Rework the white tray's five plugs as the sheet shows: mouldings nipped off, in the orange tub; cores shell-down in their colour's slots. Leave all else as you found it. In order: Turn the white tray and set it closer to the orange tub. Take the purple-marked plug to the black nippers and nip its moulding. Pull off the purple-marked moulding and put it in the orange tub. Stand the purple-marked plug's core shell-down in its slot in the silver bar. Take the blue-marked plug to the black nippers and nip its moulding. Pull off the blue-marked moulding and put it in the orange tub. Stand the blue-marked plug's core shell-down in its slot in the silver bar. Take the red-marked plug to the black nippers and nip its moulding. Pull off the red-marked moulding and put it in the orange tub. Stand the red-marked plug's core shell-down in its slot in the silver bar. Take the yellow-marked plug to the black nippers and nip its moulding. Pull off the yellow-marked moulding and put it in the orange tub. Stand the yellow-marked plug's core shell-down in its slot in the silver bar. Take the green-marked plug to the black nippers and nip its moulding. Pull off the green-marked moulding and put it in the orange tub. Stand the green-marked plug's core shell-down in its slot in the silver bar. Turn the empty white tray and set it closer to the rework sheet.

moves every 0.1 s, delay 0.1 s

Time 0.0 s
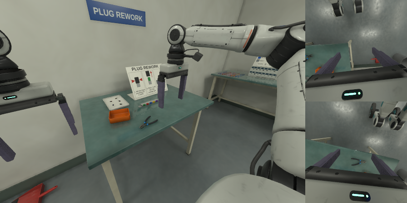C528 R522561359500600500423500437128e583503317 L420567306500600500423500437128e403512234 E460528

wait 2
R503500501500502500500
R506499502500505501500
R510499503500508502500
R514499503500511503500e513504494
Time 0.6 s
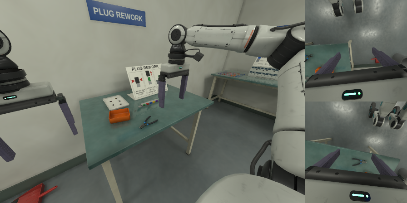C528 R523561360499600500420500439128e584503317 L420567306500600500423500437128e403512234 E460528

R517500504499514504500e516505492
R519500504498516504500e517508493
R521502504498518505500e518511493
R521504503497521505500e520513492
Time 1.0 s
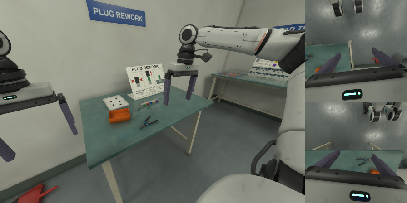C528 R530560361493600499410494457128e591506314 L420567306500600500423500437128e403512234 E460528

R521507502495522506500e520516492
R519510501494522507500e520519493
R516512499493523507500e520523494
R512514498492523507500e518525495
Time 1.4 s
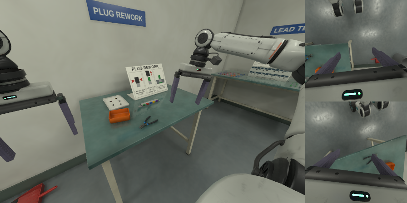C528 R539563362482598497402482490128e601514310 L420567306500600500423500437128e403512234 E460528

R507517497490522507500
R501518496489521507500
R495519495488520507500e508530503
R490518494487518507500e504533507
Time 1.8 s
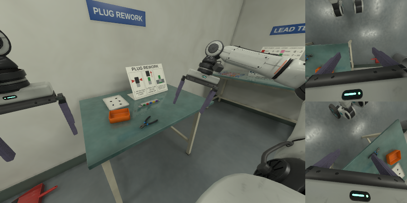C528 R542570361469594491408472527128e607526309 L420567306500600500423500437128e403512234 E460528

R484518494486515506500e500531509
R479516493486513504500e496528511
R475513492487512503500e493525514
R472510491488511502500e490522513
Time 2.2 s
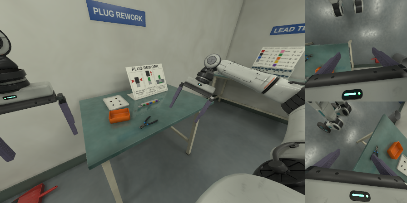C528 R536578358456588481421472554128e608539313 L420567306500600500423500437128e403512234 E460528

R470507491488509501500e487520515
R470506490489507500500e485515515 Le500498500
R471503491491506499500e486510515
R472500491492505498500e485507515
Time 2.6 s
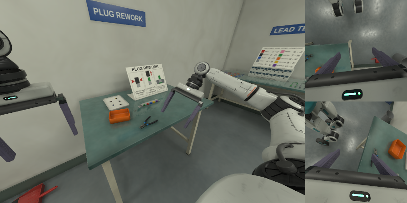C528 R523582354452583472430483569128e602548319 L420567306500600500423500437128e403512234 E460528

R475500491493504497500e484505514
R478498492494503497500e487502511
R481498492495503497500e488501509
R484498493497502498500e491499507
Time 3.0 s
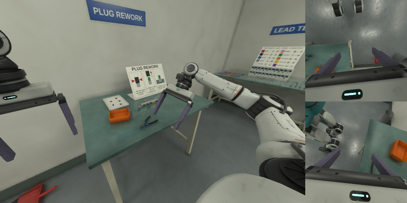C528 R511582350453582466434494575128e595550325 L420567306500600500423500437128e403512234 E460528

R487498495498502498500e492498506
R491498496498501498500
R494499497499501499500
hold
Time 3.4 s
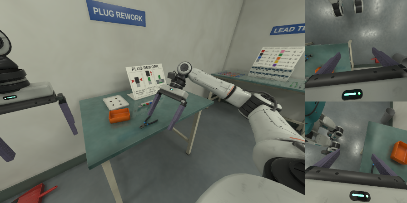C528 R506581348456582464436500577128e591550328 L420567306500600500423500437128e403512234 E460528

R499499500500500500500
hold
hold
hold
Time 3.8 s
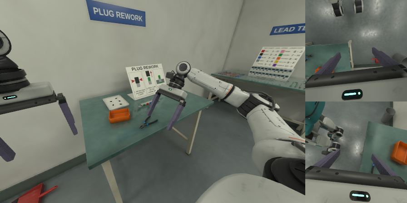C528 R505581348456582464437500577128e590550328 L420567306500600500423500437128e403512234 E460528

B500500499
B500500495
B500500489
B500500482
B500500475
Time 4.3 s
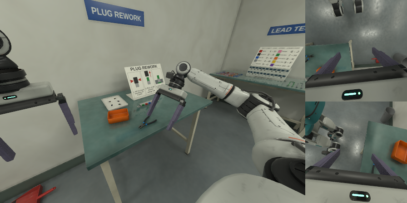C528 R505581348456582464437500577128e591550328 L420567306500600500423500437128e403512234 E460528

R501500500 B500500468
L501500501 B500500462
B500500457
B500500451
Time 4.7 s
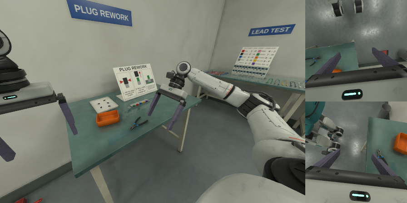C528 R505581348456582464437500577128e591550328 L420567306500600500423500437128e403512234 E460528

B500500445
R501500500 B500500441
B500500437
B500500432
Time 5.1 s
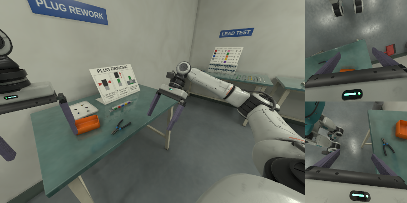C528 R505581348456582464437500577128e591550328 L420567306500600500423500437128e403512234 E460528

B500500428
B500500425
L501500500 B500500423
R501500500 B500500421
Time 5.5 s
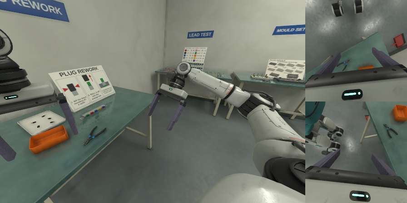C528 R505581348456582464437500577128e591550328 L420567306500600500423500437128e404512234 E460528

B500500419
B500500418
B500500418
B500500418
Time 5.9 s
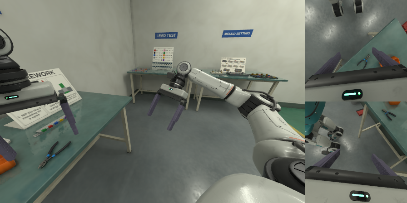C528 R505581348456582464437500577128e591550328 L420567306500600500423500437128e404512234 E460528

B500500418
B500500419
B500500421
B500500424
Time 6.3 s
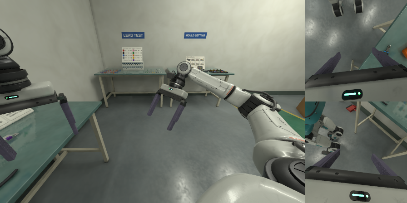C528 R505581348456582464437500577128e591550328 L420567306500600500423500437128e404512234 E460528

B500500427
B500500430
B500500433
R499500500 B500500438
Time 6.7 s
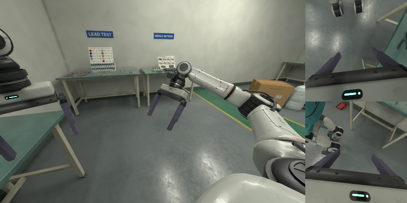C528 R505581348456582464437500577128e591550328 L420567306500600500423500437128e404512234 E460528

B500500443
L499500500 B500500447
B500500452
B500500459
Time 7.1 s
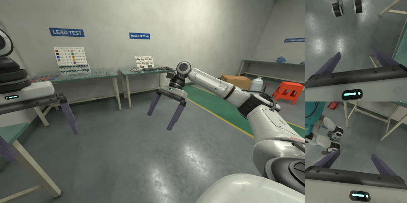C528 R505581348456582464437500577128e591550328 L420567306500600500423500437128e404512234 E460528

B500500465
B500500471
R499500500 B500500477
L499500499 B500500484
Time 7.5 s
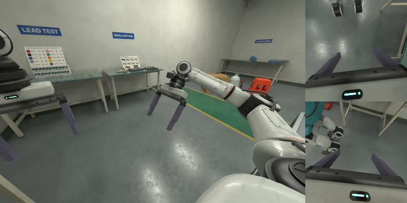C528 R505581348456582464437500577128e591550328 L420567306500600500423500437128e403512234 E460528

R499500500 B500500491
hold
B503500505
B508500513
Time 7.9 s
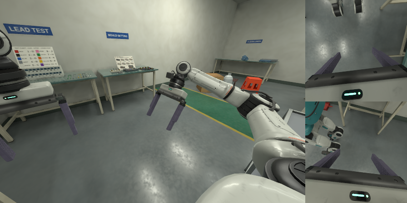C528 R505581348456582464437500577128e590550328 L420567306500600500423500437128e403512234 E460528

B514500521
R499501500 B519501528
L499500500 B524501536
B528501543
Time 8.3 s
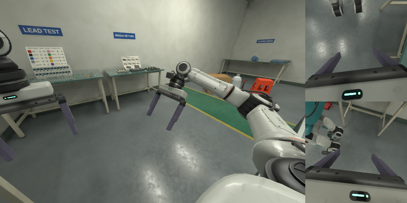C528 R505581348456582464437500577128e590550328 L420567306500600500423500437128e403512234 E460528

R499500500 B532501549
R499500500 B536502555
L499501499 B540502561
R499500500 B543502566
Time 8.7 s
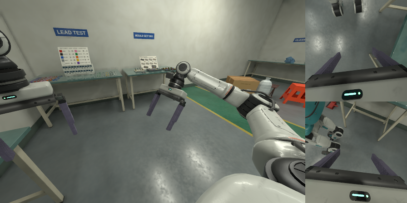C528 R504581348456582464437500577128e590550329 L420567306500600500423500437128e403512234 E460528

R499500500 B546503570
B548504574
B550504577
B552504579
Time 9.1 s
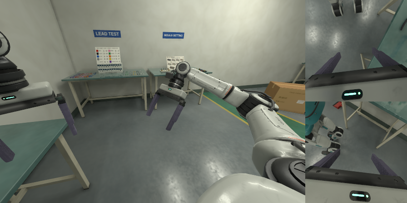C528 R504581348456582464437500577128e590550329 L419567306500600500423500437128e403512233 E460528

B553504580
B553504581
B552504581
B552504580
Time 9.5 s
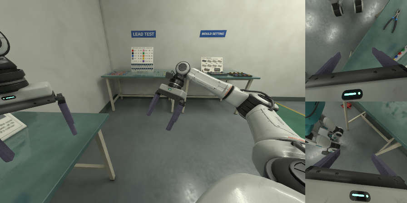C528 R504581348456582463437500577128e590550329 L419567306500600500423500437128e403512233 E460528

B551503579
B550503576
B548503573
B545503569
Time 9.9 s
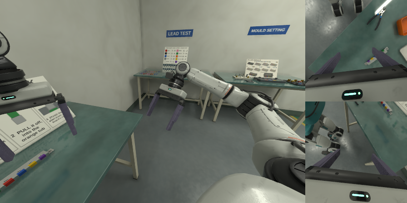C528 R504581348456582463437500577128e590550329 L419567306500600500423500437128e403512233 E460528

B542503565
B539502560
B535502554
B531501547
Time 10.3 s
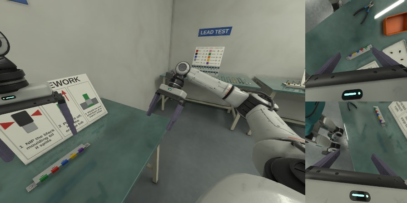C528 R504581348456582463437500577128e590550329 L420567306500600500423500437128e403512233 E460528

B526501541
R501500500 L501499500 B522501534
B517501526
B512500518
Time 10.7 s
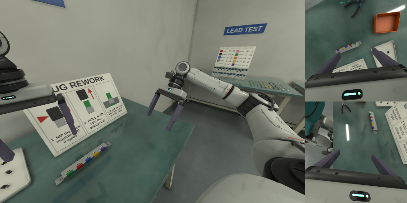C528 R504581348456582464437500577128e590550329 L420567306500600500423500437128e403512233 E460528

L501500500 B507500511
R502500500 L501500501
hold
hold
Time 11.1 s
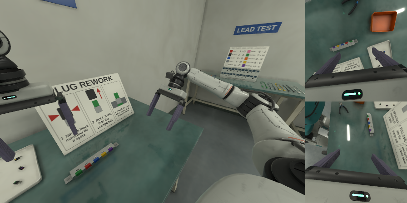C528 R505581348456582464437500577128e591550328 L420567306500600500423500437128e403512234 E460528

hold
hold
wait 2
E511504
E535513
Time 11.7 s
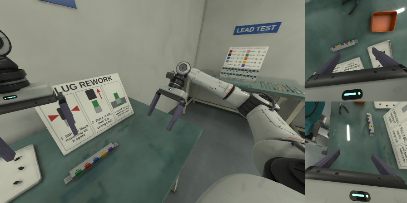C528 R505581348456582464437500577128e591550328 L420567306500600500423500437128e403512234 E460528

E568526
E600538
E624547
E635551
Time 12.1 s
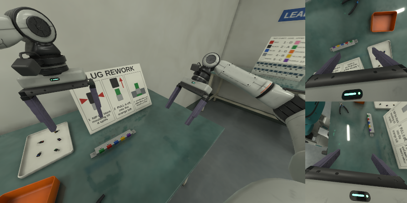C533 R533579343448582475457500590128e612548303 L441565323500600500410500457128e407510257 E474533

E632550
E615543
E586532
E550519
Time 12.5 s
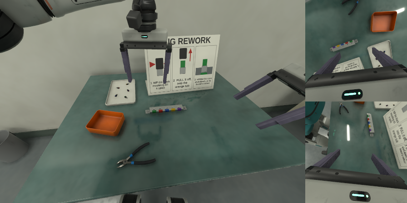C545 R589575307443582507513500599128e634544231 L500561340500600500401500513128e436506303 E507545

hold
hold
hold
hold
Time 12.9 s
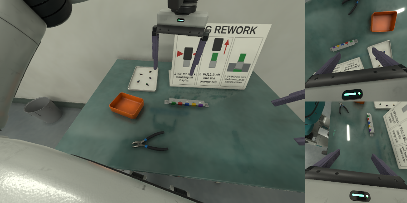C549 R601573291445582517530500595128e632543209 L519560339500600500404500530128e450504313 E517549

hold
hold
L501498508504500498460
L502495518509500495460
L503489532516500492460
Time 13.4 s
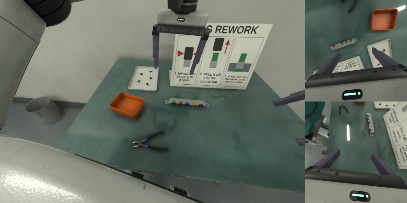C549 R601573291445582517530500595128e632543208 L520559341502600504405501530128e449504313 E517549

L504484544523500488500
L504479552528501486460e469493497
L504473554530502486460e469493496
L502465551531504487460e469495496
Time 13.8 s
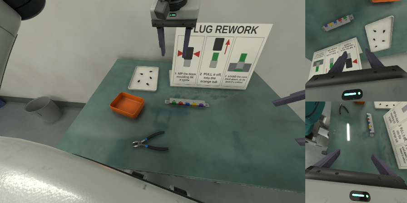C549 R601573291445582517530500595128e632543208 L521551361520590539406507532063e439502313 E517549

L500458547532506489474e469497495
L497452541533507491500e471499494
L496448534533508493500e472501494
L496446526532509495500e474502495
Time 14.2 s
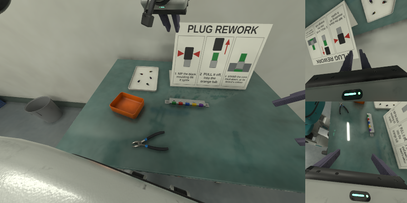C549 R601573291445582517530500595128e632542208 L521532381537558573410503544026e426500310 E517549

L497445519532510497500e476505496
L498446510532511500500e477507496
L499449503532512502500e478510497
L502454496531513505500e479512498
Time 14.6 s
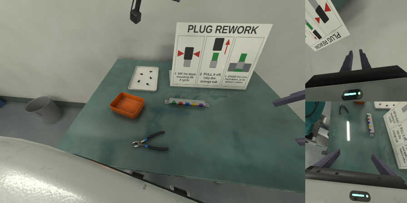C549 R601573291445582517530500595128e632543208 L520508388552518584418481555026e415502308 E517549

L504462491530514507500e482514499
L507470486529514509500e483514499
L508478482529514512500
L509488480527515514500
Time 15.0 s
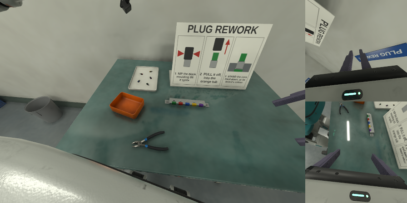C549 R601573291445582517530500595128e632543208 L523493383569489572435447554026e407507308 E517549

L510499479525515516500
L511509480524515518500
L511520481522515520500
L509531483520515522500
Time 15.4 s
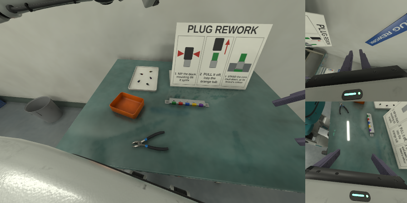C549 R601573291445582517530500595128e632543209 L527494374586487549465415539026e402512307 E517549

L505539487518515524500
L501548492516514526500
L497556496514514527500
L490562500512513529500
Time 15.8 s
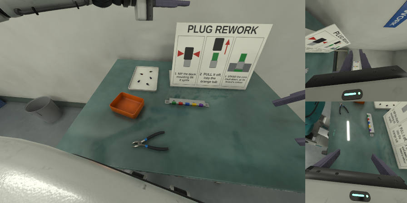C549 R601573291445582517530500595128e632543208 L528513369596511527507402516026e402511307 E517549

L483565504510511530500
L477563508507510530500
L471561511505509530500
L465558514503507529500
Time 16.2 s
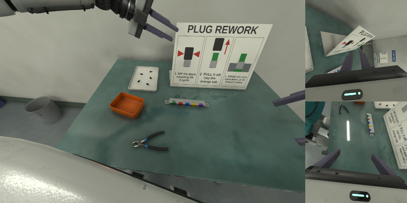C549 R601573291445582517530500595128e632543208 L520541371586549515550414498026e408507308 E517549

L460555515501506529500e520498507
L455551515500505529500e520504510
L451546515499503530500e521505510
L446541515497502530500e523508511
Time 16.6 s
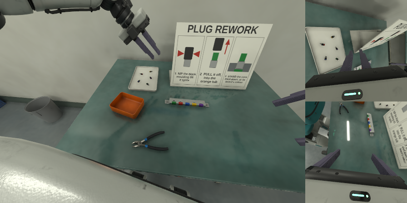C549 R601573291445582517530500595128e632543208 L501565378557581510582443490026e416507311 E517549

L443535514496501530500e526510512
L443530513495500529500e527513511
L446526512495500526500e527516511
L458525509496500520500e521518509
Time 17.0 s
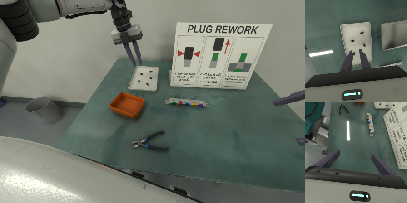C549 R601573291445582517530500595128e632543209 L476579384517598503598483491026e426512316 E517549

L473524506498499514500
L487520503499499507500
L497514500
L500508500
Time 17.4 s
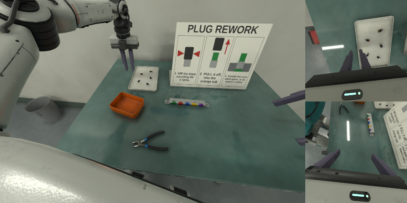C549 R601573291445582517530500595128e632543209 L465589386500600500600500492026e433518319 E517549

hold
hold
hold
L503505500500501500500
L506511500
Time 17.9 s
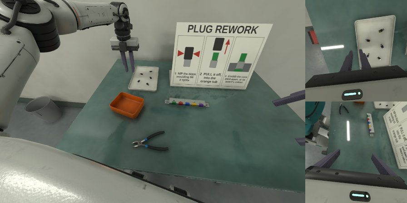C549 R601573291445582517530500595128e632543209 L466590386500600500600500492026e432518319 E517549

L506518500500501500500
L505521499500501500500
L503518500500501500500
L501512500
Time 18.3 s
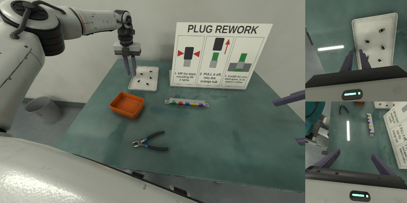C549 R601573291445582517530500595128e632543209 L468597386500600500600500490026e434522320 E517549

L500505500
hold
hold
L500500500500500500474
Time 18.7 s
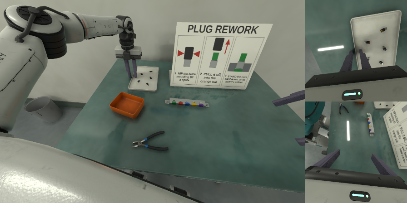C549 R601573291445582517530500595128e632543209 L468600386500600500599500490026e433523320 E517549

hold
hold
hold
hold
hold
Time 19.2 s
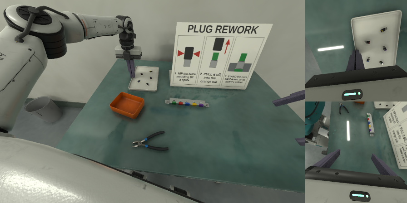C549 R601573291445582517530500595128e632543209 L468600386500600500599500490002e433523320 E517549

L500499500
L500492500
L499485499500498500500
L497484494500490500500
L494488489500481499500e479491495
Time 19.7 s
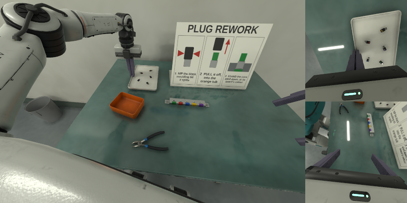C549 R601573291445582517530500595128e632543208 L468597386499600500600501491002e433522320 E517549

L490494484500473499500
L488498480500468499500
L489500479499466499500e472493491
L489500478499465499500e473498492
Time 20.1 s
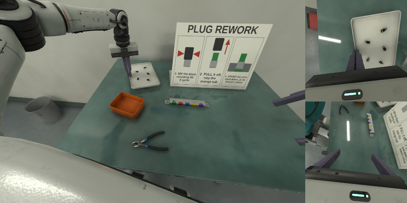C549 R601573291445582517530500595128e632543208 L464594379500600501596500529002e423517317 E517549

L488500479499465500500
L488499479499465500500
L488500479499465499500e476500490
L488500479500465499500e475502489
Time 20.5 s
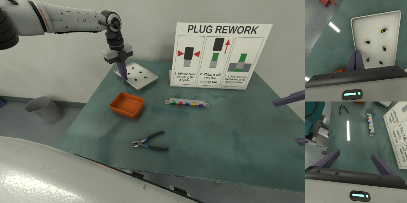C549 R601573291445582517530500595128e632543208 L459594370500600500567500575002e412515313 E517549

L489500480500467500500
L490501482499471500500e482503491
L492506487499478500500e485508494
L495511491500485500500e490508497
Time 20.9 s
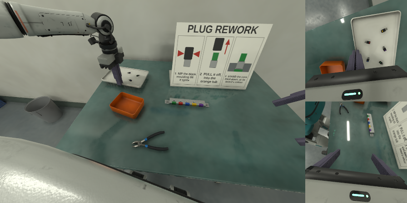C549 R601573291445582517530500595128e632543209 L453595361500600500523500597002e402516308 E517549

L498512496500493500500
L500511499
L500507500501500500500
hold
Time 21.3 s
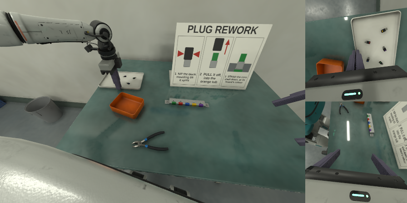C549 R601573291445582517530500595128e632543208 L452600359500600499509501600002e399519308 E517549

hold
hold
R500500500500500500460 L500501500499500500524
R500500500500500500460
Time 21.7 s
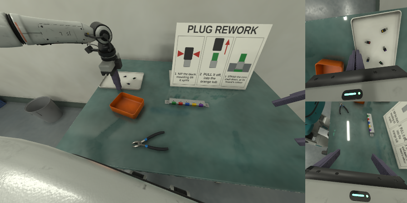C549 R601574291445582517530500595128e632543208 L452600359500600500509500600002e399519308 E517549

R500500500500500500460 L500501500500500500500
R500500500500500500470
hold
hold
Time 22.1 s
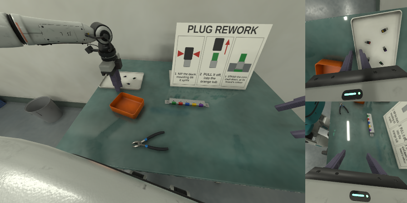C549 R601573291445582517530500595086e632543208 L452601359500600500509500600026e399519308 E517549

R501500504502499498500 L500498500
R503501511505498496500 L500494500
R507502522510496491500 L500488501501501500500
R513503535515494485500 L499483502502504500500
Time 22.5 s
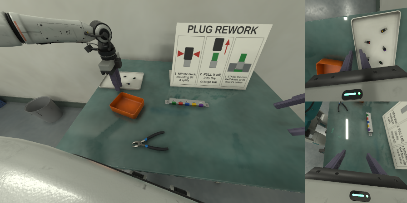C549 R602574294449583520528493596086e632543209 L452599359500600500509500600026e399519308 E517549

R515502544520493481500 L497483504504508501500
R515500548523491478500 L496489506507512502500
R514497549523490477500 L496492508510516502500
R512493549523489476500 L496493509511519501500
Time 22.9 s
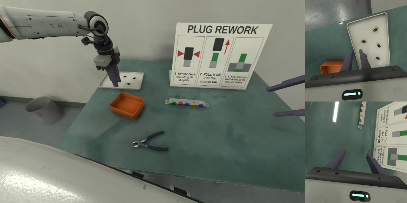C549 R608574314471586541508459591086e631544215 L451593361499600509523492597026e397517306 E517549

R509489547523489476500 L496492510512521502500
R507485544522488476500 L496492510512521502500
R504482541521487476500e499500507 L496492509512520502500
R499479539521487475500 L496492509512520502500e484503486
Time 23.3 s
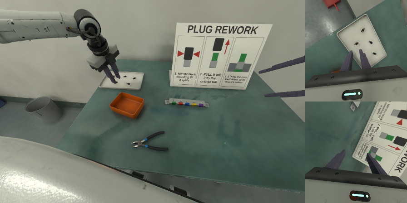C549 R612569334491576565473435571086e631546221 L449589365502596527552476582026e390518301 E517549

R495474536521487475500 L496493509512520502500
R490472533520487475500 L497493509512521501500
R486469530520486475500 L497494509512521501500
R482467526519486475500 L497494509512520502500
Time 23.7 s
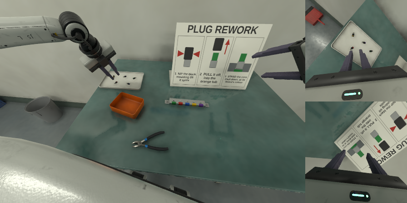C549 R609557349500554584435436541086e630546224 L448586369511590542576465555026e383521295 E517549

R478466523519487475500 L497495508512520502500
R474465520519487475500 L497496508512520502500
R470465516519486475500 L498496508512520502500
R468466511519486475500 L498496508512521502500
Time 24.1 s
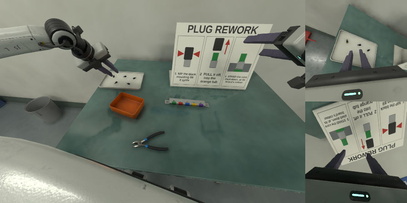C549 R599542359497528596409460509086e629547229 L446584373523582553589460522026e376527288 E517549

R464468507519487475500 L498497507512521501500
R460469504519487475500 L497497507512520501500
R457470501519487475500 L498498507512520502500
R455472497519487476500 L499499506512521502500
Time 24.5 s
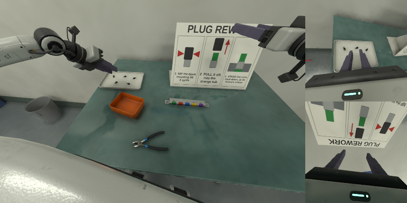C549 R582528362483504598401500483086e628549232 L446582377539572557591461486026e371533281 E517549

R454476493519487476500e498497507 L498499505512521502500
R452479489520487476500e497496508 L497500505512521502500
R450482485520487476500 L498500505512521502500
R450486481520487476500 L498501505513521502500
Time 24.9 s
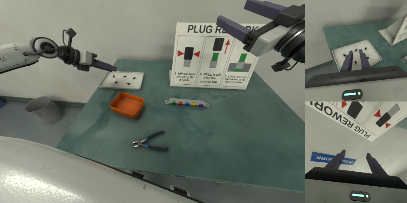C549 R561517359462486591414543471086e626548236 L445582379555563554582469452026e369536278 E517549

R450490478521487476500 L498502505513521502500
R450493476521487476500 L498502504512521502500
R451497473521487477500 L498502504512520502500
R452501470521487477500 L498502504512520502500
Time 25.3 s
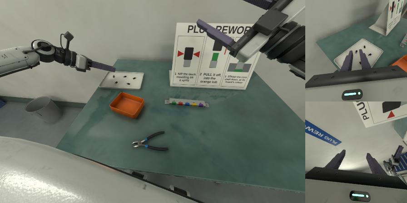C549 R538513349438478575443579477086e625546239 L444583381570555545563483424026e370537280 E517549

R454507468521487478500 L499502503511519502500
R457511467521486478500 L499503503510516501500
R459515465522486478500 L502507503508512501500e510498514
R461518464522486478500 L506512504504506501500
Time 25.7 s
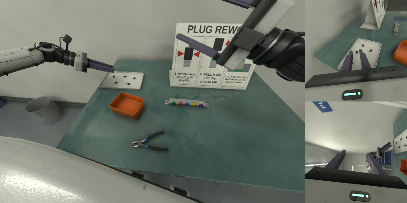C549 R518517334418482554478597499086e624543243 L443585383579550534541497409026e374537286 E517549

R465522463522485479500 L508511504502502501500
R468525463522484479500 L506509502
R472529464522484479500 L503506501500500500500
R476532464522484480500
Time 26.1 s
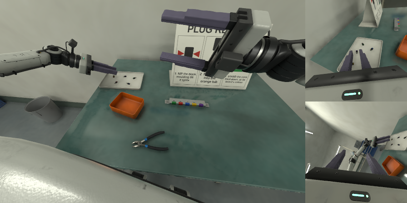C549 R503527318404497529507595531086e622540247 L446589384580550532537500407026e377536290 E517549

R481535465522484481500
R486537467522483481500
R490539469522483480500
R494540470522483480500e492485509
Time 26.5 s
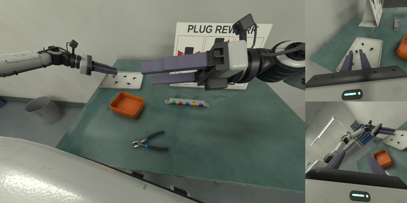C549 R495543303402521508521573565086e619537250 L446589384580550532537500407026e377537291 E517549

R498541473521482481500e492485509
R503542477521481481500
R508541480521481480500
R512541483520481480500
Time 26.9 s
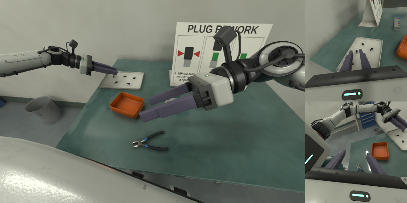C549 R495562292413548493516541590086e617531254 L446589384580550532537500407026e377537291 E517549

R515540485520481481500
R517539488519481482500
R516535491517483483500
R513531493514486486500e492487506
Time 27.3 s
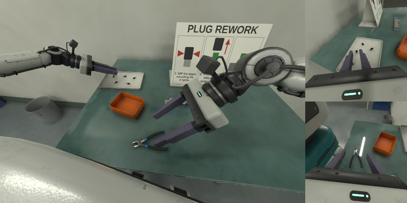C549 R502579286433573489496510599086e613527257 L446589384580550532537500407026e377537291 E517549

R509524495509491491500
R504518497504496495500
R501511499
hold
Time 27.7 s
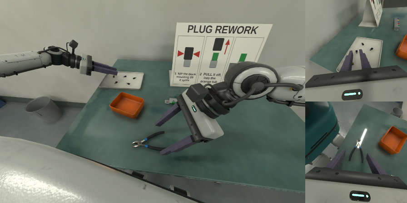C549 R505589284444582491484500599086e611524259 L446589384580550532537500407026e377537291 E517549

R500500500
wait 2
L504504502500501500496
R500500500 L509509504500502500500
L513513506500502500500
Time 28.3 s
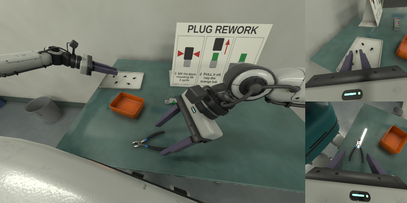C549 R505590284444582491485500599086e611524260 L447590384580550532537500407026e377537292 E517549

L514514506500502500500
L511513505500502500500
L508511503
L506510502
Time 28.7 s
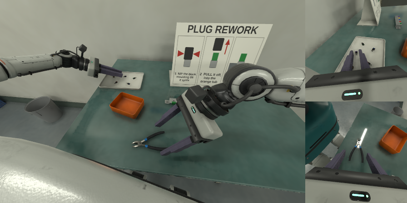C549 R505590284444582491485500599086e611524259 L452596386582550529533500406022e382539297 E517549

L504508502
L502504502
hold
hold
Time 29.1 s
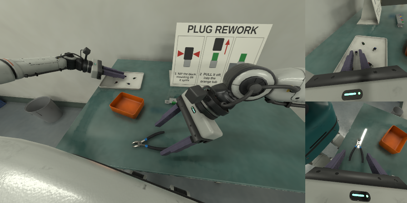C549 R505590284444582491485500599086e611524260 L454598387582550529533500406022e383540299 E517549

L500503499
hold
L499503500500500501478
L499503500
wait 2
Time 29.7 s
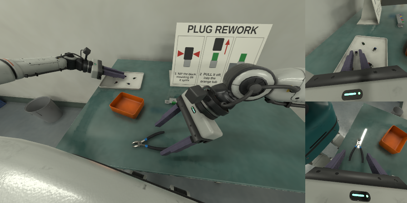C549 R505590284444582491485500599086e611524259 L454598387582550529533500406022e383540299 E517549

hold
hold
L499502500
L499496499
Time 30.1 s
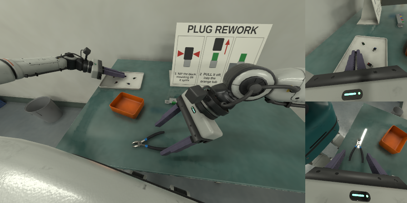C549 R505590284444582491485500599086e611524259 L454598387582550529533500406007e383540299 E517549

L501488498499500501500
L509483490494500500500
L519483479487501500500
L529483468480501500500
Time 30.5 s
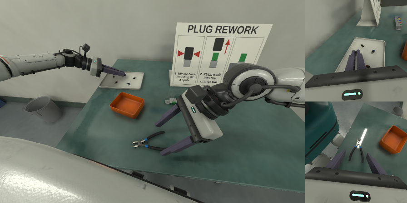C549 R505590284444582491485500599086e611524259 L456594385582551527533496406007e382538298 E517549

L536483459475501500500e504480502
L539483455473501500500
L540483454471501500500
L538484452471500502500e509489507
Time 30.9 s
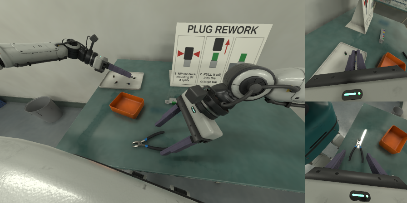C549 R505590284444582491485500599086e611524259 L471586368582557507533464412007e384530298 E517549

L534485449472499505500
L529487446472497509500e507488504
L525489444471496512500e508487504
L518492443472496516500e510486505
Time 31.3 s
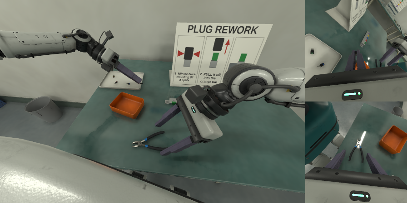C549 R505590284444582491485500599086e611524259 L486580346577562483539434436007e387524300 E517549

L513495443474496519500e511486505
L507498444477494521500
L502501445479492523500e510486503
L496504448482490525500
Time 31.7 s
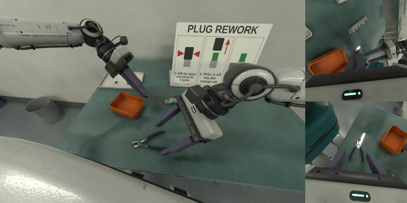C549 R505590284444582491485500599086e611524259 L492577320560571463563429467007e391517302 E517549

L491508452485489527500e510486502
L486510456488488528500e510485501
L482512460491487529500e511486502
L481512463494488529500e513488504
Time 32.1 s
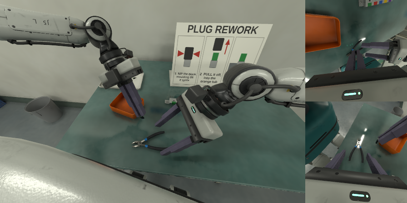C549 R505590284444582491485500599086e611524259 L488580299536581453590456494007e395511302 E517549

L482512467495489526500e517486504
L485515474496491520500e514492505
L490518483497494514500e510503509
L495517491498497507500e507507508
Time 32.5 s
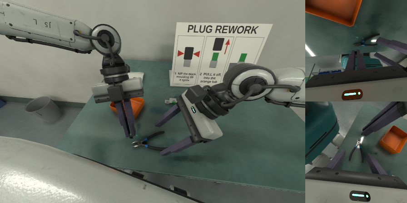C549 R505590284444582491485500599086e611524260 L480586284512587451599494512007e401506304 E517549

L499513497e503505504
L500507499e501503502
L500502500
hold
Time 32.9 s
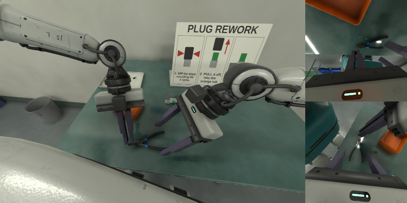C549 R505589284444582491485500599086e611524259 L479592282507586450599500515007e404508306 E517549

hold
R501506502 L502505504501501500500
R501512504500501500500 L503510506
R502517504500502500500 L503512505500501500500
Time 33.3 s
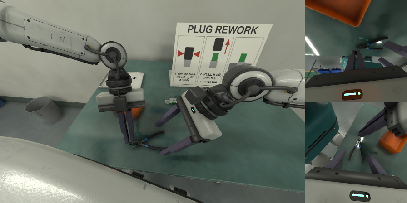C549 R505591284444582491485500599086e611525260 L479594283507587451599500514007e404508307 E517549

R502520503 L501511503500501500500
R501517502 L500510502
R500511501 L500508501
R500505501 L501504500
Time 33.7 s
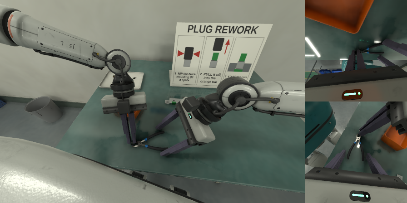C549 R505599285443582492486500599086e611529260 L480598284506587450599500513007e407511309 E517549

L501502500
hold
R500500500 L500502500
R500500500500500500460
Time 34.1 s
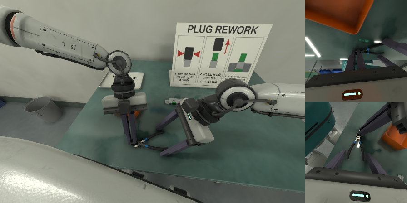C549 R505600286444582492487500599086e611529261 L480599284506587450599500513007e407511309 E517549

R500500500500500500460
R500500500500500500460
hold
R500500500500500500460
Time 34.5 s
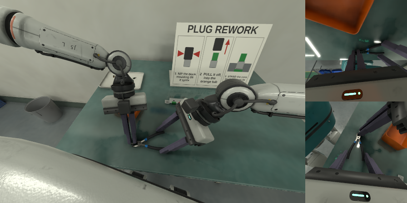C549 R505600285444582492487500599063e611529261 L480599284506586450599500513007e407511309 E517549

R500500500500500500490
R500500500500500500490
R500500500500500500490
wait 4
R500500500500500500519
hold
hold
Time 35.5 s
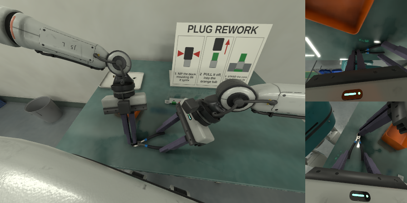C549 R506600285444582492487500599061e611529261 L480599284506586450599500513007e407511309 E517549

hold
hold
hold
L500498500
L500491500
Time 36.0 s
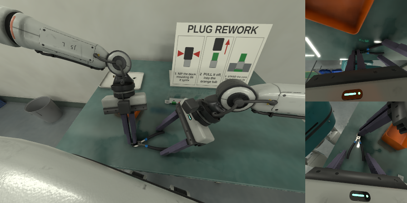C549 R506600285444582492487500599080e611529261 L480599284506587450599500513007e407511309 E517549

R500496500 L501485505503503496500
R500491500 L504484515507508491500
R498482503499501502500 L507487524512512486500
R497471509499501504500 L509489532516516482500
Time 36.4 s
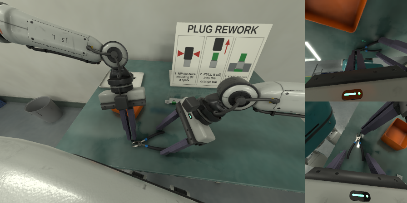C549 R506598285444582492487500599080e611529260 L481593287510589455599493507007e404510307 E517549

R495461515498502506500e500493498 L510489535518518479500
R493455520497503509500e499494499 L511488536518518478500
R492453524497503511500 L511488535518518478500
R492452527497503511500 L511488535519518478500
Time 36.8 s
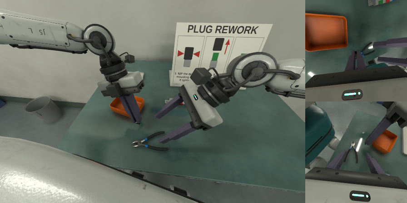C549 R503581292436576492490502599080e612526259 L485588302529592473591465476007e394513302 E517549

R493456532497505512500 L511487535519518478500e480517488
R495461538498507514500 L511486535519518478500e484518490
R499469545500508516500 L512485534519518478500e487519492
R502478551501510516500 L511486533518518478500e489519494
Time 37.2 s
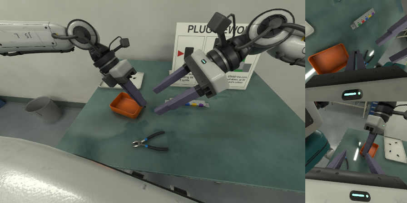C549 R501562306422563495497504600080e610528261 L490582318553584487564450441007e385522298 E517549

R506490554502511516500 L511485533518519478500
R511502553503512515500 L510484532519519478500
R514513551503513513500 L510485531519518478500
R516518547504512511500 L510484531519518478500
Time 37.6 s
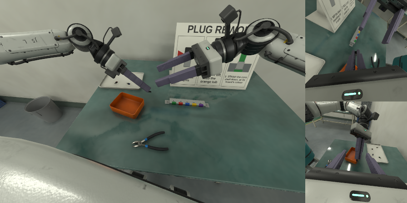C549 R504557329410543509511503599080e609538263 L495576332575565489526455415007e383530297 E517549

R514520541504510509500 L510484530519518478500
R509518535503509507500 L509484529519518478500
R500514526502507505500e492514505 L507486526517516480500
R489510517501504503500 L506488521514513484500
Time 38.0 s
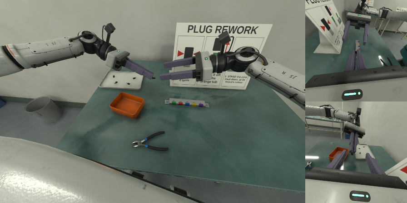C549 R509564347408529525526500596080e607551264 L499568346589541481489478403007e388538303 E517549

R484507509 L505491515511510488500
R487504505 L503494510507506492500
R492503502 L501497505504503496500
R497501501
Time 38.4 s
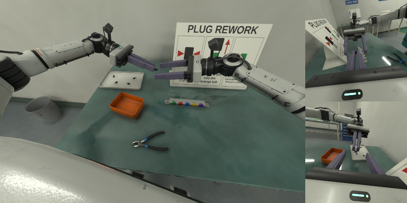C549 R504568353408526528530500596080e603553267 L501564353592527472471498404007e397543310 E517549

hold
L500500500500500500500
hold
R500500499500500500460
R500500499500500500460
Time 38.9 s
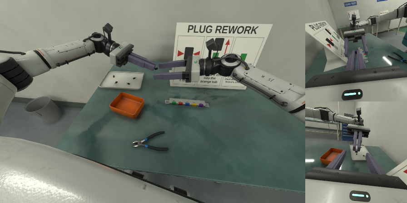C549 R504568353408526529530500595080e602553268 L501564353592526471470500405007e398544310 E517549

R500500500500500500460
R500500500500500500460
R499500500500500500460
R500500500500500500460
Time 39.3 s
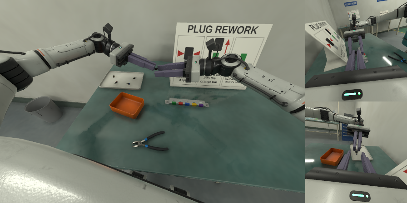C549 R504568353408526529530500595040e602553268 L501564353592526471470500405007e398544310 E517549

hold
R500500500
hold
hold
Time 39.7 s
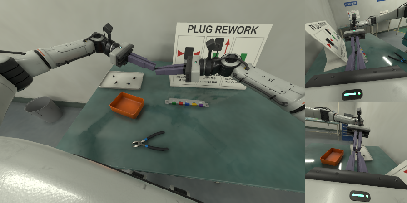C549 R504568353408526529530500595010e602553268 L501564353592526471470500405007e398544310 E517549

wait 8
R503499499
R507498497
R511498495500500499500
R509499493499501498500
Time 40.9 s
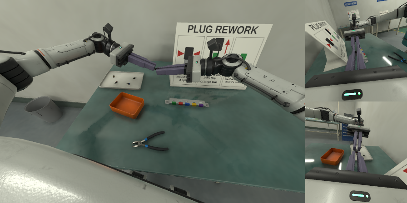C549 R505568352408526529530500595009e603553267 L501564353592526471470500405007e398544310 E517549

R497503489497503494500
R479511484495504489500
R464517478493505484500
R455521474492507481500e476426517
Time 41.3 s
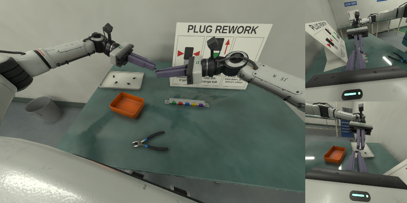C549 R503570347412536531533502594009e606546266 L501564353592526471470500405007e398544310 E517549

R453522471491508479500e455409518
R454523471490508478500e430407514
R457523472490508479500
R462521475492508481500
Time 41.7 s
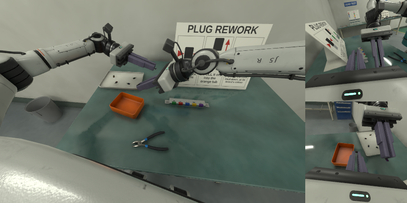C549 R482579335430564532544502590009e587511273 L501564353592526471470500405007e398544310 E517549

R470522480494507485500
R480526486496504490500
R490525493498502495500
R496519497
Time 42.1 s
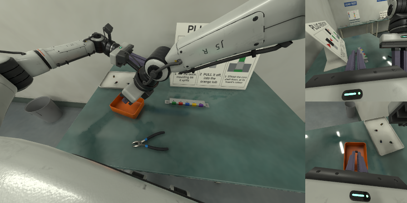C549 R469590326450581531552499585009e556495272 L501564353592526471470500405007e398544310 E517549

R499511499
hold
R500501500
hold
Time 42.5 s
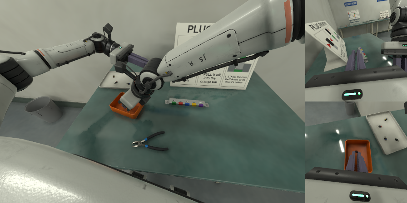C549 R467596325452582531553499585009e551496273 L501564353592526471470500405007e398544310 E517549

hold
R500500500499500500513
hold
hold
hold
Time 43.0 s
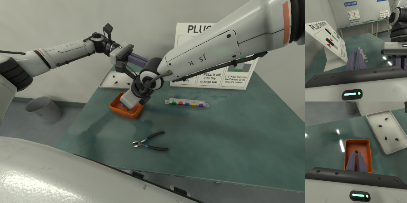C549 R467596325452582530553500585009e552496273 L501564353592526471470500405007e398544310 E517549

hold
hold
R500496500
R500489500
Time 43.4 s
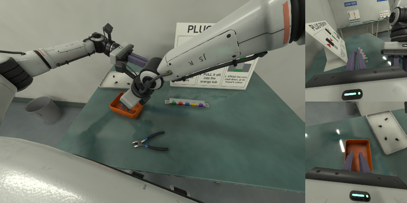C549 R467596325452582530553500585022e552496273 L501564353592526471470500405007e398544310 E517549

R504482503501499502500
R512477507503498505500
R522476513504496510500
R531477520506494515500
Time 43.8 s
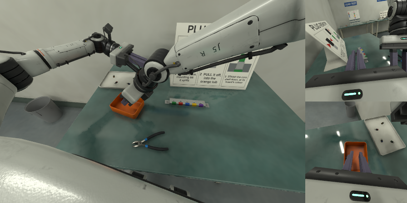C549 R470588327448580531552500586022e559495272 L501564353592526471470500405007e398544310 E517549

R540479525507493518500
R543478526508493519500
R545477527508493519500
R546477527508493519500
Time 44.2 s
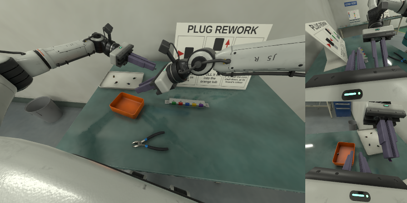C549 R486578337427560533543503590022e593517272 L501564353592526471470500405007e398544310 E517549

R544479525508493518500
R538481522508494516500
R522486518506495513500
R502494515504497509500
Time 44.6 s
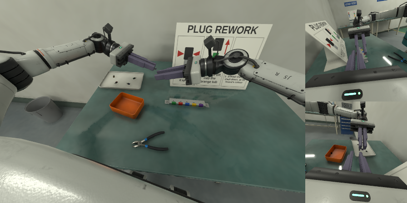C549 R505569347412535530533501594022e607547265 L501564353592526471470500405007e398544310 E517549

R489499512502499505500
R486502507
R490502503 L500500500
R496501501500500500500
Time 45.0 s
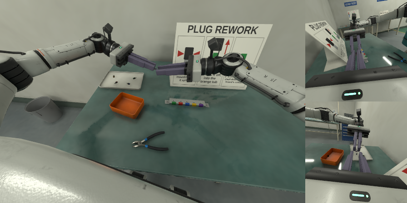C549 R504568352408526529530500595022e603554267 L501564353592526471470500405007e398544310 E517549

R499500501
hold
hold
R500500500500500500478
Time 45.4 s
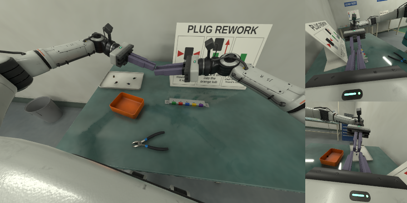C549 R503568353408526529530500595022e602554268 L501564353592526471470500405007e398544310 E517549

hold
hold
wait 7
L500500500500500500519
hold
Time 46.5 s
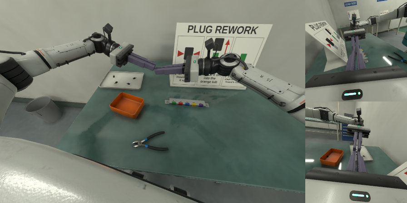C549 R503568353408526529530500595006e602554268 L501564353592526471470500405007e398544310 E517549

hold
hold
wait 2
R504499498 L498500501
R511498496499501500500 L495499502
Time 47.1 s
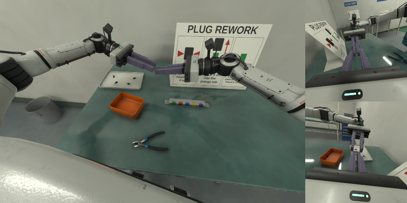C549 R503568353408526529530500595006e602554268 L501564353592526471470500405026e398544310 E517549

R517500495496505497500 L491500503501500501500
R520504494490510493500 L486502505502501504500
R524508492484514489500e520454487 L482507507503502508500
R528511490481518487500 L479514509504503512500e504487503
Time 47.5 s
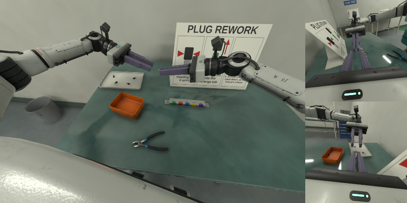C549 R509568351412533534538506592006e608548264 L497564355591529471470501405026e397543310 E517549

R531512489479520485500 L475519510506503516500
R533513488478521485500 L471522512507504519500
R534513487478522485500 L468524513508504520500
R534513486478522485500 L468524514508504521500
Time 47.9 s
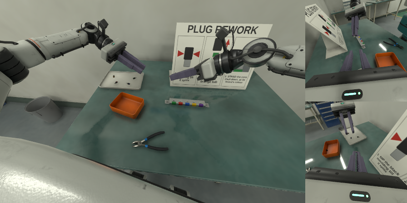C549 R522573346433561543565521573006e612522258 L486572359581551470465501406026e400537312 E517549

R533511485478521485500 L468522513508504520500
R534511485478521485500 L470520513507504519500
R533511484478522485500e471468505 L473519511506503517500
R533510483478522485500e470476509 L479518509505502513500
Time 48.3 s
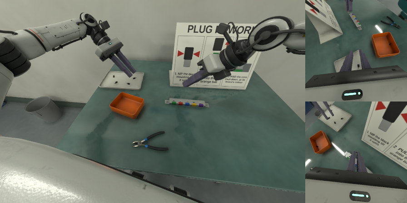C549 R538579339463586535589523539006e604503255 L472582365560575473459501409026e404533314 E517549

R531509482478520485500e476491513 L485518506504502509500
R529508482479519486500e479500516 L493518504502501505500
R524512485482517488500e485507517 L499515501
R517518489488512491500e491512516 L500510500
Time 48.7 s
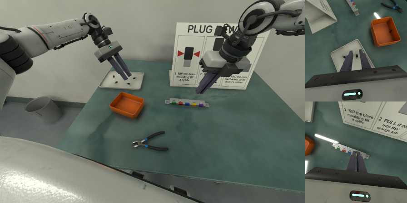C549 R552582331491599512600509503006e594497260 L465590368548585477456500410026e405532314 E517549

R510521494493507495500e496512511 L500505500
R504517498e501511507 L500502500
R500511499e503508503
hold
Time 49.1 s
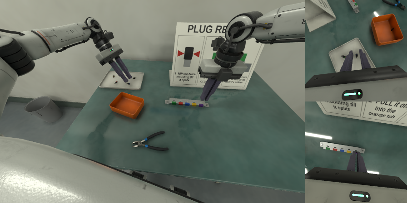C549 R557590328500600500599500490006e592502265 L465593368548585477457500410026e405533314 E517549

hold
hold
hold
R500502500497501500500 L500507501
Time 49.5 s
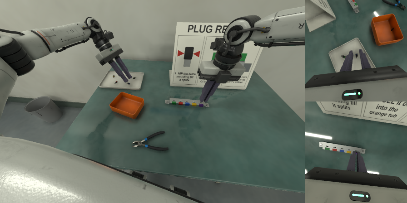C549 R557591328500600500600500490006e592502265 L465592368548585477457500410026e405533314 E517549

R500504499494502501500 L500514501501499500500
R499505499 L500515501
R499505499 L500512500
R500505499
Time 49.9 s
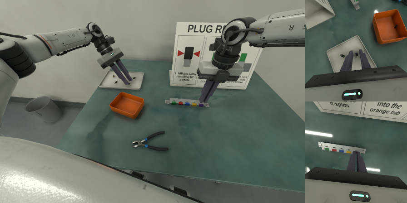C549 R557593328499600495599500488006e591504267 L465598369548585478457500410026e405535314 E517549

R500505499 L500502500
R500504499
R500503499
R500504499
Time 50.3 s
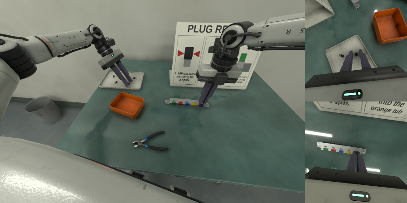C549 R557595327499600495599500489006e591505268 L465599369548585478457500410026e405536314 E517549

R500505500
R500505500
hold
hold
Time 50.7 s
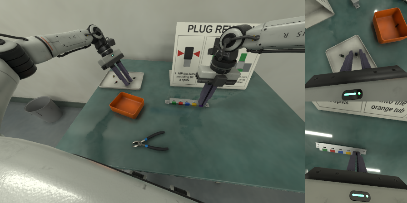C549 R557596327499600495599500488006e591506268 L465599369548585478457500410026e405536314 E517549

R500500499500500500513 L500500500500500500474
hold
hold
hold
hold
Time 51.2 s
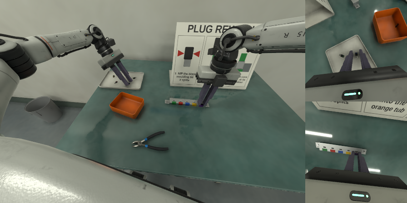C549 R557596327499600495599500488019e591506268 L465599369548585478457500410026e405536314 E517549

hold
R500499501 L500499500
R500492501 L500495500
R498484499500499500500 L500491500e500491499
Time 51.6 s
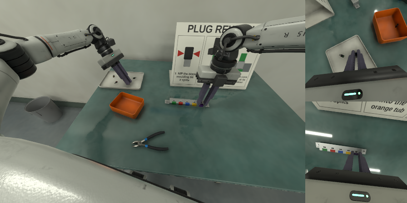C549 R557596327499600495599500488019e591506268 L465598369548585478457500410009e405536314 E517549

R492483494502492502500 L500493500500496500500e495492497
R484487487505484505500 L501497500500490500500
R476492482507476508500 L500499501500482500500
R471496478509471509500 L501498502500476500500
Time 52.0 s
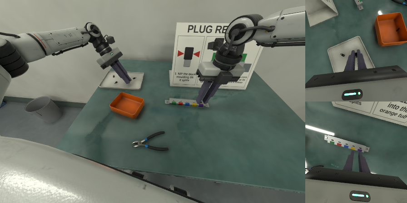C549 R551590323495600500600505506019e594502264 L465596369550585483468500405009e402533312 E517549

R469497475509469510500 L501499502500475499500
R468497475509468510500 L500499501500478499500
R467498475509468510500 L499499500500484500500
R467498474509469511500e516511491 L500499501500491500500
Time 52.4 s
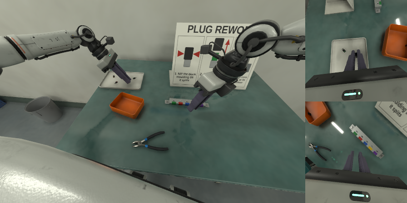C549 R537588313478597508584514553019e603504257 L466596369553585501502500400009e391533305 E517549

R468498473509469511500 L500503501500496500500
R468498473509469510500 L499508500
R468497472509468510500 L499509499
R468497472508468510500 L500506500
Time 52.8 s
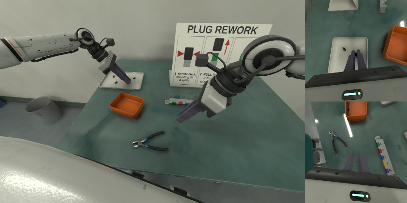C549 R523587301460591507547513588019e610510254 L465598369553585505508501400009e389533304 E517549

R469497473508469510500
R470497474508471510500 L500501500
R475499477507475509500e499515507
R481502482505481507500 L500500500
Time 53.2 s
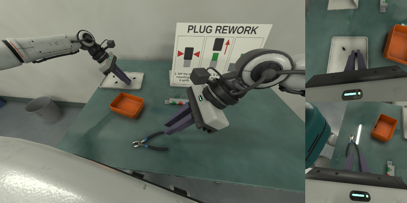C549 R509586289447584497501504600019e612518256 L465599369553585505508501400009e389533304 E517549

R489507489503489504500
R497510496
R500508499
R500503500500500500500
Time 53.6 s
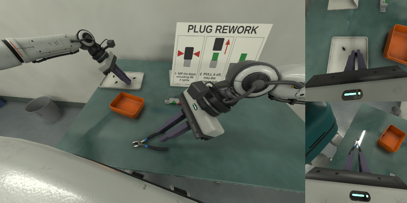C549 R506589285443582492487500599019e611522259 L465599369552585505508501400009e389533304 E517549

hold
hold
L500500500500500500513
hold
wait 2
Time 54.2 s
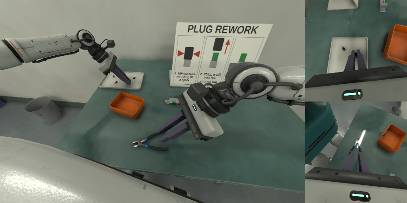C549 R506589285443582492487500599019e611523259 L466599370553585505508501400009e389533304 E517549

hold
hold
L500496500
L499489500500500499500
L496486499500500493500
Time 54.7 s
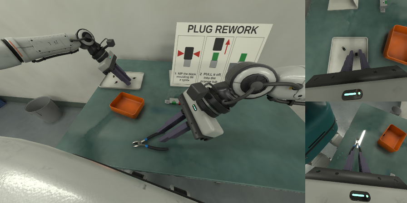C549 R506589285443582492487500599019e611523259 L465597369553585505508501400022e389533304 E517549

L490487499501500485500
L484489499501500478500
L482487498502500475500
L485491499502500477500
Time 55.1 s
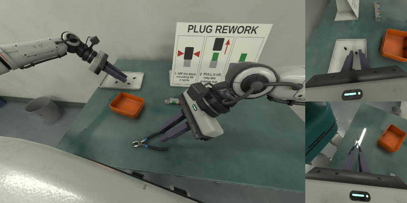C549 R506589285443582493487500599019e611523259 L460591369572569506508500400022e383537298 E517549

L492498500502500482500
L500505501501500488500
L505509501
L505508500
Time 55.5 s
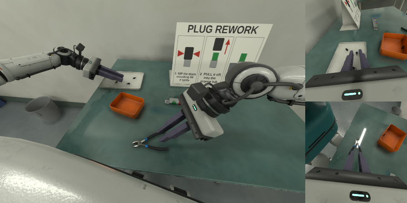C549 R506589285443582493487500599019e611523259 L458591369586550507508500400022e379542293 E517549

L503504499
hold
hold
hold
L502504501
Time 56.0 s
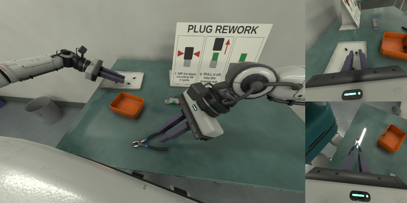C549 R506589285443582492487500599019e611523259 L459593369586550507508500400022e379543294 E517549

L504508501
L506509501e503498504
L506508501e504499505
L505507501
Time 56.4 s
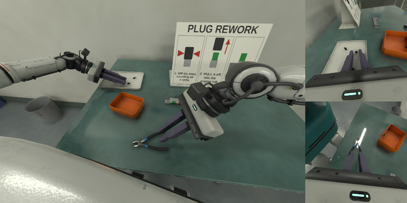C549 R506589285443582492487500599019e611522259 L461596369586550507508500400022e380543295 E517549

L503507500
L502503500
hold
hold
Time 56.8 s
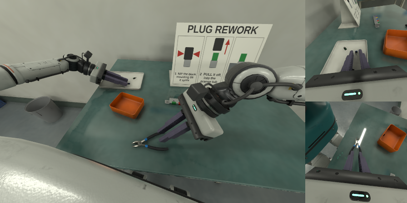C549 R506589285443582492487500599019e611523259 L462598369586550507508500400022e381544296 E517549

hold
L500501500500500501478
hold
L500501500500500500500
hold
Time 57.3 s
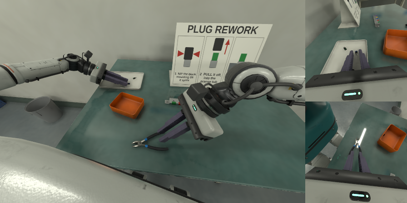C549 R506589285443582492487500599019e611523259 L462598369586550507508500400022e381544296 E517549

hold
hold
L500496500
L500489500
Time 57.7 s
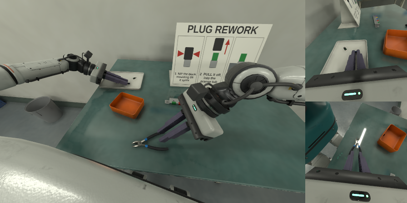C549 R506589285443582492487500599019e611523259 L462598369586550507508500400007e381544296 E517549

L506482493495499501500
L514481481487499503500
L524481469479499505500
L531481460472498507500
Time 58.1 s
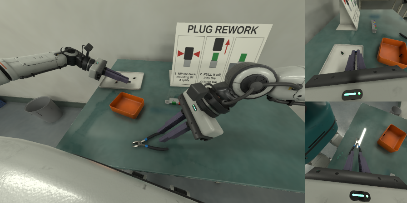C549 R506589285443582492487500599019e611523259 L466591364584554501510487401007e380541295 E517549

L534481454468497508500
L533482452467496509500e511484511
L530484451468495512500
L526486450469494515500
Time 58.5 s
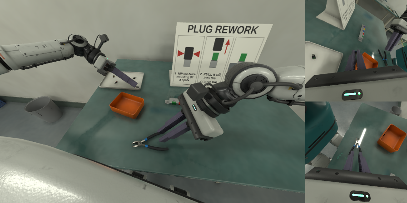C549 R506589285443582492487500599019e611523259 L481582343577560478520445419007e383535298 E517549

L520489450471493518500
L514492452474492521500
L509496453477491523500
L505498454479490525500e512480506
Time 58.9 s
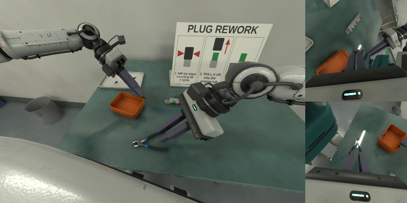C549 R506589285443582492487500599019e611523259 L489578321561568460547428450007e388528302 E517549

L500501457481488526500e513477505
L496504459484486528500
L492507462488485529500
L489509466492485529500
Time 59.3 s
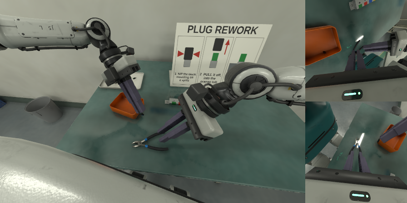C549 R506589285443582492487500599019e611523259 L488580302540577451581445480007e393519304 E517549

L487510469494484529500
L485511471496484529500e519474500
L486513475497487525500e520477501
L489516481498490519500e517489505
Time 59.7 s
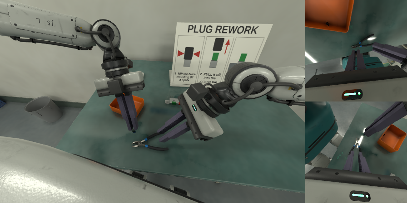C549 R505589285443582492487500599019e611522259 L482584289515586451599485505007e400508304 E517549

L493517488498493512500e511502508
L497516495e504509507
L500511499e501509505
Le500505502
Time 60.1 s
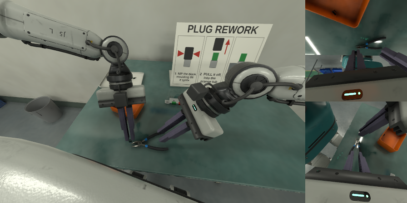C549 R506589285443582492487500599019e611523259 L479591284506586450599500513007e405507307 E517549

hold
L500500500
hold
R500500500500500500540 L501503500
R500500500500500500540 L501508499500501500500
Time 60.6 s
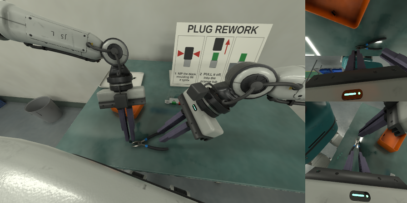C549 R506589285443582492487500599019e611523259 L479592284507586450599500513007e405508307 E517549

R500500500500500500540 L501511499
R500500500500500500540 L501512500
R500503500500500500540 L500511500
R500508500500500500540 L500509500
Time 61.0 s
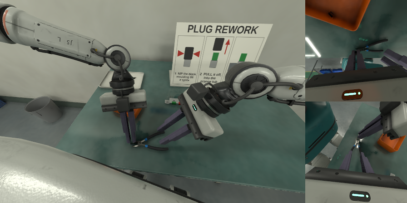C549 R506589285443582493487500599044e611523259 L480596284506586450599500512007e407510309 E517549

R500514500500500500523 L500506500
R501519500
R501519500
R500514501500501500500
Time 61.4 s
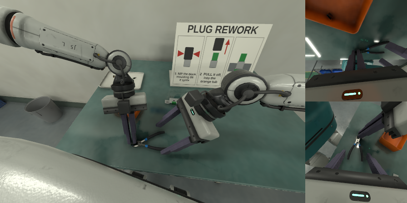C549 R506595285443582492487500599086e611525260 L480598284506586450599500512007e407511309 E517549

R500508501
hold
hold
hold
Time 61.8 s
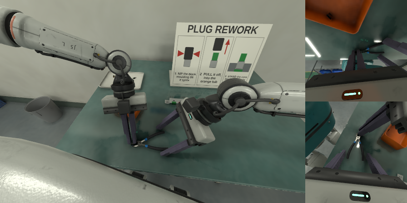C549 R506599286443582493488500599086e611527260 L480598284506586450599500512007e407511309 E517549

R500500500500500500460
R500500500500500500460
R500500500500500500460
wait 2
R500500500500500500460
R500500500500500500490
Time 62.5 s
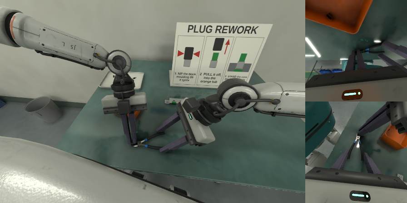C549 R506599285443582493488500599061e611527260 L480598284506586450599500512007e407511309 E517549

R500500500500500500490
R500500500500500500490
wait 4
R500500500500500500520
hold
hold
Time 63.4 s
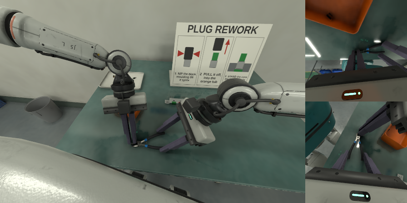C549 R506599285443582493488500599060e611527260 L480598284506586450599500512007e407511309 E517549

hold
hold
hold
L500498500
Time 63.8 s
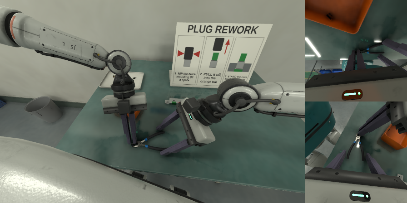C549 R506599285443582493488500599080e611527260 L480598284506586450599500512007e407511309 E517549

L500491500
R500497500 L502485505503503497500
R500493500 L504485515508508491500
R500488504500500501500 L506487525512512486500
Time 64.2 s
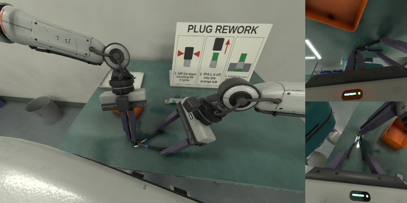C549 R506598285443582493488500599080e611527260 L481594286508588453600496508007e406510308 E517549

R501484509500501503500 L508488532515516482500
R501482518500503506500 L510489535518518479500
R501484528500505509500 L511489536519518478500e475511487
R502484537501507511500 L511489536518518478500e476513487
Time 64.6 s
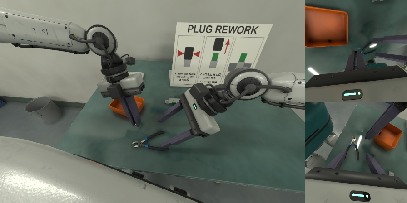C549 R506591291438578495491499600080e613527258 L484589300525592471593469480007e397512304 E517549

R503483542501508513500 L512488536518518478500
R503482545501509514500e504516497 L511487535519518478500
R503481546502509515500e502515499 L511486534519518478500
R503480546502508515500e500519502 L511486534518518478500
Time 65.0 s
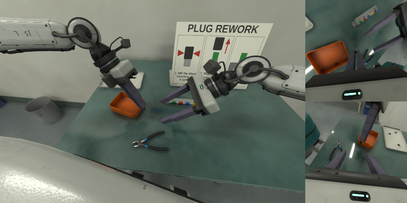C549 R508582310424564505504497600080e615533257 L490582316550586486568451445007e387519299 E517549

R504481546501509514500 L511485533518518478500
R504482546501509514500 L510486533519518478500
R504480546502509514500 L510485533519518478500
R504481543502508514500 L510484532519519478500
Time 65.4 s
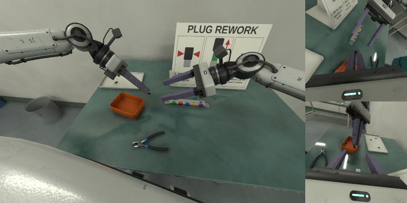C549 R510574331413546516517497599080e613543259 L494577330573568490532454417007e382528296 E517549

R504483540501508513500 L510484531519519478500
R501486535501507511500 L509484530519518478500
R495490529501505508500 L509484529518517478500
R490496521501504505500 L508486525517516480500
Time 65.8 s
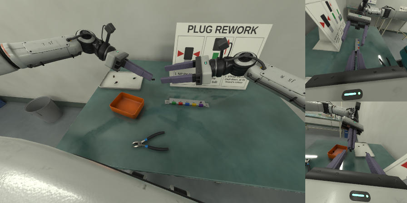C549 R510567347408529526527500596080e608550263 L498569344588544483493475403007e386536301 E517549

R486502513 L506489521514514484500
R486503506 L504491516511510488500
R489503503 L503494510507506492500
R494502502 L501497505504503495500
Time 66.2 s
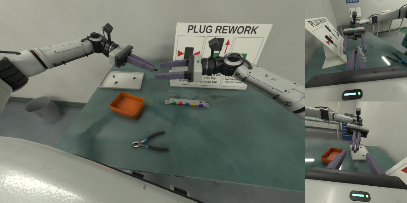C549 R505568352408526528529500596080e603553267 L501565353592528472472497404007e396543309 E517549

R497501501500500501500 L501499502
R499500500
hold
hold
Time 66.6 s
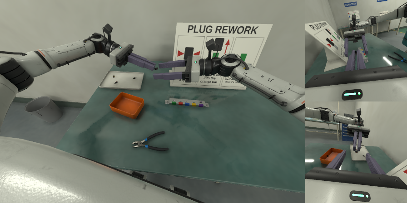C549 R504568353408526529530500596080e602553268 L501564354592525471470500405007e398544310 E517549

R500500500500500500460
R500500500500500500460
R500500500500500500460
R500500500500500500460
R500500500500500500460
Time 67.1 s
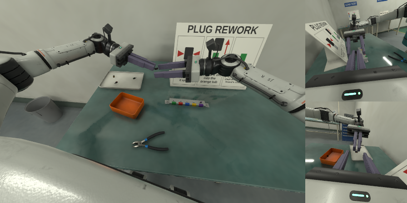C549 R504568353408526529530500596046e602553268 L501564354592526471470500405007e398544310 E517549

R500500500500500500472
hold
hold
hold
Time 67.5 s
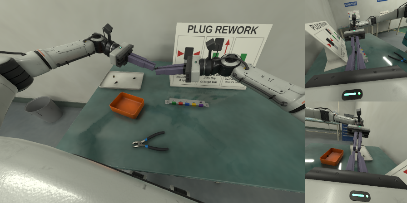C549 R504568353408526528530500596010e602553268 L501564354592526471470500405007e398544310 E517549

Re499507499
Re497514499 Le500496500
Re495517499
R501500499e496515498
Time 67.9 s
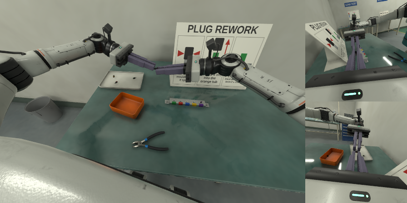C549 R504568353408526528530500596009e601556268 L501564354592525471470500405007e398543310 E517549

R506499498e501509496
R510498496500500499500e505505494
R509498493499501498500 L499500500
R500501490498502495500
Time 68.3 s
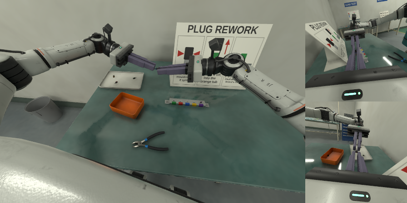C549 R506567352408526529530500595009e601561266 L501564354592526471470500405007e398543310 E517549

R482509485496503490500
R465516481493505485500
R454520477491507482500
R450522474491508480500
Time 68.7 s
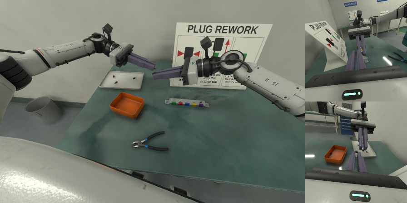C549 R498571346414541531535502594009e604552267 L501564353592526471470500405007e398543310 E517549

R450523472491508480500
R452522473491508480500
R456520475491508481500
R463520478492507483500
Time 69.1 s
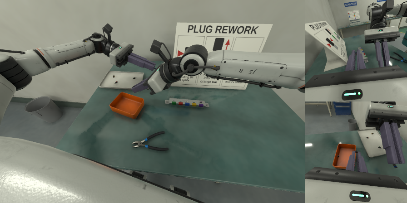C549 R476581334435568532546502589009e587526278 L501564353592526471470500405007e398543310 E517549

R474525484495505489500
R485527491497503494500
R493521496
R498514499
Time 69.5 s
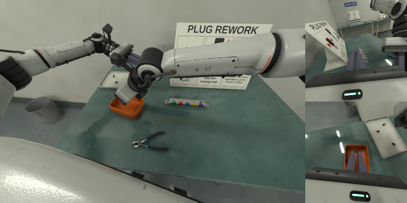C549 R464592327451582531553500585009e566519283 L501564353592526471470500405007e398543310 E517549

R500506500
hold
hold
R500500500500500500513
hold
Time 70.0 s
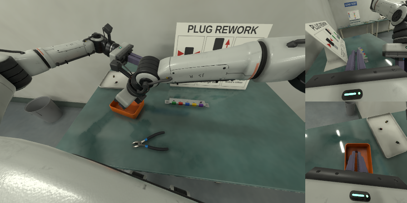C549 R464595327451582530553500585009e565521283 L501564353592526471470500405007e398543310 E517549

hold
hold
R500498500
R500491500
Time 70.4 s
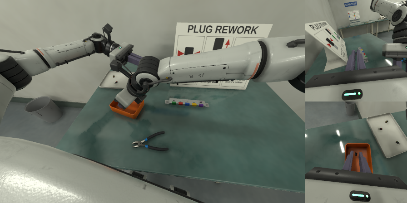C549 R464595327451582530553500585022e565521283 L501564353592526471470500405007e398543310 E517549

R503484502501500501500
R511478506502498504500
R521476511503497508500
R532477517505495513500
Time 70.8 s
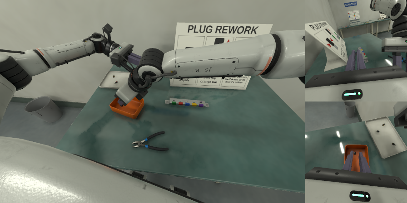C549 R466589328449580531552500586022e570519282 L501564353592526471470500405007e398543310 E517549

R541478522507493517500
R546478524508493519500
R547478525508493519500
R547478525509493518500
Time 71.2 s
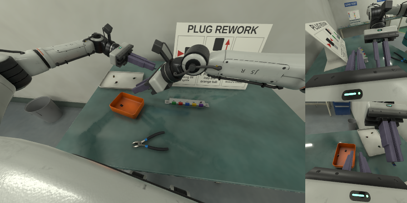C549 R483579337429562533544503590022e594532275 L501564353592526471470500405007e398543310 E517549

R547478524509493518500
R542480521508493516500
R531485518506494514500
R511492515504496510500
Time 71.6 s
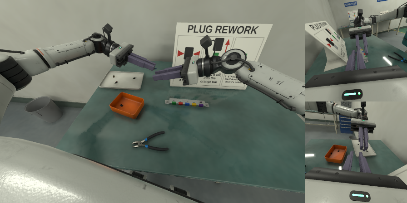C549 R503569347413537531534501594022e605554265 L501564353592526471470500405007e398543310 E517549

R494498513503498506500
R487501509
R488503504
hold
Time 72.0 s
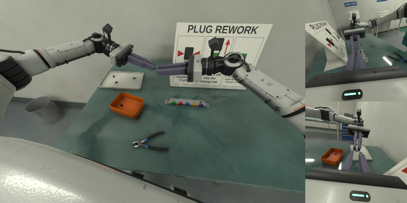C549 R504567352408526529530500595022e601560267 L501564353592526471470500405007e398543310 E517549

R498500500500500500500
hold
hold
R500500501500500500478
R501500502
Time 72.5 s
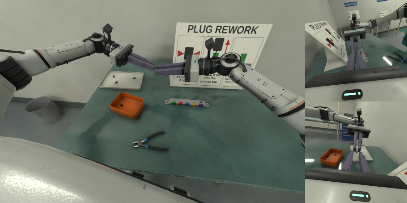C549 R503568353408526529530500595022e600561268 L501564353592526471470500405007e398543310 E517549

hold
R500500500
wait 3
L500500500500500500540
L500500500500500500540
L500500500500500500540
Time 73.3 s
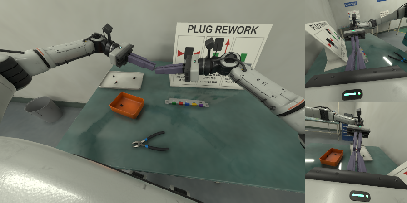C549 R503568353408526528530500596006e599561268 L501564354592526471470500404007e398543310 E517549

L500500500500500500540
L500500500500500500540
L500500500500500500520
hold
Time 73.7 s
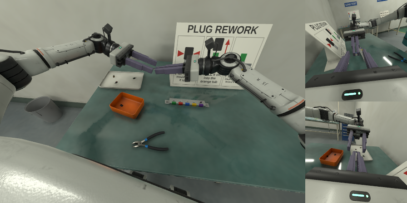C549 R503568353408526529530500595006e599561268 L501564354592526471470500404060e398543310 E517549

hold
R504499499 L496499501500500501500
R510498497499501499500 L489498504499499501500
R515500494495505497500 L483500507497495505500
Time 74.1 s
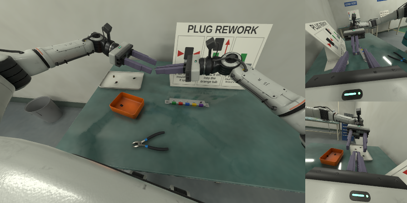C549 R504567353408527529530500595006e600560268 L500564354592526471470500404061e397543310 E517549

R516504493490510493500 L480505508495490511500
R516508492485515489500 L477509509493485517500
R518511491481519487500 L473512511491480521500
R521512490479521486500 L470514513490478523500
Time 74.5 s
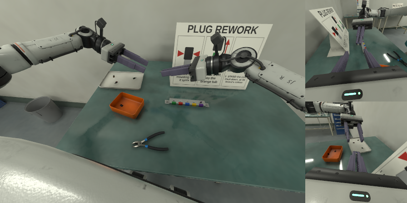C549 R511570350419543539548512587006e608551263 L490567358589542485490487401061e391538305 E517549

R523512489478521486500 L469514512489478524500
R523513488477522486500e494446499 L468514512489478524500
R523512487477522486500 L467514511489478523500
R524511486478522485500 L466513510489478523500
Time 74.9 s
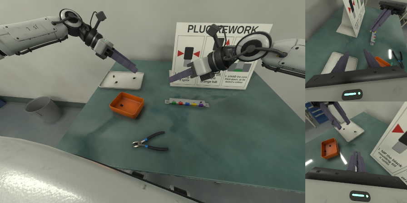C549 R521575344444571542576524560006e610527261 L476573363570571504530475408061e385530300 E517549

R523511485478522485500 L466513509489478524500e510477504
R523510484478522485500 L466512509490478524500
R522510483478521485500 L466511508490478524500
R521509483479521486500 L466511508489478524500
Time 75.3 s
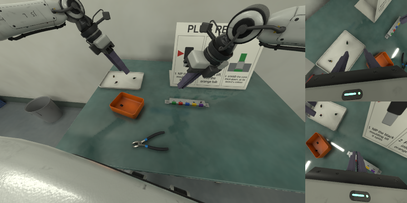C549 R531580338475593528595519524006e602512264 L461578368539592510567480428061e389521301 E517549

R520508484480520487500 L467510507490479523500
R517511486483517489500 L471512505491482520500
R512517489488512491500 L478515503493486515500
R507520493493507495500 L487517501496492509500
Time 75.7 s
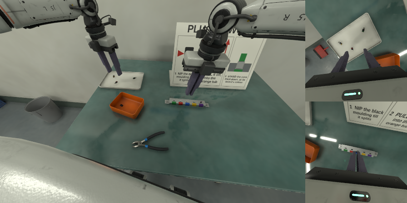C549 R540584331497600504600503492006e590508270 L447583370506600502589496454061e399515307 E517549

R502517497497502498500 L495516500499497504500
R500511500 L499511500
R500505501500500500500 L501505500
R500501500
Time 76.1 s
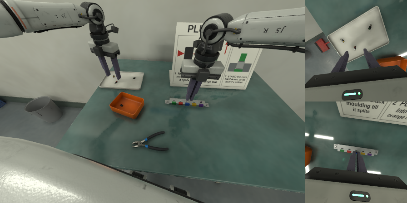C549 R541591330500600500599500489006e588510272 L445589371500600500591500458061e402516309 E517549

hold
hold
R500503500 L500500500500500500465
R500506500501500500500 L500501500
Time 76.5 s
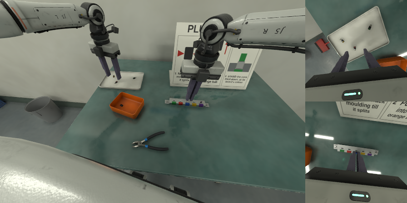C549 R541591330500600500599500489006e588511272 L445589371500600500591500458061e402516309 E517549

R500506500 L500508502
R499505500 L499515504
R500505500 L499519505
R500504499 L499520505500501500500
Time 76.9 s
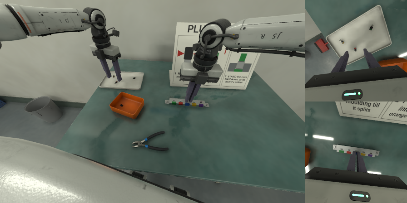C549 R541594330500600501599500488006e588512273 L445593372500600500591500458061e403518310 E517549

R500503499 L500517503
R500504499 L500512501e501501501
R500505499 L500506500
R500505500
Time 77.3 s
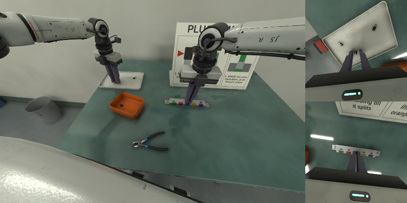C549 R541595329500600501599500488006e588512273 L445600373500600500591500458026e404521311 E517549

R500505500
hold
hold
R500500500500500500513 L500500500500500500474
L500500500
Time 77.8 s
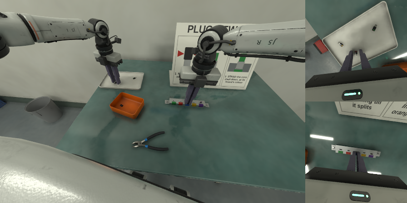C549 R541597329500600501599500488006e588513273 L445600373500600500591500457026e404520311 E517549

hold
hold
hold
hold
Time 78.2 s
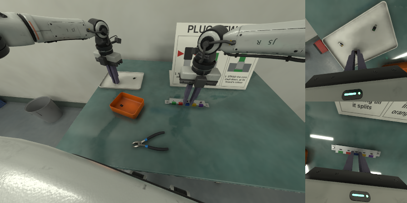C549 R541597329500600501599500489019e588513273 L445600373500600500591500457009e404520311 E517549

R500499500 L500499500
R500492500 L500495500
R499485498500499501500 L500491500
R494483493502492503500 L500493500500504500500
R489486487505484504500 L500498500500510500500
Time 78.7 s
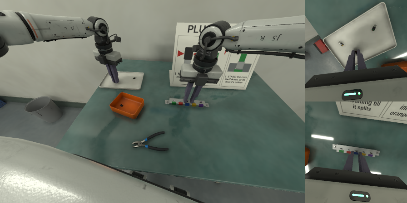C549 R540593329500600501599500489019e589512272 L445598373500600500590500457009e404520311 E517549

R484492481507476506500 L500499500500518500500
R480496477508471508500e523500484 L499499500500524500500
R478498475508469509500e523504485 L500499500500525500500
R477497473508468509500 L500499500500522500500
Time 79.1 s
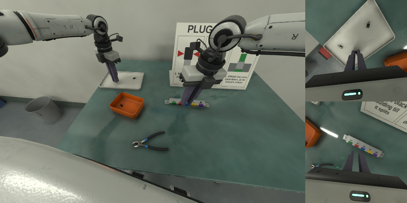C549 R534589321489599509597508523019e597510266 L445597373500600500577500436009e403520311 E517549

R477498473508468510500 L500499500500515500500
R478498473508468510500 L500500500500509500500
R478498472508468509500 L500504500500505500500
R477498472508469509500 L500507500
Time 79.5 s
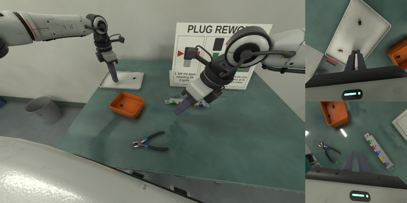C549 R524588309470595512572514568019e607515260 L445597373500600500558500419009e403521311 E517549

R478497472508469509500 L500508500
R479497471508468509500e509517496 L500506500
R479497471508469509500e506516498
R480498472507470509500e503517501 L499501500
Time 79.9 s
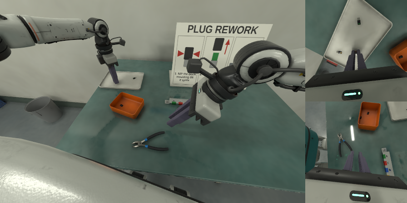C549 R514587297453588506530510595019e612523258 L445600373500600500557500418009e403522311 E517549

R483499476506475507500e500517504
R487501482505481506500e500513503
R493507489503489504500e499510502
R498511496500496501500e500510502
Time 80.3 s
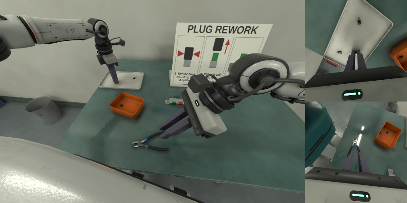C549 R506586286444583495491500600019e612529259 L445600373500600500557500418009e403522311 E517549

R500508499e500504501
R500503500500500500500e500500500
Re500501500
hold
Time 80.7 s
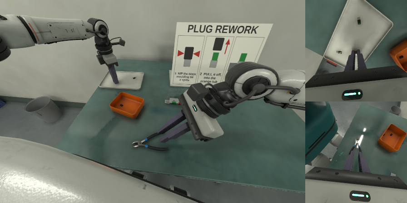C549 R505589285443582493488500599019e612531259 L445600373500600500557500418009e403522311 E517549

hold
L500500500500500500513
hold
hold
hold
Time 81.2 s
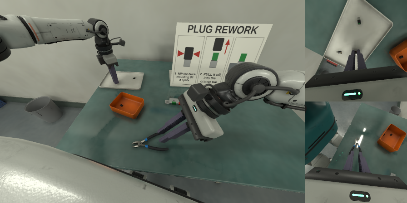C549 R506589285443582493488500599019e612532259 L445600373500600500557500418009e403522311 E517549

hold
hold
L500499500
L500494500
L500487500
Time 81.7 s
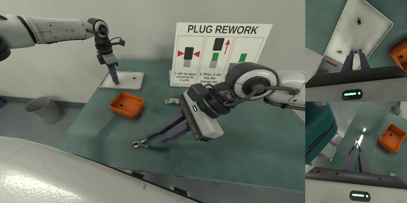C549 R506589285443582493488500599019e613532259 L445600373500600500557500418022e403522311 E517549

L500478501
L501475501
hold
L500501500
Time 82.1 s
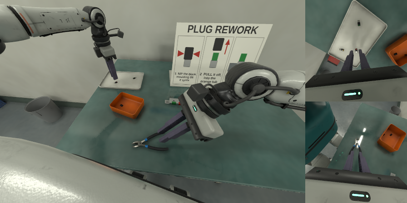C549 R506589285443582493488500599019e612532259 L445591373500600500557500418022e403519310 E517549

L500509500
L500510500
L500506500
hold
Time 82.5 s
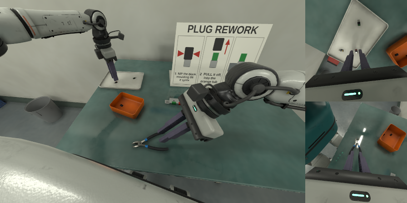C549 R506589285443582493488500599019e612532259 L445594373500600500557500418022e403520311 E517549

hold
L500507500500500500504
L499514499e500502501
L499515499
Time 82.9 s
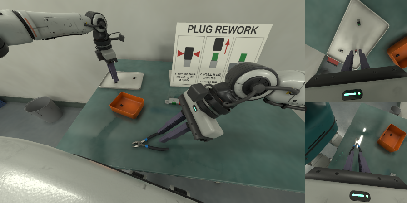C549 R506589285443582493488500599019e612532259 L445596373500600500557500418022e403521311 E517549

L500511499
hold
hold
L500500501
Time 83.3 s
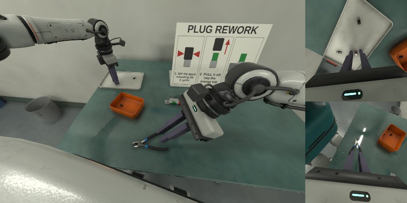C549 R506589285443582493488500599019e613532259 L445600373500600500557500418026e403522311 E517549

hold
L500500500
hold
hold
hold
L500500500500500500474
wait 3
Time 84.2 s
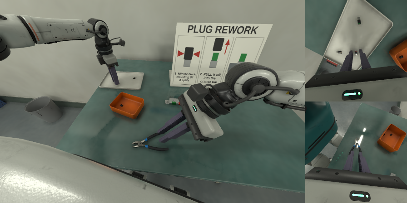C549 R506589285443582493488500599019e612532259 L445600373500600500557500418026e403522311 E517549

hold
hold
L500498500
L500493500
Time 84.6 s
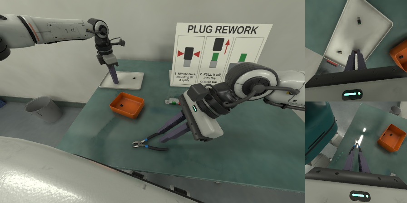C549 R506589285443582493488500599019e612532259 L445600373500600500557500418009e403522311 E517549

L500492500500498500500
L500495500500494500500
L500498500500486500500
L500499500500478500500
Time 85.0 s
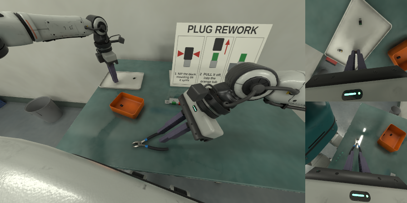C549 R506589285443582493488500599019e613532259 L445598373500600500563500422009e403521311 E517549

L500499500500475500500
L501499500500476500500
L501499500500481500500
L500499501500488500500
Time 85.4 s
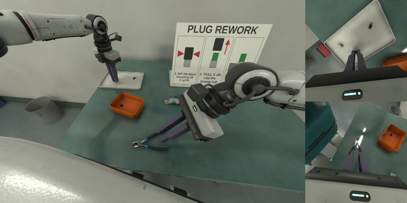C549 R506589285443582493488500599019e612532259 L445597373500600500586500450009e403520311 E517549

L500502501500494500500
L500506500
L500508499
L500507499500500500500
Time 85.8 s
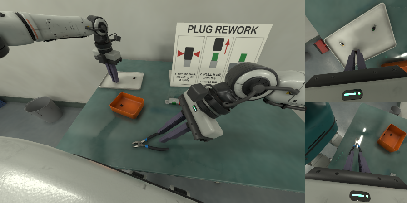C549 R506589285443582493488500599019e612532259 L445599373500600500590500457009e404520311 E517549

L500505500
hold
hold
L500500500500500500513
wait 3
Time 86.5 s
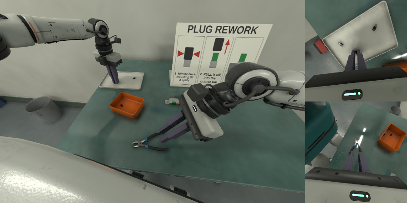C549 R506589285443582493488500599019e612532259 L445600373500600500590500457009e403521311 E517549

hold
hold
L500499500
L500493500501500499500e498494497
L499487500503500498500
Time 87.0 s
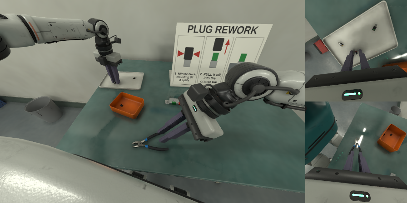C549 R506589285443582493488500599019e612532259 L445600373500600500590500457022e403521311 E517549

L498488498511500495500
L497493496518499492500
L496495494524500489500
L497494493528500487500e443531450
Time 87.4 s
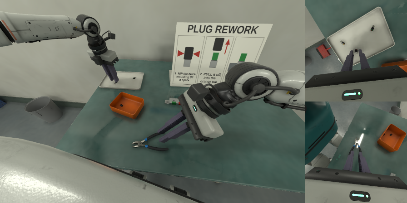C549 R506589285443582493488500599019e613532259 L444596372507599516591500458022e392520303 E517549

L497491492530500485500
L497490492530500486500
L497489491528501487500
L497490492526501488500
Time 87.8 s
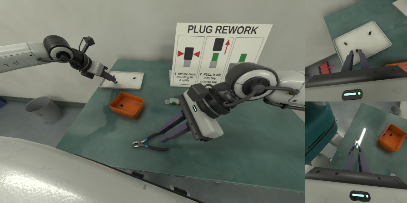C549 R506589285443582493488500599019e613532259 L442592369526578557591500458022e370535280 E517549

L498497497521500490500
L501504502514500493500
L503508504507501497500
L503509505
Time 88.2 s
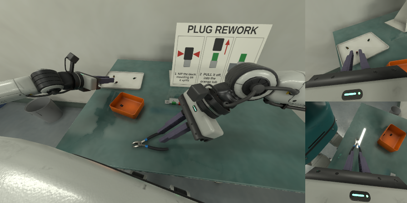C549 R506589285443582493488500599019e613532259 L442590367536552577591500458022e364544263 E517549

L502506504
L500503502500500500500
hold
hold
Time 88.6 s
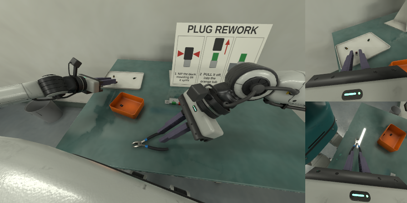C549 R506589285443582493488500599019e612532259 L443593369537550578590500457022e364544265 E517549

L500504502500499500500
L501507504
L503509505
L503509505
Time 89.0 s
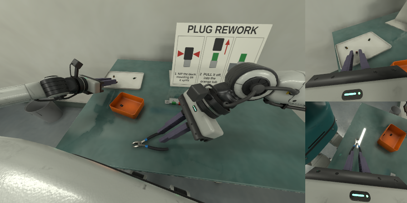C549 R506589285443582493488500599019e612532259 L443595369536550578591500458022e365543267 E517549

L502508504
L501506503
L501503502
hold
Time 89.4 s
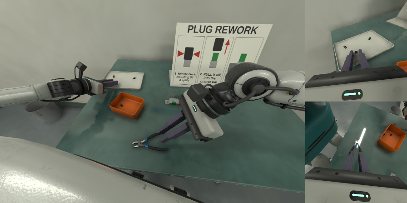C549 R506589285443582493488500599019e612532259 L444598371537550578591500458022e366542270 E517549

hold
hold
L499500500500499500478
hold
hold
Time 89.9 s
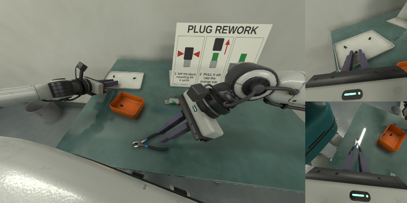C549 R506589285443582493488500599019e612532259 L444598371536550579591500458022e366542271 E517549

hold
hold
hold
L500496500
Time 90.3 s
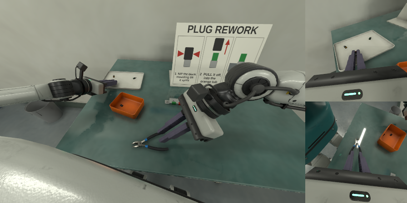C549 R506589285443582493488500599019e612532259 L444598371536550579591500459007e366542271 E517549

L500489500
L503483494497499500500
L508480482490497501500
L514479469483495503500
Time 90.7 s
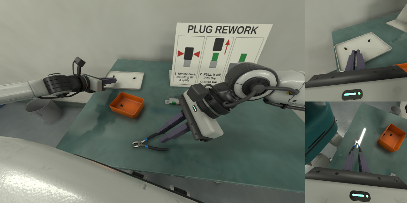C549 R506589285443582493488500599019e613532259 L445593369535553577592498460007e366542269 E517549

L519479457476494504500
L522480449472493504500
L524482444470493505500
L524485441469492505500
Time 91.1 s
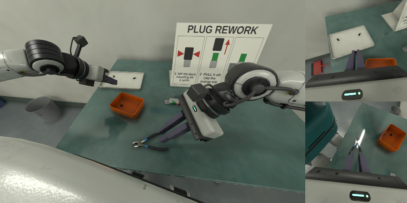C549 R506589285443582493488500599019e612532259 L453583350525579556595491471007e368536276 E517549

L524489440468491505500
L525494439467491505500
L526498439467492505500
L526503438468491505500e533478527
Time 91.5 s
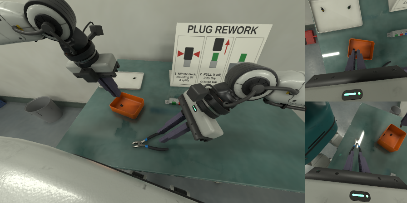C549 R506589285443582493488500599019e612532259 L463579323513598515599489488007e380521292 E517549

L526508438468491505500e532486525
L526511441469491504500e529497524
L524513446471491503500e526503521
L520515456476493503500
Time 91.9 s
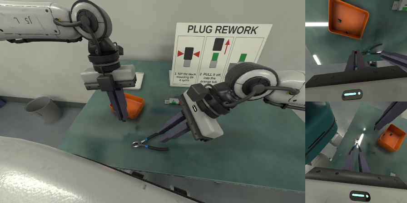C549 R506589285443582493488500599019e612532259 L474583296506595470600495505007e395515303 E517549

L515518469483495502500
L509519482490496501500
L503516492496498500500
L501511498
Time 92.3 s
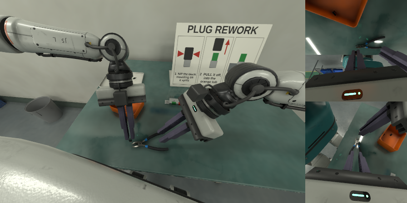C549 R506590285443582493488500599019e612532259 L480590284506587450599500512007e402519310 E517549

hold
hold
hold
R500500500500500500540 L500505500
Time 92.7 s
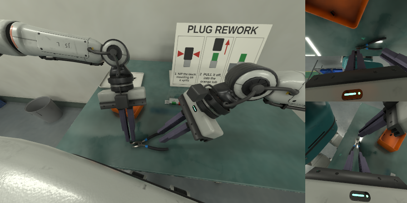C549 R506590285443582493488500599019e612532259 L480592284506587450599500512007e402521310 E517549

R500500500500500500540 L501510500
R500500500500500500540 L501512499
R500501500500500500540 L500511500500499500500
R500505500500500500537 L500509500
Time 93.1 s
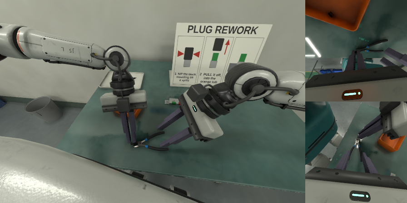C549 R506590285443582493488500599059e612532259 L480596284506587450599500512007e403522311 E517549

R501511500 L500507500
R501517501500499500500 L500504500
R501520501
R500516500
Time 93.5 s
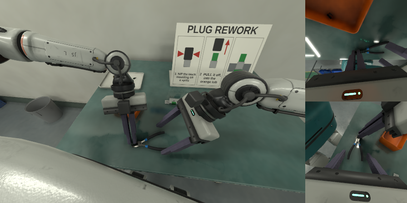C549 R506595285443582492487500599086e613534260 L480599284507586450599500513007e403523311 E517549

R500511500
hold
hold
R500500500
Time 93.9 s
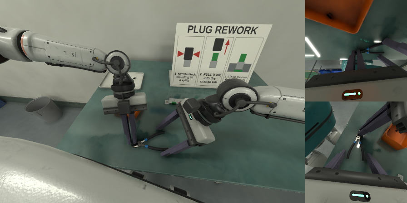C549 R506599285443582492487500599086e612537260 L480599284507586450599500513007e403523311 E517549

hold
R500500500500500500460
R500500500500500500460
R500500500500500500460
hold
R500500500500500500460
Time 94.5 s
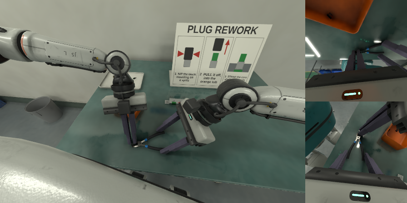C549 R506599285443582493487500599063e612537260 L480599284507586450599500513007e403523311 E517549

R500500500500500500490
R500500500500500500490
R500500500500500500490
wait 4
R500500500500500500519
hold
hold
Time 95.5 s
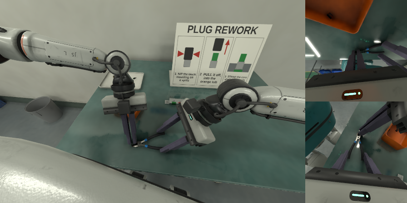C549 R506599285443582493487500599062e613537260 L480598284507586450599500513007e403523311 E517549

hold
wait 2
L500498500
L500491500
R500497500 L501485506503503497500
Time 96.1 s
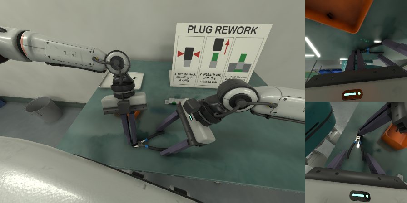C549 R506599285443582493487500599080e613537260 L480598284507586450599500513007e403523311 E517549

R500493500 L503484515508508491500
R500488504500500501500 L507487524512512486500
R500483509500501503500 L509489532515516482500
R501482518500504506500 L510489536518518479500
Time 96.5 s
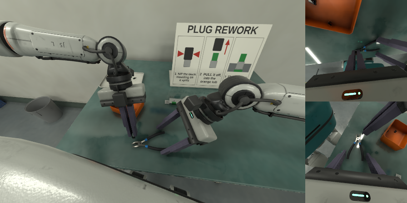C549 R506596286443582493487500599080e613536260 L482592290513590459599487501007e399522309 E517549

R502484528501506509500 L510489536519518478500e478506485
R502484537501507511500 L511488535518518478500e479507485
R502483542501507513500 L512487536518518478500
R502482545501508514500 L511487535519518478500
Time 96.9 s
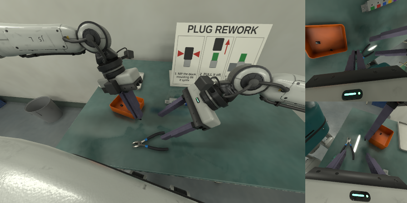C549 R507588298433574498495498600080e615538257 L486586306534591477585460467007e390524303 E517549

R503481546501509514500e500514499 L511487534519518478500
R503480546502509514500e498514501 L511486534519518478500
R503481546502509515500e496515503 L511486534519519478500
R504481546501509515500 L511485533518519478500
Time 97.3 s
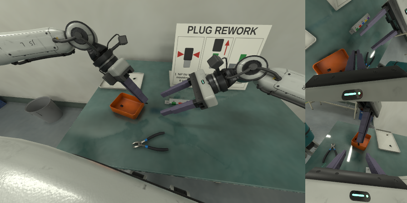C549 R508580318419558509508496600080e614546257 L491581321559580489556450434007e383531298 E517549

R505480546501509514500 L510484532518518478500
R504482543502508513500 L509485532519518478500
R504483540502508513500 L509485531519518478500
R501486535501507511500 L510484530519518478500
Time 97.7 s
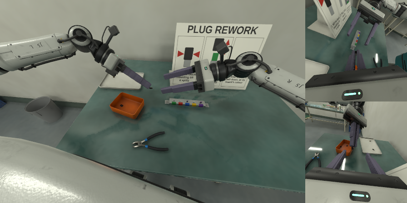C549 R510571338410539520521498598080e610552261 L496574336580559488517459410007e383537298 E517549

R495490529501506508500 L509484529519518478500
R489496521501504505500 L507486526517516480500
R486501513 L506489521514513484500
R486503507500501501500 L505491515511510488500
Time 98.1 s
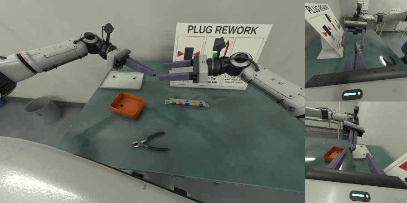C549 R508567351408527528529500596080e604557265 L500567349591535478482485403007e391545305 E517549

R489503503 L503494510508507492500
R494502501 L501497505504503496500
R498501501
L500500500
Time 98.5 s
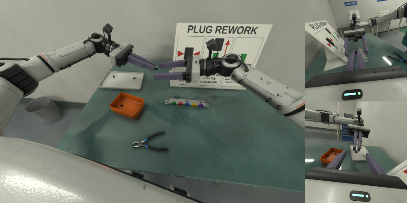C549 R504568353408526529530500595080e601558267 L501564353592526471470500405007e398549310 E517549

L500500500500500500500
hold
R500500499500500500460
R500500499500500500460
R500500499500500500460
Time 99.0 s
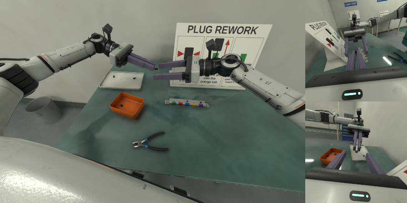C549 R503568353408526529530500595080e601558267 L501564353592526471470500405007e398549310 E517549

R500500500
R500500500500500500460
R500500500500500500460
R500500500500500500460
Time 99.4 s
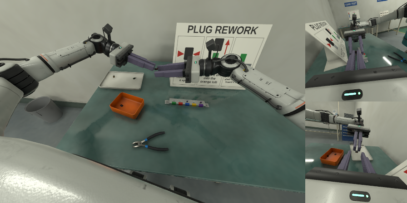C549 R503568352408526529530500595040e601558267 L501564353592526471470500405007e398549310 E517549

hold
hold
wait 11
R502499499
R507498498
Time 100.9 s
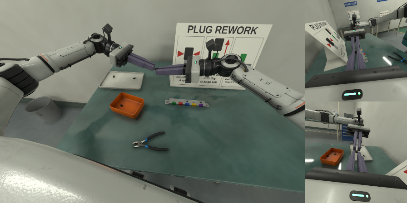C549 R503568353408526529530500595009e601558267 L501564353592526471470500405007e398549310 E517549

R511497495500500499500
R510498492500499498500
R499503488499497494500
R482511483498495489500
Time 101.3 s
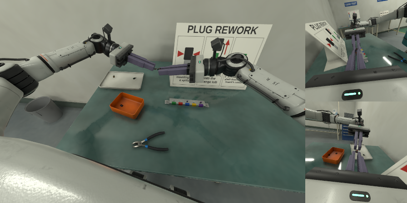C549 R507567350408527529530499596009e604557265 L501564353592526471470500404007e398549310 E517549

R467517477497494483500e491469514 L500500500
R459522471497493479500
R457524468496492477500
R456524468496491476500
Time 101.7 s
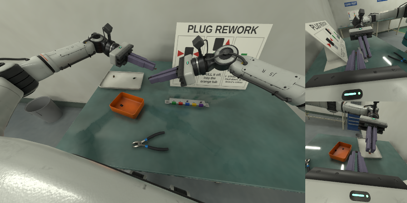C549 R494574340415549519520498598009e600545271 L501564353592526471470500405007e398549310 E517549

R459523470496491477500
R463521472497493479500
R471522478498494484500
R482526487499496490500
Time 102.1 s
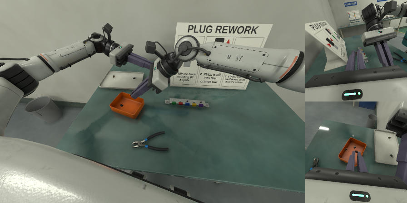C549 R476584327435576505507499600009e581530281 L501564353592526471470500405007e398549310 E517549

R491525494499498496500
R497518498
R500510499
R500504499
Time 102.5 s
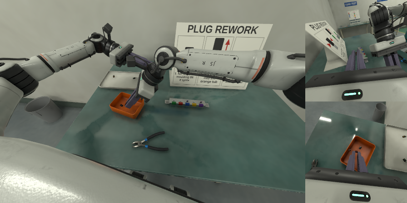C549 R471594324443582502503500600009e573531283 L501564353592526471470500405007e398549310 E517549

hold
hold
R500500500500500500513
hold
hold
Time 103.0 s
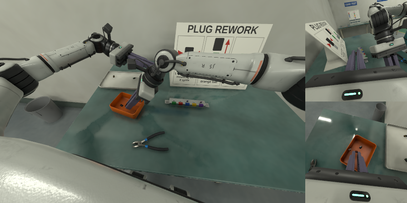C549 R471596323443582502503500600009e573531283 L501564353592526471470500405007e398549310 E517549

hold
R500498500
R500491500
R502483502500501501500
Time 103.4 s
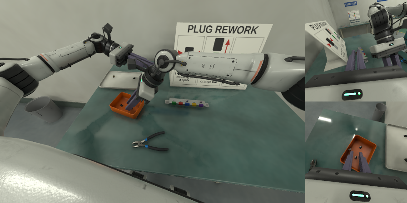C549 R471595323443582502503500600022e573531283 L501564353592526471470500405007e398549310 E517549

R511477508501502505500
R522474515502504511500e533502490
R534473524503507518500e547515484
R542474530503508522500
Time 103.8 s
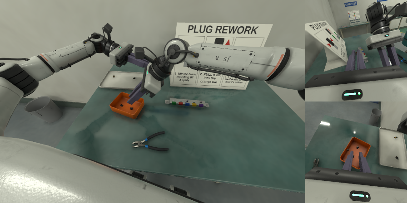C549 R476586327436577505507499600022e581530281 L501564353592526471470500405007e398549310 E517549

R547473533503508524500
R548473534504509525500
R546475531504509523500
R539479528503507520500
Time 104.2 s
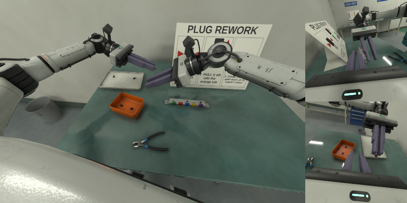C549 R496574341415549519520498598022e601545270 L501564353592526471470500404007e398549310 E517549

R520486524502505515500
R501494519501504510500
R490499512501502505500
R488503506
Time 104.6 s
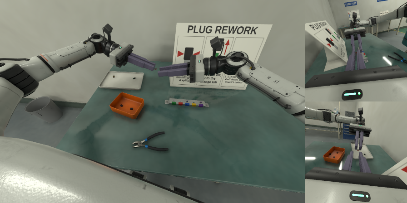C549 R506567351408528528529500596022e603556266 L501564353592526471470500404007e398549310 E517549

R492502503
hold
hold
hold
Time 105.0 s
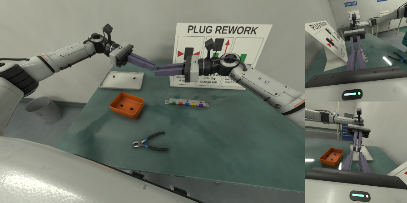C549 R503568353408526528529500596022e601557268 L501564353592526471470500405007e398549310 E517549

R500500500500500500478
hold
hold
hold
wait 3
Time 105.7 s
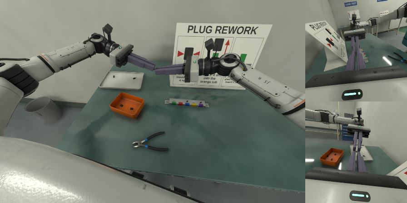C549 R503568353408526528529500596006e601557268 L501564353592526471470500405007e398549310 E517549

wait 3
L500500500500500500540
L500500500500500500540
L500500500500500500540
L500500500500500500540
L500500500500500500524
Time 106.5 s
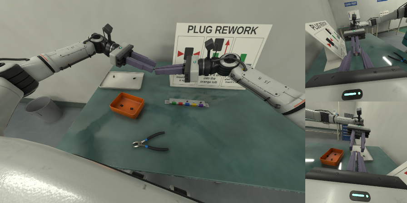C549 R503568353408526528529500596006e601557268 L501564353592526471470500405046e398549310 E517549

hold
hold
hold
R503499498 L497499501
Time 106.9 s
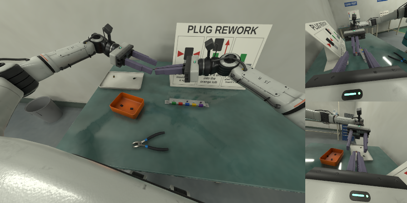C549 R503568353408526528529500596006e601557268 L501564353592526471470500405061e398549310 E517549

R510498496499501500500 L491498503501501500500
R515499495495505497500 L484499506503503503500
R514504495489511493500 L478504509507506508500
R512509493484515489500 L471510512512511512500
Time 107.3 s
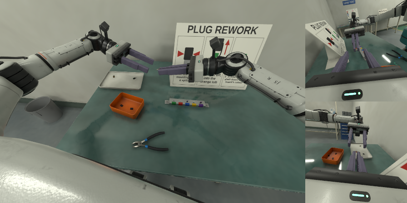C549 R507568351411531532535504594006e604555266 L496564355590530469467502406061e398548310 E517549

R514512491481518487500e513439493 L465514515516514515500e522478514
R516512490479521486500e504430494 L461515517518516518500
R518512489478522485500e492430496 L459515518519516519500
R518512488478522485500e482437499 L458515519519516519500
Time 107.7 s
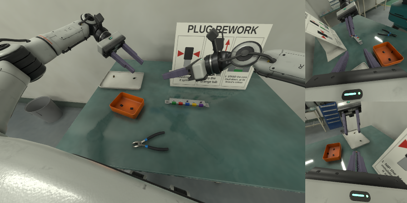C549 R513573347430557543562520576006e610531262 L480570362573557462446514417061e408539316 E517549

R519512488478522485500e476447501 L457515520519517519500
R519511487478522485500e470454503 L457514521519517520500
R519511486478522485500e467463506 L457514522520516520500
R518510485478522486500e465472508 L456513522520516519500
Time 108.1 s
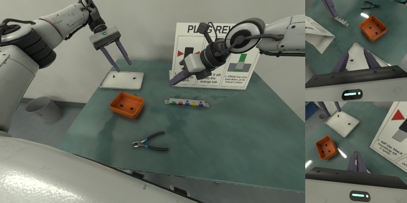C549 R522578341460584537587523543006e600507262 L461576371544584468423517438061e419530319 E517549

R517509484478521486500e464480511 L456512523519517519500
R516509483479521486500e464488513 L459511523518516518500
R516508484480520486500 L463510522517514517500
R513511486483517488500 L469511518514511514500
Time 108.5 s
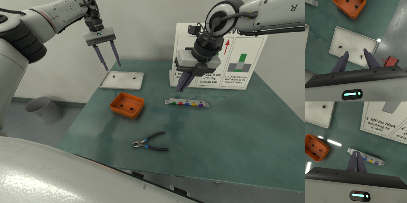C549 R529582334488598516599511505006e585498266 L443581381513598488407508463061e417526318 E517549

R509518490488512492500 L479515512510508509500
R505520494493507495500 L488517507506505505500
R502517497 L495515503
R500511499 L499510500500500501500
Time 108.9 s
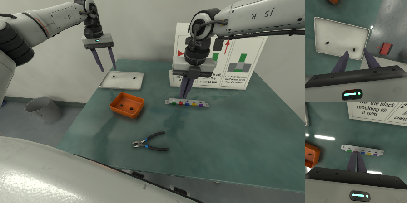C549 R533589330500600500599500488006e576500272 L435588386500600500403500474061e410526315 E517549

R500505500 L500504500
hold
hold
hold
R500502501 L501500500500500500465
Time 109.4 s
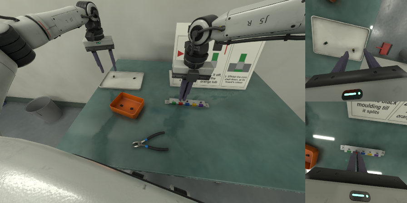C549 R533591330500600500599500488006e576501273 L434589386500600500404500474061e410527315 E517549

R500505501
R500506501 L502505501
R500506500 L504510502500501500500
R500505500 L505514503
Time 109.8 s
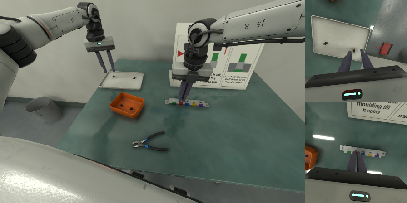C549 R533593331500600500599500488006e576502273 L435591386500600500403500474026e410528316 E517549

R500504499 L506516503501501500500
R500504499 L505516503
R500504499 L503514502
R500504499 L502511501
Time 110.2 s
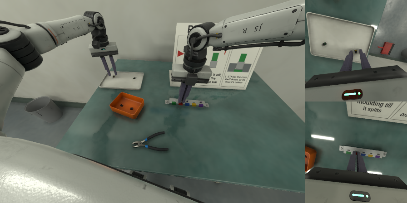C549 R533595330500600501599500488006e576503274 L437598388500600500403500475026e411531317 E517549

R500505500 L500507500
R500505500 L500504500
hold
hold
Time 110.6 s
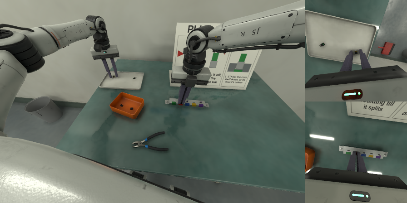C549 R533597330500600501599500488006e576503274 L438600388500600501403500475026e412532317 E517549

L500500500
R500500500499500500513 L500500500500500500474
hold
R500500500500500500500
hold
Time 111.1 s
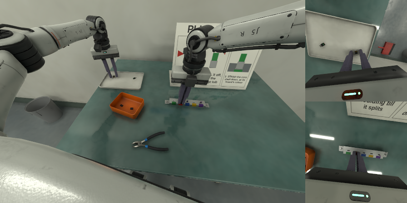C549 R533597330500600500599500488006e576504274 L438600388500600501403500475026e412532317 E517549

R500500500
hold
R500499500 L500500500
R500495500 L500496500
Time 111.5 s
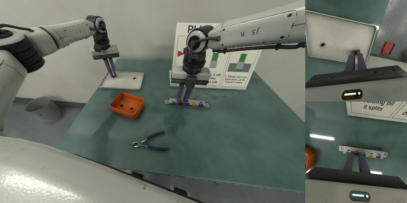C549 R533597330500600500599500488019e576504274 L438600388500600501403500475009e412532317 E517549

R499490500500499500500 L500492500
R498484497501496501500 L500493500500496500500
R496482494502493502500 L501497500500490500500
R493488489504487504500 L502498500500482500500
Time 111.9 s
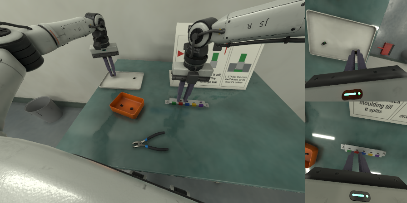C549 R532591329499600501600501492019e577502273 L438598388500600501404500470009e412531317 E517549

R490496485505481505500 L502498500500474500500
R489499482506478506500 L503498500500469500500
R487498481506477507500e522498487 L503499500500467500500
R487498480506476508500e522500488 L503499500500466500500
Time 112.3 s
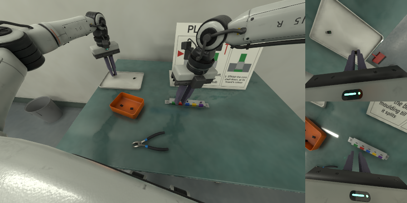C549 R528589322490599508597508522019e584499268 L439597388499600500424500435009e413531317 E517549

R486499479506475507500e523504489 L502500500500466499500
R487499479506476507500 L502500500500466499500
R487498479506476507500 L502500500500466500500
R487498479506476507500 L503500500500466500500
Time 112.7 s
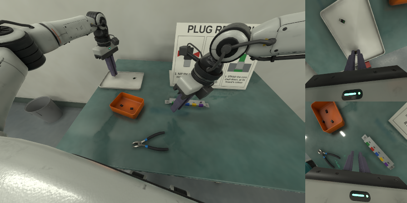C549 R522588313475596512581514557019e594500262 L440597388500600500467500405009e413531317 E517549

R487499478506476508500 L503500501500466500500
R487498478506476508500 L503501501500466500500
R487498478507475507500 L503500500500466500500
R487498477507475507500 L503500499501467500500
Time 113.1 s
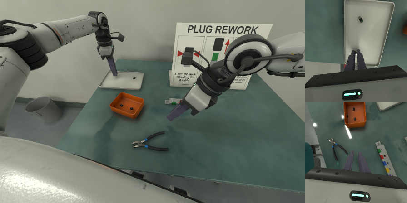C549 R516587303461592509552514584019e603507259 L441597388500600500519500402009e414531318 E517549

R487498477506476507500 L502500500500468500500e501496499
R487498477506476507500 L502500500500472500500
R487498478506476507500e508515499 L502500500500478500500
R489498479505478506500 L501500500500485500500
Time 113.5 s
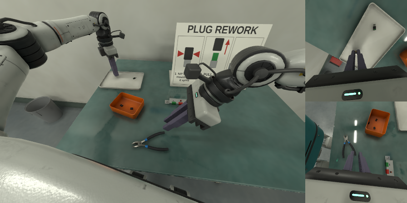C549 R510587293449586502516507598019e609514257 L442597388500600500560500420009e415529318 E517549

R491499482505481505500 L500500500500491500500
R493503486504486505500 L500504500500496500500
R495506490502490503500 L500507500
R497508495 L500508500
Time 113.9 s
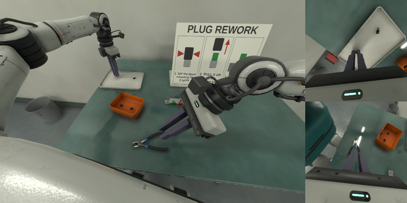C549 R506587286444582494490500600019e611520258 L442598388500600500570500428009e415530318 E517549

R499508498500498501500 L500506500500500500500
R500505499 L500503500
hold
hold
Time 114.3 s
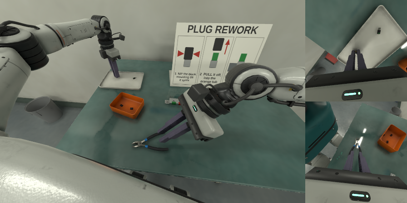C549 R506589285443582492487500599019e611523258 L443600388500600500570500428009e415531318 E517549

L500500500500500500513
hold
hold
hold
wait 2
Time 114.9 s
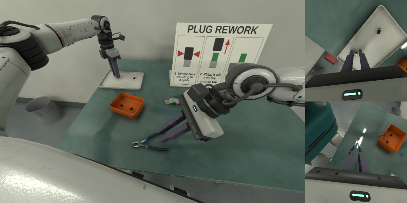C549 R506589285443582492487500599019e611523258 L443600388500600500570500428022e415531318 E517549

L499496500
L499489500501500499500
L498488499505500495500
L497492497511500488500
L496494496517500482500
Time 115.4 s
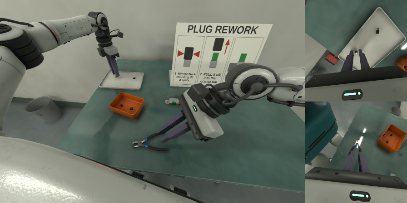C549 R505589285443582492487500599019e611523258 L442597387503600503570500428022e411529316 E517549

L495493495521500478500
L495492494523500476500
L495490493523500475500
L495489492522500476500
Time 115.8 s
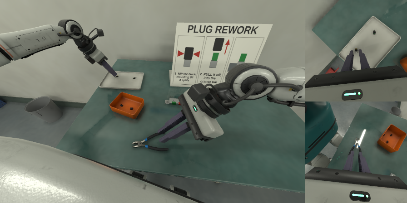C549 R506589285443582492487500599019e611523258 L440594385532589532570501428022e383535298 E517549

L494489492522501477500
L496493495519501480500
L498500500514500485500
L501507504508499491500
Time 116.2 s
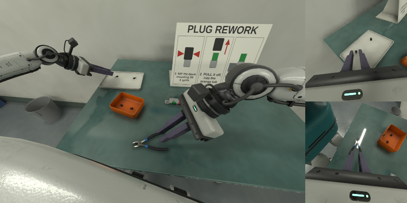C549 R506589285443582492487500599019e611523259 L438589382558559556569500428022e368540277 E517549

L503510505
L504508504501500500500
hold
hold
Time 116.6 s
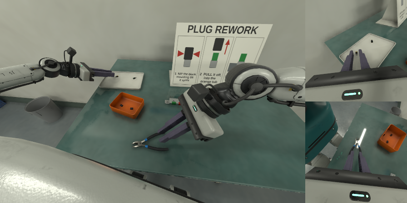C549 R506589285443582492487500599019e611523258 L439593384562550561570500429022e368541276 E517549

hold
L502505501
L504509503500500499500
L504510504
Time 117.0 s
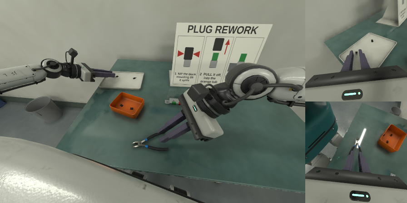C549 R506589285443582492487500599019e611523259 L440594384562550561570500429022e368541277 E517549

L504509505
L504508504
L503506503
hold
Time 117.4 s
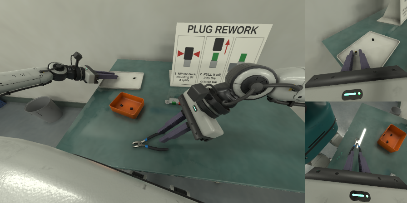C549 R506589285443582492487500599019e611523258 L441598386562550561570500429022e370542280 E517549

L500501500
hold
hold
L500501500500500500478
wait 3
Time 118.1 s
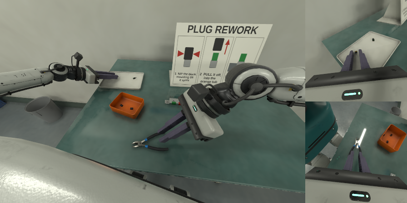C549 R506589285443582492487500599019e611523259 L441598387562549561570500429022e370542280 E517549

hold
hold
L500497500
L500490499499500500500
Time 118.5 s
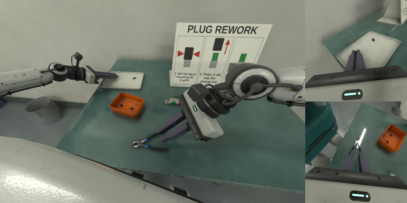C549 R506589285443582492487500599019e611523259 L441598387562549561570500429007e370542280 E517549

L507484495497500499500
L517485487492501497500
L529488478485502494500
L541489470479502491500
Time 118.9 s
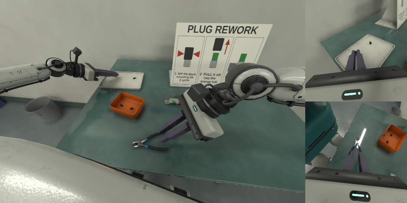C549 R506589285443582492487500599019e611523259 L445593383563552557570494428007e370541279 E517549

Re500500500 L548490463475502489500e506493511
L549490461474503489500
L549489459474503490500
L547490456473503491500
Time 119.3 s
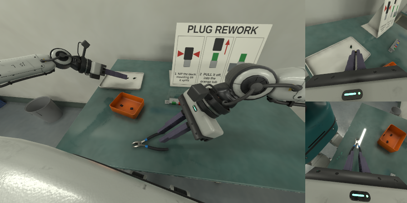C549 R506590285443582492487500599019e611523259 L464588368573559535564459435007e372539284 E517549

L543489454473502494500
L539490451473502499500
L534492447472503503500
L528492443472503506500e514487517
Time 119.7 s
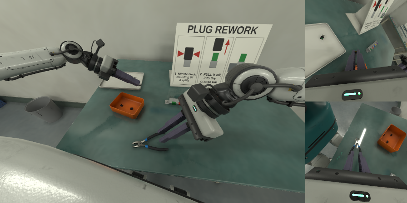C549 R506590285443582492487500599019e611523259 L484584347578562508558432456007e377537290 E517549

L522494440472502510500e516483517
L516495439473502515500
L508498441475501519500
L499501444478498523500
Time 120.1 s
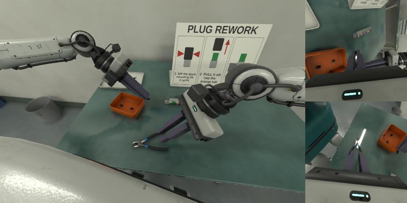C549 R506589285443582492487500599019e611523259 L494581321567570477569429485007e383530298 E517549

L490504449482496526500
L482507455486496529500
L478508461489496530500e522475511
L477507465491496529500
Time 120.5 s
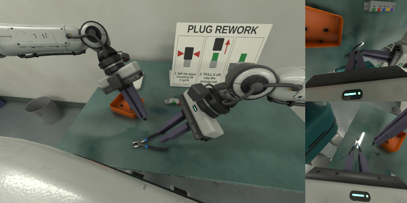C549 R506589285443582492487500599019e611523259 L490583298539583459591460505007e392522304 E517549

L479509471493497524500
L484514479495498518500
L491516487497499511500
L497515495
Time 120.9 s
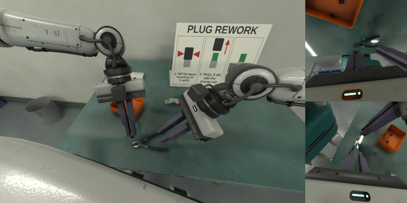C549 R506590285443582492487500599019e611523259 L481588286509587451599496512007e401515308 E517549

L499510499
L500504500
hold
hold
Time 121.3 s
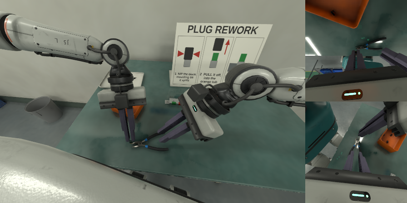C549 R506590285443582492487500599019e611523259 L480592284506587450599500512007e403516309 E517549

R500500500500500500540 L501505500
R500500500500500500540 L501510499
R500500500500500500540 L501512499
R500501500500500500540 L501511500
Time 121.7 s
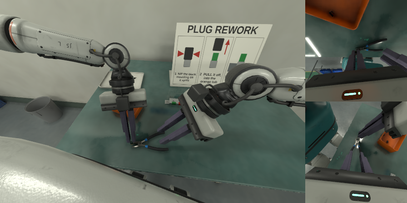C549 R506590285443582492487500599040e611523258 L480595284506587450599500512007e403517310 E517549

R500506500500500500535 L500510500
R501511500 L500508500
R501516500 L500504500
R501519500
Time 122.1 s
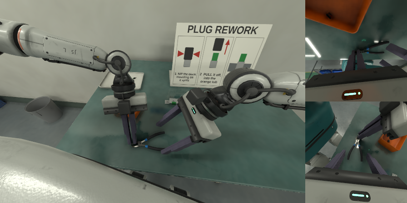C549 R506593285443582492487500599086e611524259 L480598284506587450599500512007e404519311 E517549

R500517500
R500511500
R500505500
hold
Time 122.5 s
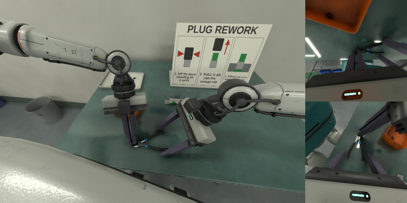C549 R506599285443582492487500599086e611528260 L480598284506586450599500512007e404519311 E517549

hold
R500500500500501499460
R500500500500501500460
R500500500500500500460
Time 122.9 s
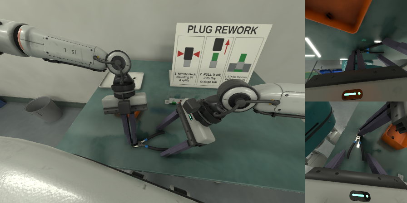C549 R506599285443582493487500599086e611528260 L480598284506586450599500512007e404519311 E517549

R500500500500499500460
R500500500500500500490
R499500500500500500490
R499500500500500500490
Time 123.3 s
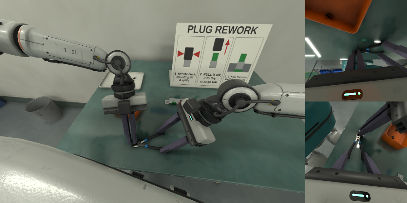C549 R506599285443582493487500599061e611528260 L480598284506586450599500512007e404519311 E517549

R499500500500500500490
hold
hold
R500500500
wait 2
R500500500500500500519
L500502500
hold
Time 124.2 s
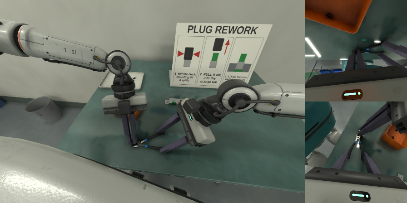C549 R506599285443582493487500599061e611528260 L480598284506586450599500512007e404519311 E517549

hold
hold
hold
L500498500
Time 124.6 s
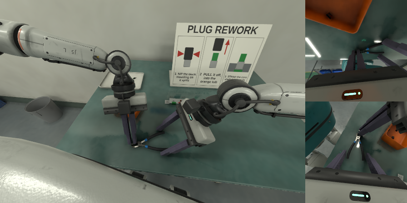C549 R506599285443582493487500599080e611528260 L480598284506586450599500512007e404519311 E517549

L500491500
R500497500 L502485506503503497500
R500493500 L504484515507508491500
R500488503500500501500e502494497 L506486525512512486500
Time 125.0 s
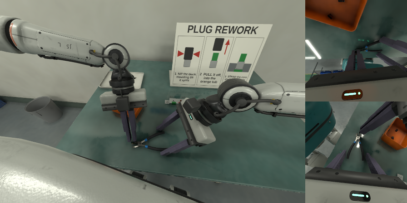C549 R506598285443582493487500599080e611527260 L481594286508588453600496508007e403518310 E517549

R500484509500501503500e503495496 L508489532516515481500e482501488
R501482519500504506500 L510490535518518479500e479504487
R502484529501505509500 L511489536518518478500e478509487
R502484536501507511500 L511488536518518478500
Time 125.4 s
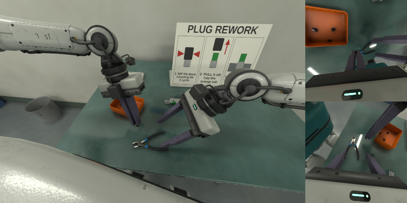C549 R506591291438578495491499600080e612526258 L485589300525592471593468480007e396518305 E517549

R502482542501508513500 L511488536519518478500
R503482545501508514500 L511487535519518478500
R503482546501508515500 L511486535519518478500
R503481546501509515500 L511486534518518478500
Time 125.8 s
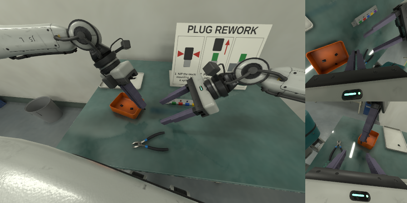C549 R508584310423564504503497600080e615534257 L490583316550586486568451445007e386525300 E517549

R504480546502509514500 L511486533518518478500
R504480546502509514500 L511485533519518478500
R504481546501509514500 L510485532519519478500
R504482544501509514500e492515507 L509485532519519478500
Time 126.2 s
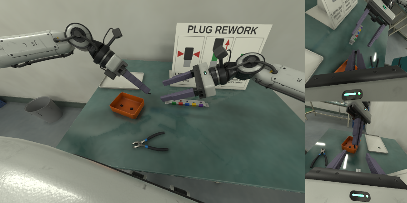C549 R509575330413546516517497599080e613543259 L495577330573568490532454417007e382532297 E517549

R504483540502508513500 L510484532519518478500
R501486535502507511500 L509484530519518478500
R495490529501505508500 L509485528519518478500
R489496521501504505500 L507486526517516480500e523515520
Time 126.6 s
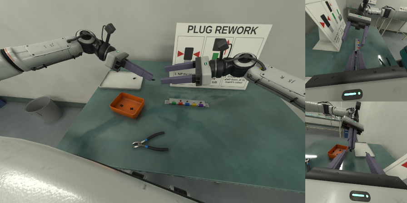C549 R510568347408529526527499596080e609550263 L498570344588544482493475403007e386540301 E517549

R485501513500502503500 L506488521514513484500
R486503506 L505491515511510488500
R489502503 L503495510507506492500
R494502502 L501497506504503496500
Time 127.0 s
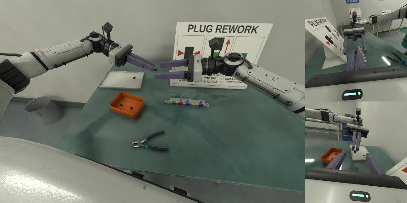C549 R504567352408526528529500596080e603552267 L501564353592527472472497404007e396545309 E517549

hold
hold
hold
R500500500500500500460
R500500500500500500460
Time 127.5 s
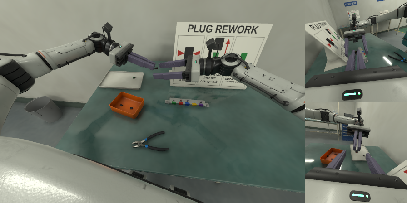C549 R503568353408526529530500596080e602553268 L501563354592526471470500405007e398546310 E517549

R500500500500500500460
R500500500500500500460
R500500500500500500460
R500500500500500500460
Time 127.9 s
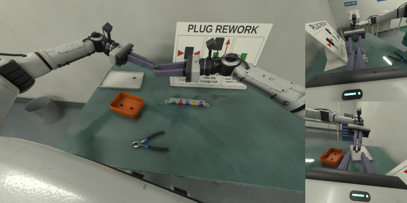C549 R504568353408526529530500596040e602553268 L501564354592526471470500405007e398546310 E517549

hold
hold
hold
hold
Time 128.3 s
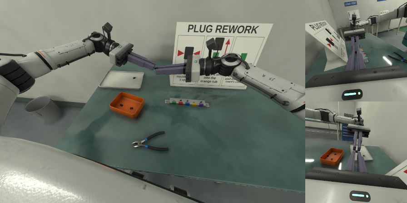C549 R504568353408526529530500596010e602553268 L501564354592526471470500405007e398546310 E517549

hold
Re498508499
Re496516498
Re496516498
R501500499e497514498
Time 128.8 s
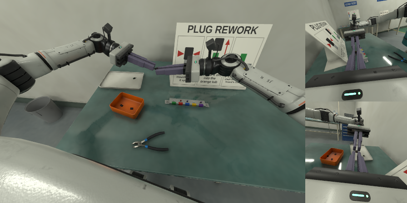C549 R503568353408526529530500596009e601556268 L501564354592526471470500405007e398546310 E517549

R506498498e500511496
R510497496e505505494 L500500500500500500500
R509499493500501498500e509499493
R501502490498502495500
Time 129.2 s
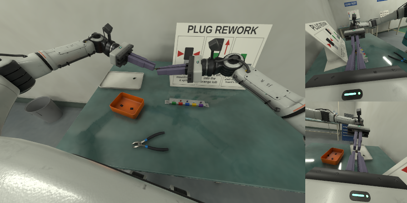C549 R506568352408526529530500595009e602561266 L501564354592526471470500405007e398546310 E517549

R483508485495503490500
R467516481493505485500
R456520476492507482500
R452522473491508480500
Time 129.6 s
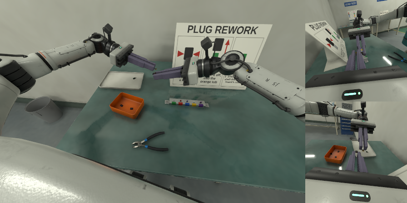C549 R499572346414541531535502594009e604552267 L501564353592526471470500405007e398546310 E517549

R451523472491508479500
R453522472491508480500
R458521474491508481500
R464521478492507484500
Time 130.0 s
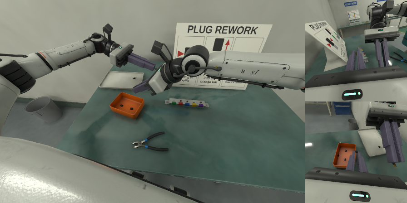C549 R477581333435568533546501589009e588526277 L501564353592526471470500405007e398546310 E517549

R475524485495505489500
R486526491497503494500
R494521496
R498514499
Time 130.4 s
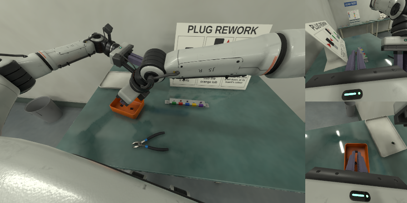C549 R466592327451582531553500585009e568519282 L501564353592526471470500405007e398546310 E517549

R500506499
hold
R500500500
hold
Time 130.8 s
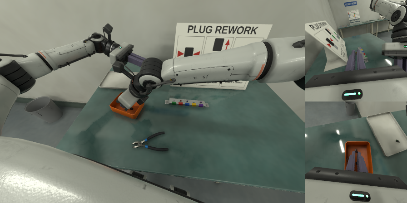C549 R465596326451582530553500585009e567521283 L501564353592526471470500405007e398546310 E517549

R500500500500500500513
hold
hold
hold
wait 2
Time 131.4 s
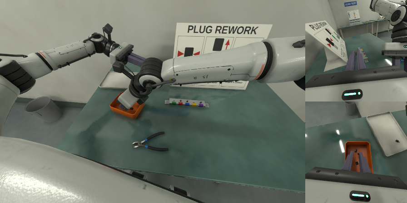C549 R465596326451582530553500585022e567521283 L501564353592526471470500405007e398546310 E517549

R500498500
R500491500
R503484502500500501500
R510479506502498504500
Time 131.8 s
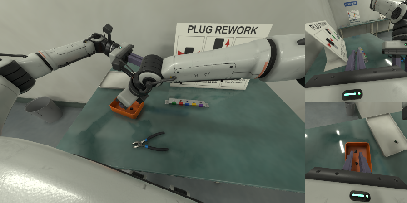C549 R466593326451582531553500585022e567520283 L501564353592526471470500405007e398546310 E517549

R519476511504497508500
R531477517505495513500
R540478523507493517500
R545479526508493519500
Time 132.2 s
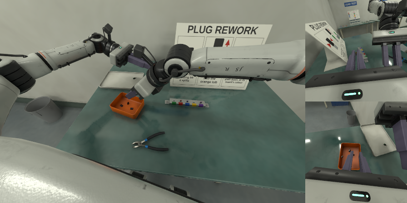C549 R476583332438571532548502588022e582522279 L501564353592526471470500405007e398546310 E517549

R546478525508493519500
R546477526509493519500
R546478525509493518500
R541481521508493516500
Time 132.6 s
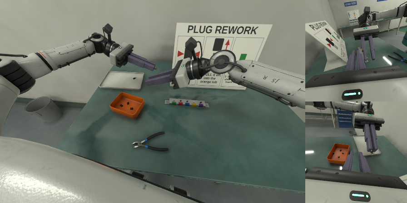C549 R497573343417546533538502593022e603544268 L501564353592526471470500405007e398546310 E517549

R530485518506494514500
R510492516504496510500
R493498513503498506500
R486502509
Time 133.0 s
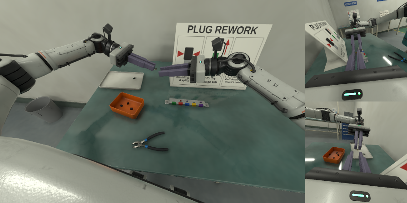C549 R507567351408527529530501595022e604559265 L501564353592526471470500405007e398546310 E517549

R488503505
L500500500
hold
hold
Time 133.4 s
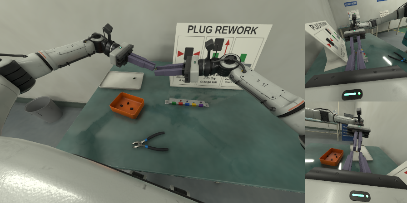C549 R503568353408526529530500595022e600561268 L501564354592526471470500405007e398546310 E517549

R500500500500500500478
hold
hold
hold
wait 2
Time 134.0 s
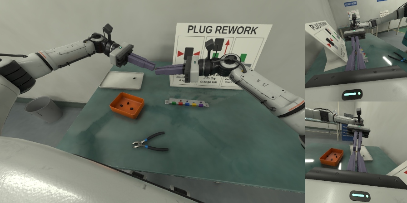C549 R503568353408526529530500595006e600561267 L501564353592526471470500405007e398546310 E517549

hold
hold
L500500500500500500519
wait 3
R502500500 L498500501
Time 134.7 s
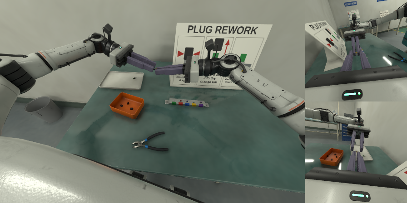C549 R503568353408526529530500595006e600561267 L501564353592526471470500405026e398546310 E517549

R508498498499501499500 L493498503
R515498495497503498500 L489499505500499503500
R518503493492508495500 L488504509499495509500
R519508493486514491500 L487510513498491515500
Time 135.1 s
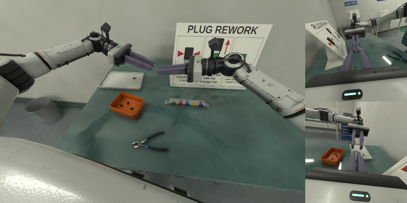C549 R506568352409528530532502595006e603559266 L498564355592528472471499404026e397545310 E517549

R522510491482518487500 L486514516497488520500
R526512489479520485500 L485517519496486524500
R527512488478521486500 L484518520496486525500
R527512487478521486500 L483518520496486526500
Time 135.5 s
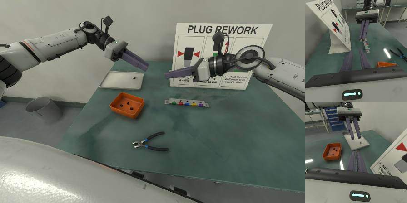C549 R516572348425552542557517581006e612541260 L492570362584552485489489401026e395538309 E517549

R528512487477522485500e493452499 L481518519496485526500
R529511486477522485500e487456502 L481517518497485526500
R529511485478522485500 L481517519497485526500
R528511484478522486500 L481516519496485526500
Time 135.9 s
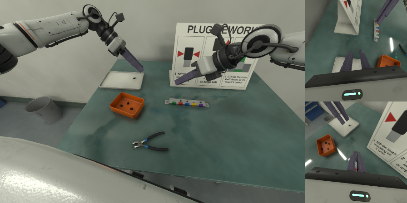C549 R528577342453579540583524550006e610521259 L484578370559580497517484403026e401528311 E517549

R527510483478522486500 L480515518496485526500
R526509482478521486500 L480514516496486525500
R525508483479520486500 L482513515497487523500e542487511
R523509484482518487500 L484513513498488521500
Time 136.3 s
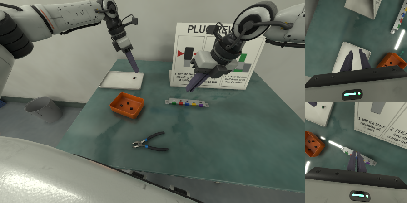C549 R541581334483596521598515512006e601511263 L476584378524597501543490410026e415521316 E517549

R517515488486513490500 L489516509498491515500
R510520492491508494500 L493520505499495509500
R504519496496504497500 L497517502
R501513499 L499511500500500501500
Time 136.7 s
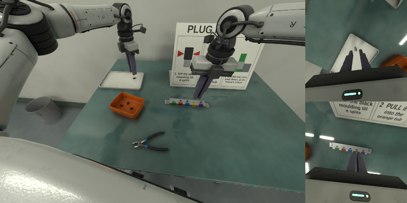C549 R548588328500600500599501489006e594510269 L470591382501600500556499417026e429521319 E517549

R499506500
hold
hold
R500502500 L501507500
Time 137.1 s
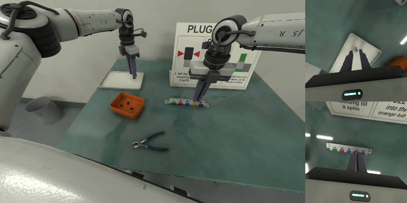C549 R549591328500600500599500488006e593511269 L470594383500600500556500417026e429522320 E517549

R500505501 L501514500
R500507501 L501515499
R500505500 L500511499
R500504499 L500506500
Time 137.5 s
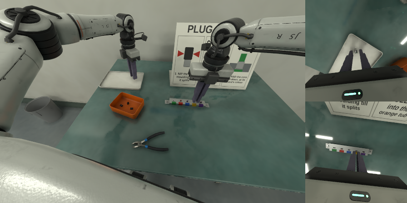C549 R549593329500600500599500488006e593512270 L470599382500600500556500417026e429524320 E517549

R500504499
R500504499
R500504499
R500505499
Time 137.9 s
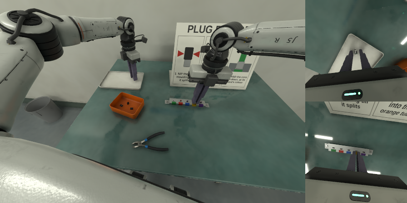C549 R549595328500600500599500488006e594513270 L470600382500600500556500417026e429525320 E517549

R500505500
R500503500
R500501500
hold
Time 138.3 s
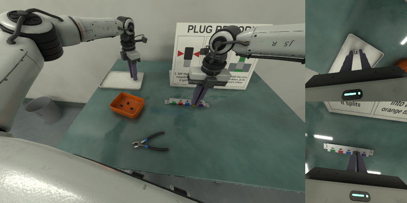C549 R549597328500600500599500488006e594514270 L470600382500600500556500417026e429525320 E517549

hold
R500500500499500500513 L500500500500500501474
hold
hold
hold
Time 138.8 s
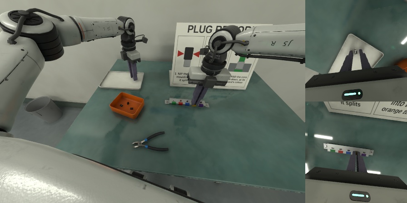C549 R549597328500600499599500488014e594514270 L470600382499600500556500417026e429525320 E517549

hold
hold
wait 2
R500496500 L500497500
R500488500 L500493500
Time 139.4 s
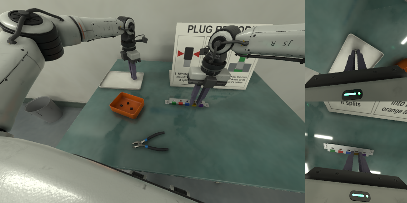C549 R549596328500600499599500488019e594514270 L470600382499600500556500417009e429525320 E517549

R496483497502496502500 L500492500500502500500
R489484491504488504500 L500496500500507500500
R483489484506480506500e514493487 L500498500500514500500
R478494479507473508500 L499499500500522500500
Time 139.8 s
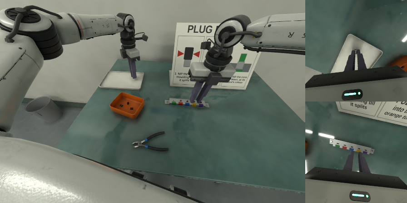C549 R545590325496600504600504501019e596511268 L470598382499600500550500413009e429524320 E517549

R474497476508469509500 L499499500500529500500
R473498475508468509500 L500499500500532500500
R473498474508469509500 L500499500500533500500
R473498473508469510500 L499500500500534500500
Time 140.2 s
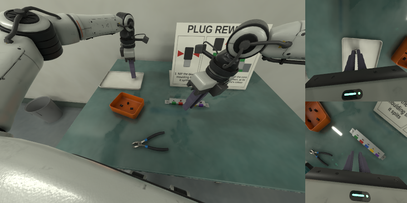C549 R534588315480597511587513547019e604512261 L470597382500600500507500400009e429524320 E517549

R472498473508468510500 L499500501500534500500
R472498473508468510500e512514493 L500500501500533500500
R473498472508468509500 L500500500500530500500
R473497471509468509500 L500500500500526500500
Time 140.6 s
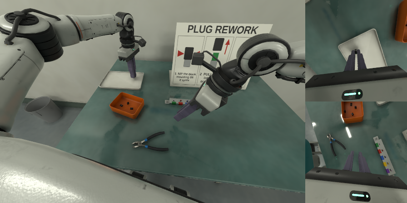C549 R522587303461592509552514584019e611518257 L470597383500600501458500409009e428525320 E517549

R474497472508469510500 L500500500500519500500
R475497472508470510500 L500500500500512500500
R477498475507473508500 L500502500500507500500
R481500479506477506500 L500506500
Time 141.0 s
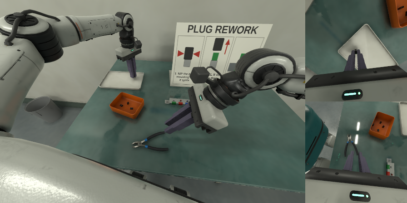C549 R510586290447585499507505600019e613526257 L470597383500600501436501424009e428526320 E517549

R488505485504484505500 L500507500
R495510493 L500507500
R499509498500499501500 L500505500
R500505500
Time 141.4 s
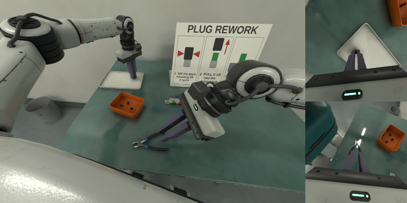C549 R506589285443582493488500599019e613532259 L470600383500600501435501424009e427527320 E517549

L500500500
hold
R500500500
L500500500500500500513
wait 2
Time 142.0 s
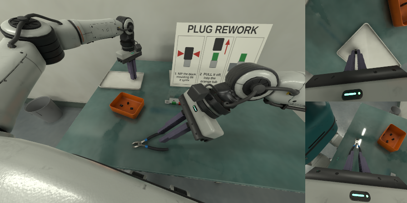C549 R506589285443582493488500599019e613533259 L470600383500600501435501424009e427528320 E517549

hold
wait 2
L500497500
L500490500
L501482500
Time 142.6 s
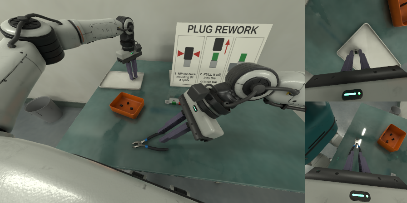C549 R506589285443582493488500599019e613532259 L470600383500600501435500424022e427527320 E517549

L501475500e505486499
L501479500
L500494500
L500507500499500500500
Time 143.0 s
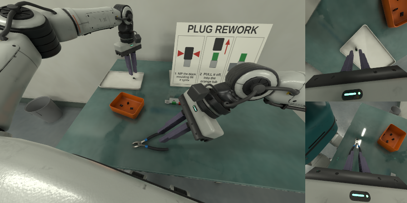C549 R506589285443582493488500599019e613532259 L470591383500600501435501424022e428523320 E517549

L500511501
L500508500
L500503500
hold
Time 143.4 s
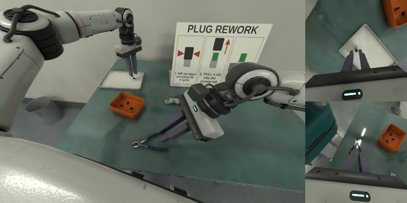C549 R506589285443582493488500599019e613532259 L470594383500600500435500424022e429524320 E517549

hold
L499507500500500501504
L498514500500501501500
L499515500
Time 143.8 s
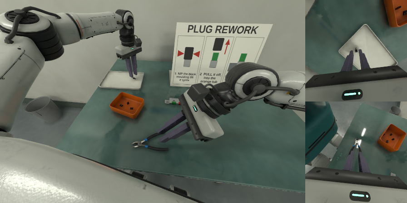C549 R506589285443582493488500599019e613532259 L470596383499600500435500424022e429525320 E517549

L499512500
L500506500
hold
hold
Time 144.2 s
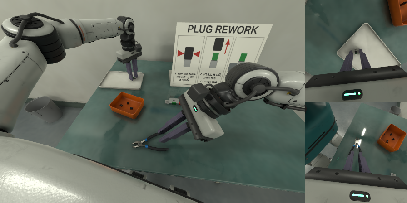C549 R506589285443582493488500599019e613532259 L470600383499600500434500425026e429527321 E517549

hold
hold
L500500500500500500474
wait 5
L500498500
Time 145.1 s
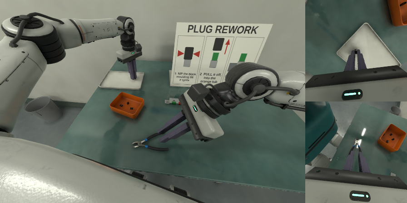C549 R506589285443582493488500599019e613532259 L470600383499600500434500425009e429527321 E517549

L500493500
L500491500500502500500
L500495500500506500500
L500498500500510500500
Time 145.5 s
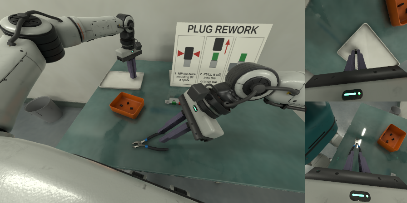C549 R506589285443582493488500599019e613532259 L470598383499600500433499426009e429526320 E517549

L500499500500515500500
L500499500500515500500
L500499500500510500500
L500501500500506500500
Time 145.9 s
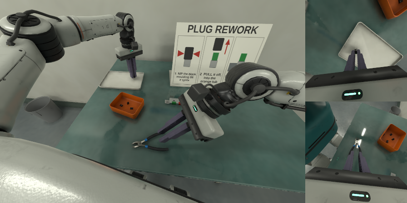C549 R506589285443582493488500599019e613532259 L470597383499600500420500440009e428526320 E517549

L500505500
L500508500
L500507500
L500505500
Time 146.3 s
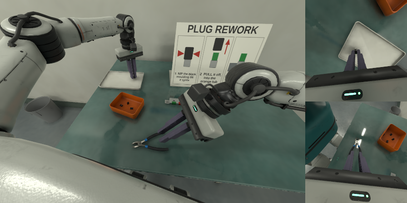C549 R506589285443582493488500599019e613532259 L470599383499600500417500444009e428527320 E517549

hold
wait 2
L500500500500500500513
hold
hold
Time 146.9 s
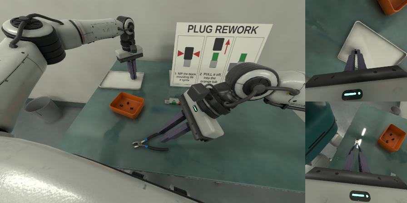C549 R506589285443582493488500599019e613532259 L470600383499600500417500444009e428528321 E517549

hold
hold
hold
L500496500500499500500
L500489500501498500500
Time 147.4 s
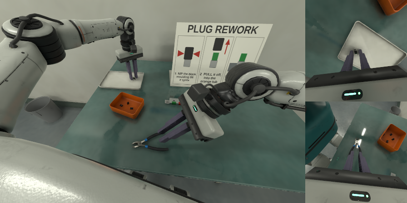C549 R506589285443582493488500599019e613532259 L470600383499600500417500444022e428528321 E517549

L501488500503493501500
L501493499505485503500
L501497499507478504500
L500498499509472505500
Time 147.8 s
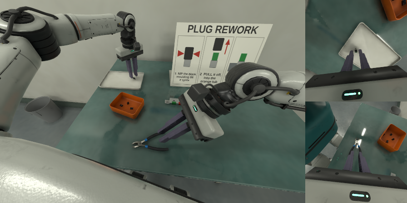C549 R506589285443582493488500599019e613532259 L470596383496600506428501431022e427525320 E517549

L500498498511470505500e501485497
L501498497511469505500
L500497497511469504500
L500498497512469503500
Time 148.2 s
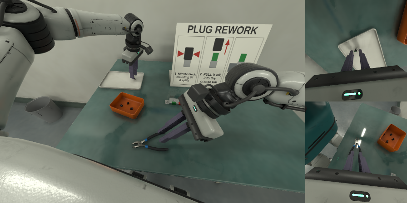C549 R506590285443582493488500599019e613533259 L470595382483597517465510407022e427519319 E517549

L500498497513469502500
L501497498514470500500
L502497498516471499500
L501498497517472498500
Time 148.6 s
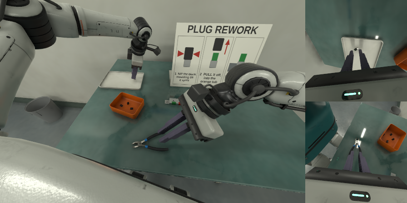C549 R506590285443582493488500599019e613533259 L470594381471592526510530405022e431516318 E517549

L502497497518472497500
L501497498519473496500
L501497498520474495500
L502497498521475493500
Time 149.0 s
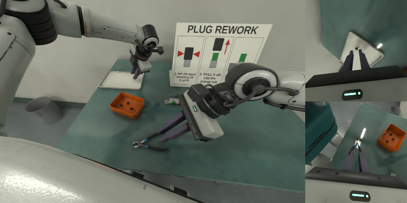C549 R506590285443582493488500599019e613533259 L471593379462585538547553430022e434514318 E517549

L502497498521476492500
L502497497521476491500
L502496497522477489500e508496499
L502497497522478488500e506496499
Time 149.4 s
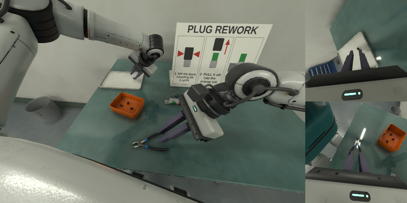C549 R506590285443582493488500599019e613533259 L472592378457576549574561472022e437513317 E517549

L503497497522479486500
L503497498523481485500
L503497498523482485500
L503497498523483484500
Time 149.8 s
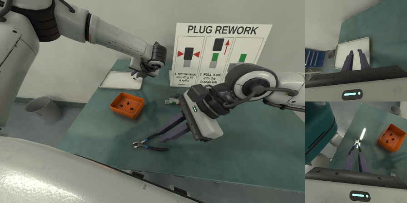C549 R506590285443582493488500599019e613533259 L473590377455566561588545516022e439512317 E517549

L503496498523483484500
L502496498522484485500
L501500499519486487500
L498506502515490490500e508508502
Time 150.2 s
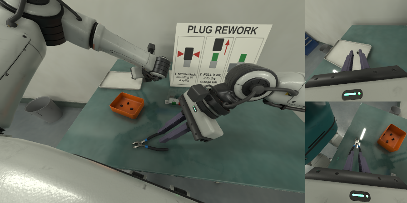C549 R506590285443582493488500599019e613533259 L474589376453554570587513548022e441514318 E517549

L496509506510494494500
L496511506
L497508505
hold
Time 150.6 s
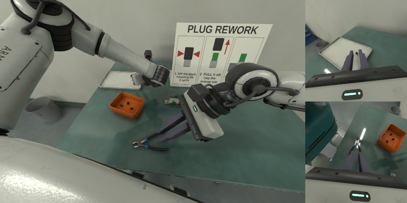C549 R506589285443582493488500599019e613533259 L473593379452550572583500555022e443518319 E517549

L499501500
hold
hold
L499504501500497500500
L499508503500495499500
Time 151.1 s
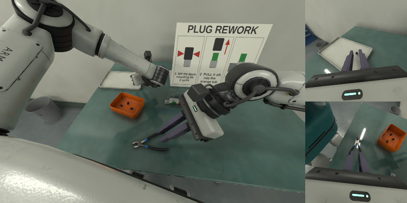C549 R506589285443582493488500599019e613533259 L472593379452550572583500556022e443518319 E517549

L499510504
L498509504499498500500
L497508503
L498505503500500500500
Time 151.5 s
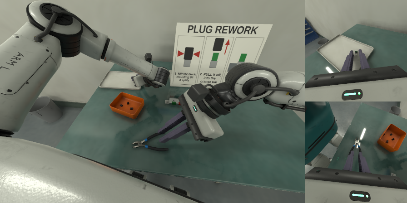C549 R506589285443582493488500599019e613533259 L472597381448551569580500560022e445522320 E517549

L498503502
hold
hold
L500501500500500500478
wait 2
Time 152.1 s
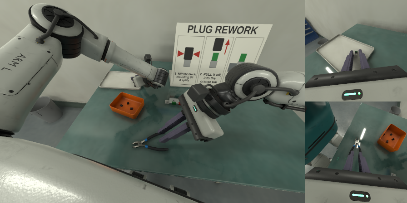C549 R506589285443582493488500599019e613533259 L471598381448550569580500560022e445523320 E517549

hold
hold
hold
hold
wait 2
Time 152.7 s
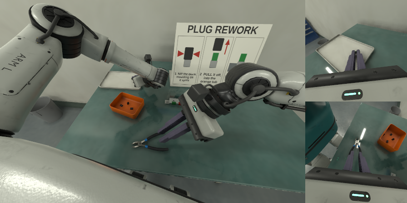C549 R506589285443582493488500599019e613533259 L471598381448550569580500560007e445523320 E517549

hold
L500500500
L500494499
L501486497498500499500
L502480486493502497500
L503479473488504495500
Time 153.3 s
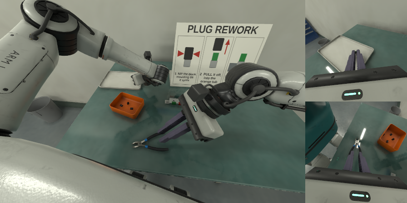C549 R506589285443582493488500599019e613533259 L471594380449553568581501559007e444521320 E517549

L503478458481505492500
L505478447476506491500e463475488
L506480441473506490500e464480487
L507483438472507489500e466487487
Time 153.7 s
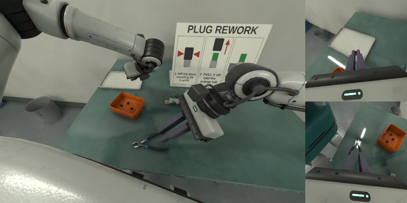C549 R506590285443582493488500599019e613533259 L473585360463576553586507550007e429510316 E517549

L507487435471507489500e467496489
L507491433470507489500e471505493
L507496432469508488500e472509494
L507501430468508488500
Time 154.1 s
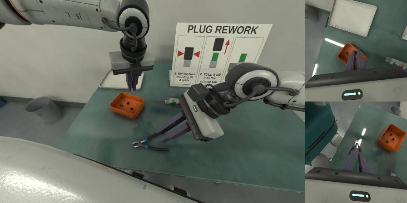C549 R506589285443582493488500599019e613533259 L476579331482597518593510536007e415508311 E517549

L506505430469508488500
L506509432470508488500
L506512436471507489500
L505514442474507490500
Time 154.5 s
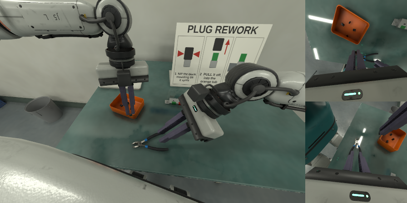C549 R506589285443582493488500599019e613533259 L479582301499597475598506520007e405515310 E517549

L504516456480505492500
L502518471487503495500
L501518486493501498500e498509501
L500514496
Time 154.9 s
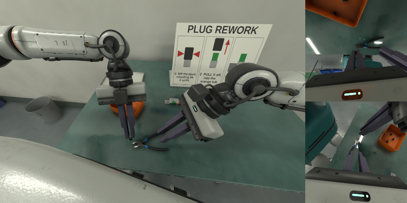C549 R506590285443582493488500599019e613533259 L480589284506587451599500512007e401526311 E517549

L500507500
L500502500
hold
hold
R500500500500500500540 L500505499
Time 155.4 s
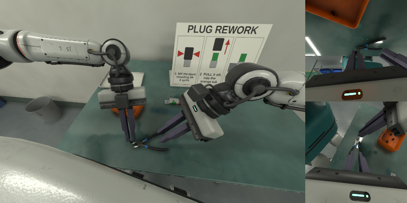C549 R506589285443582493488500599019e613533259 L480592284506587450599500513007e401527311 E517549

R500500500500500500540 L501510498
R500500500500500500540 L501512499
R500501500500500500540 L500512499
R500506500500499500540 L500510500
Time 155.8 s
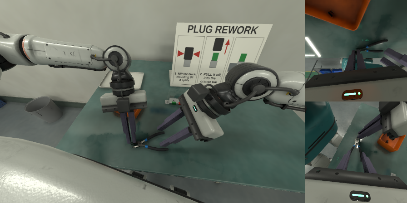C549 R506589285443582493488500599055e613533259 L480596284506587450599500513007e402528312 E517549

R500511500500499500524 L500507500
R500516500e499503501 L500504500
R500519500e498505502
R500516500
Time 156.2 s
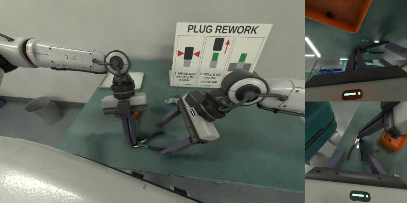C549 R506595285443582492487500599086e612534260 L480598284506586450599500513007e402529312 E517549

R501511500
R500506500
hold
R500500500
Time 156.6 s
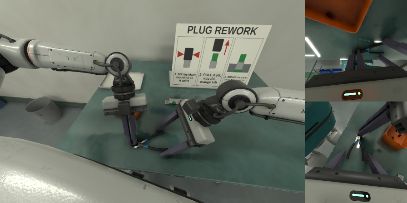C549 R506600285443582493487500599086e612537260 L480599284506586450599500513007e402530312 E517549

hold
R500499501500500500460
R500500500500500500460
R500500500500500500460
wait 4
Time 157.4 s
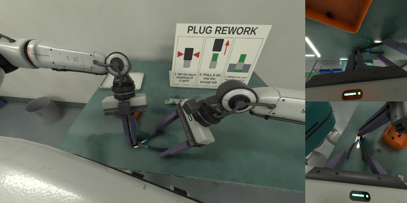C549 R506600285443582493487500599086e612537260 L480599284506586450599500513007e402530312 E517549

R500500500500500500460
R500500500500500500490
R500500500500500500490
R500500500500500500490
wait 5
R500500500500500500519
hold
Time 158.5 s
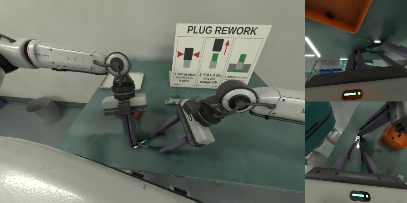C549 R506600285443582493487500599061e612537260 L480599284506586450599500513007e402530312 E517549

hold
hold
hold
hold
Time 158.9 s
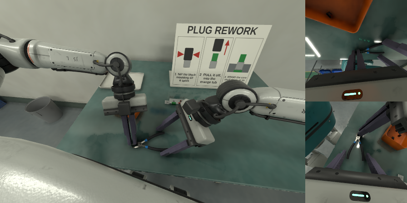C549 R506600285443582493487500599080e613537260 L480599284506586450599500513007e402530312 E517549

L500498500
L500491501
R500497500 L501485506503503496500
R500493500 L504484515508507491500
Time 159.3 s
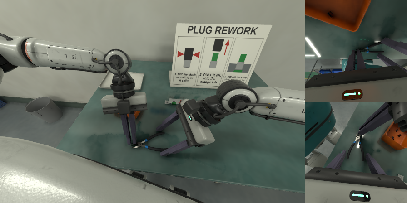C549 R506600285443582493487500599080e612537260 L480597284506587451599499512007e402529312 E517549

R500488503500500501500 L506487524512512486500
R500484509500501503500 L509489532515516481500
R501482519500504505500 L510489536518518479500
R502484529501506508500 L511489536519518479500
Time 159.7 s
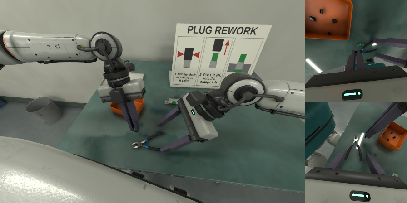C549 R506594288440580494488499599080e613536259 L483591296520592466596475489007e396528308 E517549

R502484536501507512500 L511488536518518478500
R502483542501507514500 L511487536518518478500
R503482546501508514500 L511487535519518478500
R503481546501509514500 L511487534519518478500
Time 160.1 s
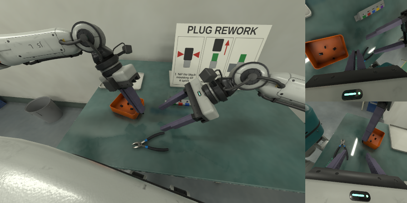C549 R507586305427568502499497600080e615541257 L488585312544588483576454454007e388532303 E517549

R503481546502509514500e498514501 L511486534519519478500
R503481546502509514500e496514503 L511485534519519478500
R504480546502509514500e494515505 L511485533519518478500
R504480546501509515500e492517506 L511485532519518478500
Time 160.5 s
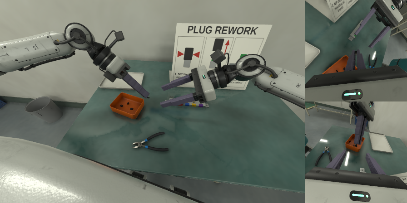C549 R509577325415551513513497599080e614547258 L493579327568573490541451423007e383537298 E517549

R504481544501508514500e490517507 L510484532519518478500
R505483541501508512500e489513508 L510484531519519478500
R501487535501507511500e489511508 L509484530519519478500
R495491529501506509500e487510510 L509485529518518479500
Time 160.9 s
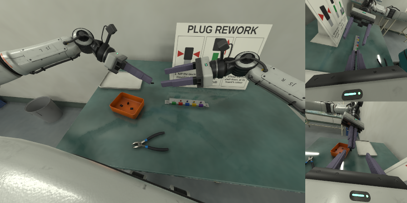C549 R511569344409533524525499597080e609554262 L498571341585550485502468405007e384543299 E517549

R490496521501504505500 L507486526517516481500
R486501512501502502500 L506488521514513483500
R486503507 L504492516511510488500
R489503503 L503495510507506492500
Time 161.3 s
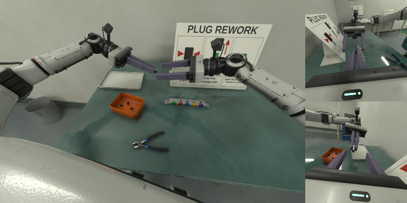C549 R506568352408526529530500596080e603557266 L501565351592529474475493404007e394551307 E517549

R494502502 L502497505504503496500
L501498502
R500500500
L500500500500500500500
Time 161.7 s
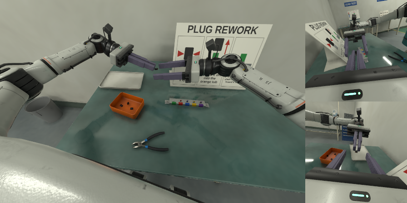C549 R504568353408526529530500595080e601557268 L501564353592526471470500405007e399553310 E517549

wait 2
R500500500500500500460
R500500500500500500460
R500500500500500500460
R500500500500500500460
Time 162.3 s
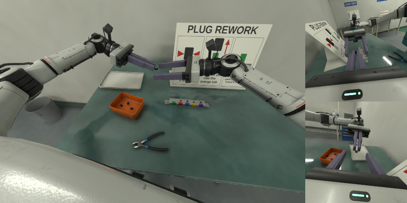C549 R504568353408526529530500595070e601557267 L501564353592526471470500405007e399553310 E517549

R500500500500500500460
R500500500500500500461
hold
hold
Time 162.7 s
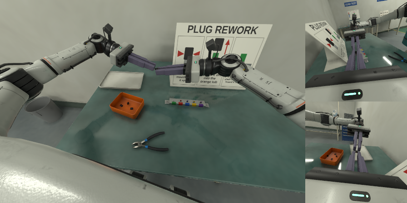C549 R504568353408526529530500595010e601557267 L501564354592526471470500405007e399553310 E517549

R502500499
R507498498
R511498496
R510498492499501498500
R498503488497502494500
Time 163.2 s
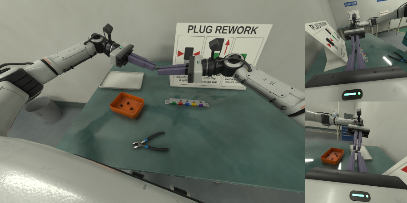C549 R506568352408526529530500595009e603557266 L501564353592526471470500405007e399553310 E517549

R480510483495504489500
R465518478493506484500
R457521473491507481500
R454522470490507479500
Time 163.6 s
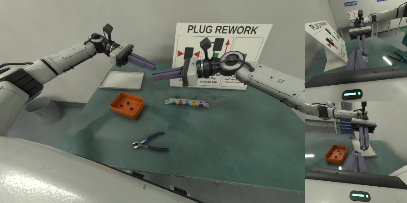C549 R498572345415542532536501593009e605545267 L501564353592526471470500405007e399553310 E517549

R455523469490508479500e445413519
R458523470491509479500e431421513 Le499497500
R463521473491508481500e427443507
R471522479493506485500e438467504
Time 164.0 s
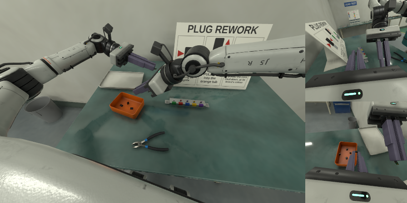C549 R478582331437570533547501588009e584511275 L501564353592526471470500405007e399552310 E517549

R482526487496504490500
R491525493498502496500
R496519497499501499500
R499511499
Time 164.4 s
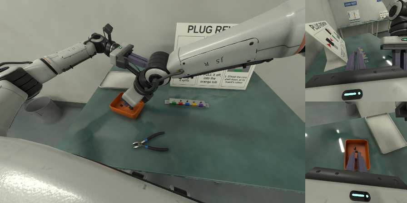C549 R469593325451582531552499585009e563503277 L501564353592526471470500405007e399552310 E517549

R500504500
hold
hold
R500500500500500500513
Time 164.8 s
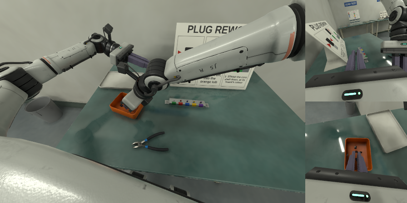C549 R469596325451582530553500585009e562504277 L501564353592526471470500405007e399552310 E517549

hold
hold
hold
hold
hold
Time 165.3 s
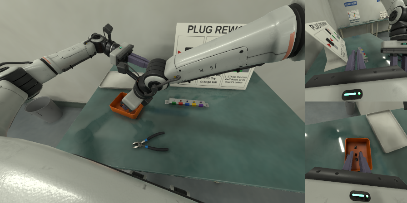C549 R469596325451582530553500585022e562504277 L501564353592526471470500405007e399552310 E517549

R500496500
R500489500
R504482503501499502500
R511477508502498505500
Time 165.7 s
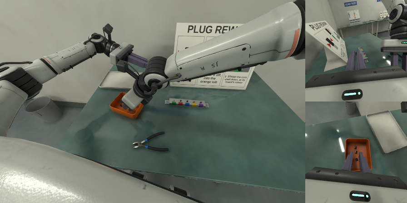C549 R469594325451582530553500585022e562503277 L501564353592526471470500405007e399552310 E517549

R520476514504497510500
R531478520506495515500
R538478525507493518500
R542478527508492519500
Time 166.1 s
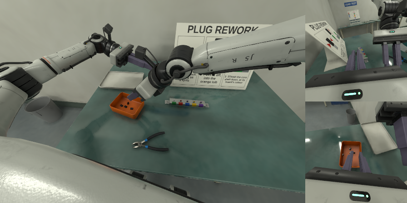C549 R478583331439572533548502587022e581509275 L501564354592526471470500405007e399552310 E517549

R544478528509492519500
R544478528509493519500
R541479526508493518500
R536481522507494516500
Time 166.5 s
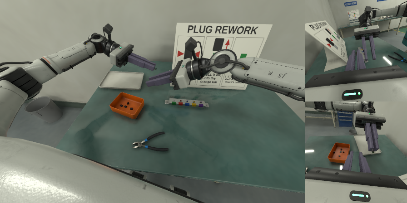C549 R497573342418547532538502593022e605540267 L501564353592526471470500405007e399552310 E517549

R521487519506495513500
R501494516504497509500
R488500512502499505500
R486502507
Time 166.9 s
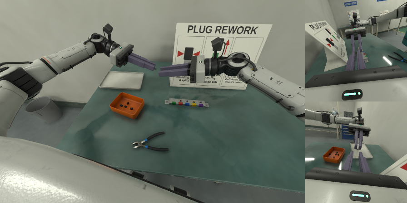C549 R507568351408528529530501595022e604556266 L501564353592526471470500405007e399552310 E517549

R491502503501500500500
R496501501
hold
hold
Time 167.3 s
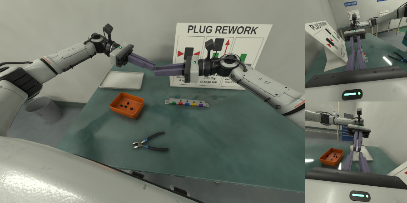C549 R503568353408526529530500595022e601557268 L501564353592526471470500405007e399552310 E517549

R500500500500500500478
hold
hold
hold
hold
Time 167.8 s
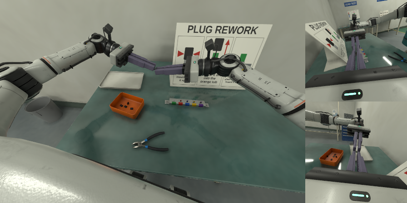C549 R503568353408526529530500595006e601557268 L501564353592526471470500405007e399552310 E517549

hold
hold
hold
L500500500500500500519
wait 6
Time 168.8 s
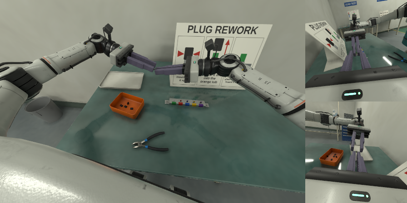C549 R503568353408526529530500595006e601557268 L501564353592526471470500405026e399552310 E517549

hold
R503499499 L497499501
R510498497499501499500 L493498502
R514500495495505497500 L488500503501500503500
R511504494489510493500 L483504503502499509500
R508508493484515489500 L479509503503498515500
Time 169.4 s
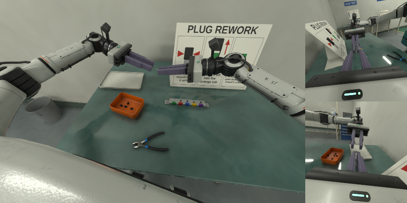C549 R506568352409529531533502594006e604555265 L498564354592528471470500405026e398551309 E517549

R509511492481519487500e511436495 L475513502504497520500e494491498
R512512491479521486500e500427497 L472516502504496524500e491478496
R513512490478522486500 L469517503505496526500
R513513489478522485500 L468515504505496526500
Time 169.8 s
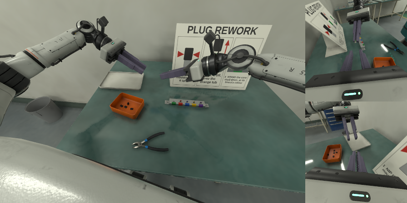C549 R510573348427554542559518579006e609530263 L488570355581554477475497403026e394544308 E517549

R513512488477522485500 L468516503505497527500
R514511487478522485500 L467516503505497527500
R514510486478522485500 L467515503505496526500
R513510486478522486500 L467514503505496526500
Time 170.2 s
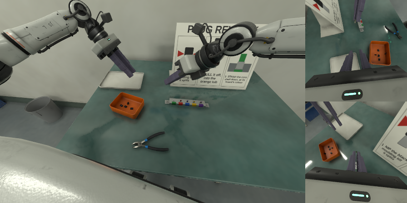C549 R516578343456581539585524547006e597505264 L473576357554583487482496402026e393535307 E517549

R512510485478522486500 L467513503505497526500
R512509484479521486500 L469511503505497525500
R511508484480520486500 L471509503504497522500
R508511486483516488500 L478511502503498517500
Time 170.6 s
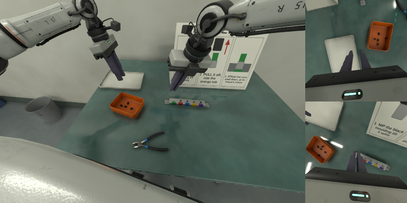C549 R522582336485597519599514509006e580497269 L459582359518598496488499401026e395531308 E517549

R506518490488511492500 L486517501502499511500e503499502
R504520494493507496500 L494518500501499506500e501501501
R502517498497503498500 L498513500e500501500
R500511500 L500508500
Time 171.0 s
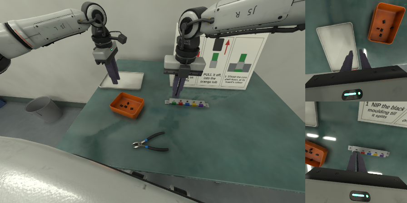C549 R525589331499600500599501489006e570501274 L452589359500600500491500400026e396530309 E517549

hold
hold
hold
hold
R500503500 L500506500
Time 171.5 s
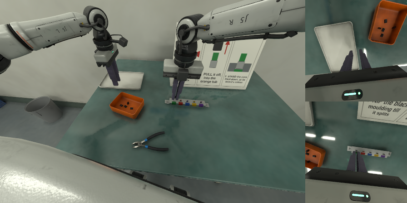C549 R525591331500600500599500488006e569502275 L452590359500600500491500400026e396530309 E517549

R500505501 L500512500
R500506501 L500518500
R500506500 L501520500
R500505499 L501517500
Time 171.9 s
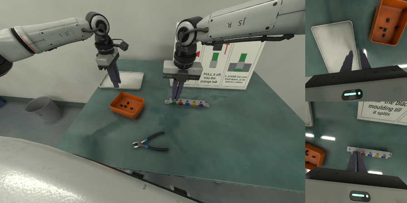C549 R525593332500600500599500488006e569502275 L452595359500600500491500400026e396532309 E517549

R500504499 L500511500
R500503499
R500504499 L500501500
R500505499
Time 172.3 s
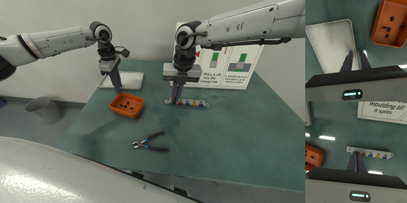C549 R525595331500600500599500488006e569503276 L452600359500600500491500400026e396534309 E517549

R500505500
R500503500
hold
hold
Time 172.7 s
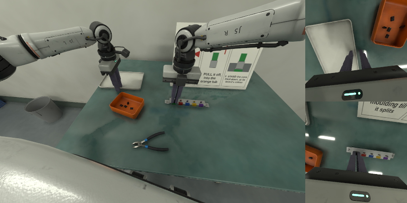C549 R525597331500600500599500488006e569504276 L452600359500600500491500400026e396534309 E517549

R500500500500500500513 L500500500500500500474
hold
hold
hold
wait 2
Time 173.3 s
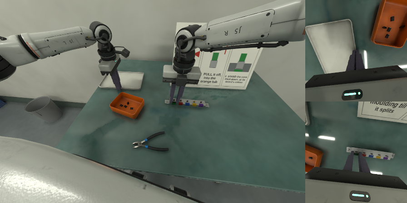C549 R525597331500600500599500488019e569504276 L452600359500600500491500400002e396534309 E517549

R500499500 L500496500
R500496500 L500488500
R500490500 L502484504500506500500
R500485500 L505486509500515500500
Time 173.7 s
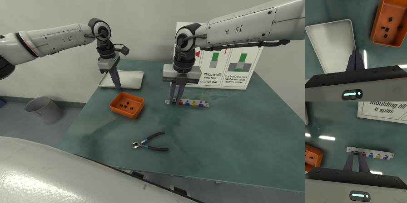C549 R525595331500600500599500488019e569503276 L452597359500600500490500400002e396533309 E517549

R500480500 L509491515501523500500
R500475500e498488494 L511496519501530500500
R500473500e498488494 L512499520501534500500
R500476500e498491495 L512500521501535500500
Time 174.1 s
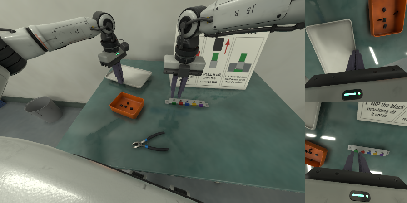C549 R525586331500600500599500488019e569500274 L456594366500600499453499412002e402532312 E517549

R500480500 L512501522501535500500
R500483500 L512501521501534500500
R500487500 L512500521502534500500
R500492500 L512499522502535500500
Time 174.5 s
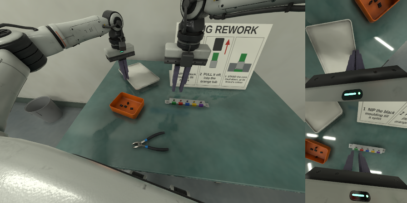C549 R525577331500600500599500488019e569496271 L461595375500600499414499449002e413532317 E517549

R500496500 L512500521501534500500
L511500519501532500500
L509503516501526500500
L507509511501519500500
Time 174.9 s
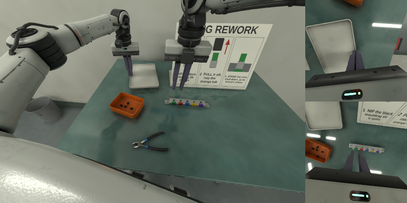C549 R525575331500600500599500488019e568496271 L466595384500600499400500496002e425533321 E517549

L504512507501511500500
L501512503
L500509501
hold
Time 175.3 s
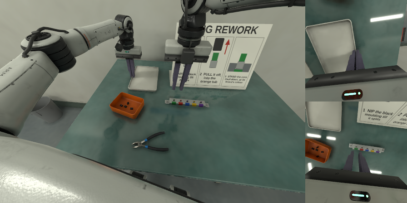C549 R525576331500600500599500488019e568496271 L468600386500600500401500510002e430535322 E517549

L500500500500500500500
hold
hold
L500501500500500500524
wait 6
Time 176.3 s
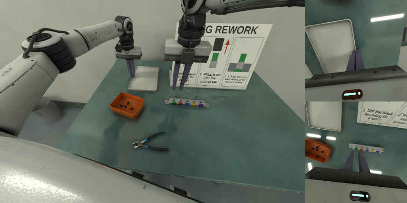C549 R525576331500600500599500488019e568496271 L468600387500600500401500510004e430535322 E517549

hold
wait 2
L500496500
L500488500
L500476500
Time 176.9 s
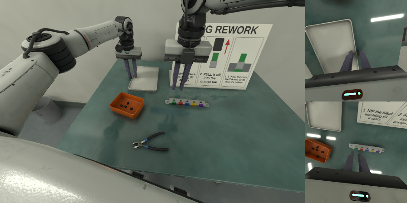C549 R525576331500600500599500488019e568496271 L468600386500600500401500510026e430535322 E517549

L500463500
L500457500
L500460499
L500469499
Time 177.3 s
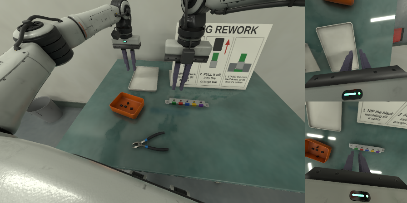C549 R525576331500600500599500488019e568496271 L468586387500600500401500510026e432528321 E517549

L500479500
L500489500
L500496500
hold
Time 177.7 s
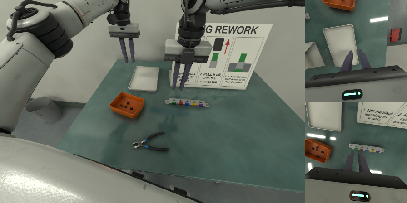C549 R525576331500600500599500488019e568496271 L468575386500600500401500510026e435523320 E517549

hold
hold
hold
hold
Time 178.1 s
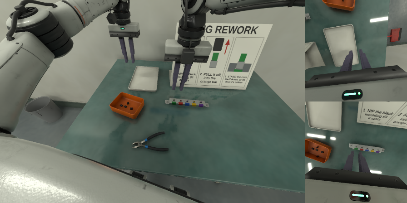C549 R525576331500600500599500488019e568496271 L468575386500600500401500510026e435523320 E517549

hold
hold
hold
hold
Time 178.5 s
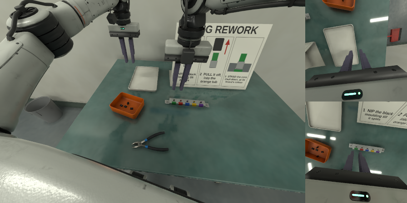C549 R525576331500600500599500488019e568496271 L468575386500600500401500510026e435523320 E517549

done
